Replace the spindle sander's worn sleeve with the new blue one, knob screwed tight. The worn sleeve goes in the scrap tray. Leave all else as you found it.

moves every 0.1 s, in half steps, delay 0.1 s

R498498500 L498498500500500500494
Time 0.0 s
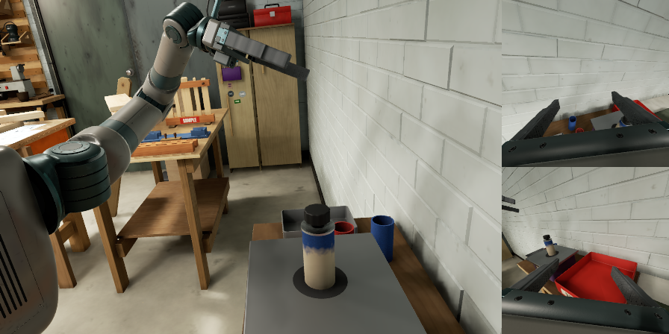C521 R489562271578528556550525417128e384596193 L522517416581538456465471411128e425538502

L497506484506502506500
L498516462517504513492
L497524448523506519500e599470482
R498500498 L497522450523506517500e611482477
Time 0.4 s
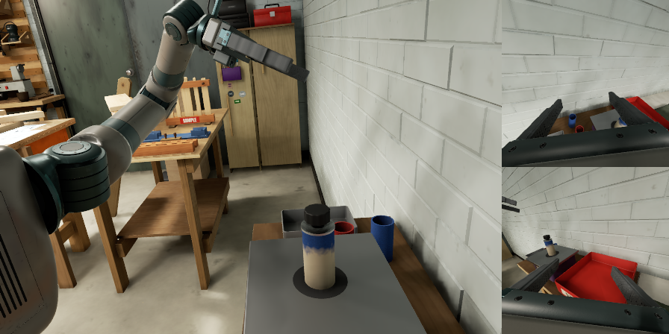C521 R489562271578529556550525417128e385596193 L522519411578546458465475410114e433535500

L497518460519506513500e603494475
L496514468515506511500e593502476
L494514472513504511500e571486475
L496514472513504511492e545468479
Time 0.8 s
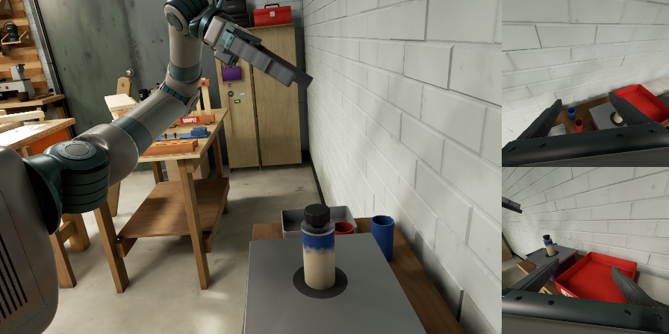C521 R489562271578529556550525417128e384596193 L522522406574555460464482409114e445534497

L496516468515506513500e509434481
L496516462517508515500e483404481
L493518458519508515500e468380474
L493518454519508517492e466370464
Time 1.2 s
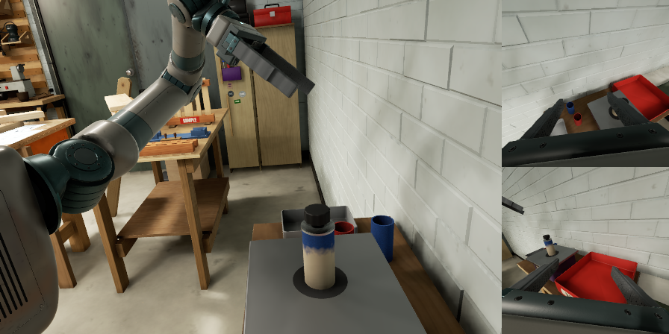C521 R489562271578529556550525417128e384596193 L522525401568564463463487408106e449525494

L494524444523510521500e472352446
L496530432528514526492e493344422
L495534420532518530500e520344401
L492538414532520534492e545360385
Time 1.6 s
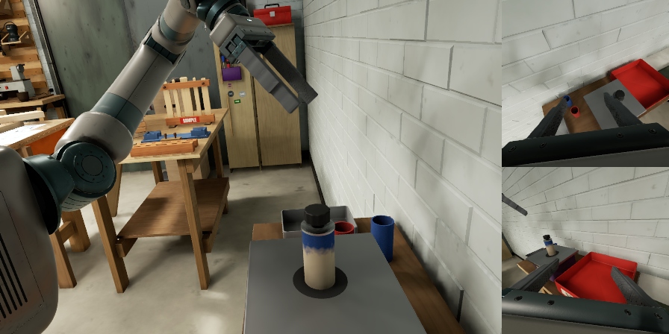C521 R489562271578529555550525417128e384596193 L521529391557577470458495409090e444501486

L492538412532522536500
L490538412532522538492
L491538414531524538500e600436375
L490536412529524538492e619468380
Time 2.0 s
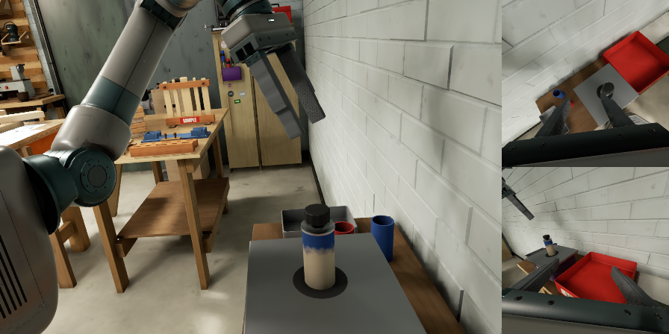C521 R489562271578529555550525417128e384596193 L521536377536592482448503415074e452478466

L491536414527524538500e629496386
L491536416525524539496e629510386
L489532427520522537500e615520394
L490526439518518531500e598526410
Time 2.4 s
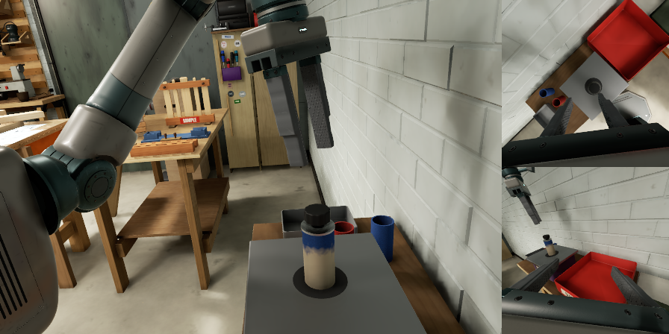C521 R489562271578529555550525417128e384596193 L519543361510599495435503424062e477475441

L491516458511514521500e568524438
hold
hold
L498498500
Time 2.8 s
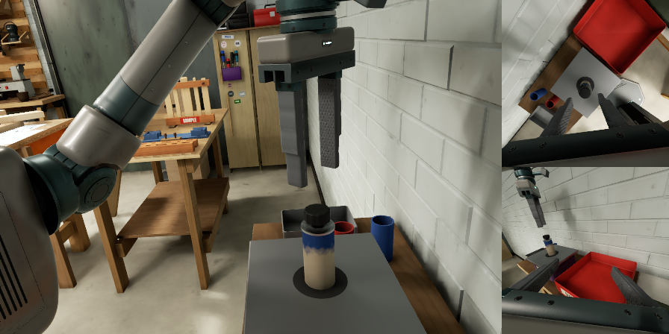C521 R489562270578529556550525417128e384596193 L518545355500600500430500429062e485478434

hold
hold
L500524500500500500494e524526504
L500548502500500500490e543550511
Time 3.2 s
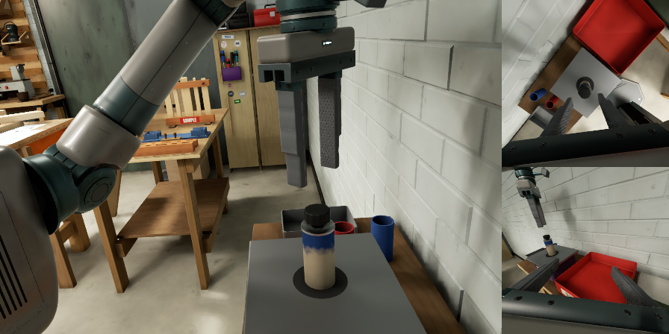C521 R489562271578529556550525417128e384596193 L518545355500600500430500429062e485478434

L502564504e545554513
L502562504e533542508
L500552502
L496544500
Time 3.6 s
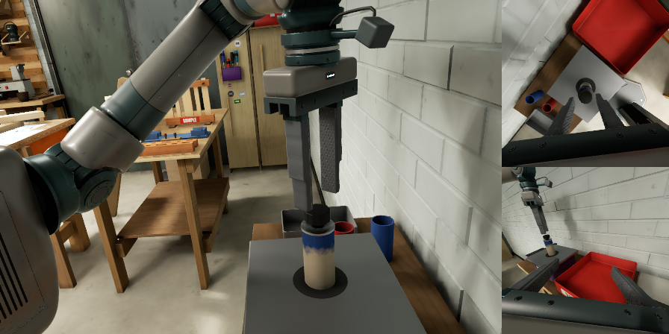C521 R489562271578529556550525417128e384596193 L519556355500600500430500429052e491486436

L498540500
L498536500
L498526500
hold
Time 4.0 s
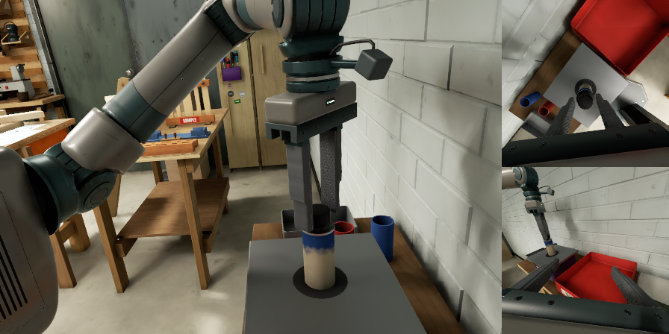C521 R489562271578529556550525417128e384596193 L519562355500600500430500429052e493488436

hold
L498498502500500500460
L498498502500500500460
L498498502500500500460
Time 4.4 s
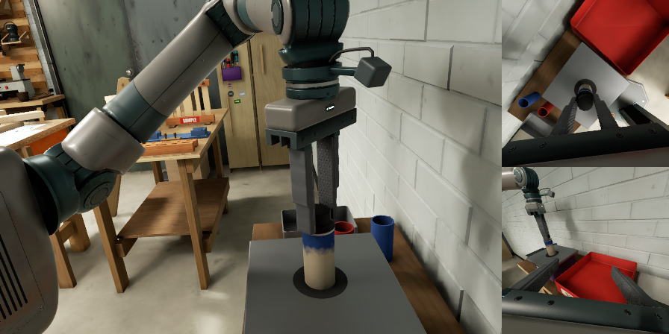C521 R489562271578529556550525417128e384596193 L519563355500600500430500429035e493489436

L498498500
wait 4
L498496500
hold
hold
L496496500500456500500
L496496500500412500500
L496496500500376500500
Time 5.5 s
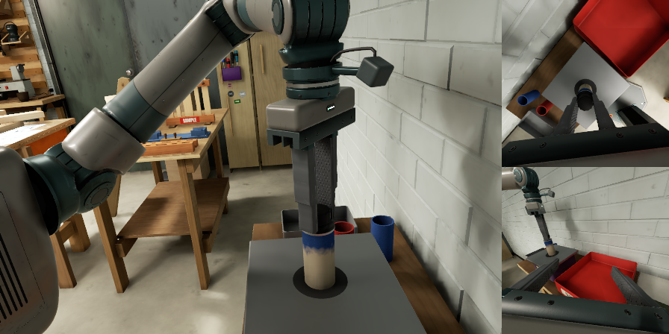C521 R489562271578529556550525417128e384596193 L519563355500600500445500416034e492487435

L496496500500368500500
L496496500500366500500
L496496500500366500500
L496496500500368500500
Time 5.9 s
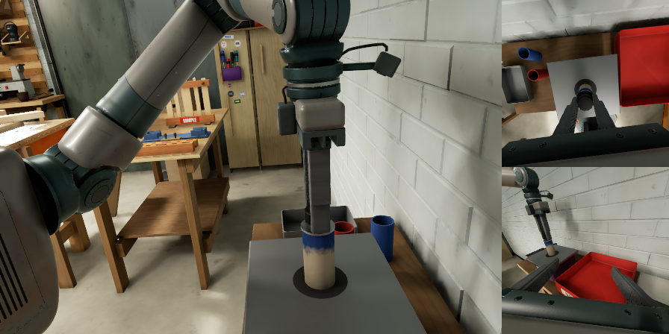C521 R489562271578529556550525417128e384596193 L519563355500600500509500400034e488481433

L496496500500368500500e479470481
L496496500500370500500e493488490
L496496500500370500500e502498496
L496496500500372500500e502498496
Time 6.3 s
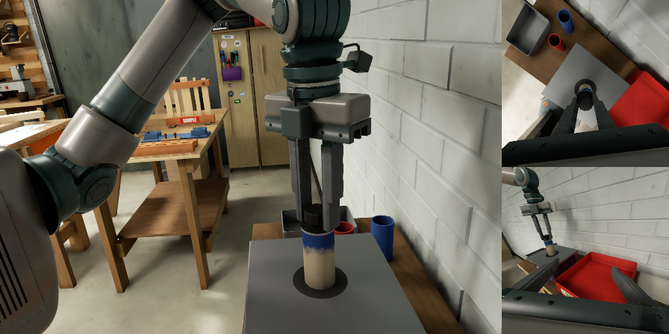C521 R489562271578529556550525417128e384596193 L519563355500600500581500442034e484476431

L498496500500372500500e502498496
L498496500500372500500e500498494
L498496500500372500500e502500494
L498496500500372500500e504504498
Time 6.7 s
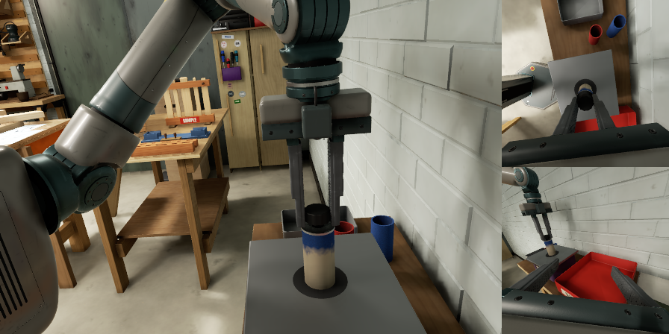C521 R489562271578529556550525417128e384596193 L519563355500600500600500503034e484475431

L498496500500372500500e506504498
L498496500500370500500e504502496
L498496500500370500500e506502496
L498496500500370500500e501496492
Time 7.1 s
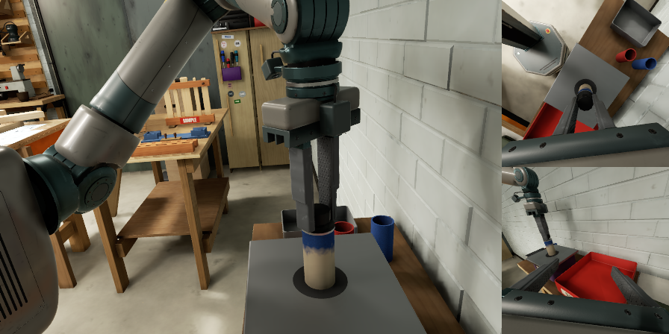C521 R489562271578529556550525417128e384596193 L519563355500600500572500570034e484475431

L498496500500372500500e499496492
L498496500500372500500e502500494
L498496500500372500500e504504498
L498496500500372500500e504502496
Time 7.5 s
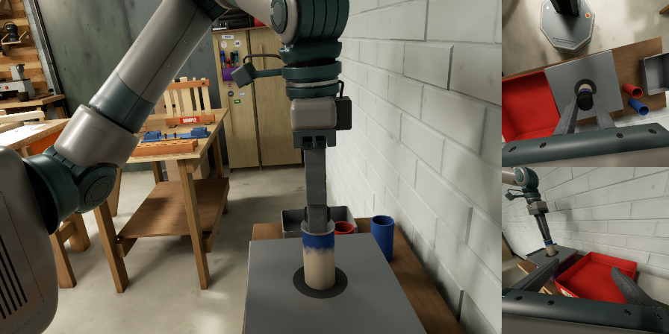C521 R489562271578529556550525417128e384596193 L519563355500600500506500600034e483475431

L498496500500372500500e506502496
L498496500500370500500e506504498
L498496500500370500500e506504498
L498496500500370500500e504502496
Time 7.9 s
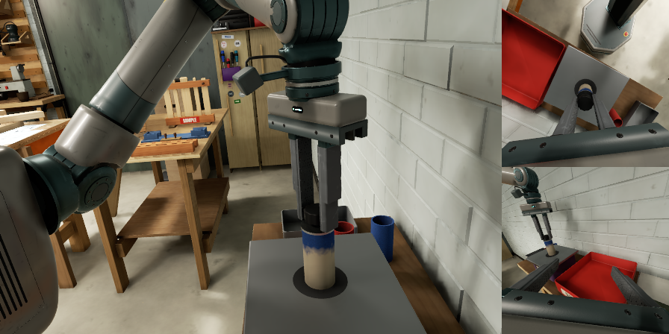C521 R489562271578529556550525417128e384596193 L519563355500600500436500577034e483475431

L498496500500370500500
L498496502500374500510
L498496502500410500500
L498496502500450500500
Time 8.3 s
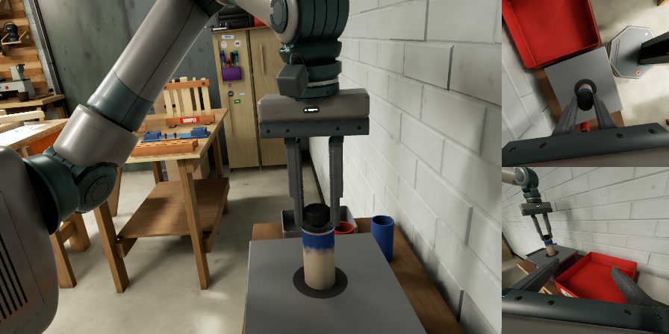C521 R489562271578529556550525417128e384596193 L519563355500600500401500514044e482473429

hold
hold
hold
hold
L496498500500546500500e550556531
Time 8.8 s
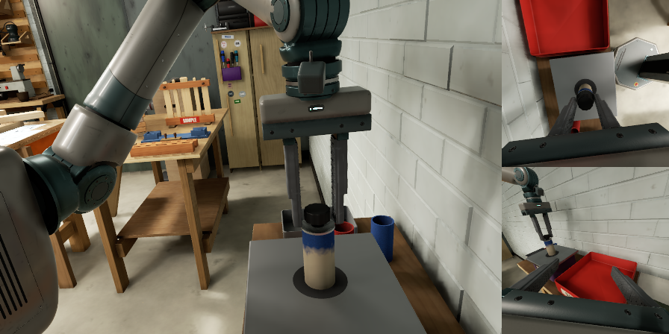C521 R489562271578529556550525417128e384596193 L519562355500600500400500501044e479471427

L498498500500590500500e571586548
L500500502500624500500
L502500504500634500500
L498498502500638500500e541554517
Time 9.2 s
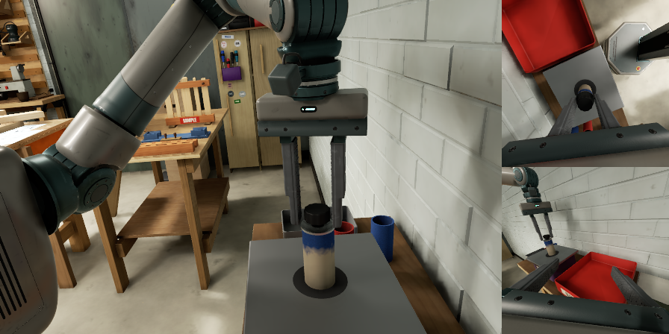C521 R489562271578529556550525417128e384596193 L519562355500600500408500539044e488480433

L496498500500638500500
L498498500500638500500
L498500502500638500500e530544506
L498498502500640500500
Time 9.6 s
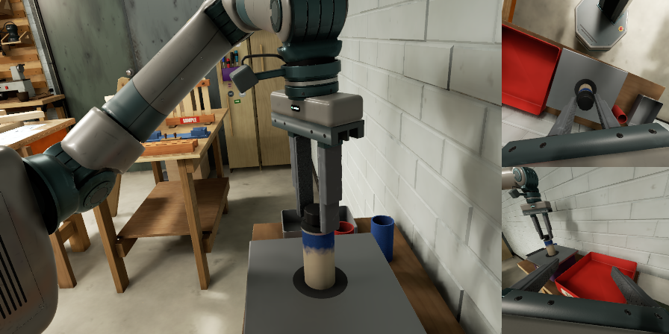C521 R489562271578529556550525417128e384596193 L519562355500600500464500593044e493488436

L498498502500640500500e528544504
L498498500500636500500
L498498500500634500500
L498498500500634500500
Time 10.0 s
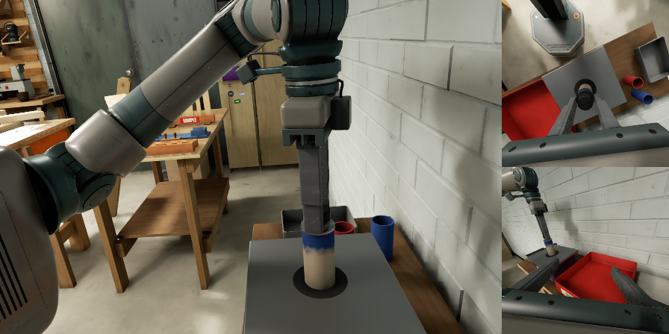C521 R489562271578529556550525417128e384596193 L519562355500600500542500591044e497495438

L498498500500636500500
L498498500500638500500
L498500500500638500500e520530497
L498500502500640500500
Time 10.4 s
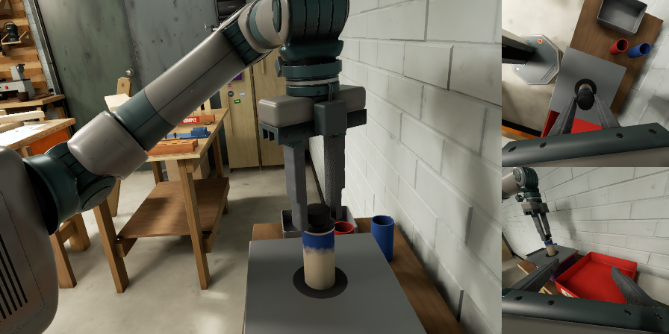C521 R489562271578529556550525417128e384596193 L519562355500600500597500525044e501501438

L498500502500640498500e522534497
L498498502500640498500
L498498500500638500500e520532495
L498498500500636500500
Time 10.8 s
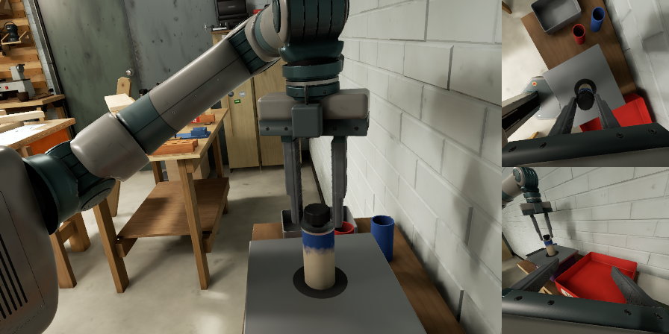C521 R489562271578529556550525417128e384596193 L519562355500600500590500456044e503505439

L498498500500634500500
L498498500500634500500e506508498
L496498502500636500500
L496498502500636500500
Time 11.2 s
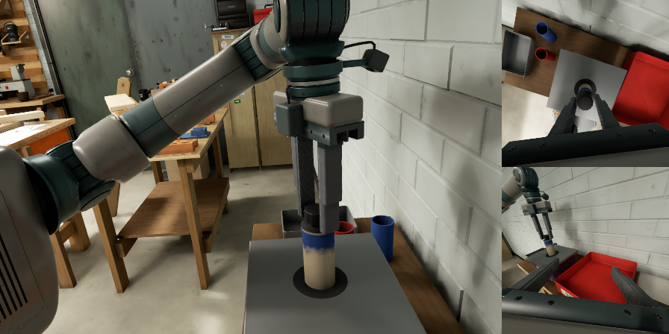C521 R489562271578529556550525417128e384596193 L519562355500600500532500405044e505508438

L498498500500636500500e500498498
L500498500500636500500
L498498500500636500500
L498498500500606500500
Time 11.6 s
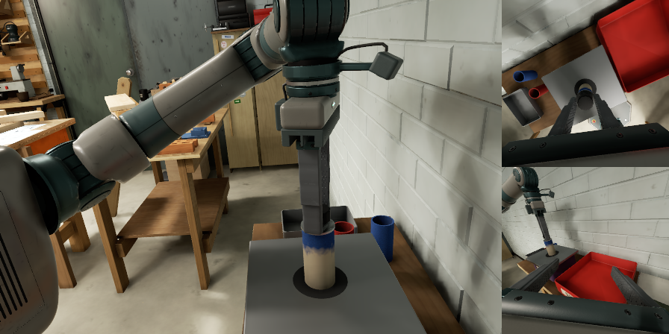C521 R489562271578529556550525417128e384596193 L519562355500600500455500411044e505508438

L498500500498562500500
hold
L498498502500506500460
L498498502500502500460
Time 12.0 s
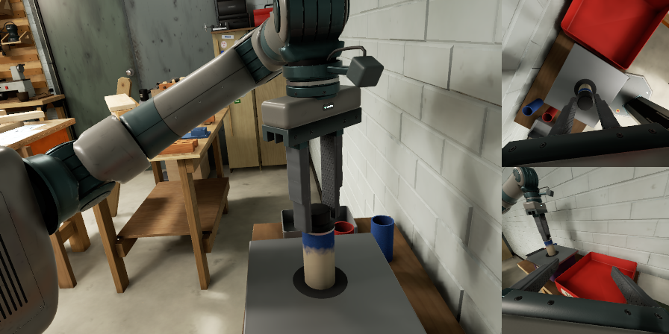C521 R489562271578529556550525417128e384596193 L519562355500600500420500440044e505509438

L498498500500500500490
L498498500500500500490
L498498500500500500490
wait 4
L498498500500456500500e492480499
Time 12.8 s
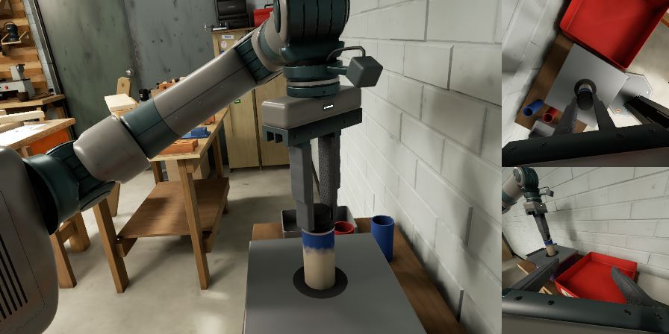C521 R489562271578529556550525417128e384596193 L519562355500600500419500441034e505509438

L498498500500412500500
L498498500500378500500
L498498500500368500500e484470499
L498498500500364500500
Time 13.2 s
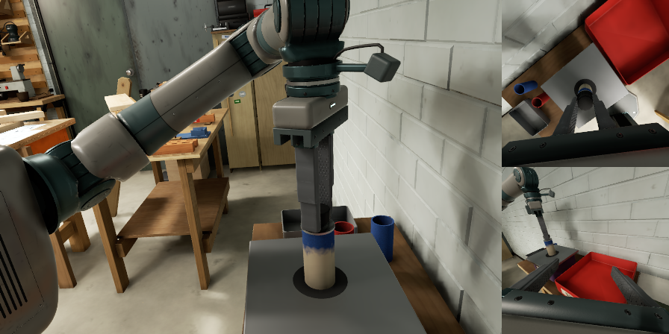C521 R489562271578529556550525417128e384596193 L519562355500600500456500410034e503505438

L496498500500364500500e486474497
L496498500500364500500
L496498500500364500500
L496498500500364500500e484470493
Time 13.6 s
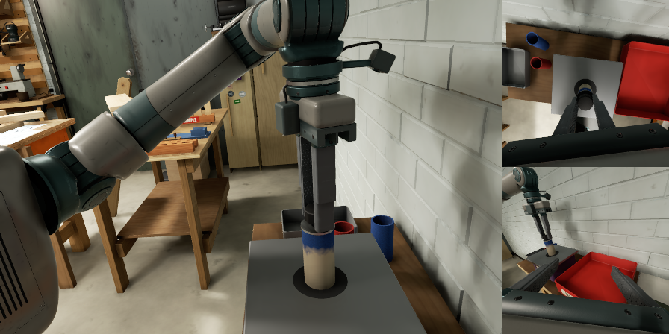C521 R489562271578529556550525417128e384596193 L519562355500600500532500405034e500500438

L498498500500364500500
L498498500500364500500
L498498500500364500500e481466489
L498498500500364500500
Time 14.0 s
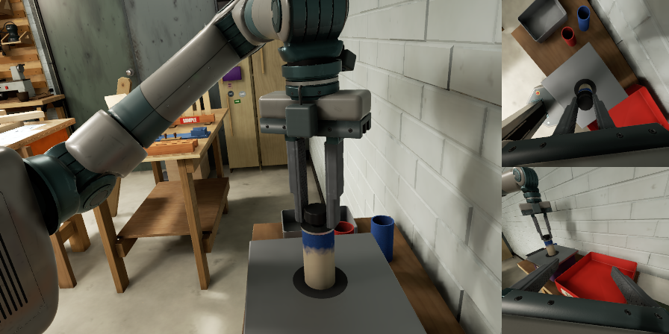C521 R489562271578529556550525417128e384596193 L519562355500600500590500456034e497495438

L498498500500364500500
L498498500500362500500e479462485
L498498500500362500500
L498498500500364500500
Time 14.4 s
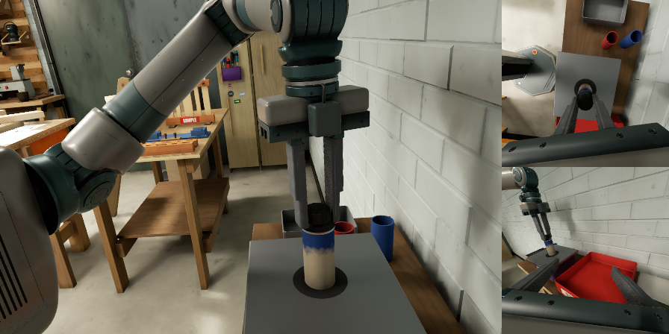C521 R489562271578529556550525417128e384596193 L519562355500600500590500543034e492487436

L498498500500364500500
L498498500500364500500
L498498500500364500500
L498498500500366500500
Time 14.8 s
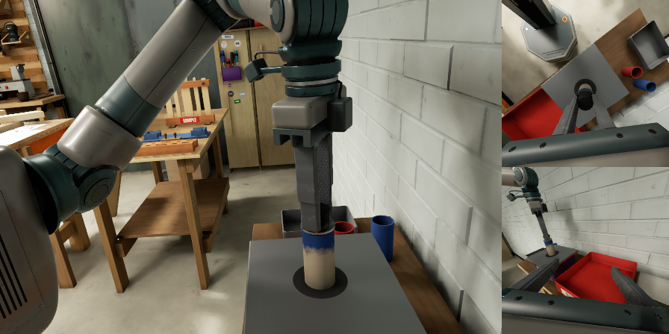C521 R489562271578529556550525417128e384596193 L519562355500600500543500590034e488481433

L498498500500368500500e477468477
L498498500500370500500e491488489
L498498500500370500500e504504500
L498498500500370500500e504504500
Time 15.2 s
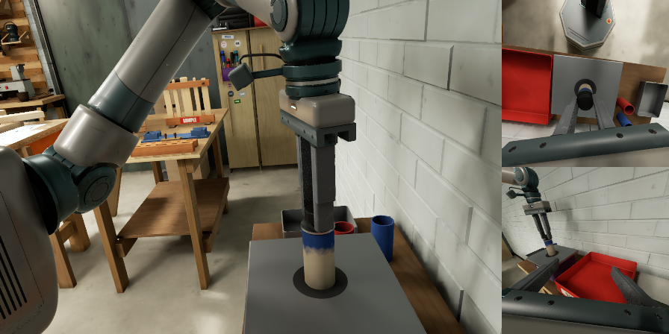C521 R489562271578529556550525417128e384596193 L519562355500600500468500595034e483474430

L498498500500370500500e504500498
L498498500500370500500e504502500
L498498500500370500510e495492492
L498498500500396500500
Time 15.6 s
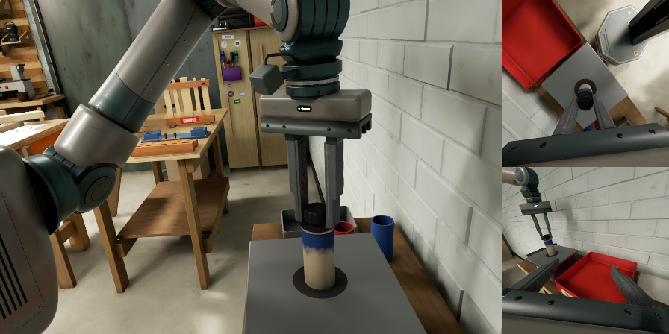C521 R489562271578529556550525417128e384596193 L519562355500600500412500547037e483474430

L498496502500438500500
L498498502500474498500
L498498502
hold
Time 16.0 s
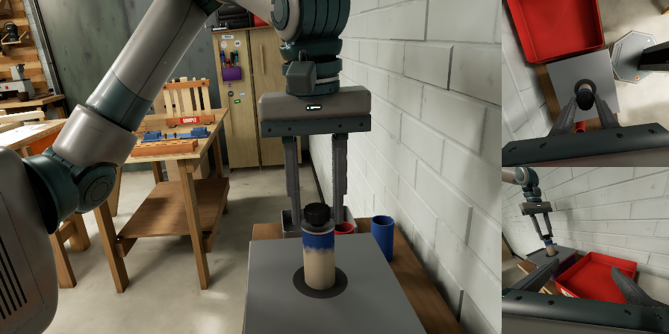C521 R489562271578528556550525417128e384596193 L519562355500600500401500512044e481472429

hold
L496500500500544500500e546554527
L498498500500588500500e567582542
L500500502500624500500
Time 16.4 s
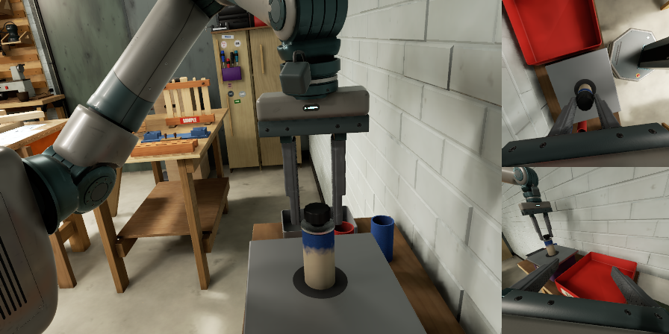C521 R489562270578528556550525417128e384596193 L518562355500600500403500524044e482474429

L502498504500634500500
L498498502500636500500e539552516
L496498500500636500500
L498498502500636502500
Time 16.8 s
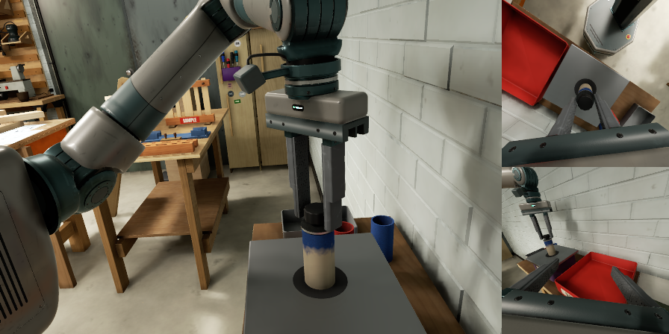C521 R489562271578529556550525417128e384596193 L519562355500600500455500589044e493488436

L500500502500638502500e530544506
L498500502500638500500
L498500500500638500500
L498498500500634500500
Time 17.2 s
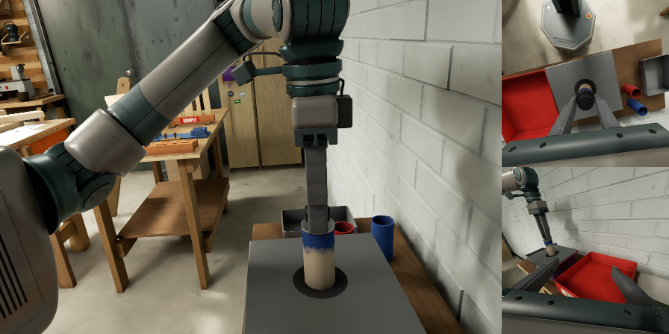C521 R489562271578529556550525417128e384596193 L519562355500600500523500597044e496493438

L498498500500632500500
L498498500500634500500
L498498500500636500500e520532499
L498498502500636500500
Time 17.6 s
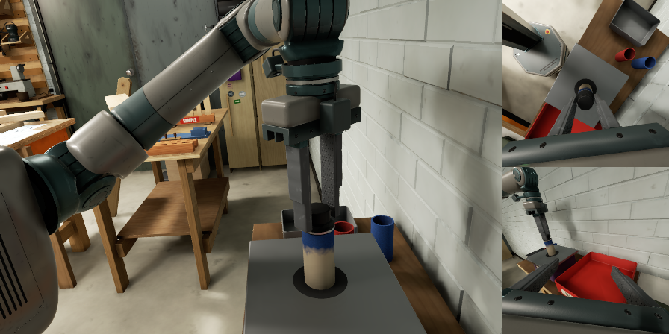C521 R489562271578529556550525417128e384596193 L519562355500600500585500553044e499498438

L498498500500636500500
L498498502500636500500e520532499
L498498500500638498500
L498500502500638500500e520534497
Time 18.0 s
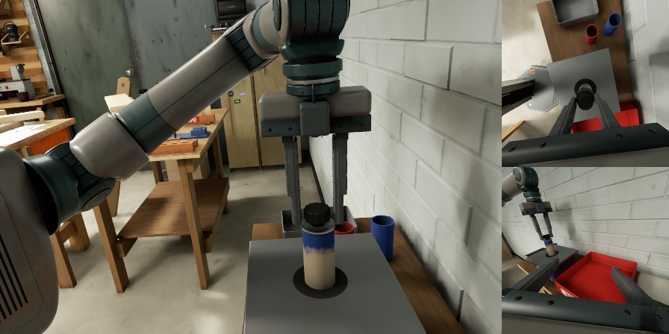C521 R489562271578529556550525417128e384596193 L519562355500600500597500477044e502502438

L498500500500638500500
L498498502500636500500e508512497
L498498500500634500500
L498498502500632500500
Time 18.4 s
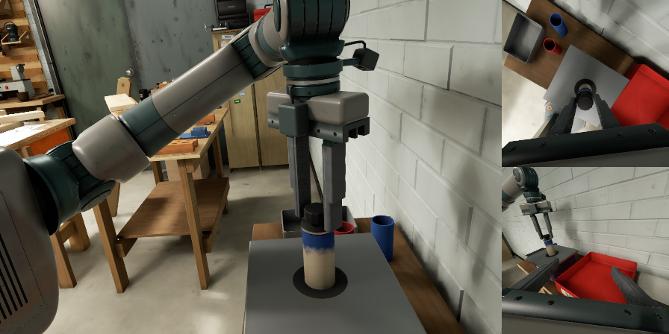C521 R489562271578529556550525417128e384596193 L519562355500600500552500414044e504507438

L498498500500630500500
L498498500500630500500e500498498
L498498500498630500500
L496498500498632500500
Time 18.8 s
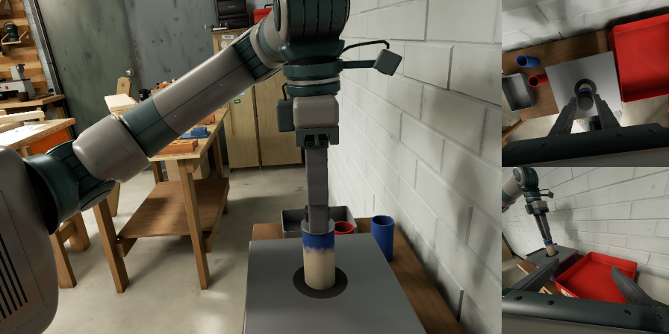C521 R489562271578529556550525417128e384596193 L519562355500600500479500402044e505508438

L498498502500634500500
L498500502500608500500
L498498500500566500500
L498498500
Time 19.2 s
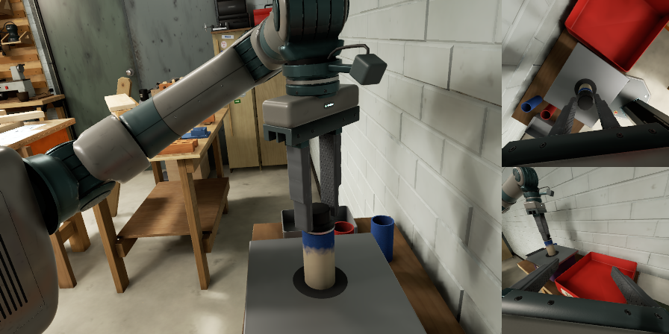C521 R489562271578529556550525417128e384596193 L519562355500600500421500439044e505509438

L498498500500508500460
L498498500500502500460
L498498500500500500460
L498498500500500500490
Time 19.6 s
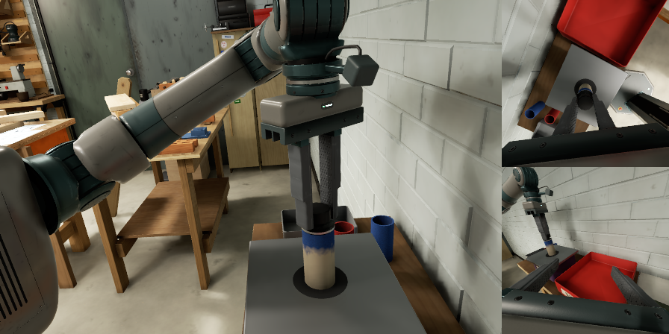C521 R489562271578529556550525417128e384596193 L519562355500600500417500445034e505509438

L498498500500500500490
L498498500500500500490
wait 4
L498498500500456500500
L498498500500412500500
L498498500500376500500
L498498500500366498500
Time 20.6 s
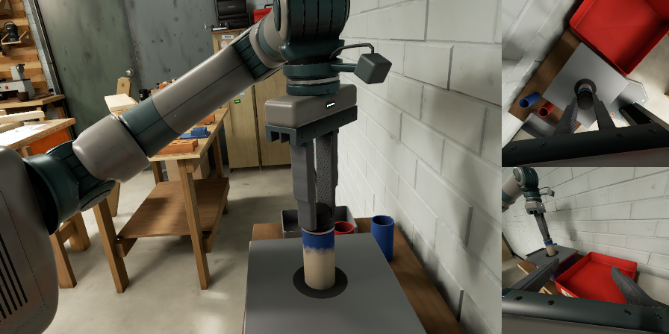C521 R489562271578529556550525417128e384596193 L519562355500600500436500423034e505508438

L498498500500364498500e486472499
L498498500500362500500
L498498500500362500500
L498498500500362500500e484470495
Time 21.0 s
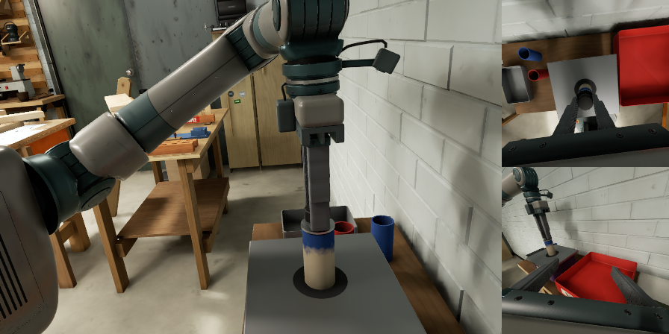C521 R489562271578529556550525417128e384596193 L519562355500600500509500400034e502502438

L498498500500362500500
L498498502500362500500
L498498502500362500500e483468491
L498498502500364500500
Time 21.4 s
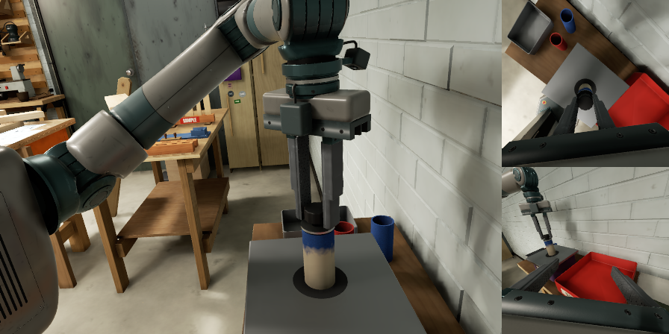C521 R489562271578529556550525417128e384596193 L519562355500600500578500437034e498497438

L498498500500364500500
L498498500500364500500
L498498500500362500500e477462485
L498498500500362500500
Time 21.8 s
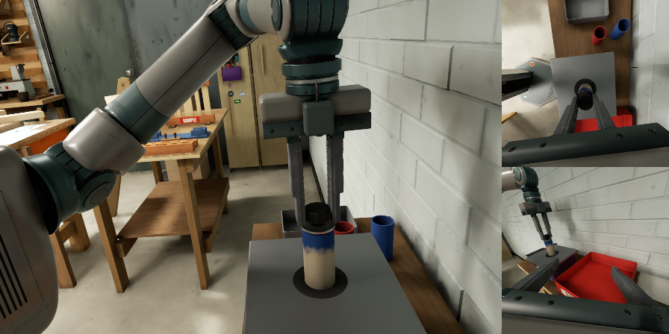C521 R489562271578529556550525417128e384596193 L519562355500600500599500511034e494490437

L498498502500362500500
L498498502500362500500
L498498502500362500500e470456476
L498498502500362500500
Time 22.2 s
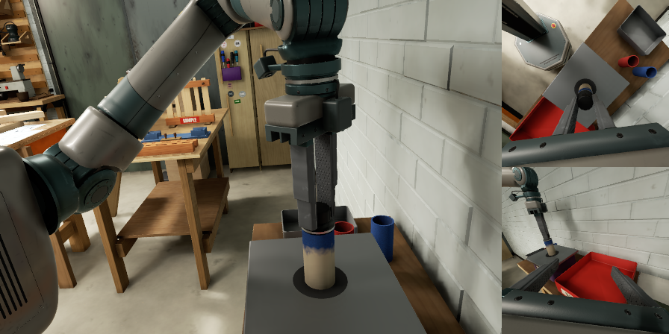C521 R489562271578529556550525417128e384596193 L519562355500600500561500579034e489483435

L498498500500362500500
L498498500500364500500e468456470
L498498500500368500500e483474479
L498498500500372500500e491488489
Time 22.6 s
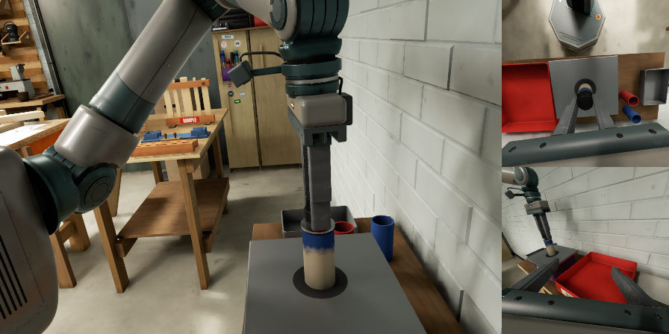C521 R489562271578529556550525417128e384596193 L519562355500600500487500599034e483475431

L498498502500374500500e502498496
L498498502500374500500e504502498
L498498500500374500500e500496494
L498498500500374500500e493488488
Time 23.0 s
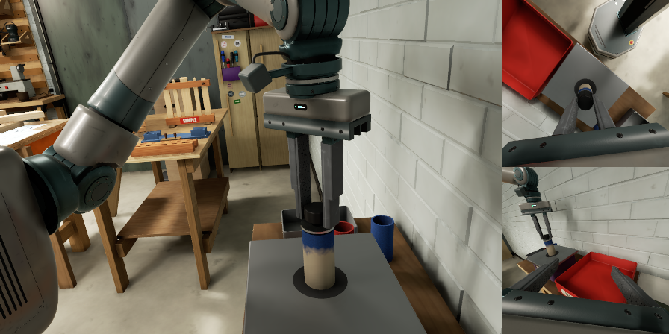C521 R489562271578529556550525417128e384596193 L519562355500600500424500565034e482474430

L498498500500394500510e495494492
L498498500500432500500
L498498500500468500500
L498498502
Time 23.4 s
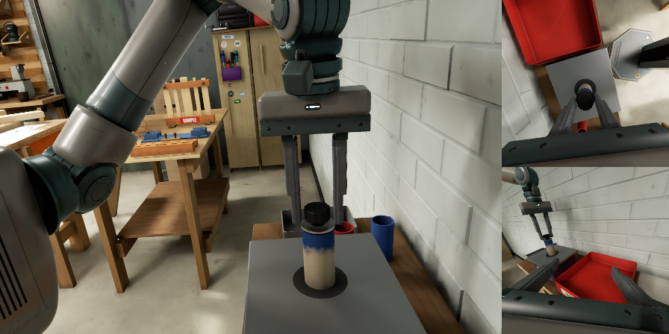C521 R489562271578529556550525417128e384596193 L519562355500600500401500515044e481472429

hold
hold
hold
L498500500500544500500e546554529
L498500500500588500500e567582544
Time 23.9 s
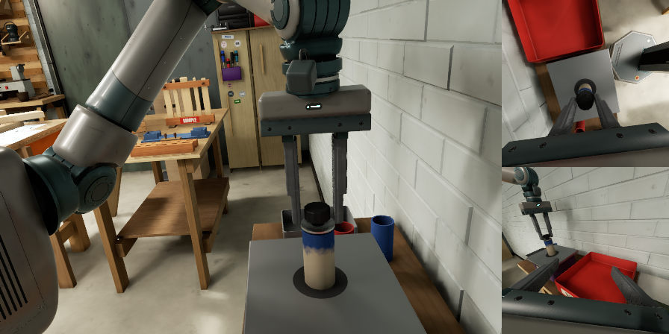C521 R489562271578529556550525417128e384596193 L519562355500600500401500513044e481472428

L500500502498622500500
L502500504498634500500
L498498502500636500500e537552518
L496498500500636500500
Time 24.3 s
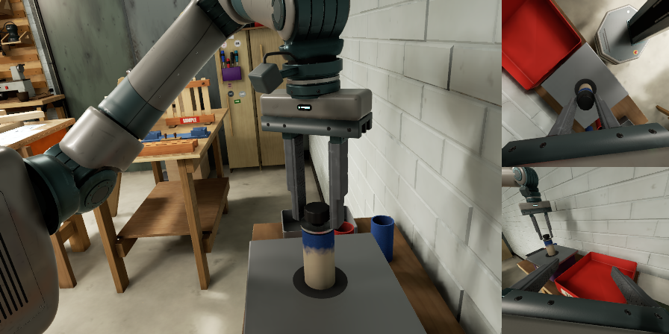C521 R489562271578529556550525417128e384596193 L519562355500600500424500565044e490484435

L498498500500636500500
L500498502500636500500e530542506
L498498502500638500500
L498498502500638500500
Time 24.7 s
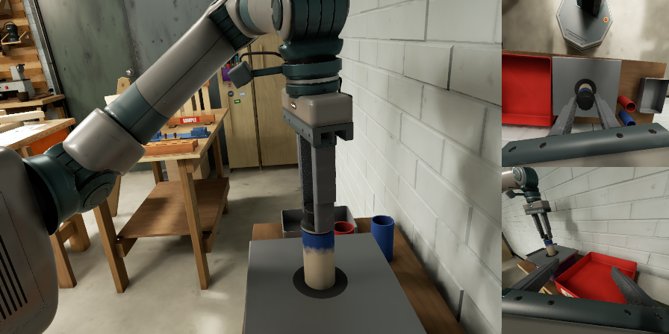C521 R489562271578529556550525417128e384596193 L519562355500600500493500600044e495491437

L498500500500636500500
L498498500500632500500
L498498500500632500500
L498498500500634500500e520530499
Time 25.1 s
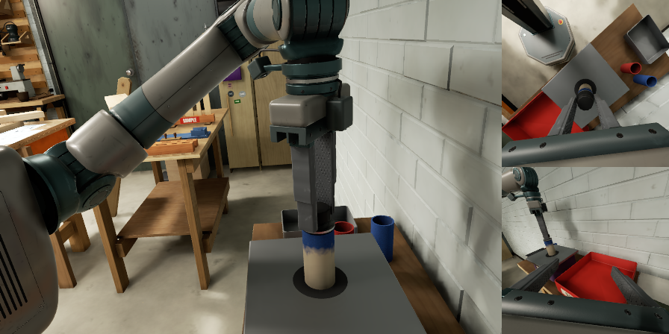C521 R489562271578529556550525417128e384596193 L519562355500600500566500575044e498497438

L498500502500636500500
L498500500500638500500e522536499
L498498502500638500500
L498498500500638500500
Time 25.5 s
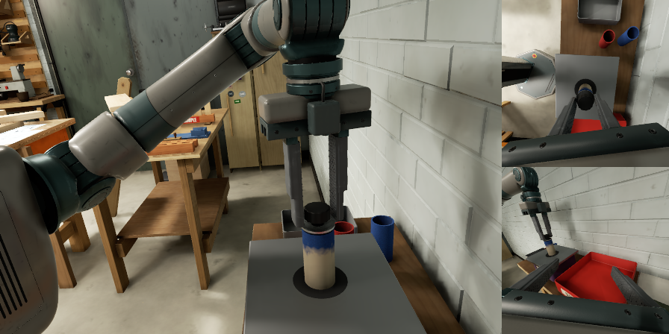C521 R489562271578529556550525417128e384596193 L519562355500600500600500507044e501501438

L498498500500636500500e518530497
L498498500500636500500
L498498502500634500500e508512497
L498498502500634498500
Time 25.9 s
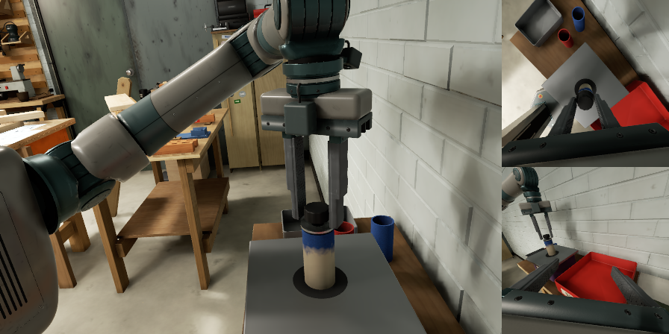C521 R489562271578529556550525417128e384596193 L519562355499600500575501434044e504506438

L498498502500632500500
L498498500500632500500
L498500500500630500500e500498498
L498500500498630500500
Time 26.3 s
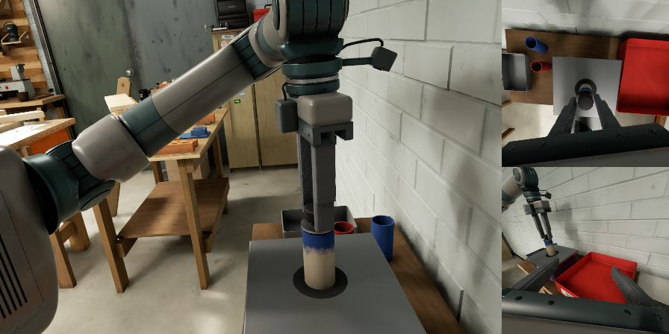C521 R489562271578529556550525417128e384596193 L519562356500600501507501400044e505507438

L496498500498630500500
L496498502500630500500e500498498
L498498502500608500500
L498498500500568500500
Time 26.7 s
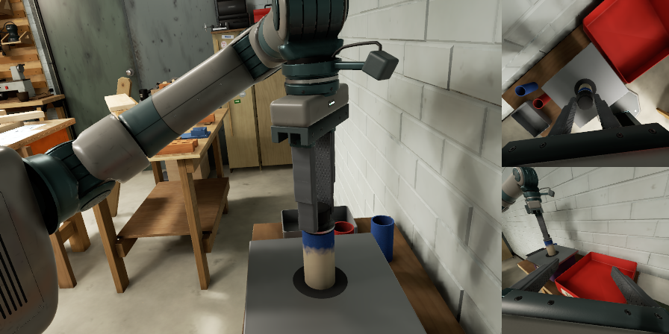C521 R489562271578529556550525417128e384596193 L519562356500600500430500428044e504507438

L498498500
hold
L498498500500502500460
L498498500500500500460
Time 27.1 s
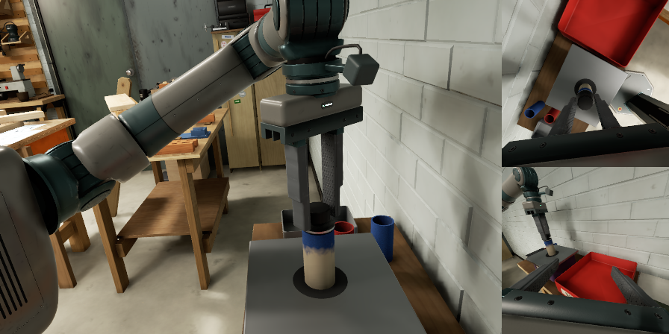C521 R489562271578529556550525417128e384596193 L519562355500600500417500444044e504507438

L498498500500500500465
hold
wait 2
L498498500500456500500e484468499
L498498500500412500500
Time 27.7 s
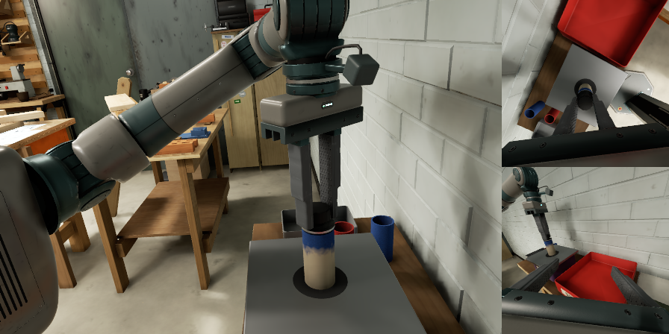C521 R489562271578529556550525417128e384596193 L519562355500600500417500444034e504507438

L498498500500376500500
L498498502500366500500
L498498502500364500500e482468495
L498498502500362500500e486474495
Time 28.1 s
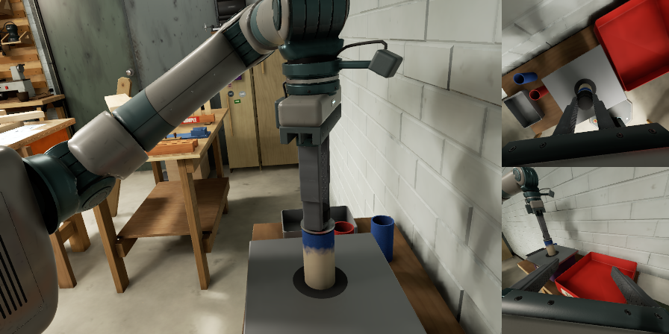C521 R489562271578529556550525417128e384596193 L519562355500600500471500404034e500500438

L498498502500364500500e492482495
L498498502500366500500
L498498502500366500500
L498498502500364500500e481468489
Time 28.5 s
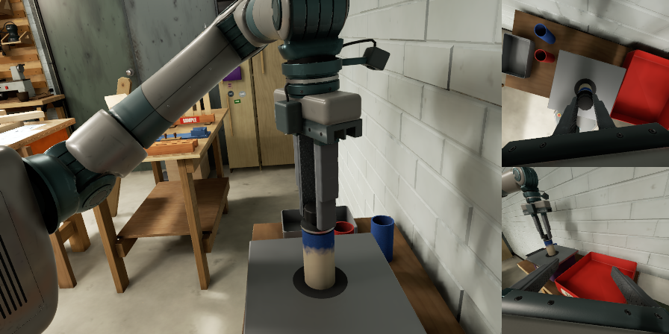C521 R489562271578529556550525417128e384596193 L519562355500600500555500416034e497494438

L498498502500364500500
L498498502500362500500
L498498502500362500500
L498498502500362500500e475460482
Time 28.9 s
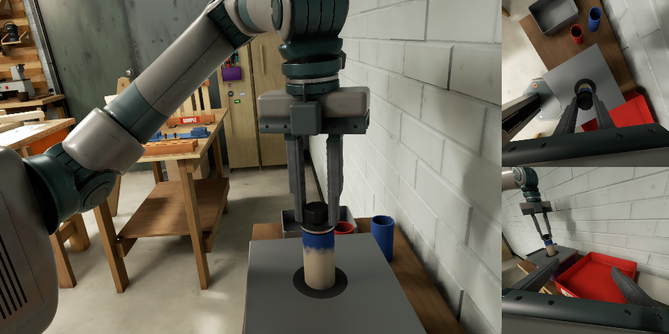C521 R489562271578529556550525417128e384596193 L519562355500600500596500471034e494490437

L498498502500362500500
L498498502500362500500
L498498502500362500500
L498498502500364500500
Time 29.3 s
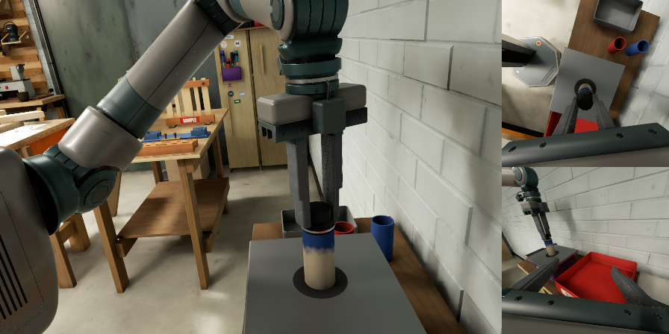C521 R489562271578529556550525417128e384596193 L519562355500600500587500548034e489482435

L498498502500366500500
L498498502500370500500e474464474
L498498502500374500500e491484485
L498498502500376500500e502496494
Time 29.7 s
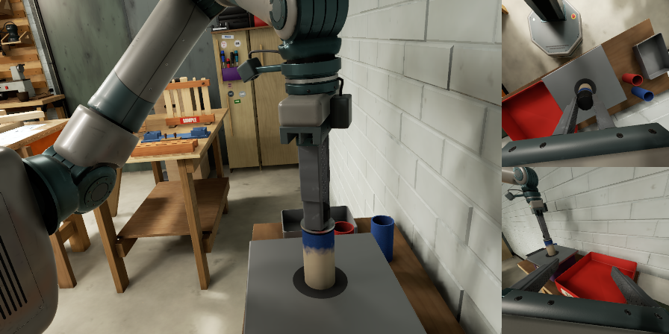C521 R489562271578528556550525417128e384596193 L519562355500600500529500596034e482474430

L498498502500376500500e504498494
L498498502500374500500e504502496
L498498502500374500500e504502496
L498498502500374500500e502500496
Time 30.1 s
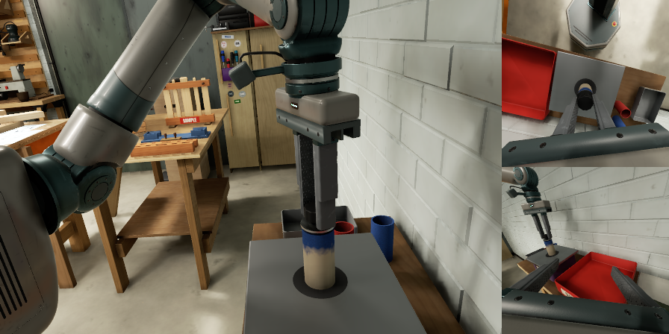C521 R489562271578529556550525417128e384596193 L519562355500600500458500591034e482473430

L498498502498376500500e504500496
L498498500500376500500e493488488
L498498500500380500510e487484483
L498498500500410500500
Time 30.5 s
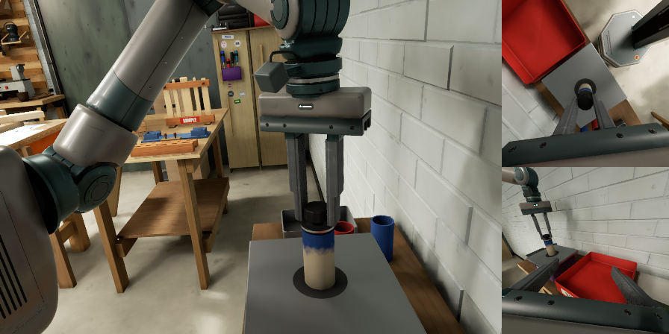C521 R489562271578529556550525417128e384596193 L519562355500600500409500541034e482473429

hold
hold
L498498502
hold
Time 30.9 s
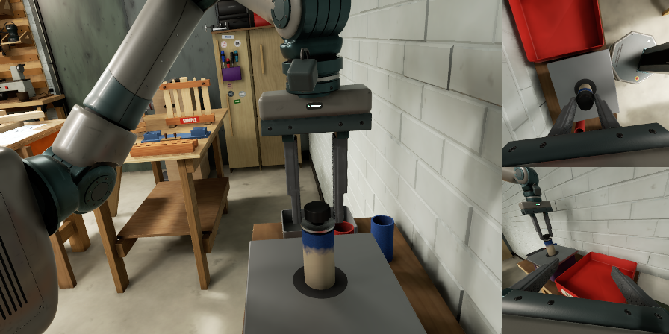C521 R489562271578529556550525417128e384596193 L519561355500600500401500511044e479470427

hold
hold
L496500500500544500500e550556535
L498500500500588500500e584602557
L500500504498622500500e588612556
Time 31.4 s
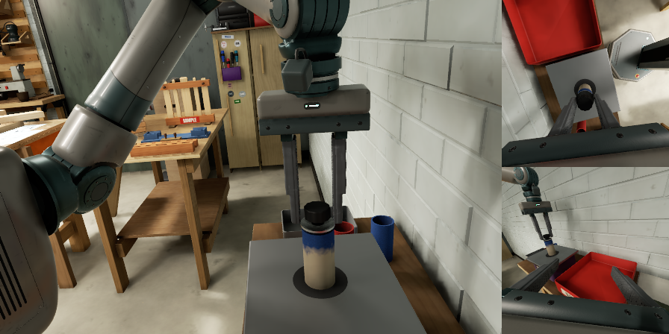C521 R489562270578528556550525417128e384596193 L518561355500600501403500523044e481472428

L504498506498632500500
L500496504500634500500e541560519
L496496500500636500500
L496498500500636500500
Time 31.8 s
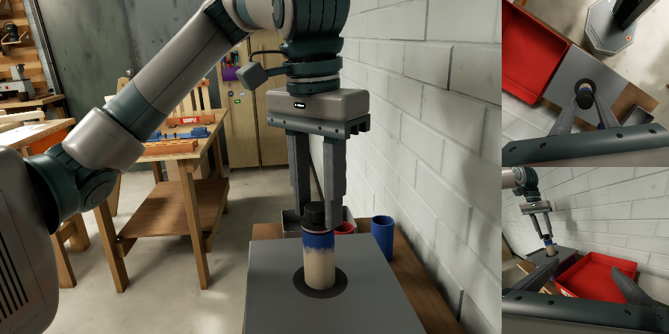C521 R489562271578529556550525417128e384596193 L519561356500600500445500584044e492487436

L498500500500636500500e528540504
L498500500500634500500
L498500502500632500500
L498498502500632500500
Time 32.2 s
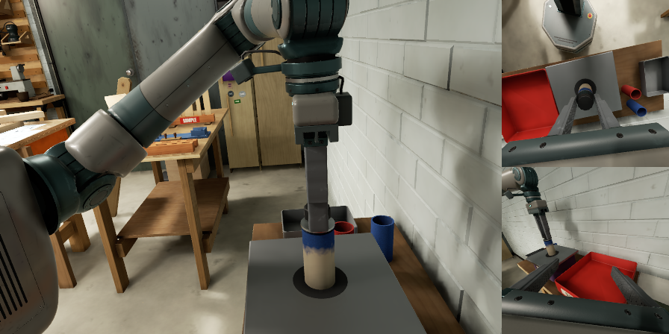C521 R489562271578529556550525417128e384596193 L519562355500600500520500598044e497494438

L498498500500634500500
L498498500500636500500
L498500500500636500500e520530497
L498498500500636500500
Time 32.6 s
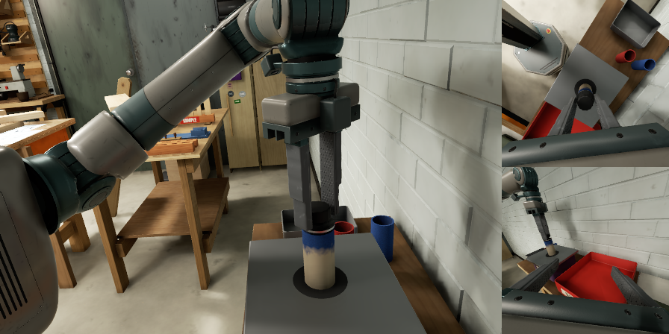C521 R489562271578529556550525417128e384596193 L519561355500600500583500555044e499498438

L498498502500636500500e522534497
L498498500500636500500
L498500502500636500500e520532497
L498500500500636500500
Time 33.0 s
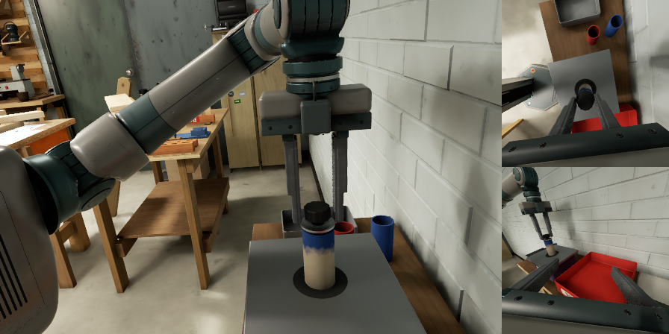C521 R489562271578529556550525417128e384596193 L519561355500600500598500480044e502503438

L498498502500634500500e506510498
L498498500500632500500
L498498500500630500500
L498498500498630500500e502502498
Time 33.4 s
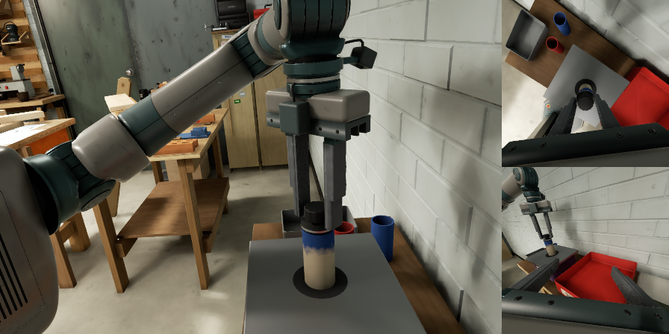C521 R489562271578529556550525417128e384596193 L519561355500600500548501412044e504506438

L498498502498630500500
L498498502498630500500
L498498502500630498500e502500498
L498500500500630498500e500494496
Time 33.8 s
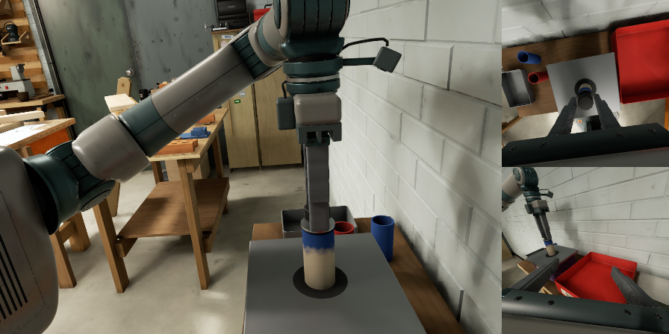C521 R489562271578529556550525417128e384596193 L519561355500600500484500401044e504507438

L498498500500634500500
L496498500500612500500
L498498500500570500500
hold
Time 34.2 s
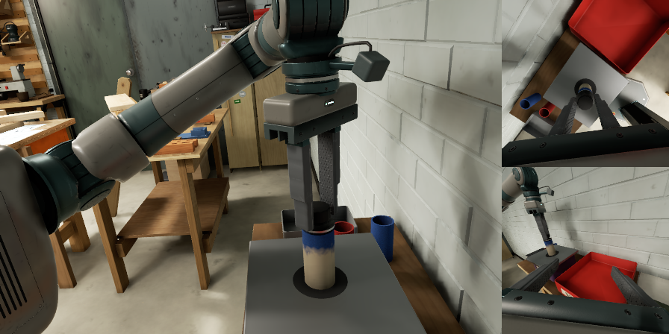C521 R489562271578529556550525417128e384596193 L519562355500600500421500438044e504507438

hold
L498498500500502500460
L498498500500500500460
L498498502500500500460
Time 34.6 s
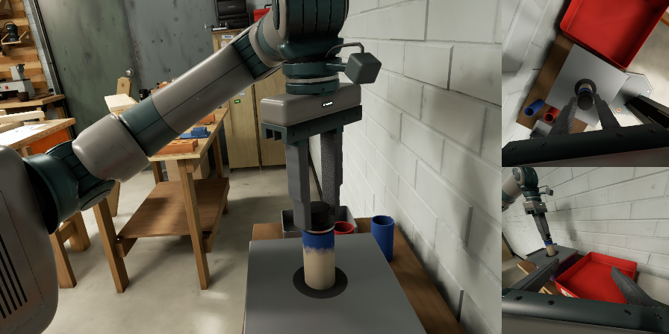C521 R489562271578529556550525417128e384596193 L519562355500600500419500442035e504507438

L498498502500500500490
L498498502500500500490
L498498502500500500490
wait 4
L498498500500456500500e486474499
L498498500500410500500
L498498502500374500500
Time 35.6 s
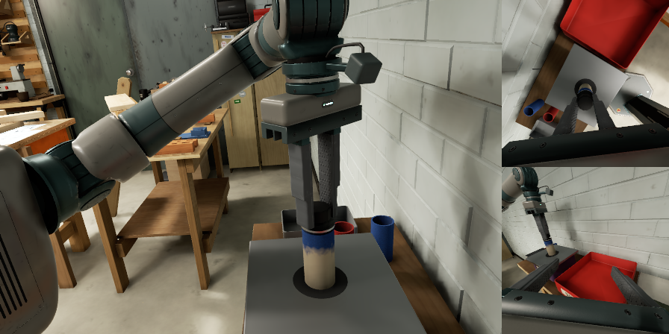C521 R489562271578529556550525417128e384596193 L519562355500600500422500438034e504506438

L498496502500362500500
L498496502500360500500e484468497
L498496502500360500500
L498496502500364500500e490478495
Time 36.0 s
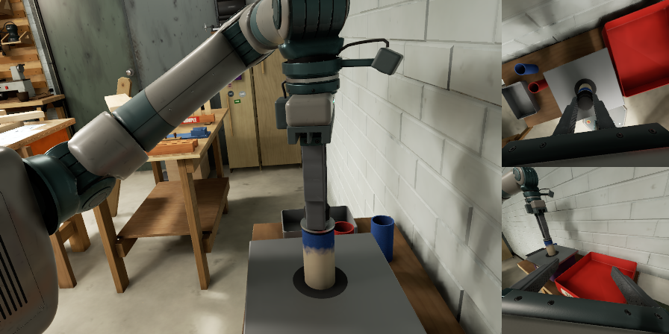C521 R489562271578529556550525417128e384596193 L519562355500600500485500401034e500499438

L498496500500366500500
L498496500500366500500e488478493
L498496500500364500500
L498496502500362500500
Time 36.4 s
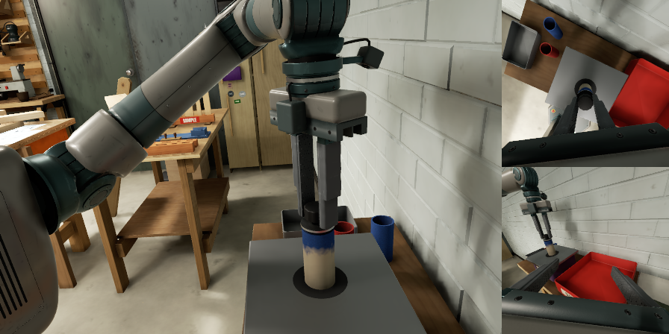C521 R489562271578529556550525417128e384596193 L519561355500600500567500426034e496494438

L498496502500360500500e477462489
L498496502500360500500
L498496502500360500500
L498494502500360500500
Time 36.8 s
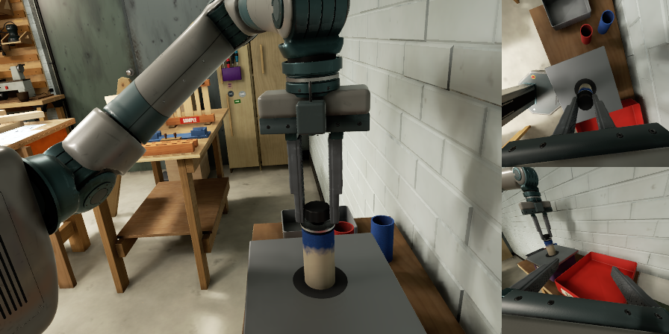C521 R489562271578529556550525417128e384596193 L519561355500600500599500487034e493489437

L498494502500358500500e471456478
L498494500500358500500
L498494500500358500500
L498494500500360500500
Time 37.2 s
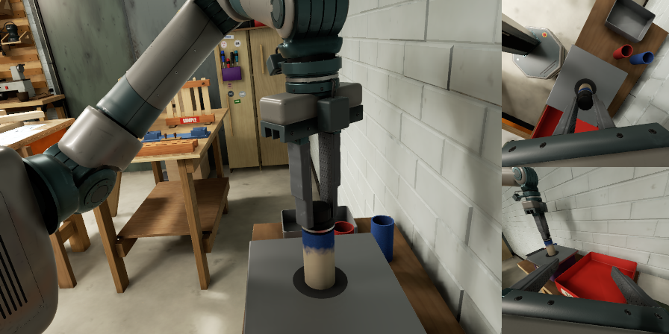C521 R489562271578529556550525417128e384596193 L519561355500600500577500564034e488481434

L498494502500360500500
L498494502500364500500e474466474
L498494502500366500500e489484483
L498494502500370500500e502498494
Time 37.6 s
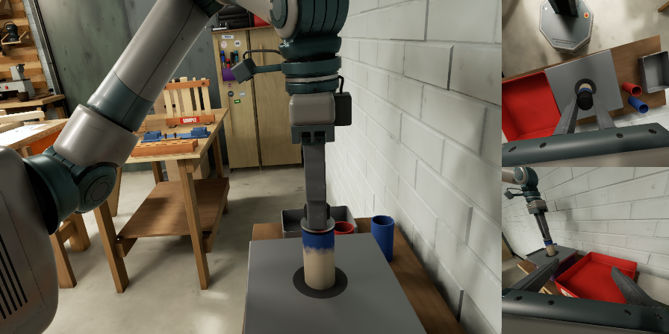C521 R489562271578529556550525417128e384596193 L519561355500600500507500600034e481473429

L498498502500372500500e502500494
L498498502500392500500e506504498
L498498500500430500500
hold
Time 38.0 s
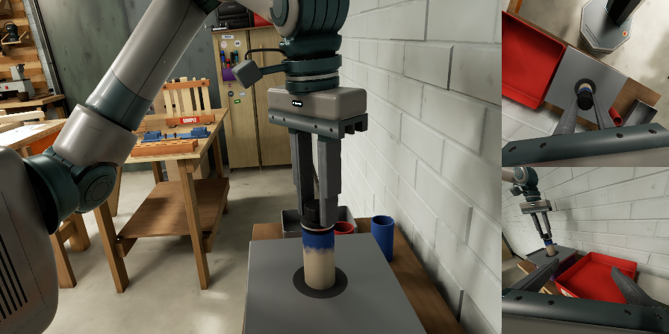C521 R489562271578529556550525417128e384596193 L519561355500600500439500579034e480472429

hold
hold
hold
L498486502500528500500e529536522
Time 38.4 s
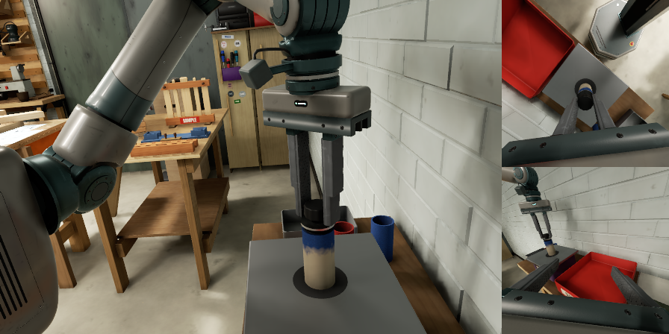C521 R489562271578529556550525417128e384596193 L519561355500600500428500570034e481472429

L496474504500558500500e542554535
L495468514498586500500e543560545
L492472525500600500500e529550544
L484484535500606500500
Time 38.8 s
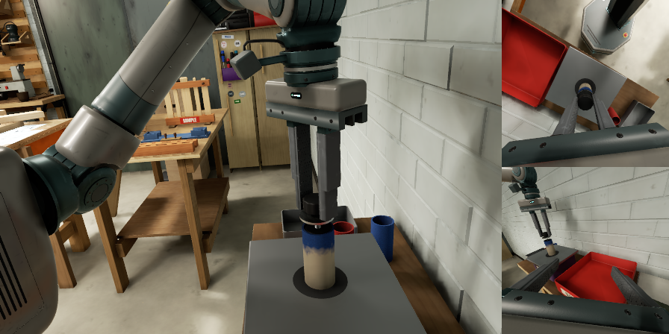C521 R489562271578529556550525417128e384596193 L519558356500600500449500586034e485478434

L480496539500610500500
L481510541500610500500
L482518539500612500500e519554543
L482524537502612500500e521556539
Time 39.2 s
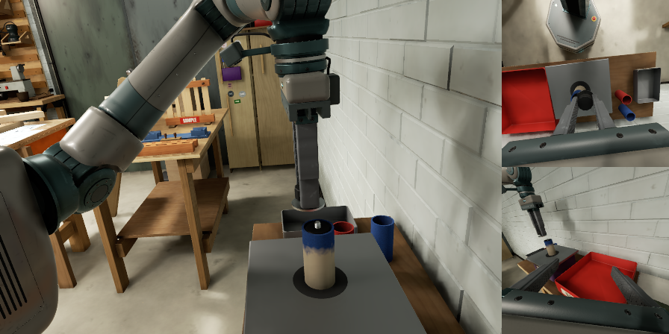C521 R489562271578529556550525417128e384596193 L516556362500600499509501600034e488486442

L482528533502612500500e520556535
L484532531502610500500e518554533
L486536527500610500500e516552529
L487538523500610500500e516550525
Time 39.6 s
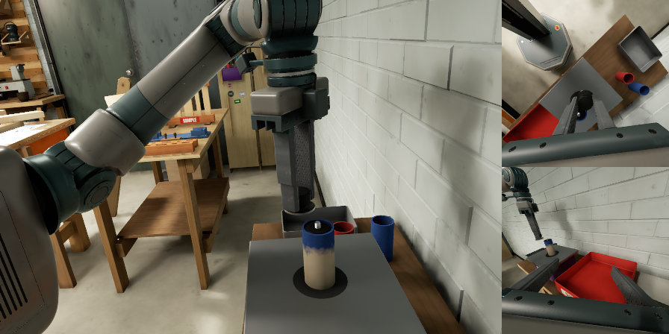C521 R489562271578529556550525417128e384596193 L514561367500600500567500574034e491496449

L489540521500610500500e515548521
L491542515500610500500e517546515
L493546510500606500500e519544511
L494556506500584500500e518542507
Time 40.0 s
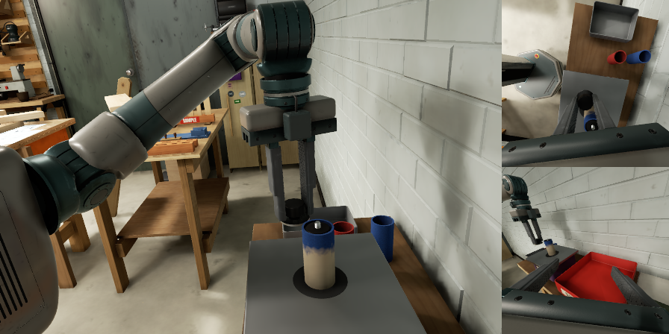C521 R489562271578529556550525417128e384596193 L512568371500600500598500519034e493504454

L496564504500558500500
L498562502500530500500
L498552500
L498540500
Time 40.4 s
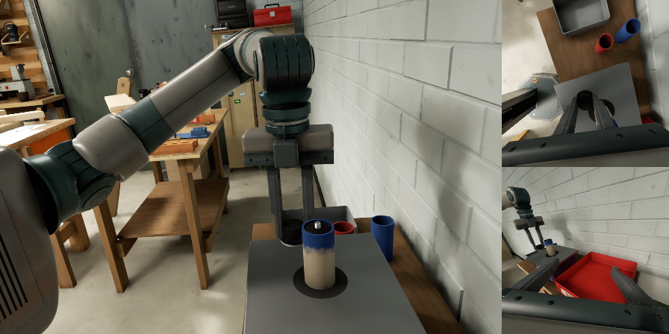C521 R489562271578529556550525417128e384596193 L512580372500600500598500479034e496511455

L496530500
L498518500
L498508500
hold
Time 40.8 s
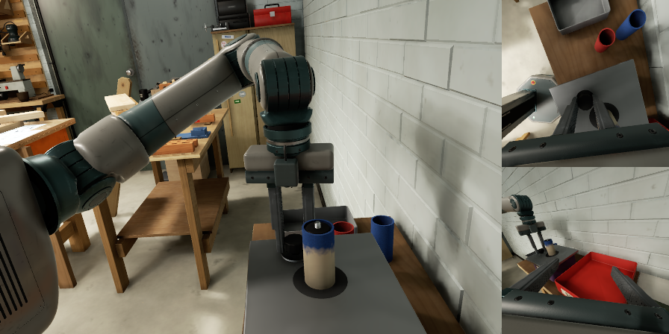C521 R489562271578529556550525417128e384596193 L512585372500600500598500478034e496512455

hold
hold
L498498500500502500518
hold
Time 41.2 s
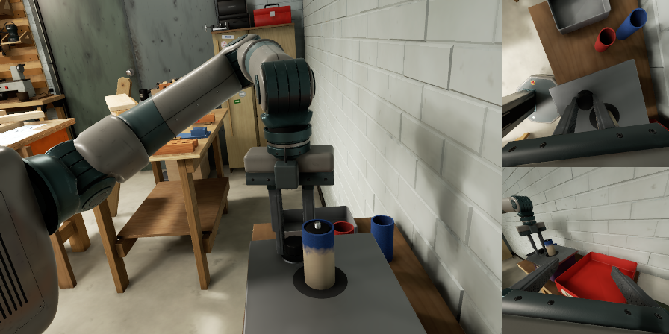C521 R489562271578529556550525417128e384596193 L512585372500600500598500478035e496513455

hold
hold
L498488500502506498500
L498470502504516496500
L500448502505528492500e497480490
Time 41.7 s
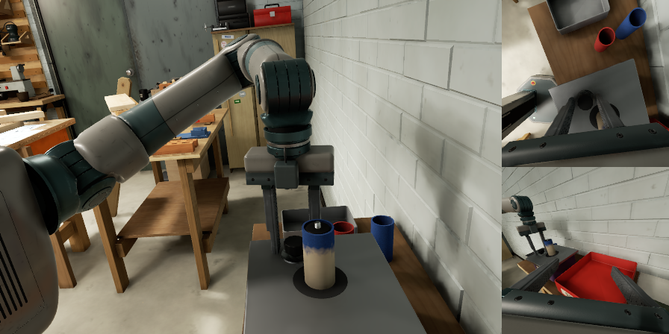C521 R489562271578529556550525417128e384596193 L512585372500600500597500477052e497512455

L500434502507538490500e495474488
L500428500507542490500e495470486
L502424502509544487500e493468486
L500424502509544487500
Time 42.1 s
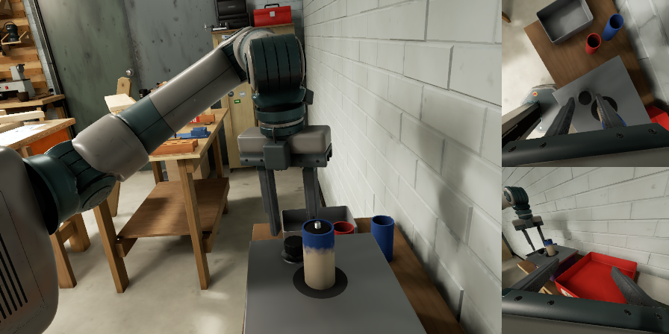C521 R489562271578529556550525417128e384596193 L512575372505600503591496459052e495508454

L500424502509546487500
L500424500509546489503
L500424500509546489500
L500424496509544489500
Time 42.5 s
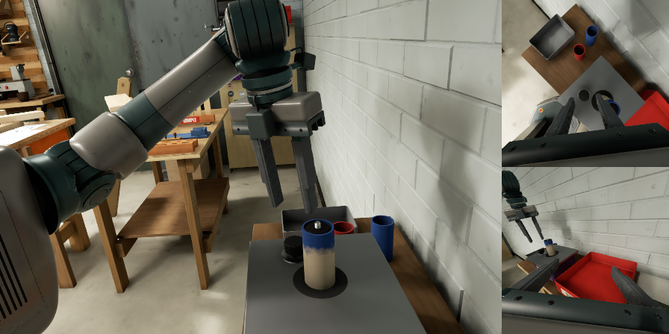C521 R489562271578529556550525417128e384596193 L512563372514599506577493436052e493503452

L497424490509544487500e491470485
L493436480509544487500
L486452467507544488500
L485480457507544490500
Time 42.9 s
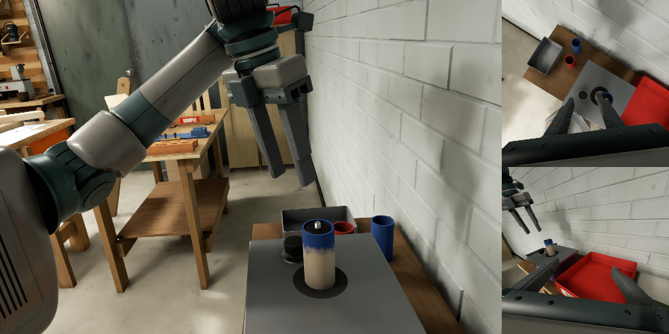C521 R489562271578529556550525417128e384596193 L512551371522597506557492418055e491497450

L485512451507544490500
L489540453509544489500
L495556458509544487500e528512470
L500562464509546487503e531520476
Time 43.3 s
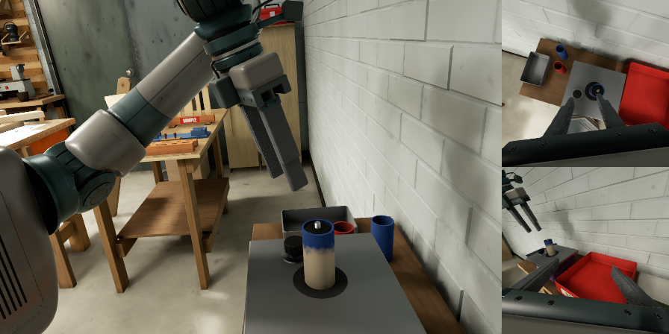C521 R489562271578529556550525417128e384596193 L510552362530595504530494405055e494494443

L506564470507546490500e531530482
L512562475507544490500e527530490
L519556483507540490500e526534496
L525552488505532492500
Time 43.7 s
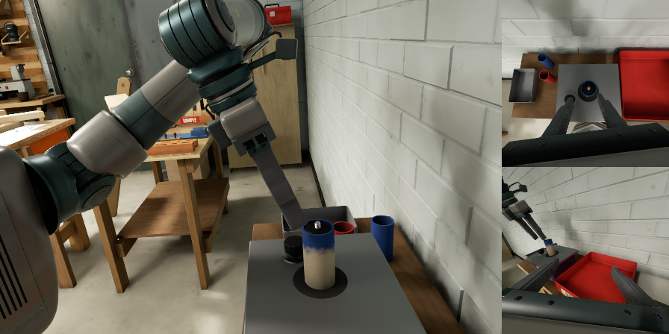C521 R489562271578529556550525417128e384596193 L512563357537593500505498400058e498499441

L534552494
L538552496
L540552497
L532542498
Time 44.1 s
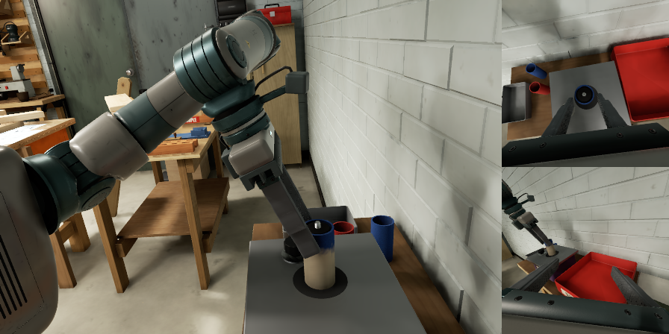C521 R489562271578529556550525417128e384596193 L517571356539592498494500400058e501503441

L520524501
hold
hold
L498498500500500500481
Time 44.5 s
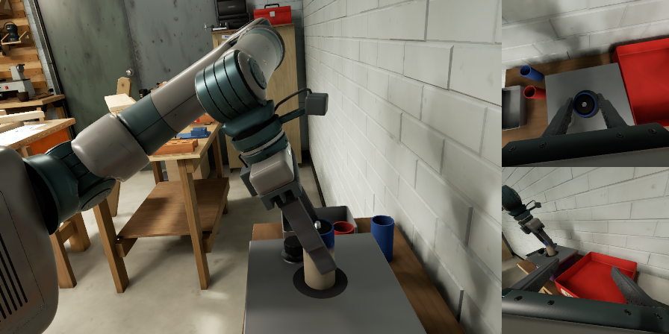C521 R489562271578529556550525417128e384596193 L521576355539592498494500400058e502506441

hold
L498498500
hold
hold
L498498500500500500494
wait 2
L498468502e496496502
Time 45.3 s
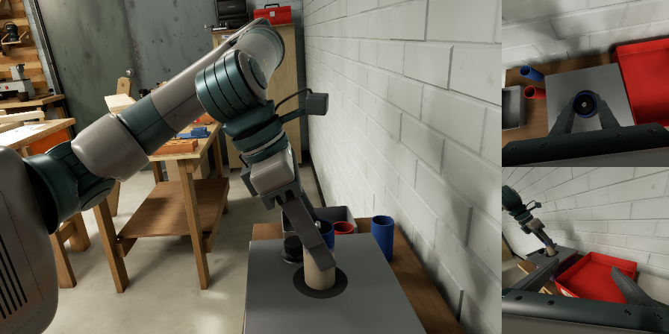C521 R489562271578529556550525417128e384596193 L521576355539592498494500400044e502506441

L498436502e488482505
L498408500e482470505
L496400500e478462501
L496398500e478462499
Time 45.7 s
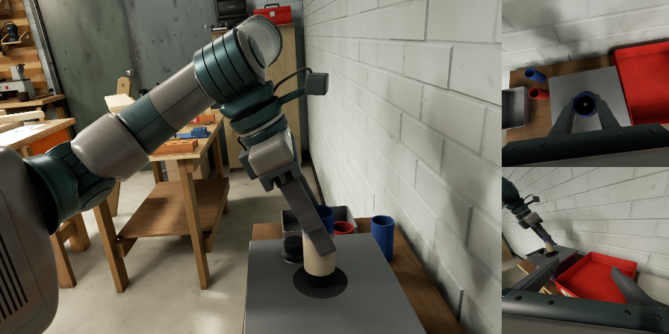C521 R489562271578529556550525417128e384596193 L521568355539592498493500400043e501504442

L498400500e478462497
L498402500e480464495
L498408504e480466497
L499436520500498498500e483482511
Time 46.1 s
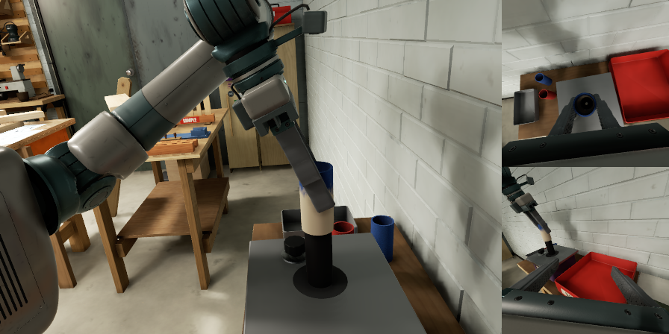C521 R489562271578529556550525417128e384596193 L521552355539592498493500400043e497497441

L501468542500494498500e486504529
L505506574500490498500
L508532600500486500500
L512550619500482500500
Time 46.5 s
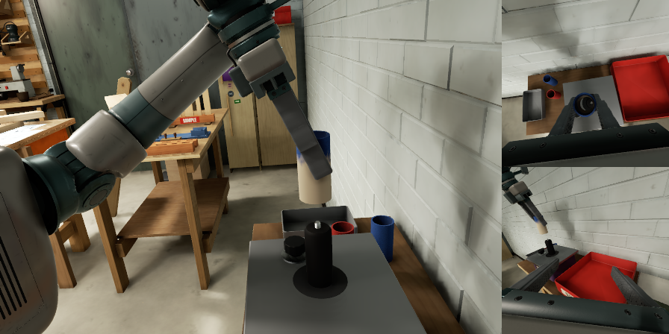C521 R489562271578528556550525417128e384596193 L521544361540592498496500400043e494496446

L512560627500482500500e476586598
L510566628500480500500e474596596
L510568628502480502500
L510570626502480502500
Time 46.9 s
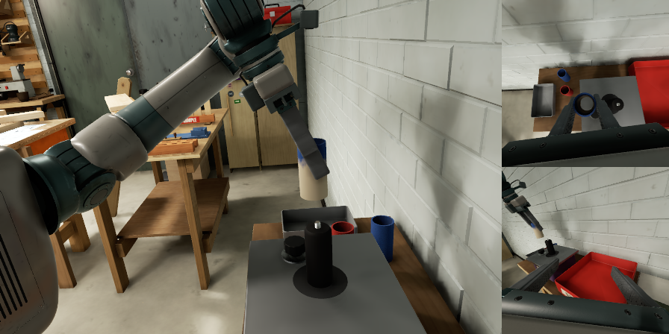C521 R489562271578529556550525417128e384596193 L524555384540592502507499400043e488514466

L510570626502482500500
L508570626500482500500
L508570626500480500500
L510570624502480500500
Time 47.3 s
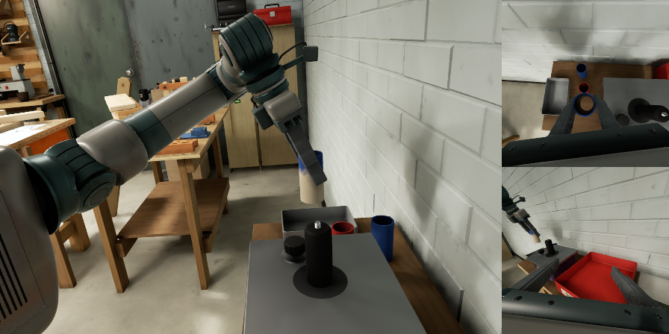C521 R489562271578529556550525417128e384596193 L526566402539592506517500401043e481527477

L510572622502480500500
L510572620502482500500
L507568616502482500500
L506558600502484500500e442588532
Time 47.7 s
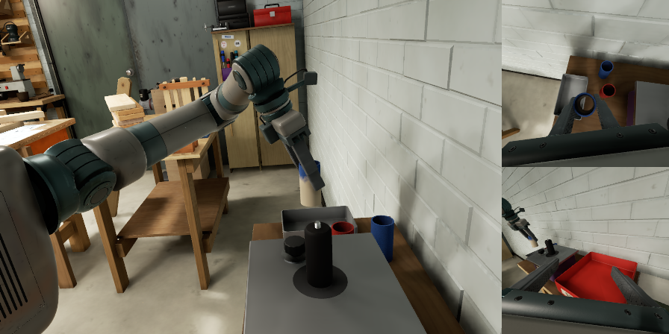C521 R489562271578529556550525417128e384596193 L528578423537592510528499404043e471547488

L505546580502486498500e451562521
L503526550
L500510524
hold
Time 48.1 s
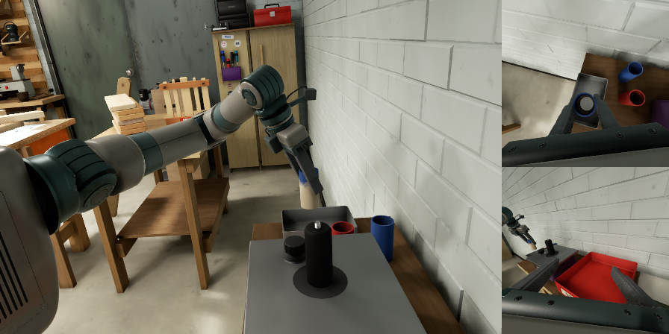C521 R489562271578529556550525417128e384596193 L529587437537592514535500406043e462560492

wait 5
L498496498
hold
hold
L500524498
L500552498
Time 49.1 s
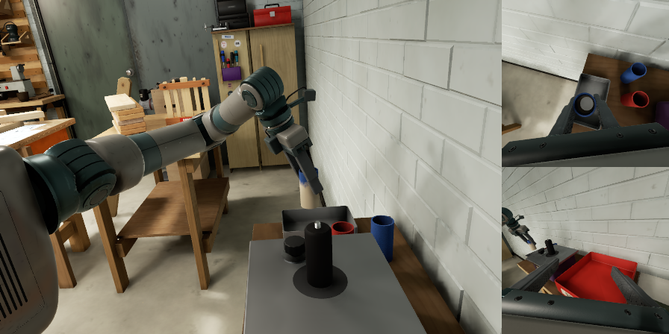C521 R489562271578529556550525417128e384596193 L530587438537592514536500407043e461561492

L500572498
L498570498
L498556498
L496542500
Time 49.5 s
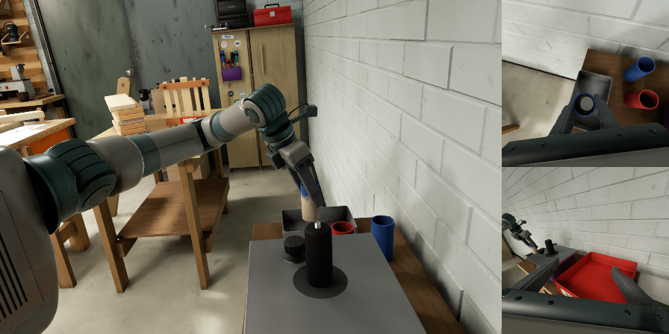C521 R489562271578529556550525417128e384596193 L530597438537592514536500407043e459564493

L498530500
L498524498
L498514498
hold
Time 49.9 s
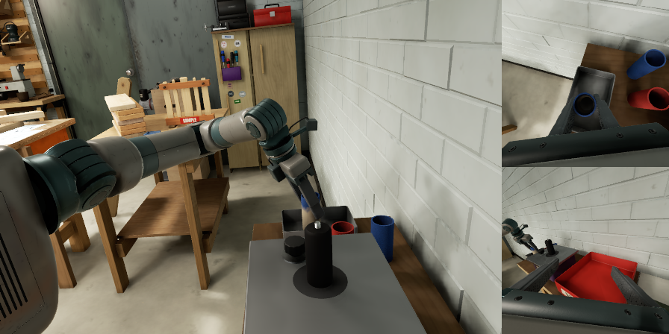C521 R489562271578529556550525417128e384596193 L530604438537592514536500407043e457566494

hold
L498498500
hold
L498498500
L498498500500500500515
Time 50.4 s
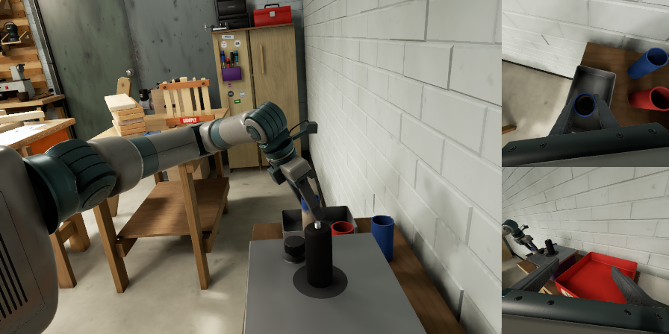C521 R489562271578529556550525417128e384596193 L530605438537592514536500407043e456567494

hold
hold
hold
L498480498
L498448498
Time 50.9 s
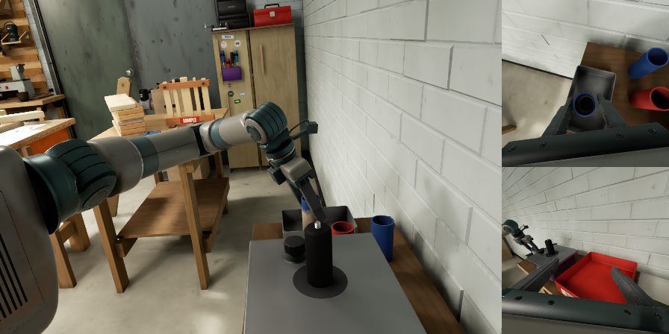C521 R489562271578529556550525417128e384596193 L530605438537592514536500407058e456567494

L498420498
L498404500500502500500
L505408492500504500500
L519420477500508500500
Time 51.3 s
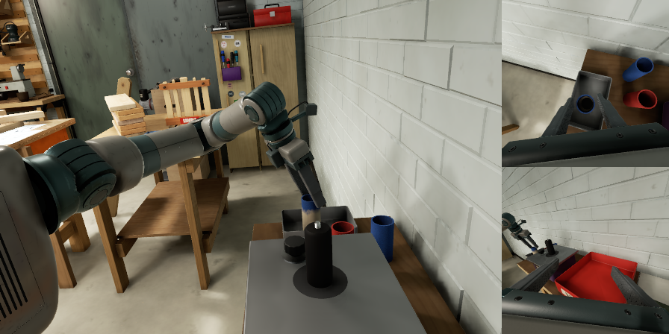C521 R489562271578529556550525417128e384596193 L530593438537592514535500406058e459564493

L537440454502514498500
L556460430502518496500
L569476413502522496500
L578490403500524496500
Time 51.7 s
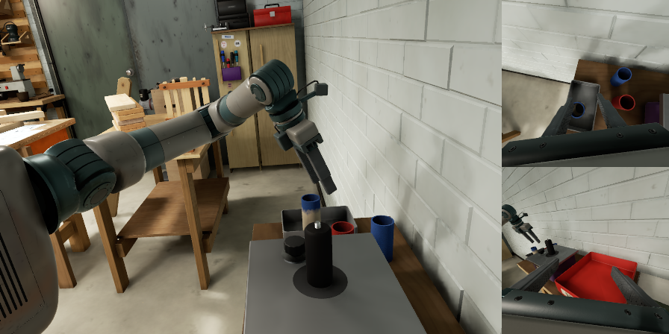C521 R489562271578529556550525417128e384596193 L538583428539591511526500403058e470550489

L580500401500524496500e567418452
L578508403500524494500e567432446
L568510411500522494500e559448450
L557510426500518496500
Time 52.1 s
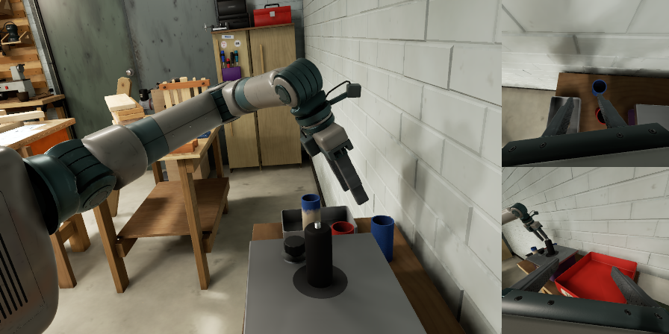C521 R489562271578529556550525417128e384596193 L550584414542591507515501401058e478539482

L539508447500514496500
L520504471
hold
L500498498
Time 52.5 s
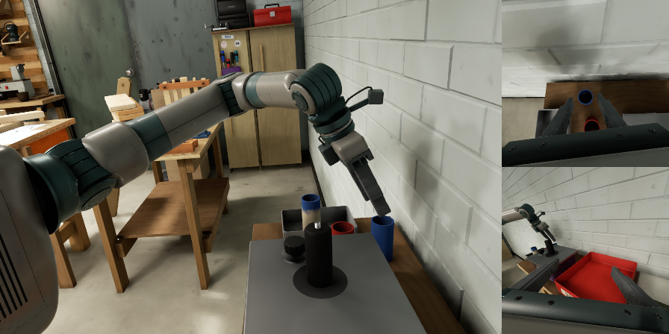C521 R489562271578529556550525417128e384596193 L557585405543590504507501400058e485534476

hold
hold
hold
L506522502
L512548503498500500500e502502498
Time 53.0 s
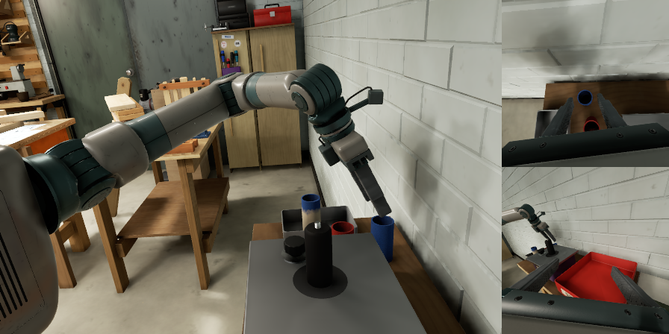C521 R489562271578529556550525417128e384596193 L557585405544590503507500400058e485534476

L518570505
L518574503
L514568503e508500494
L510560501e508498494
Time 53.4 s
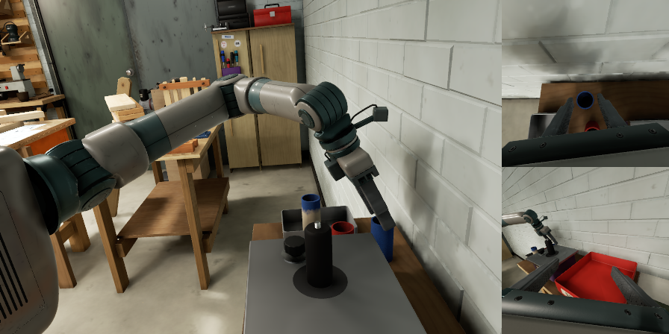C521 R489562271578529556550525417128e384596193 L560595406543590503507500400058e485535476

L508548501
L506538502
L504524500
hold
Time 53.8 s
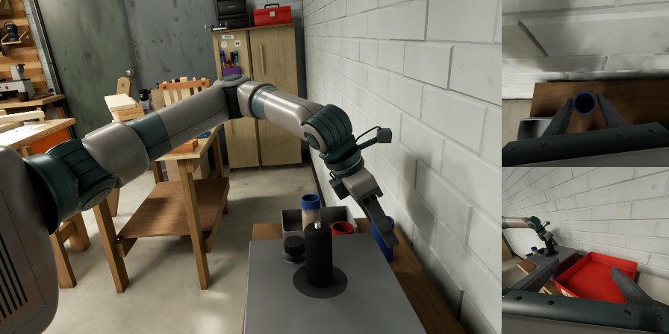C521 R489562271578529556550525417128e384596193 L562604406543590503507500400058e486535475

hold
L498496500500500500482
hold
hold
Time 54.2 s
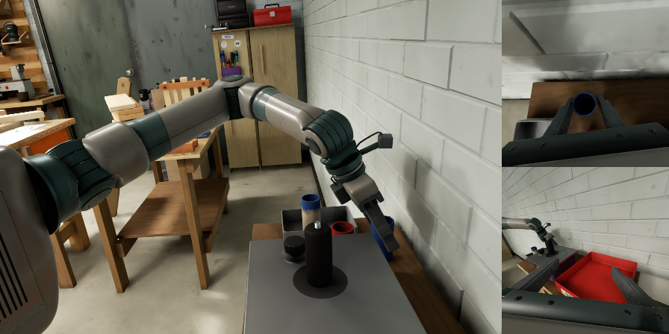C521 R489562271578529556550525417128e384596193 L562606406543590503507499400043e486535475

hold
L498496500500500498495
hold
hold
hold
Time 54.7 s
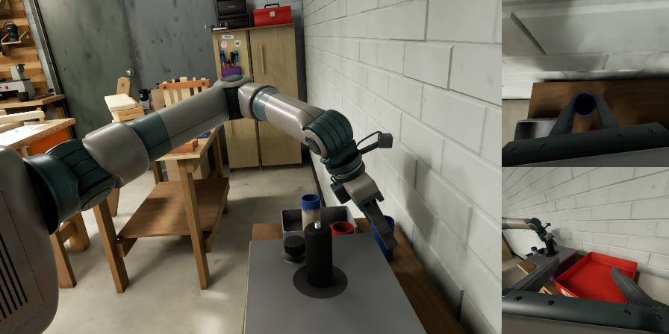C521 R489562271578529556550525417128e384596193 L562606406544590502507499400043e486535475

L498470498
L496440496
L487406485500502500500
L474390472500504500500
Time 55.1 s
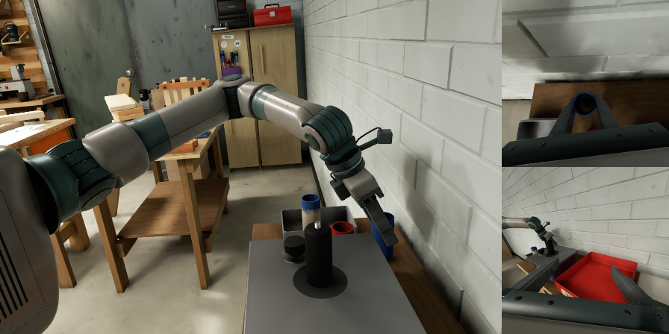C521 R489562271578529556550525417128e384596193 L562603406544590502507499400043e486534475

L461384452502506500500e509450479
L448384437502506502500e512442473
L439390426500506502500
L435396420500506502500
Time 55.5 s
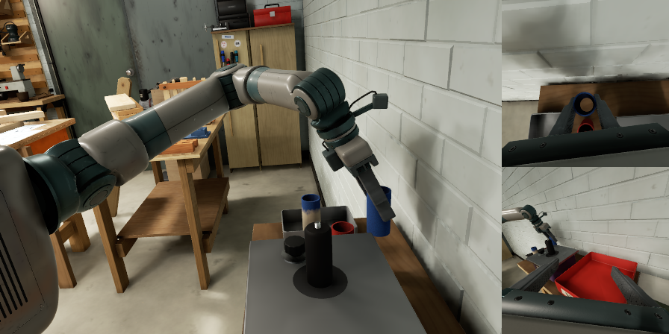C521 R489562271578529556550525417128e384596193 L557584400544590501504500400043e486527473

L430400416500508500500
L428406414500508500500
L426410411500508500500e512418441
L424414409e512418435
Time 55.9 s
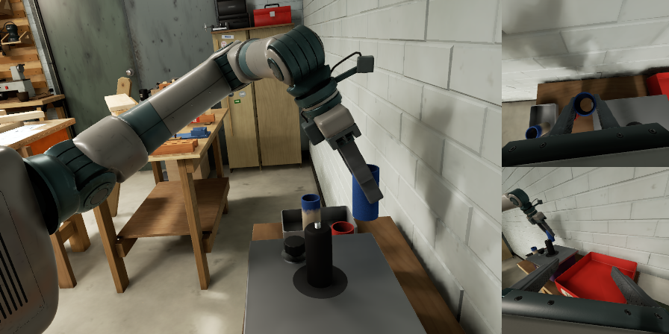C521 R489562271578529556550525417128e384596193 L546567386544590500500500400043e488514466

L424418407500506500500
L422424405500506500500
L422434405500508502500
L424448409e501428426
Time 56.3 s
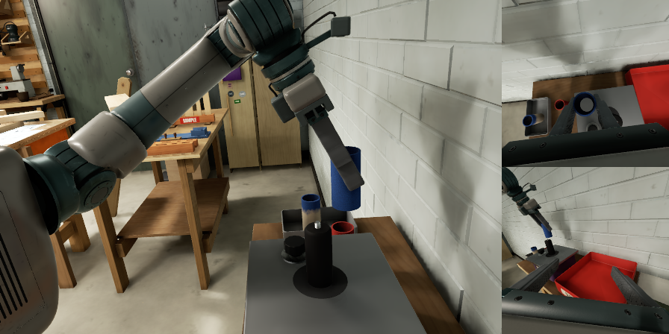C521 R489562271578529556550525417128e384596193 L534554370544590499497500400043e489500455

L437472426498506502500
L454498445
L474508470
L487508487500502500500
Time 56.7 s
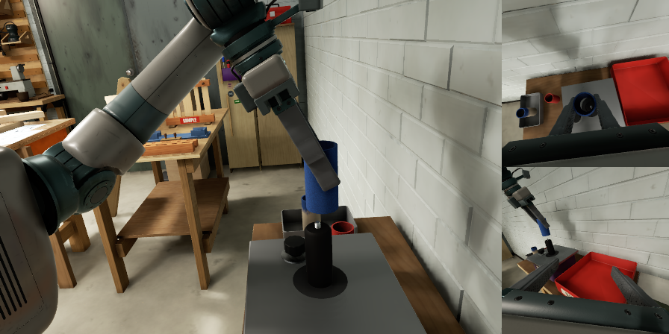C521 R489562270578528556550525417128e384596193 L523548357544590497494500400043e489489444

hold
hold
hold
hold
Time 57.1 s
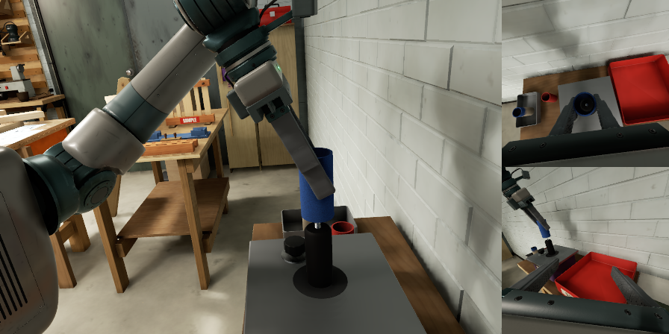C521 R489562271578529556550525417128e384596193 L522549355544590497493500400043e489488442

hold
L498498502
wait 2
L498512502
L498528502
L498538502
L498542502
L496552502
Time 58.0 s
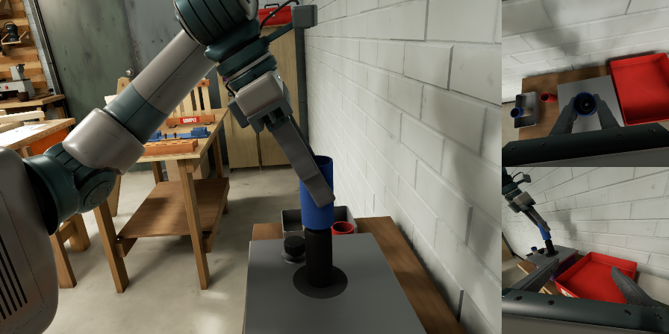C521 R489562271578529556550525417128e384596193 L522554355544590497493500400043e491490442

L496564500e526528496
L498578502
L498580502500500500500
L498572502
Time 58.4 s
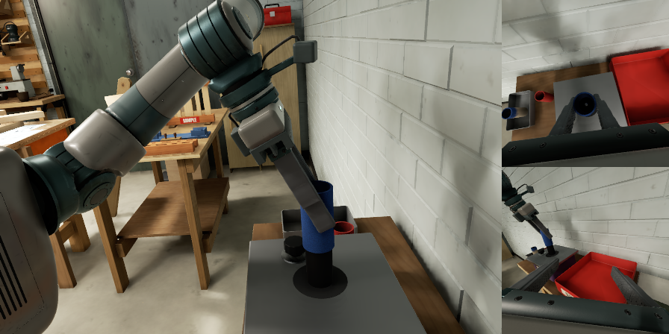C521 R489562271578529556550525417128e384596193 L521563355544590496493500400043e493493442

L498556502
L498542502
L498532502
L498520502
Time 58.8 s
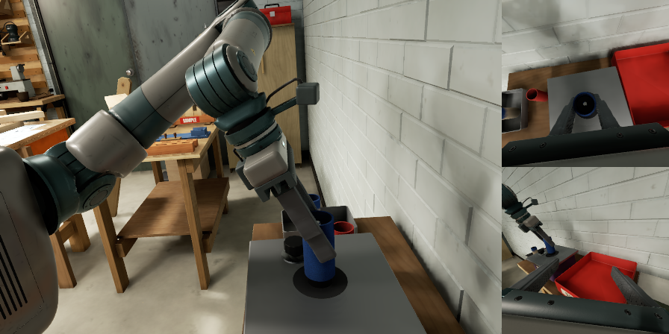C521 R489562271578529556550525417128e384596193 L521574355544590496493499400043e497497441

hold
hold
hold
L498500502500500500516
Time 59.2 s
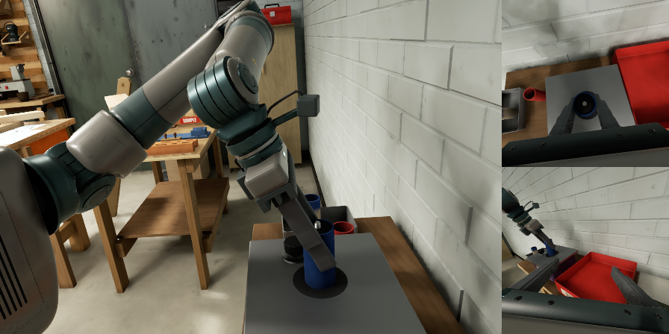C521 R489562271578529556550525417128e384596193 L521576355544590497493500400043e497497440

hold
hold
L498498500
L494494500
L480476501e496494500
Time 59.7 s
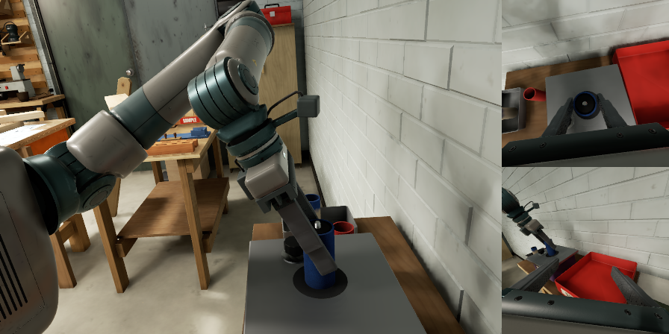C521 R489562271578529556550525417128e384596193 L521577355544590497493500400059e497497440

L462456502e486482503
L448440503
L440432506500498500500
L436430508498488502500
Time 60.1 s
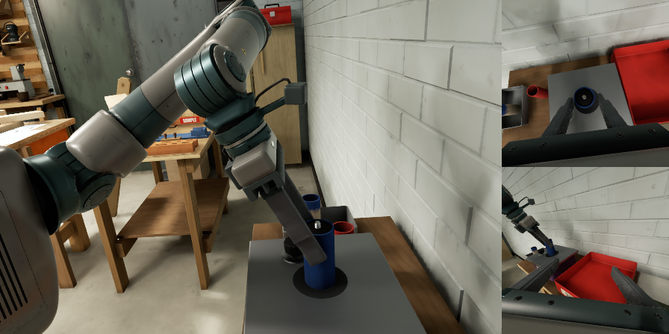C521 R489562271578529556550525417128e384596193 L517571356544590496493500400059e495495441

L441432512494474506500
L457448523489450511500e474466498
L476468532485430517497e484482503
L497490540483418519500e493498508
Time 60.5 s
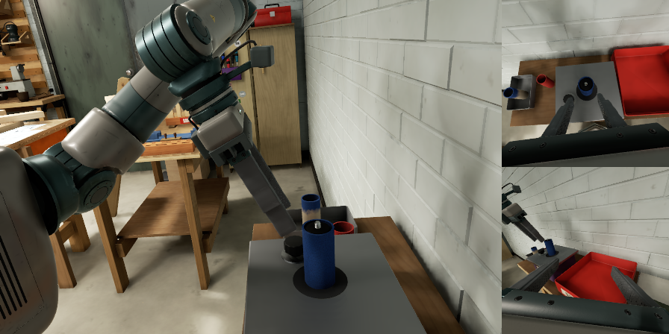C521 R489562271578528556550525417128e384596193 L507559358541591500511495401058e488486442

L507502542481412521500e497506514
L513510541481412519500e499512518
L513514539481410519500e501516520
L514518537481412519500e503522522
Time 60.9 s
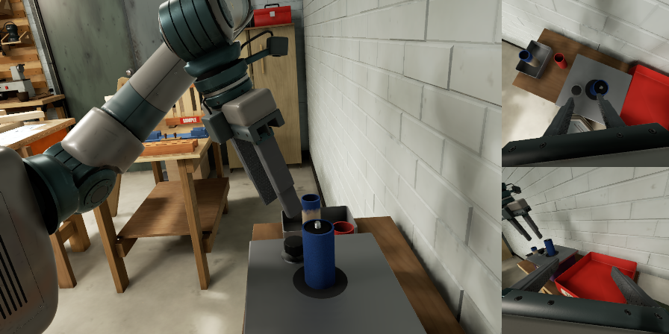C521 R489562271578529556550525417128e384596193 L508559364529595507553490416056e488487444

L514520533481412519497e504524524
L514524529481412519500e504526526
L512528525481412519500e504528526
L507530520481412519500e504530526
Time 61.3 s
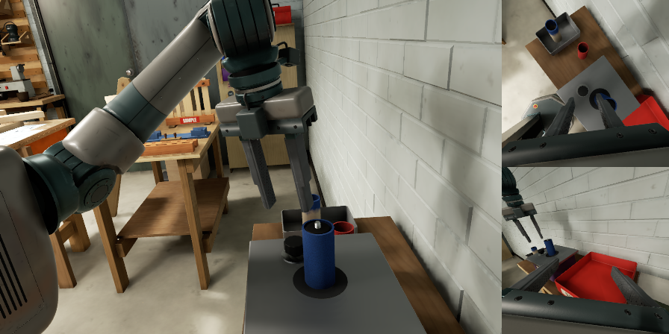C521 R489562271578529556550525417128e384596193 L510563369514599507588491454053e488491449

L505534512483418517500e504530526
L500544506489442513500
L500548502492466506500
L498538500
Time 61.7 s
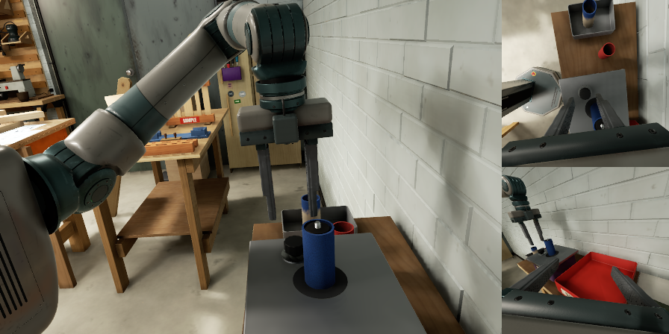C521 R489562271578529556550525417128e384596193 L512569372501600501600499500053e488496453

hold
L496506502500500500500
hold
L498498500
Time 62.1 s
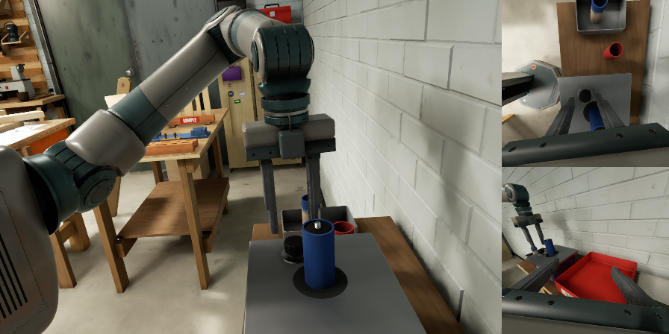C521 R489562271578529556550525417128e384596193 L512574372500600499600500506053e489498454

hold
L498508500
L498524498
L498538498
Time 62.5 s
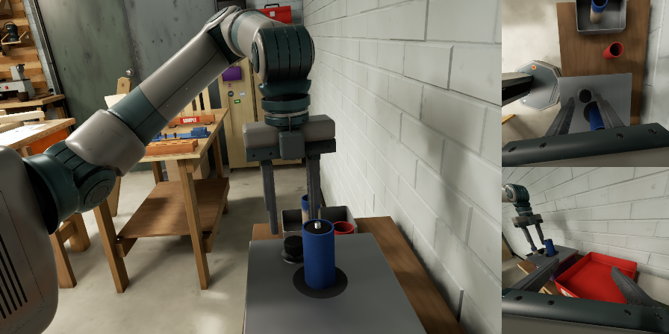C521 R489562271578529556550525417128e384596193 L512575372500600500600500506053e489498454

L500542498
L500540500502500500500
L498538500
L498530502
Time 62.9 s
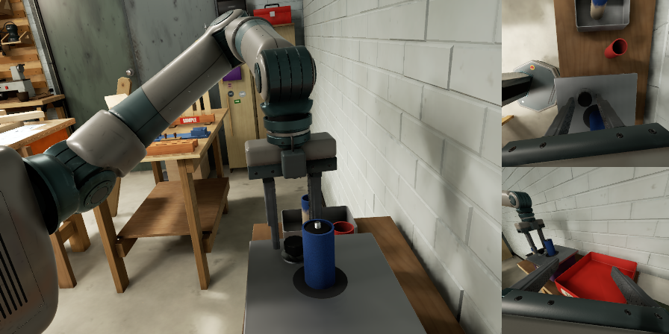C521 R489562271578529556550525417128e384596193 L512583372500600500600500506053e491500453

hold
L498506500
hold
L498498500500500500460
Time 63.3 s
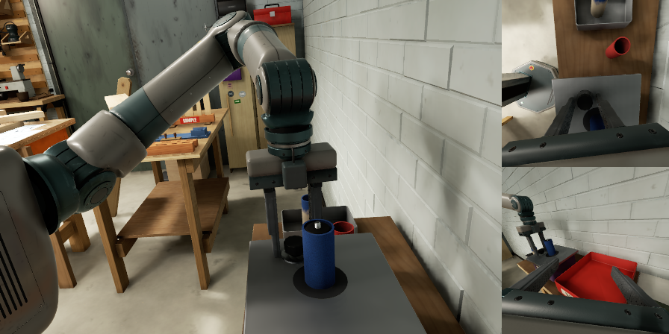C521 R489562271578529556550525417128e384596193 L512585372500600500600500506053e492501452

L498498500500500500460
L498498500500500500460
L498498500500500498490
L498498502500500498490
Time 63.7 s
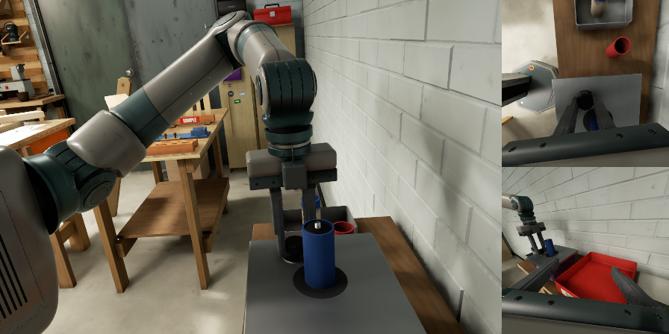C521 R489562271578529556550525417128e384596193 L512585372500600500600500506034e492501452

L498498502500500500490
hold
L498498500
hold
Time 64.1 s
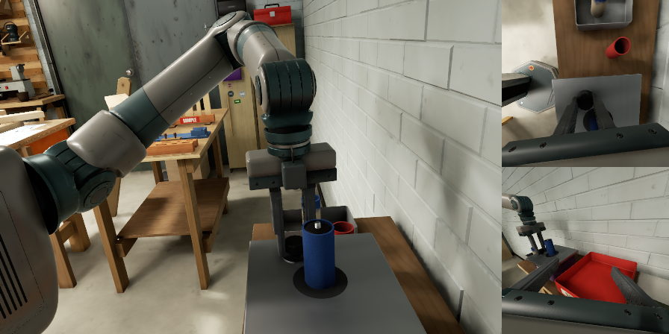C521 R489562271578529556550525417128e384596193 L512585372500600500600500506034e492501453

hold
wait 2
L498478500500472498500e496494500
L498456500500442498500
L498434500500414498500
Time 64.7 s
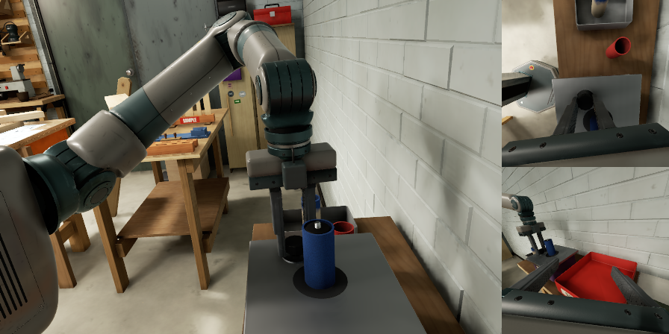C521 R489562271578529556550525417128e384596193 L512585372500600500600500509034e492501453

L498424500500400500500
L498420500500392500500
L500420498500390500500
L501422492500390500500e464440476
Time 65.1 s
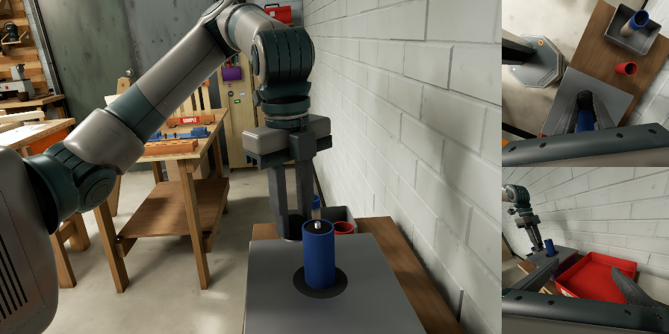C521 R489562271578529556550525417128e384596193 L512573372500600500581500559034e487493452

L505424484500390500500e468438466
L510432471500388500500e475436452
L517440457500388500500e495454446
L522454444500388500500e522484444
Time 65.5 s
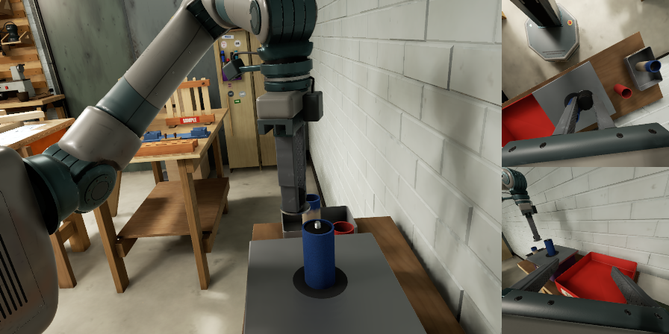C521 R489562271578529556550525417128e384596193 L513561369500600500530500596034e481483447

L524470438500392500500e541504445
L524492442500398498500e547514451
L521508451498408498500e543516457
L512522467498430498500e539524475
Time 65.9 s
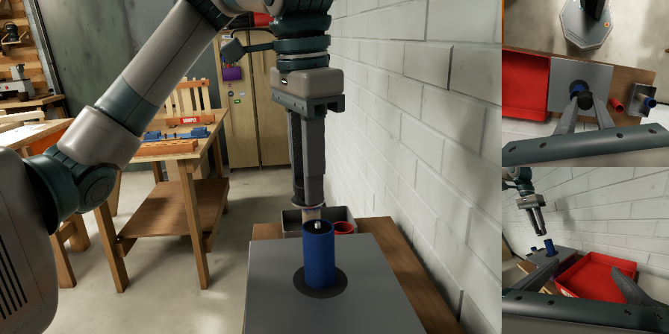C521 R489562271578529556550525417128e384596193 L517555360500600501467499595034e485480438

L505524482498452500500e527520486
L500518494498474500500
hold
L498502500
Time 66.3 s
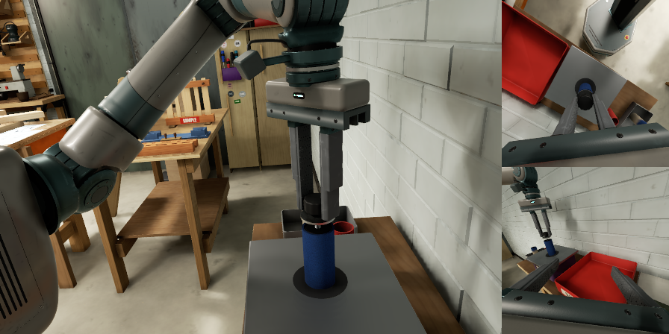C521 R489562271578529556550525417128e384596193 L519559355500600500438500578034e490483435

hold
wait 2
L498500502
L498504504
L498506504
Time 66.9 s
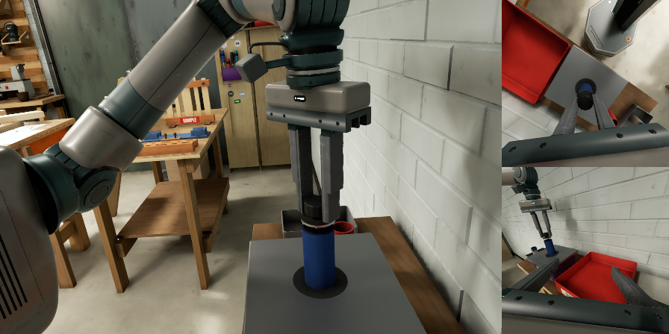C521 R489562271578529556550525417128e384596193 L519559355500600500437500577034e490484435

L498508502
L498508502
L498508502
L498506502
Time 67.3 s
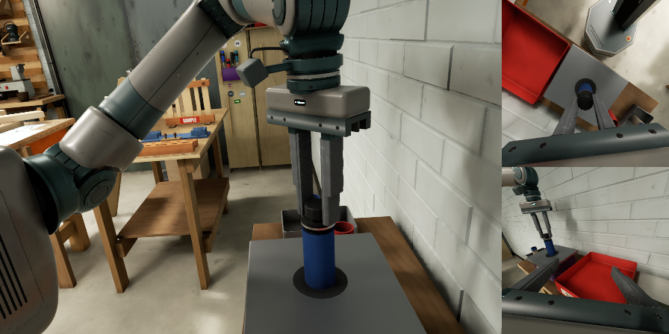C521 R489562271578529556550525417128e384596193 L519561355500600500437500578034e490484435

hold
hold
L498502502500546500500
L498502502500590500500e524532504
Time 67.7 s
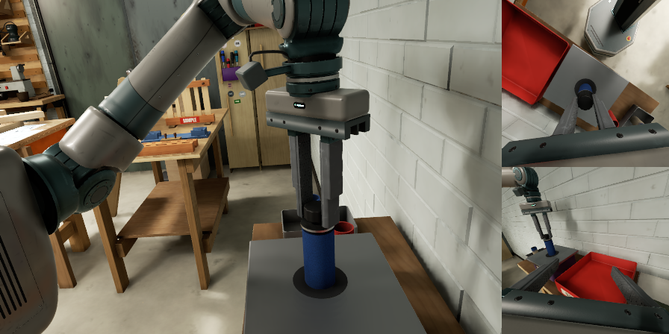C521 R489562271578529556550525417128e384596193 L519561355500600500437500578034e490484435

L498502502500626500500
L498502502500638500500
L498502502500642500500e530544506
L498502502500644500500
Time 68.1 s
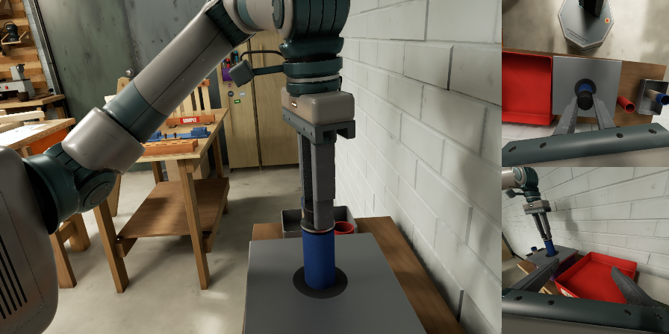C521 R489562271578529556550525417128e384596193 L519561355500600500501500600034e495491437

L498502502500644500500e530544504
L498502502500644500500
L498502502500644500500e526540500
L498502502500644500500
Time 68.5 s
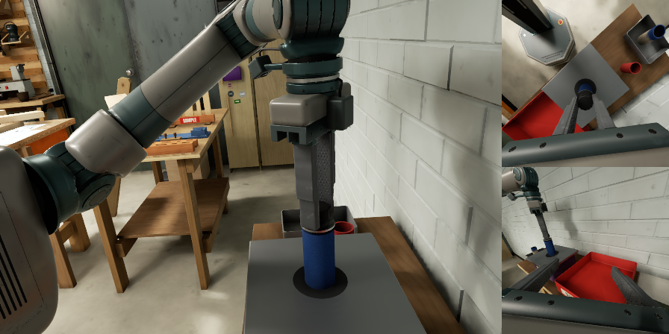C521 R489562271578529556550525417128e384596193 L519562355500600500574500567034e499497438

L498502502500644500500e524540500
L498502502500644500500
L500502504500644500500e522538499
L500502504500644500500
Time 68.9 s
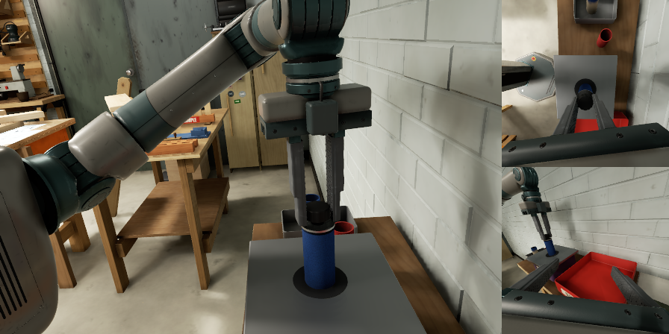C521 R489562271578529556550525417128e384596193 L519562355500600500600500502034e501502438

L500502504500644500500e520534497
L500502504500644500500
L500502502500644500500e518532497
L500502502500642500500
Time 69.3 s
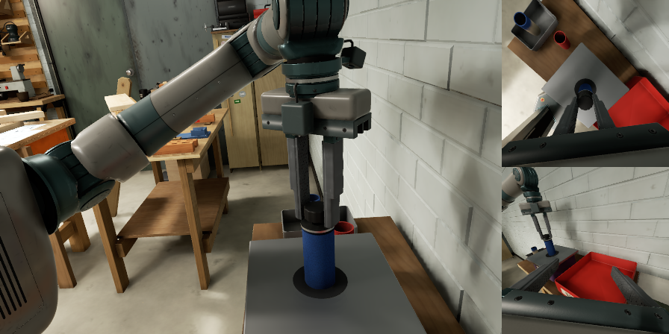C521 R489562271578528556550525417128e384596193 L519562355500600500569500427034e504507438

L500502502500638500500e508514497
L500502502500634500500
L500502502500632500500
L500502502500632500500e500500500
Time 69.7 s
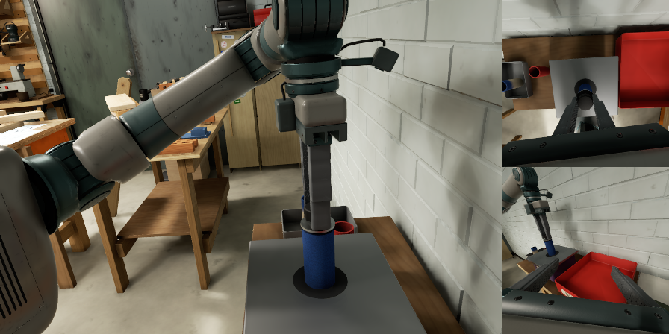C521 R489562271578529556550525417128e384596193 L519562355500600500487500401034e506510438

L500502502500634500500
L500502502500638500510
L500502502500612500500e510518495
L500500502500570500500
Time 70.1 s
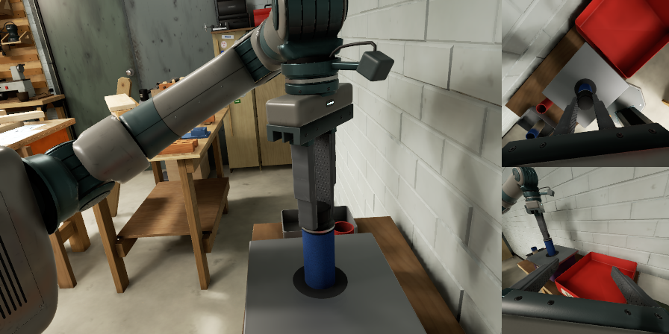C521 R489562271578529556550525417128e384596193 L519562355500600500428500431044e506510438

hold
hold
hold
hold
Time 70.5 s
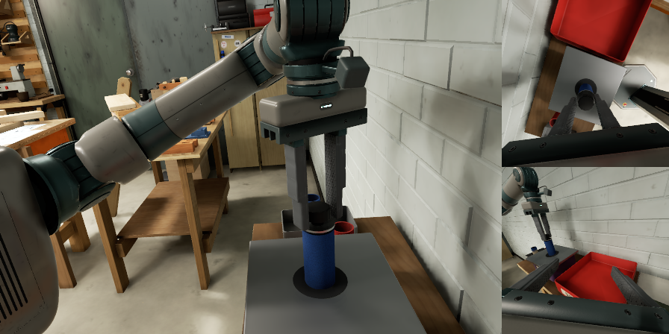C521 R489562271578529556550525417128e384596193 L519562356500600500410500456044e506511438

L498498500500492500500
L498498500500454500500
L498498500500412500500
L498498500500378500500
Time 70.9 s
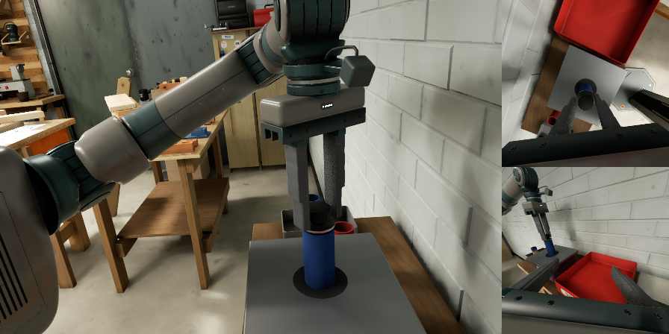C521 R489562271578529556550525417128e384596193 L519562356500600500417500445044e506511438

L498498500500366500500
L496498500500362500500e486470499
L498498502500360498500
L498498502500360498500
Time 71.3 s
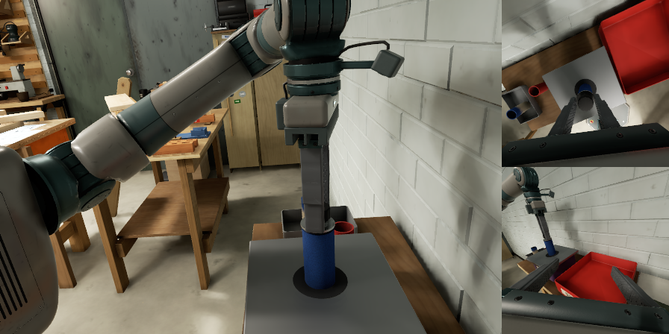C521 R489562271578529556550525417128e384596193 L519562355500600500478500402044e503505438

L498498502500360500500e486472497
L496498500500360500500
L498498500500360500500
L498498500500360500500e484468493
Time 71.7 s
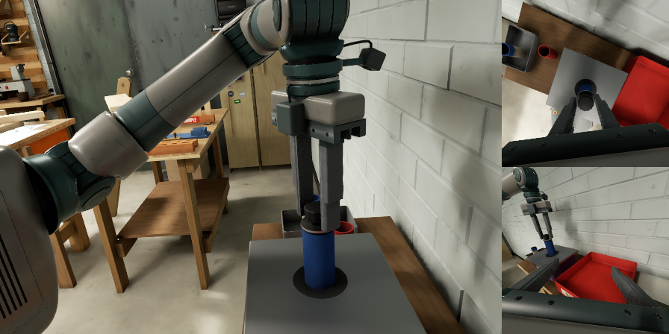C521 R489562271578529556550525417128e384596193 L519562355500600500556500417044e500500438

L498498500500360500500
L498498500500358500500
L498498500500358498500e479466489
L498498502500360500500
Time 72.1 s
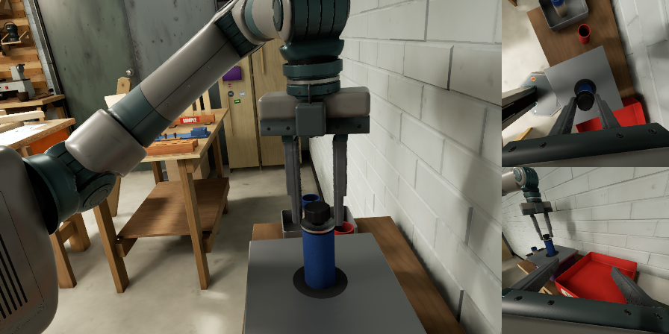C521 R489562271578529556550525417128e384596193 L519562355500600500599500484044e497494438

L498498502500360500500
L498496502500360500500
L498496500500360500500e475456482
L498498500500360500500
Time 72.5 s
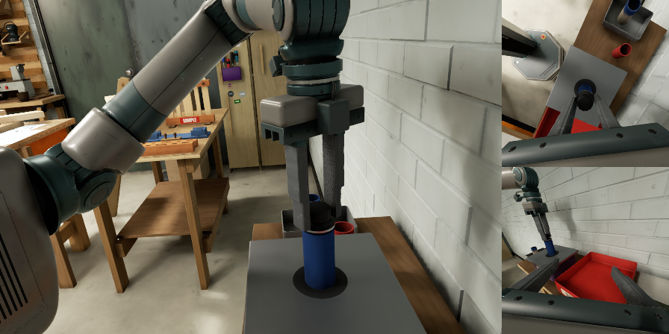C521 R489562271578529556550525417128e384596193 L519562355500600500579500561044e492488436

L498498500500360500500
L498498502500360500500
L498496500500360498500e466454472
L498498500500360498500
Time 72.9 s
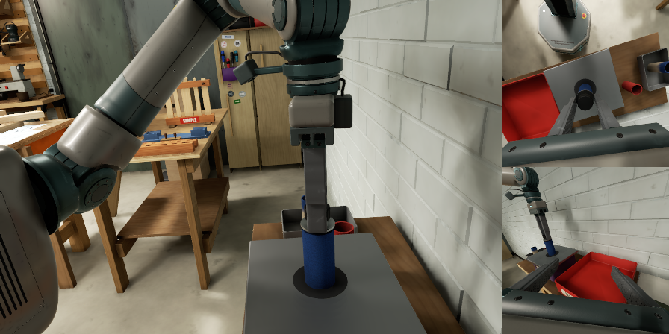C521 R489562271578529556550525417128e384596193 L519562355500600500500500600044e485478432

L498498502500360500500
L498498502500364500500e483476481
L498498502500368500500e495490490
L498498502500372500500e502500496
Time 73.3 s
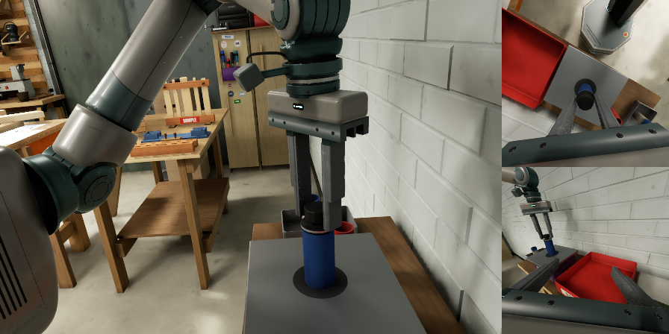C521 R489562271578528556550525417128e384596193 L519562355500600500436500577044e481472429

L498500502500374500500
L498498500500398498500e485480481
L498496500500438498500
L498498500
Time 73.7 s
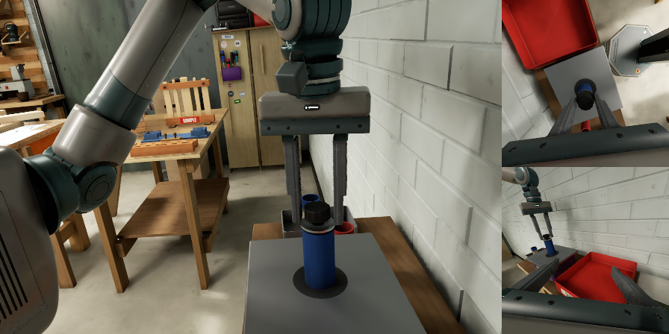C521 R489562271578528556550525417128e384596193 L519562355500600500401500517044e479470427

L498500502500492500460
L498500502500498500460
L498498500500500500465
hold
hold
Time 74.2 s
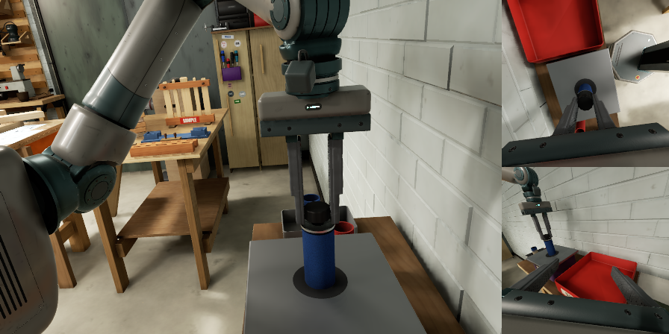C521 R489562271578529556550525417128e384596193 L519562355500600500401500513034e479469426

hold
L498500500500544500500e546552531
L498500500500588500500e580598555
L498498502498622502500e586610559
L498498502498634502500
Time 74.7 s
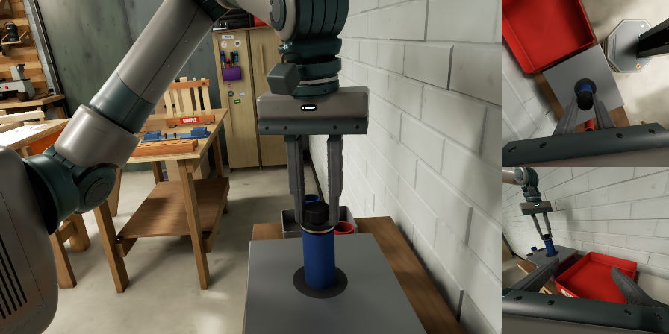C521 R489562271578529556550525417128e384596193 L519562355501600501409500541034e484475430

L498498500498636502500e548566523
L498498500500638502500
L498498500500636502500
L498498500500636502500e530544506
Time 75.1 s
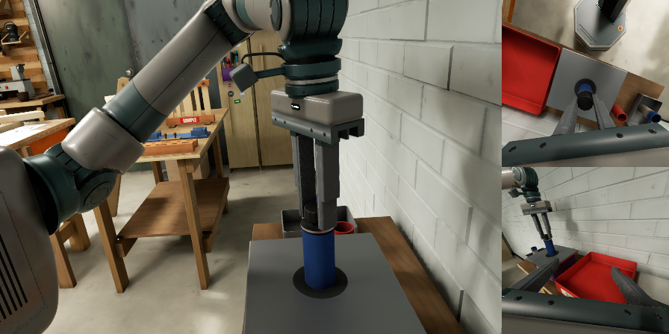C521 R489562271578529556550525417128e384596193 L519562355501600500465500594034e493488436

L498498500500636500500
L498498500500636500500
L498498500500634500500
L498498500500632500500
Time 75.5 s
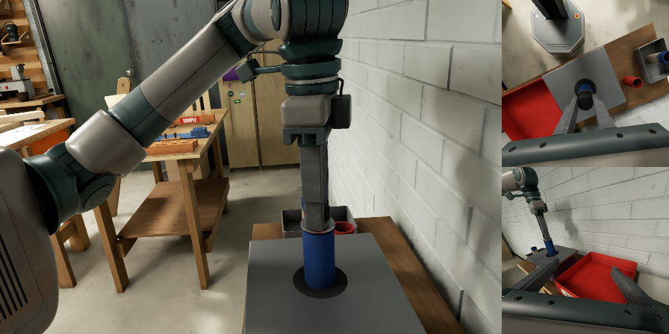C521 R489562271578529556550525417128e384596193 L519562355500600500541500591034e497494438

L498498500500632500500
L498498500500634500500
L498498500502636500500e522532497
L498498500502636500500
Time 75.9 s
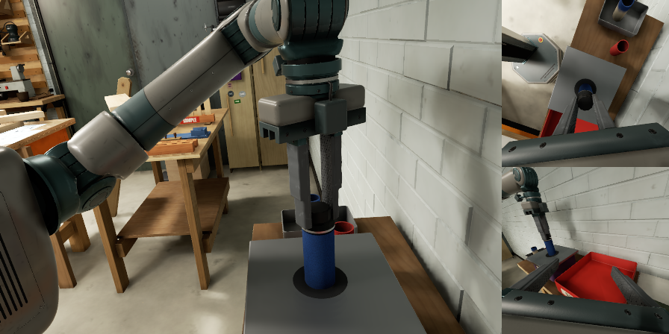C521 R489562271578529556550525417128e384596193 L519562355500600500593500537034e499499438

L498498500500636500500
L498498500500636500500e520532497
L498498500500634500500
L498498500500632500500
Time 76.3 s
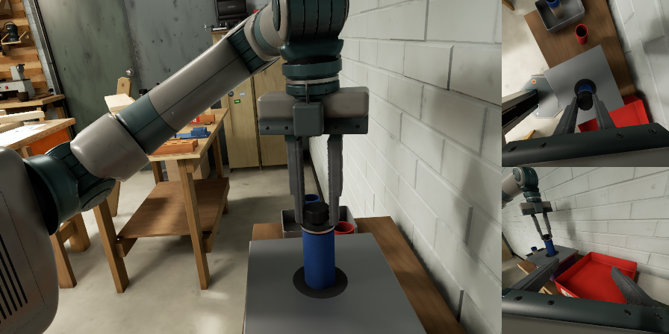C521 R489562271578529556550525417128e384596193 L519562355500600500592500460034e502504438

L498498500500630500500e506508498
L498498500500630500500
L498498500500630500500e500496498
L498498500500630500500
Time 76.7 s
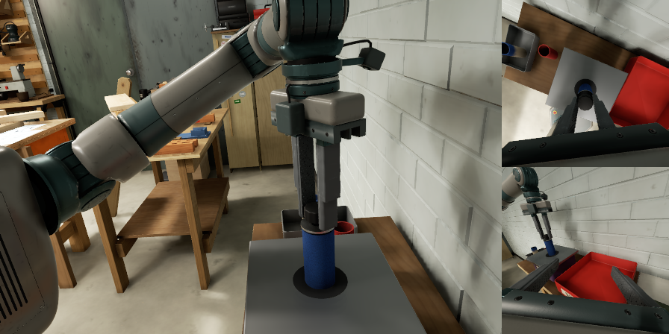C521 R489562271578529556550525417128e384596193 L519562355500600500539500408034e504506438

L498498500500630500500
L498498500500630500500e506508496
L498498500500630500500e500496496
L498498500500630500500
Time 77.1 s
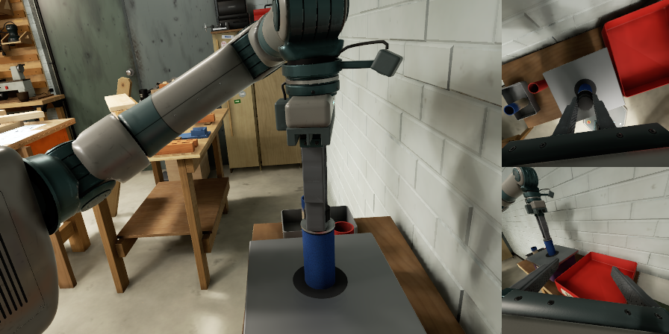C521 R489562271578529556550525417128e384596193 L519562355500600500457500410034e504507438

L498498500500610500510
L498498500500572500500
hold
L498500502
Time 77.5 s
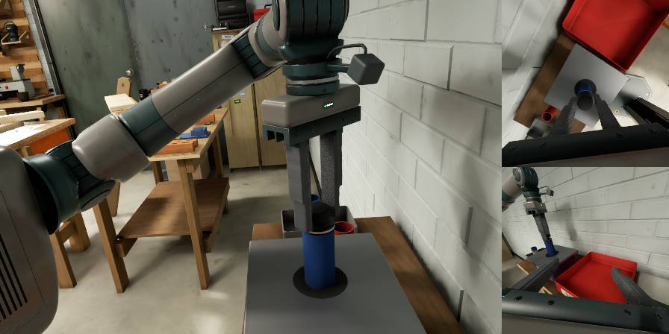C521 R489562271578529556550525417128e384596193 L519562355500600500419500441044e504507438

hold
hold
hold
L498498500500456500500e484468497
L498498500500412500500
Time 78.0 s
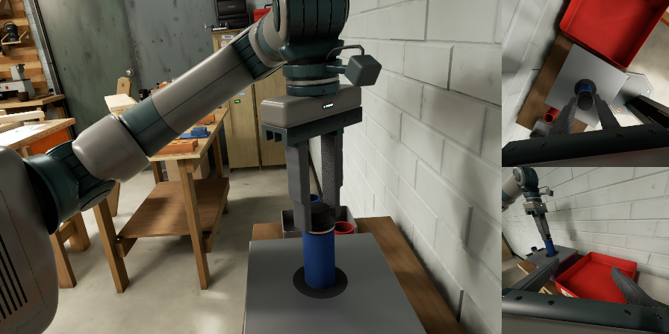C521 R489562271578529556550525417128e384596193 L519562355500600500419500441044e504506438

L498496500500378498500
L498496502500366498500
L498498502500364500500
L498498502500364500500e488474495
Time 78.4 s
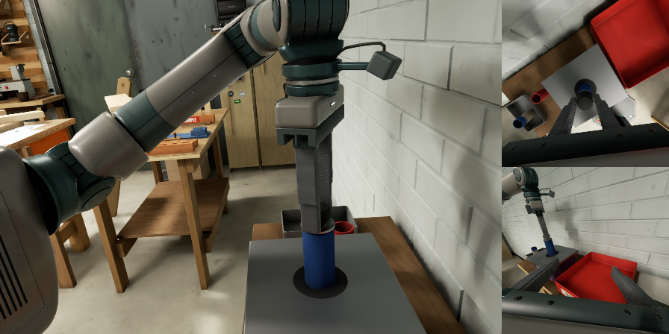C521 R489562271578529556550525417128e384596193 L519562355500600500464500407044e500500438

L498498500500366500500e492482495
L498498500500368500500
L498498500500368498500
L498498500500366498500e481468491
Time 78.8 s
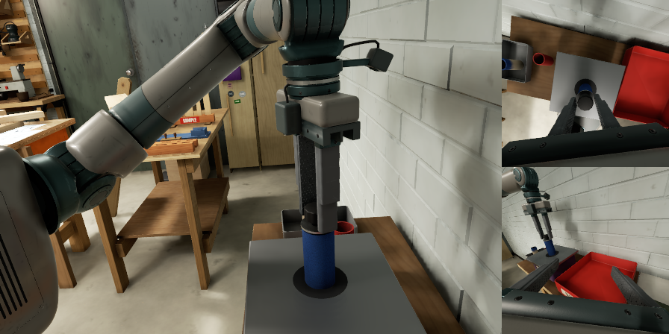C521 R489562271578529556550525417128e384596193 L519562355500600500540500408044e498495438

L498498502500364500500
L498498502500362500500
L498498502500362500500
L498496500500364500500e475460484
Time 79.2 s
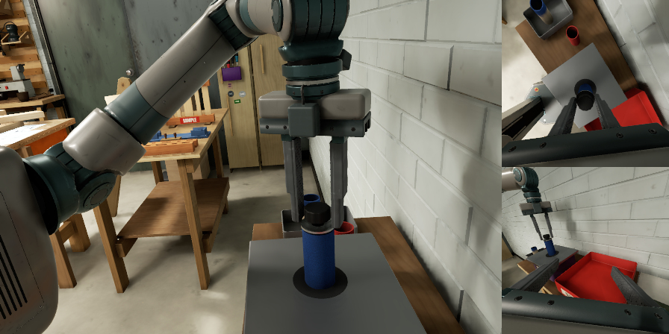C521 R489562271578529556550525417128e384596193 L519562355500600500593500463044e494490437

L498498500500364500500
L498498500500364500500
L498498502500364500500
L498498502500364498500
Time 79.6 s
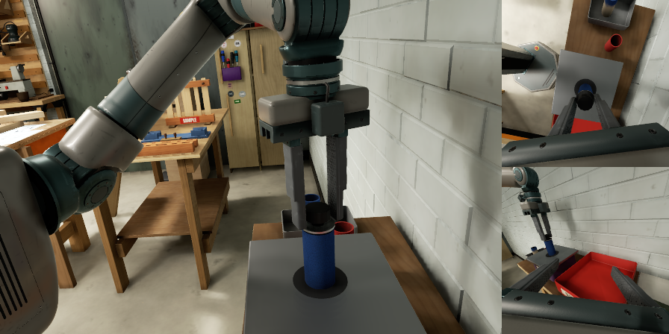C521 R489562271578529556550525417128e384596193 L519562355500600500591500541044e489482434

L498498502500366498500e468456472
L498498502500370500500e481472479
L498498500500374500500e493488486
L498498502500376500500e504500496
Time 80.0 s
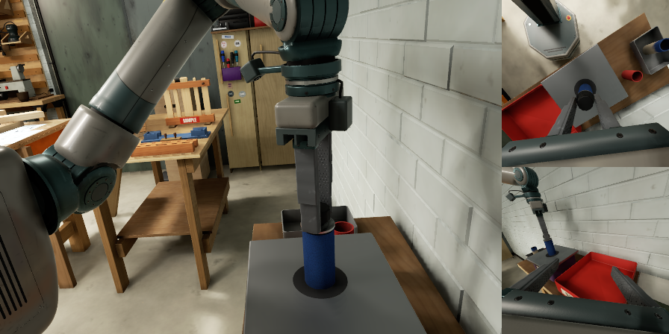C521 R489562271578528556550525417128e384596193 L519562355500600500536500593044e483475430

L498498500500376500500e504502498
L498498500500376500500e504502498
L498498500500376500500e504504498
L498498500500376500500e498496494
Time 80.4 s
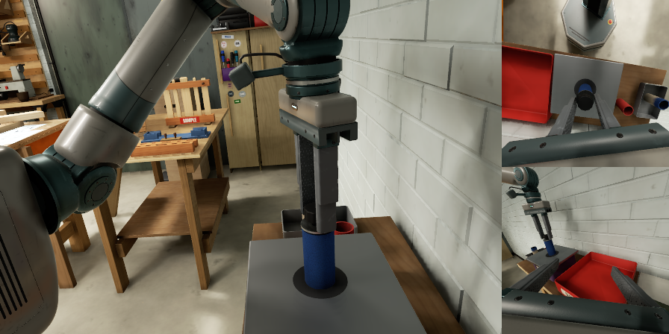C521 R489562271578529556550525417128e384596193 L519562355500600500466500594044e483474430

L498498502500376498500e500496496
L498498502500372498500
L498498502500378498500
L498498500500412500500e481476477
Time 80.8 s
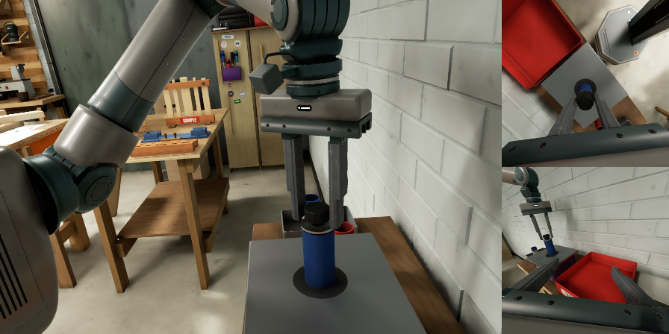C521 R489562271578529556550525417128e384596193 L519562355500600500412500548044e482473429

L498498500
hold
L500500502500496500460
L498498502500500500460
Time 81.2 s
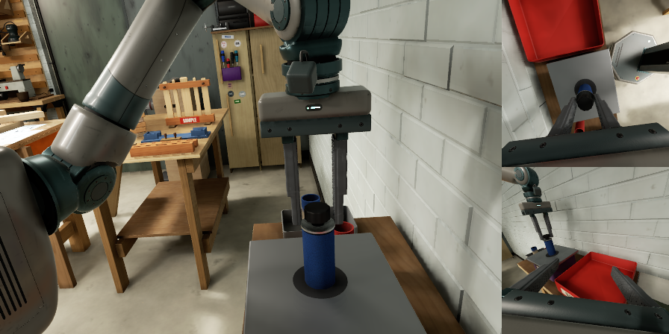C521 R489562271578529556550525417128e384596193 L519562355500600500401500511044e479470427

L498498502500500498465
hold
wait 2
L498500500500546500500e546552533
L498498500500590500500e580598555
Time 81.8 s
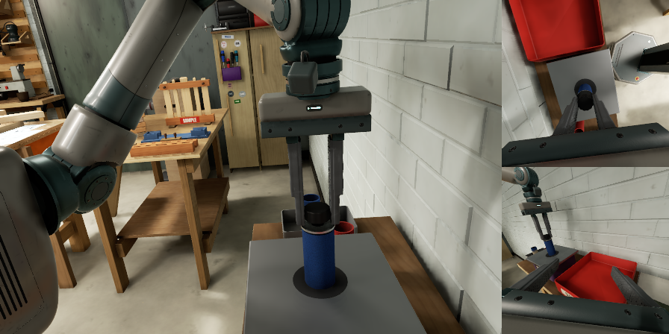C521 R489562271578529556550525417128e384596193 L519562355500600500401500511034e479470427

L498498502498624500500e586610559
L498498502498632502500
L498498502498636502500
L498498502498638500500e537552514
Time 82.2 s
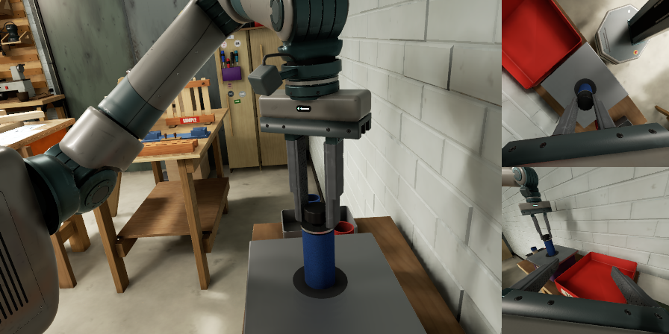C521 R489562271578529556550525417128e384596193 L519562355500600501423500564034e490484435

L498498500500638500500
L498498502500636500500e531546508
L498498500500636502500
L498498502500636502500
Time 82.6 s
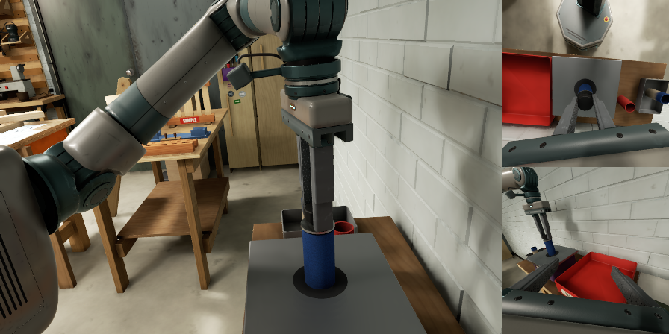C521 R489562271578529556550525417128e384596193 L519562355501600500501500600034e496493438

L498498502500634502500
L498498502500634500500
L498498500500634500500
L498498500500634500500e520530499
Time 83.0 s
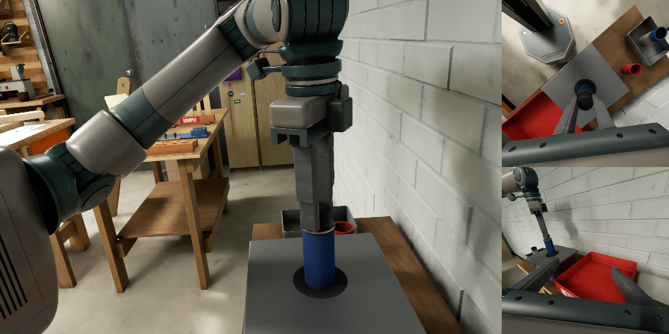C521 R489562271578529556550525417128e384596193 L519562355500600500564500577034e498497438

L498498500500636500500
L498498500500636500500e522534497
L498498500500636500500
L498498500500636500500e520532495
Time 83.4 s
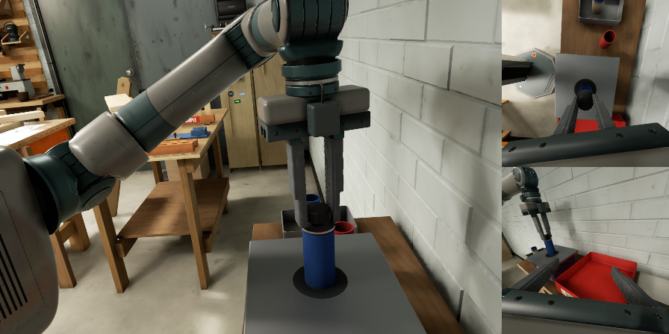C521 R489562271578529556550525417128e384596193 L519562355500600500600500509034e501502438

L498498500500636500500
L498498500500634500500
L498498502500632500500e506508496
L498498502500630500500
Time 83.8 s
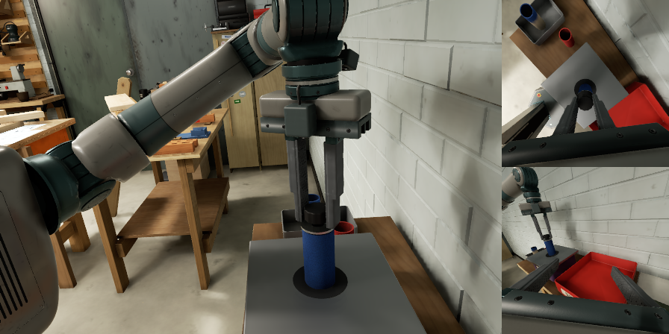C521 R489562271578529556550525417128e384596193 L519562355500600500577500436034e504506438

L498498500502630500500e502500496
L498498500502630500500
L498498500502630500500e504500494
L498498500500630500500
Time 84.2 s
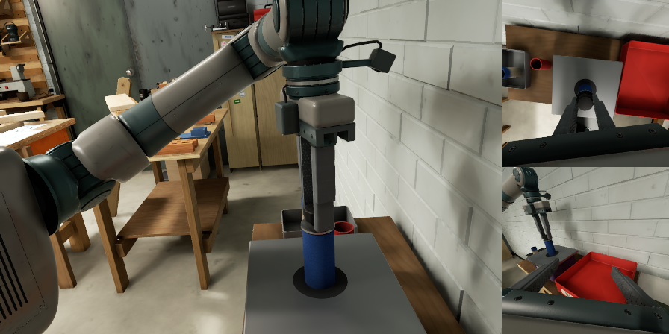C521 R489562271578529556550525417128e384596193 L519562355500600500512500401034e504507438

L498498502500630500500e500494496
L498498502500632500500
L498498502500612500510
L498498502500572500500
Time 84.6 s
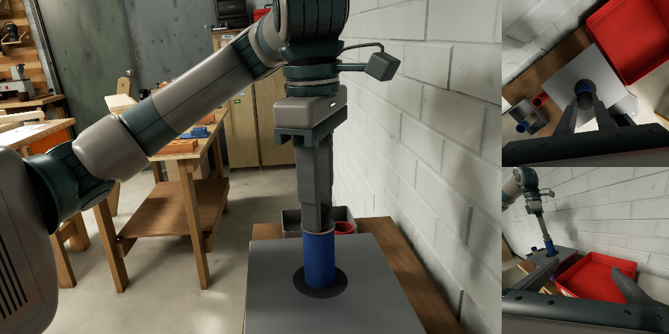C521 R489562271578529556550525417128e384596193 L519562355500600500441500419034e504507438

hold
hold
hold
hold
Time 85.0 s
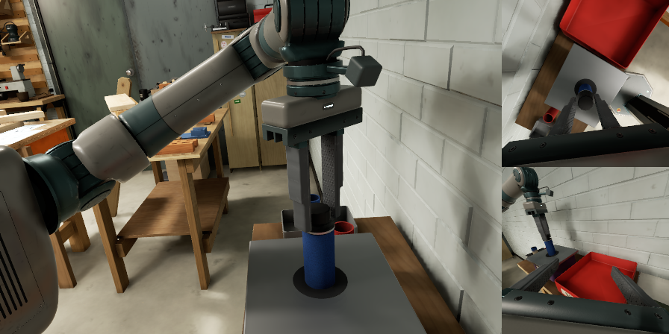C521 R489562271578529556550525417128e384596193 L519562355500600500419500442044e504508438

L498498500500456498500e484466495
L498498500500412498500
L498498500500378500500
L498498500500368500500
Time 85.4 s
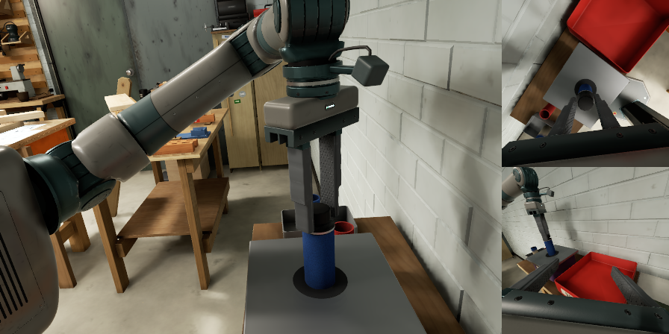C521 R489562271578529556550525417128e384596193 L519562355500600500432500427044e502504438

L498498500500364500500
L498498500500364500500e484468493
L498498502500366500500e490482495
L498498502500368500500
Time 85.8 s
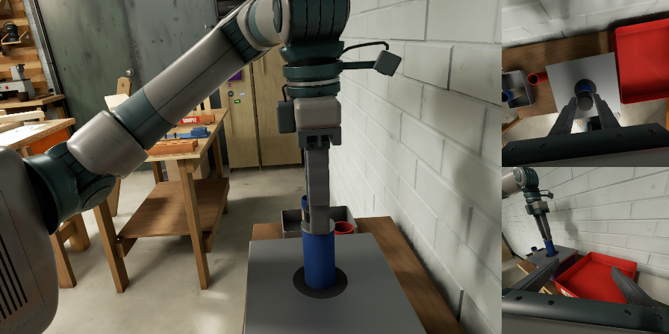C521 R489562271578529556550525417128e384596193 L519562355500600500502500400044e499497438

L498498502500366498500e490478493
L498498500500366498500
L496498500500364500500
L498498500500364500500
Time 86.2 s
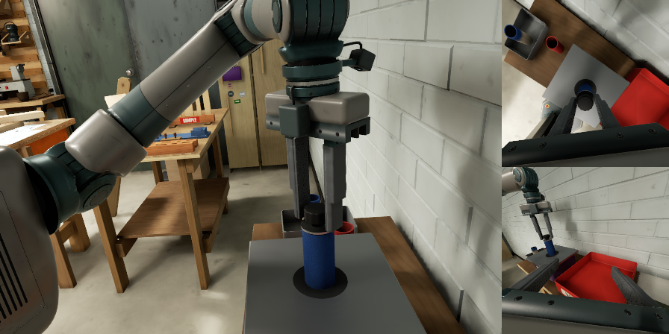C521 R489562271578529556550525417128e384596193 L519562355500600500572500430044e496493438

L498498500500364500500
L498498502500364500500e475462484
L498498502500364500500
L498498502500362500500
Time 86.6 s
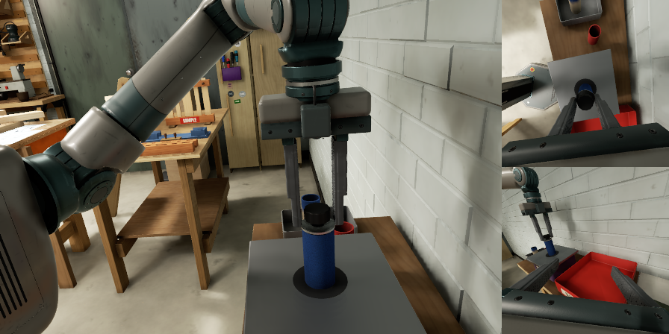C521 R489562271578529556550525417128e384596193 L519562355500600500600500502044e492486436

L498496500500362500500
L498498500500364500500
L498498500500368498500
L498498500500372498500e474466476
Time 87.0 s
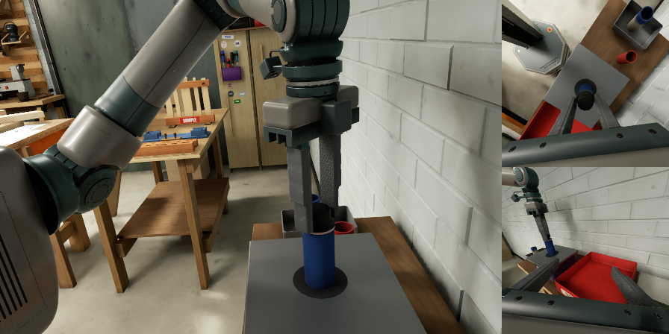C521 R489562271578529556550525417128e384596193 L519562355500600500562500579044e484476431

L498498502500374500500e491486487
L498498502500376500500e502500496
L500498502500376500500e504500496
L498498502500376500500e506502498
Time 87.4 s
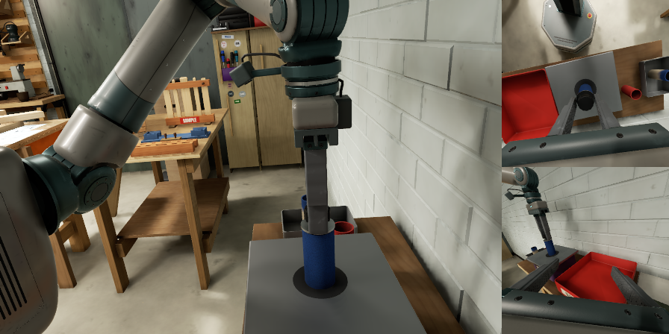C521 R489562271578528556550525417128e384596193 L519562355500600500502500600044e483474430

L498498500500376500500e504502498
L498498500500376500500e502502498
L498498500500374498500e504502498
L498498500500370498500
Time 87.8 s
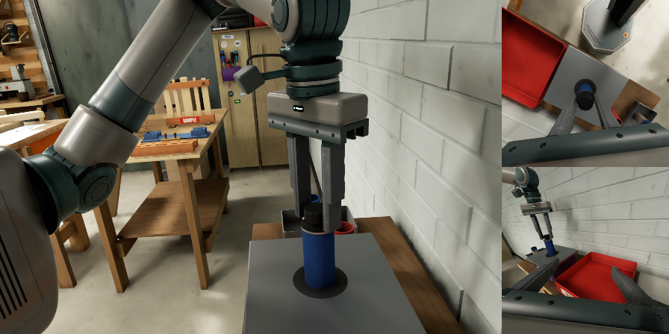C521 R489562271578529556550525417128e384596193 L519562355500600500436499577044e483474430

L498498502500378498500
L498498502500414500500
L498498502500454500500e493490488
hold
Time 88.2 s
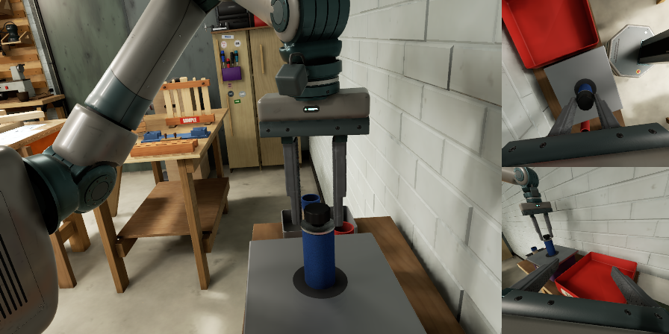C521 R489562271578529556550525417128e384596193 L519562355500600501402500519044e480471427

L500500502498496500460
L498500502500500500460
L498498500500500500461
hold
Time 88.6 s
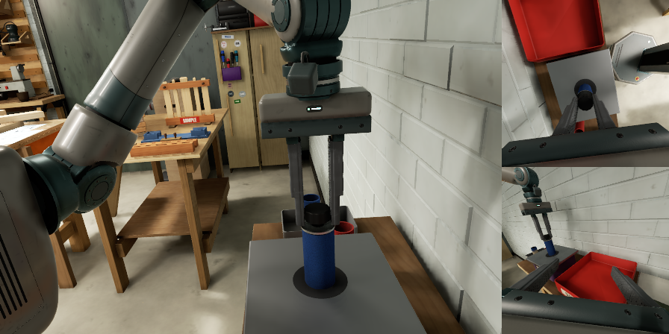C521 R489562271578529556550525417128e384596193 L519562355500600500401500511034e480471427

hold
hold
L498498500500546500500e544552531
L498498500500590500500e578598553
L498498500498624500500e584610555
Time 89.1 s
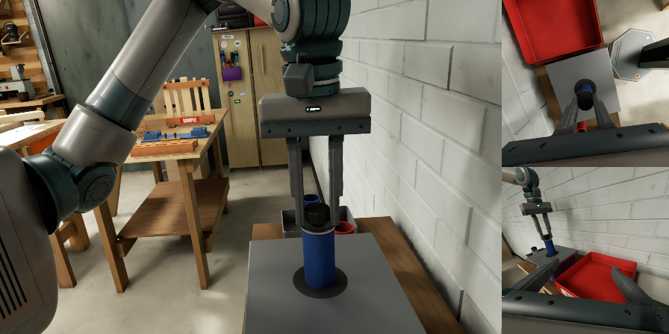C521 R489562271578528556550525417128e384596193 L519562355500600501403500523034e481472428

L498498500498634500500
L498498500498636502500e546564523
L498498500498638500500
L498498500498638502500
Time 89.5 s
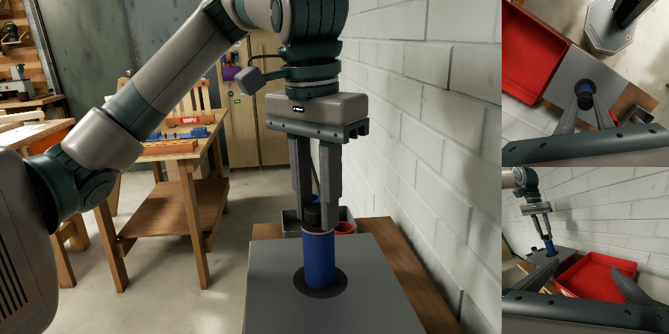C521 R489562271578529556550525417128e384596193 L519562355500600501454500589034e493489436

L498498500500636502500e530544506
L498498500500634500500
L498498500500632500500
L498498500500634500500
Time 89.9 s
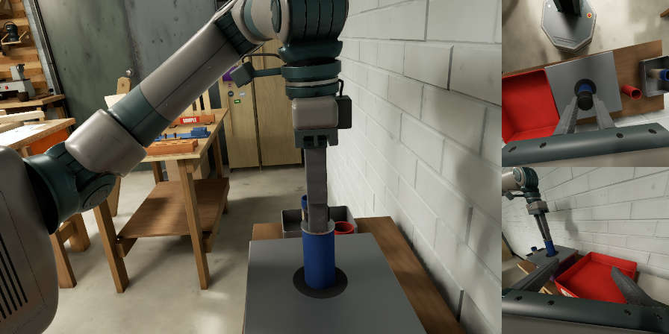C521 R489562271578529556550525417128e384596193 L519562355500600500530500595034e497495438

L498498500500636500500
L498498500500636500500
L498498500500636500500e520530497
L498498500500636500500
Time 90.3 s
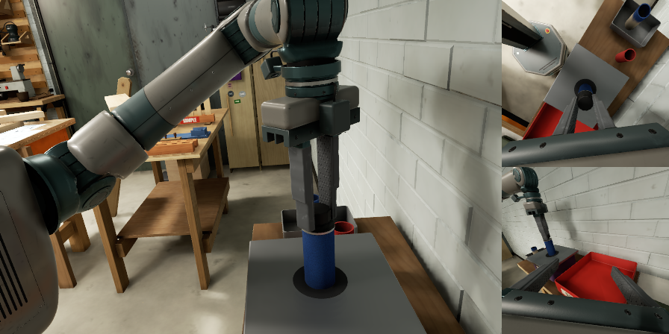C521 R489562271578529556550525417128e384596193 L519562355500600500584500555034e499498438

L498498500500638500500e522534497
L498498500500638500500
L498498500500638500500e520532495
L498498500502634500500
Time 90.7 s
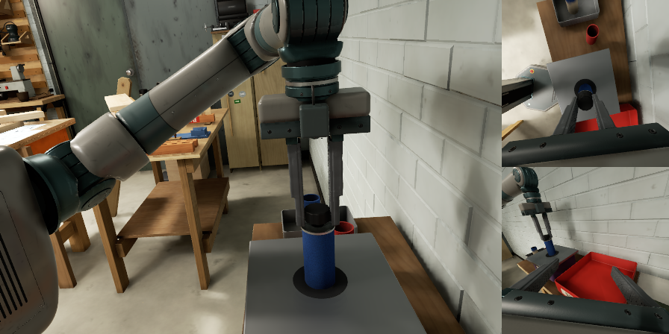C521 R489562271578529556550525417128e384596193 L519562355500600500598500479034e502504439

L498498500502632500500e510514493
L498498500500632500500
L498498500500636500500
L498498500500636500500e502498496
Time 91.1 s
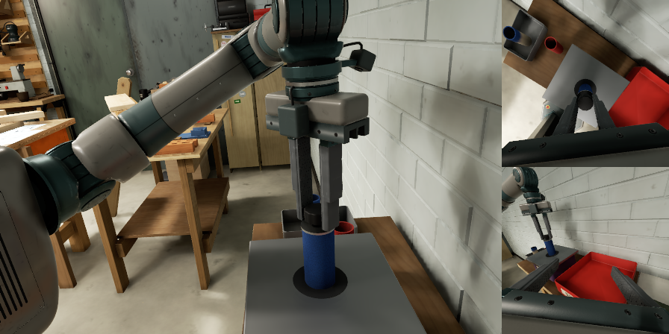C521 R489562271578529556550525417128e384596193 L519563355500600500555500417034e504507438

L498498500500634500500
L498498500502632500500
L498498500502630500500e505504492
L498498500502630500500e500494494
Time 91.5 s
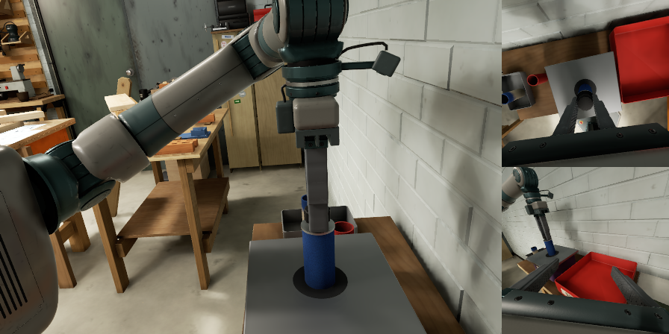C521 R489562271578529556550525417128e384596193 L519563355500600500481500402034e504507438

L498498500502630500500
L498498500502608500510
L498498500500568500500
hold
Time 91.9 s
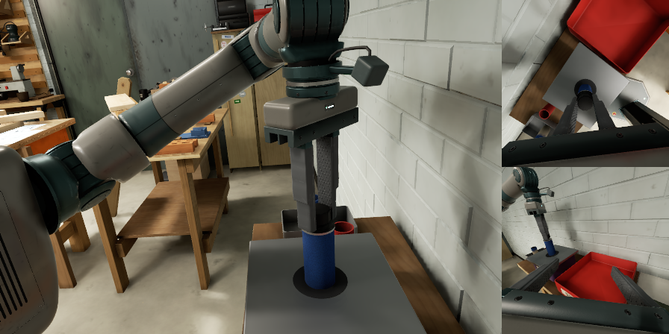C521 R489562271578529556550525417128e384596193 L519563355500600500420500440034e504508438

hold
hold
hold
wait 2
L498498502500456500500e486470497
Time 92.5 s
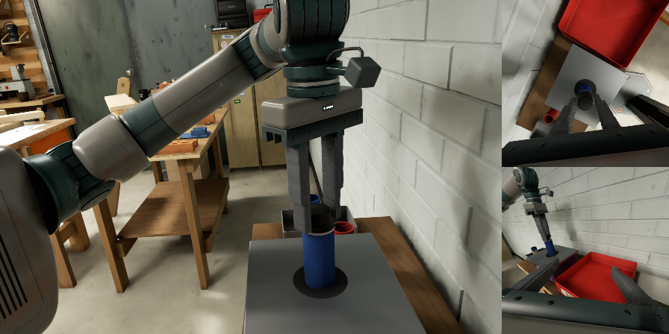C521 R489562271578529556550525417128e384596193 L519563355500600500418500443044e505508438

L498498502500412500500
L498498502500378500500
L498498500500366498500
L498498500500364500500e484468493
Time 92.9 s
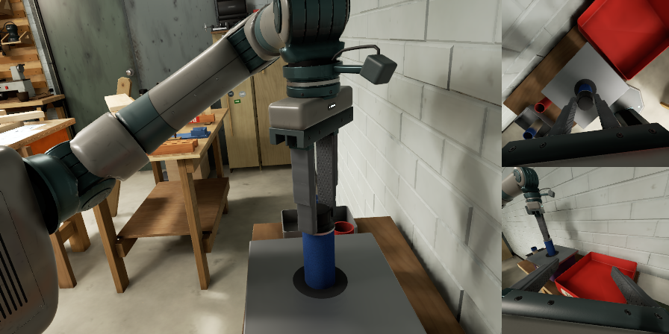C521 R489562271578529556550525417128e384596193 L519563355500600500446500416044e502502439

L498498500500364500500
L498498500500366500500e490480493
L498498502500368500500
L498498502500366500500e490478493
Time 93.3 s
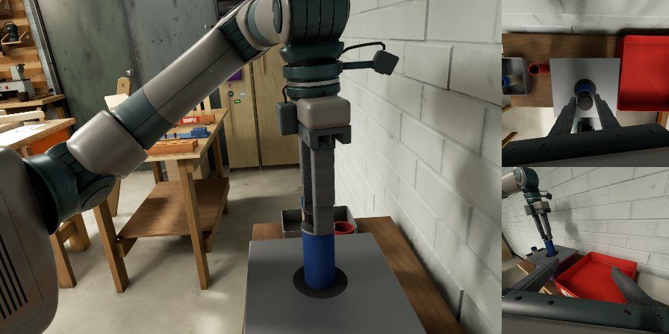C521 R489562271578529556550525417128e384596193 L519563355500600500521500402044e498497438

L498498502500364500500
L496498500502364500500
L498498500500364500500e479464485
L498498500500364500500
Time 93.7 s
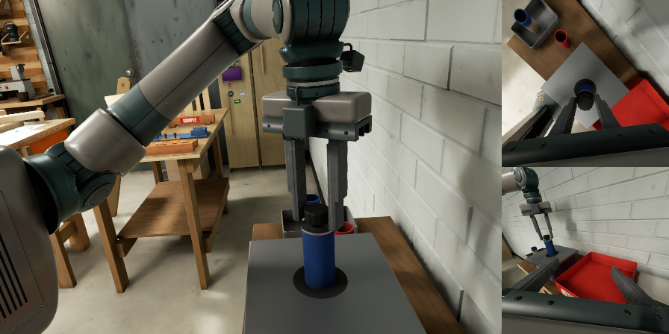C521 R489562271578529556550525417128e384596193 L519563355500600500584500445044e496492437

L498498502500364500500
L498498502500364500500e475458482
L498496502500362500500
L498498500500362498500
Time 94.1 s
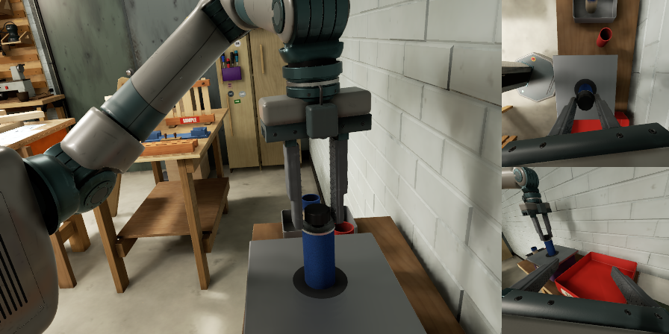C521 R489562271578529556550525417128e384596193 L519563355500600500598500521044e491485435

L498498500500364500500
L498498500500368500500
L498498502500370500500e472462474
L498498502500374500500e485480483
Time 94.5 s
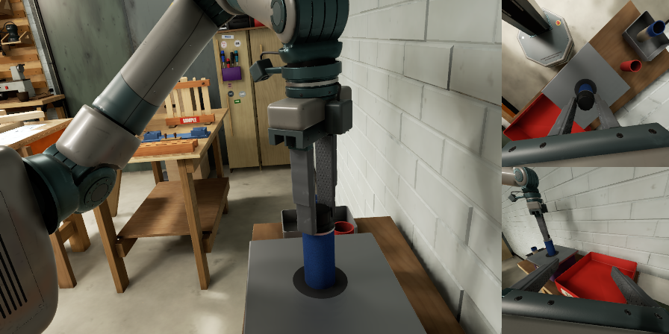C521 R489562271578529556550525417128e384596193 L519563355500600500554500584044e485477432

L498498502500374500500e495492490
L498498500500376500500e502502496
L498498502500376500500e506504498
L498498502500376500500e504502496
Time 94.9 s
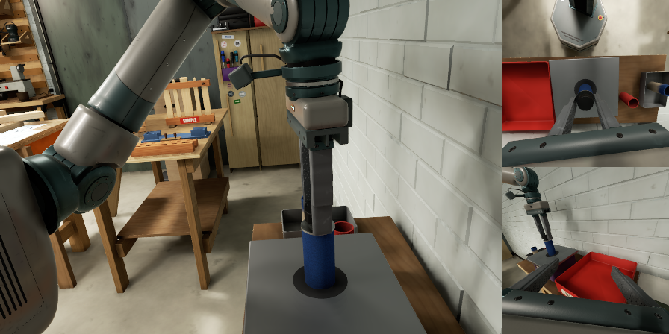C521 R489562271578529556550525417128e384596193 L519563355500600500484500599044e483474430

L498498502500376500500e504502498
L498498500500376498500e504502498
L498498500500376498500e499496492
L498498500500380500500
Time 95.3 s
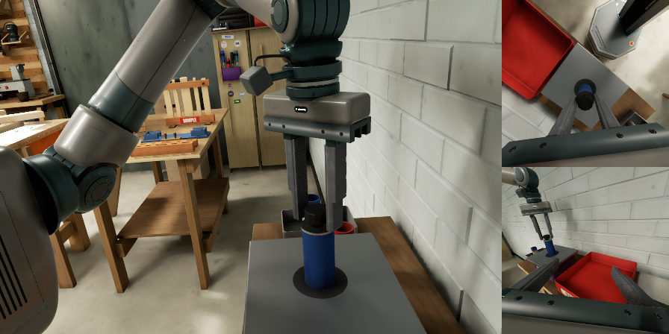C521 R489562271578529556550525417128e384596193 L519563355500600500423500564044e483474430

L498498502500412500500
L498498502500450500500
hold
L498498500500496500460
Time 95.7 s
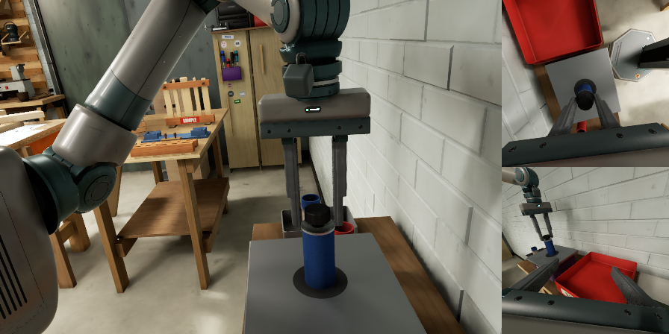C521 R489562271578528556550525417128e384596193 L519563355500600500401500514044e480471428

L498498502500500500460
L498498502500500500461
hold
hold
hold
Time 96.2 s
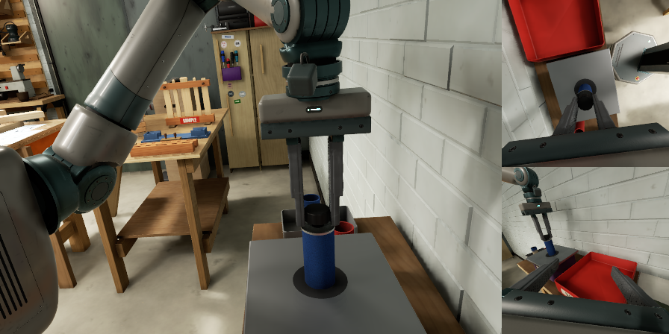C521 R489562271578529556550525417128e384596193 L519563355500600500401500511034e480471428

L496500500500546500500e548556531
L496500500500590500500e582600553
L498498500498624500500e586612555
L498498500498632502500
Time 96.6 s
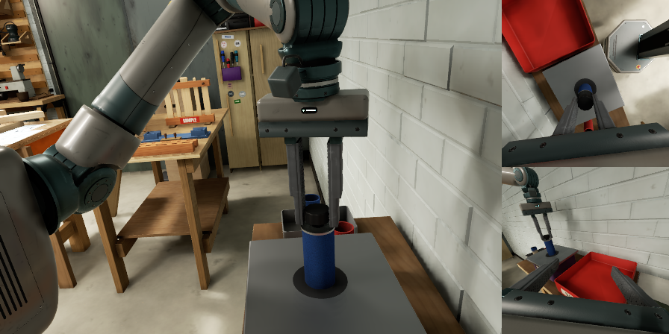C521 R489562271578529556550525417128e384596193 L519563355501600501408500540034e485477431

L498498500498636502500e545566521
L498498500500636502500
L498498500500638502500
L498498500500638502500e528542506
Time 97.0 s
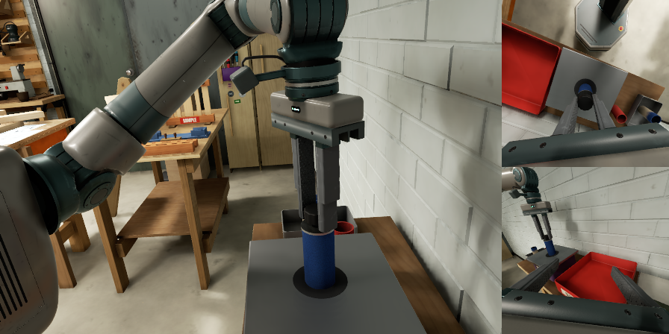C521 R489562271578529556550525417128e384596193 L519563355500600500463500593034e494490437

L498498500500636500500
L498498502500632500500
L498498502500632500500
L498498502500634500500
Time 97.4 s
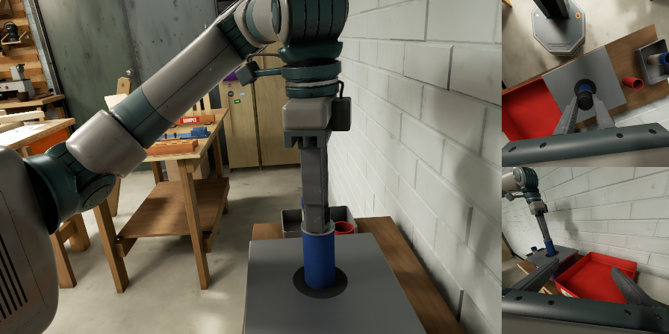C521 R489562271578529556550525417128e384596193 L519563355500600500539500592034e498496438

L498498500500636500500
L498498500500638500500e520530497
L498498500500638500500
L498498500500638500500e522534497
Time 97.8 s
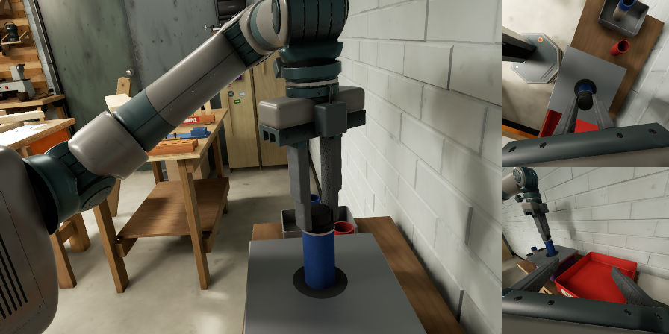C521 R489562271578529556550525417128e384596193 L519563355500600500593500537034e500500438

L498498500500638500500
L498498502500636500500e520532495
L498498502500634500500
L498498502500632500500e508512495
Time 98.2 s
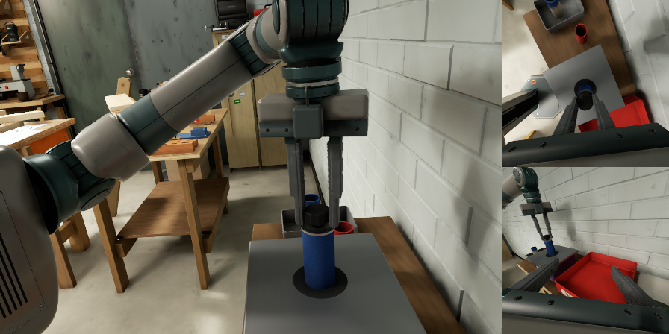C521 R489562271578529556550525417128e384596193 L519563355500600500591500460034e503505439

L498498502500632500500
L498498500500632500500
L498498500500632500500e502498494
L498498500500632500500
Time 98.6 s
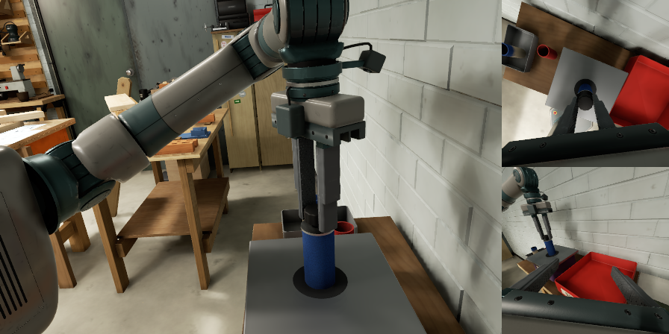C521 R489562271578529556550525417128e384596193 L519563355500600500538500408034e504507438

L498498500500630500500
L498498502500632500500
L498498500500634500500e500496496
L496500502500636500500
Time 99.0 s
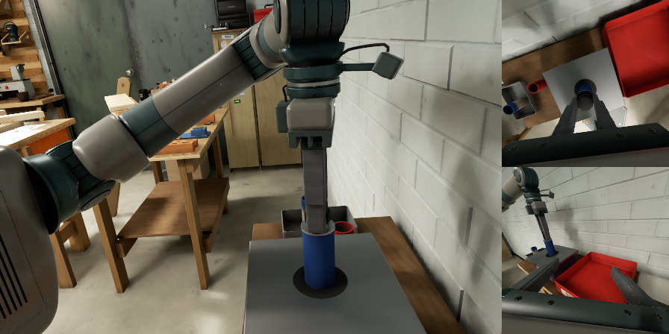C521 R489562271578529556550525417128e384596193 L519563355500600500467500406035e505508438

L496500502500616500510
L496500502500576500510
hold
hold
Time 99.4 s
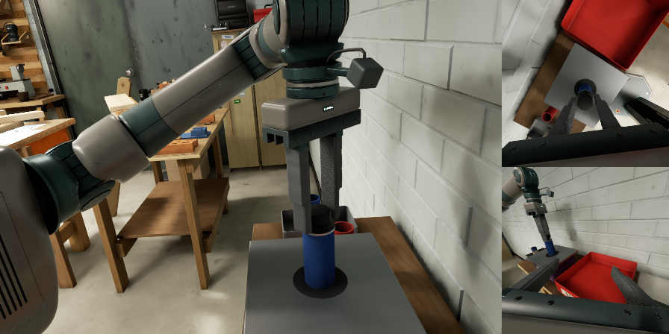C521 R489562271578529556550525417128e384596193 L519563355500600500419500441044e504508438

hold
hold
L498496500500462500500e488474497
L498498500500422500500
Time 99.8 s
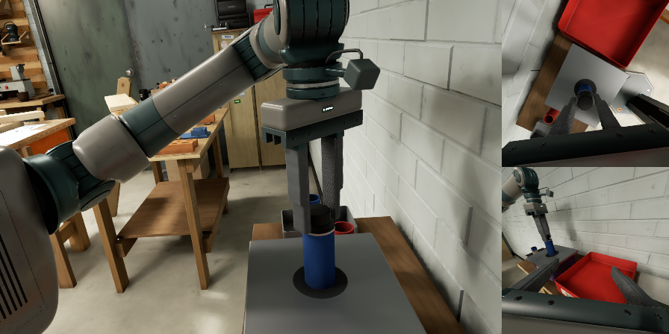C521 R489562271578529556550525417128e384596193 L519563355500600500418500443044e505508438

L498496500500392498500
L498498502500382498500
L498498502500382500500
L498498500500386500500e488476495
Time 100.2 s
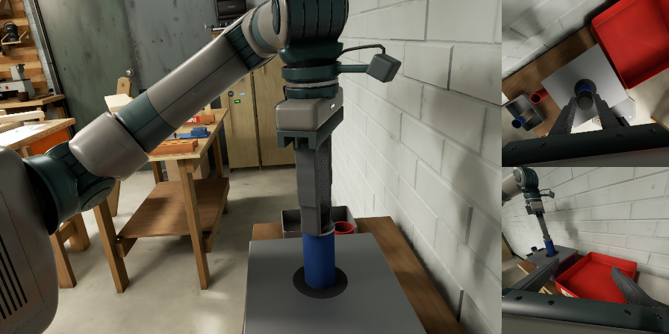C521 R489562271578529556550525417128e384596193 L519563355500600500472500404044e500500438

L498498500500418500500
hold
hold
L498498502500496500460
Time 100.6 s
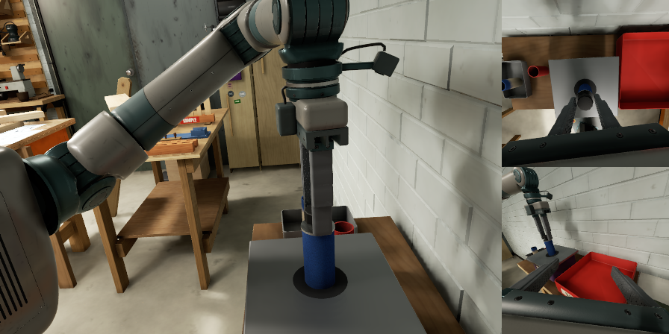C521 R489562271578529556550525417128e384596193 L519563355500600500507500400044e499498438

L498498502500500500460
L498498502500500500464
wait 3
L498498500500534500500
L498498500500566500500
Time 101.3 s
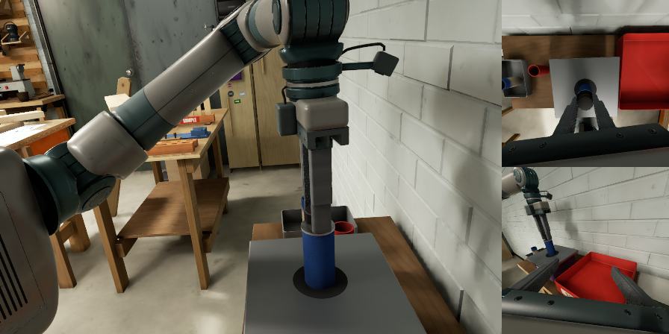C521 R489562271578529556550525417128e384596193 L519563355500600500508500400034e499498438

L498498500500592500500
L498498500500594500500
L498498500500588500500e516524499
L498498500500580500500
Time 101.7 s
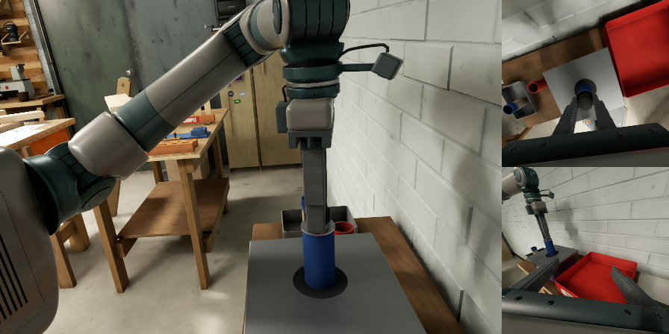C521 R489562271578529556550525417128e384596193 L519563355500600500470500405035e500500438

L498498500500572500500
L498500502500564500500
L498500502498554500500
L496500502500544500500
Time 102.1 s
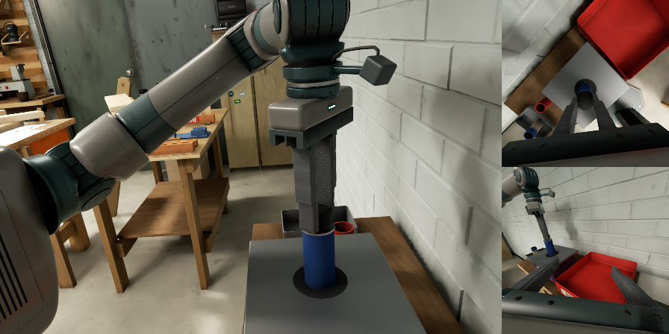C521 R489562271578529556550525417128e384596193 L519563355500600500432500427035e502503438

L496500502500530500500
hold
hold
hold
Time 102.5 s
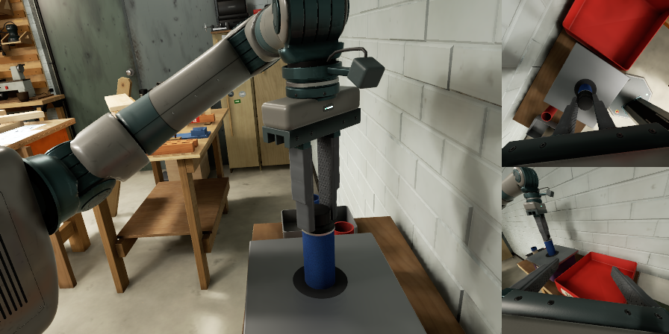C521 R489562271578529556550525417128e384596193 L519563355500600500422500438034e502504438

hold
L498498500500500500500
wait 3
L498498502500500500518
hold
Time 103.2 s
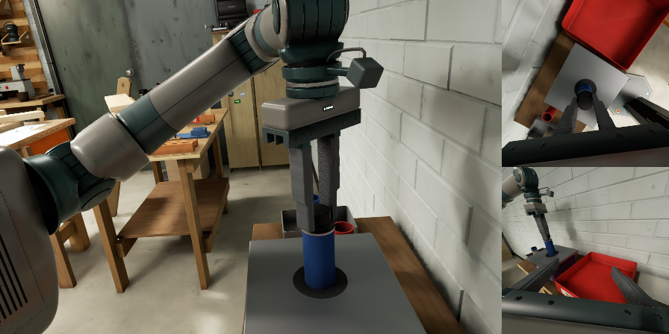C521 R489562271578529556550525417128e384596193 L519563355500600500421500439034e502504438

hold
L498498500
L498486500
L498456500498500498500
L494430500496494494518
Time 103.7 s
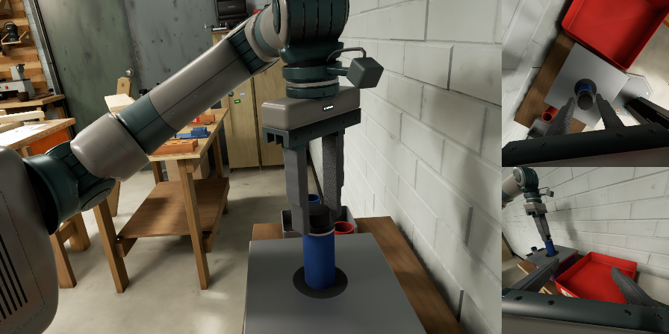C521 R489562271578529556550525417128e384596193 L519562355500600500421500439052e502504438

L486424503491484487500
L476434508487474481526
L467448512484466477500
L461456517482464475517e463486546
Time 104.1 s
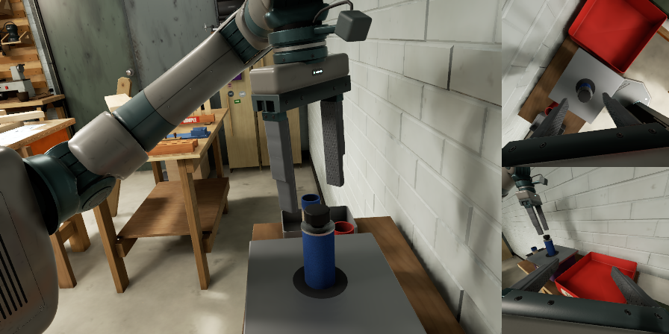C521 R489562271578528556550525417128e384596193 L517551356506600496426502433087e498499441

L455462517482462475500e463488544
L453468517482464475515
L453472519482464475500
L455474519484468477509
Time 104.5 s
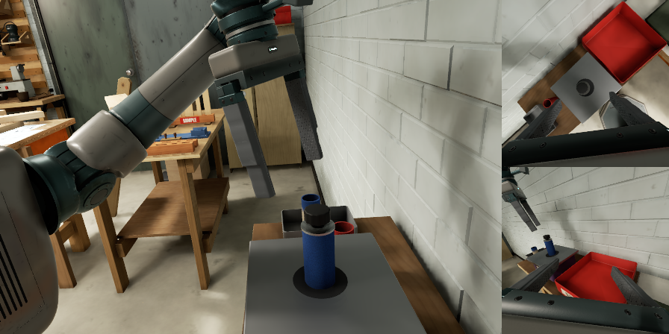C521 R489562271578529556550525417128e384596193 L511545358522597489442504419119e491496449

L461478517487472481500
L469484512489480487500
hold
hold
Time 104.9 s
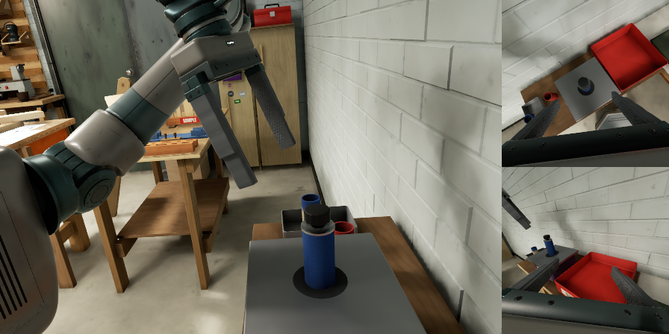C521 R489562271578529556550525417128e384596193 L504541361536592486457503410128e485493454

L496498502500498500500
hold
hold
hold
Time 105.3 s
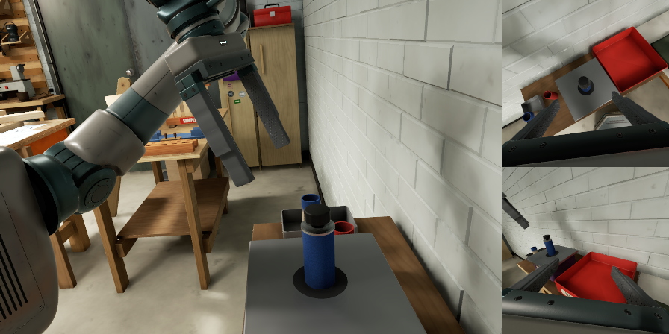C521 R489562271578529556550525417128e384596193 L503541361537592486460502409128e485493454

hold
hold
hold
hold
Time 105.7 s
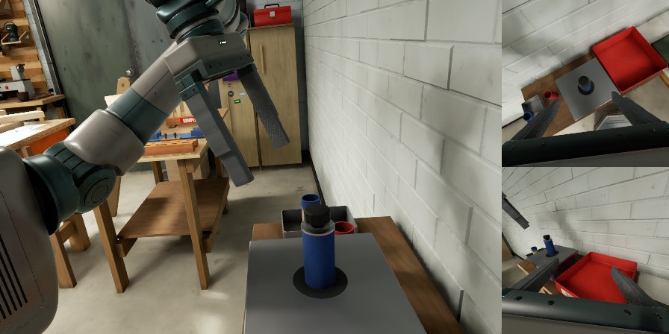C521 R489562271578529556550525417128e384596193 L503541361537592486460502409128e484493454

hold
hold
hold
hold
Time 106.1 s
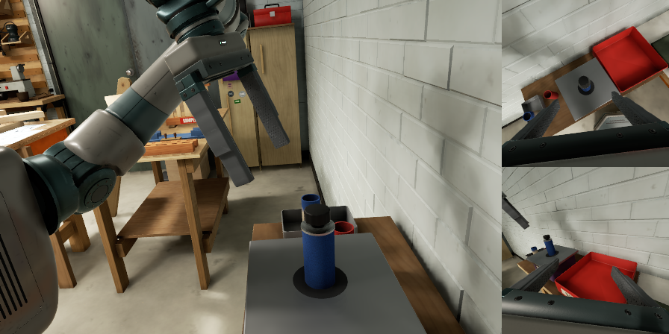C521 R489562271578529556550525417128e384596193 L503541361537592486460502409128e484493454

done
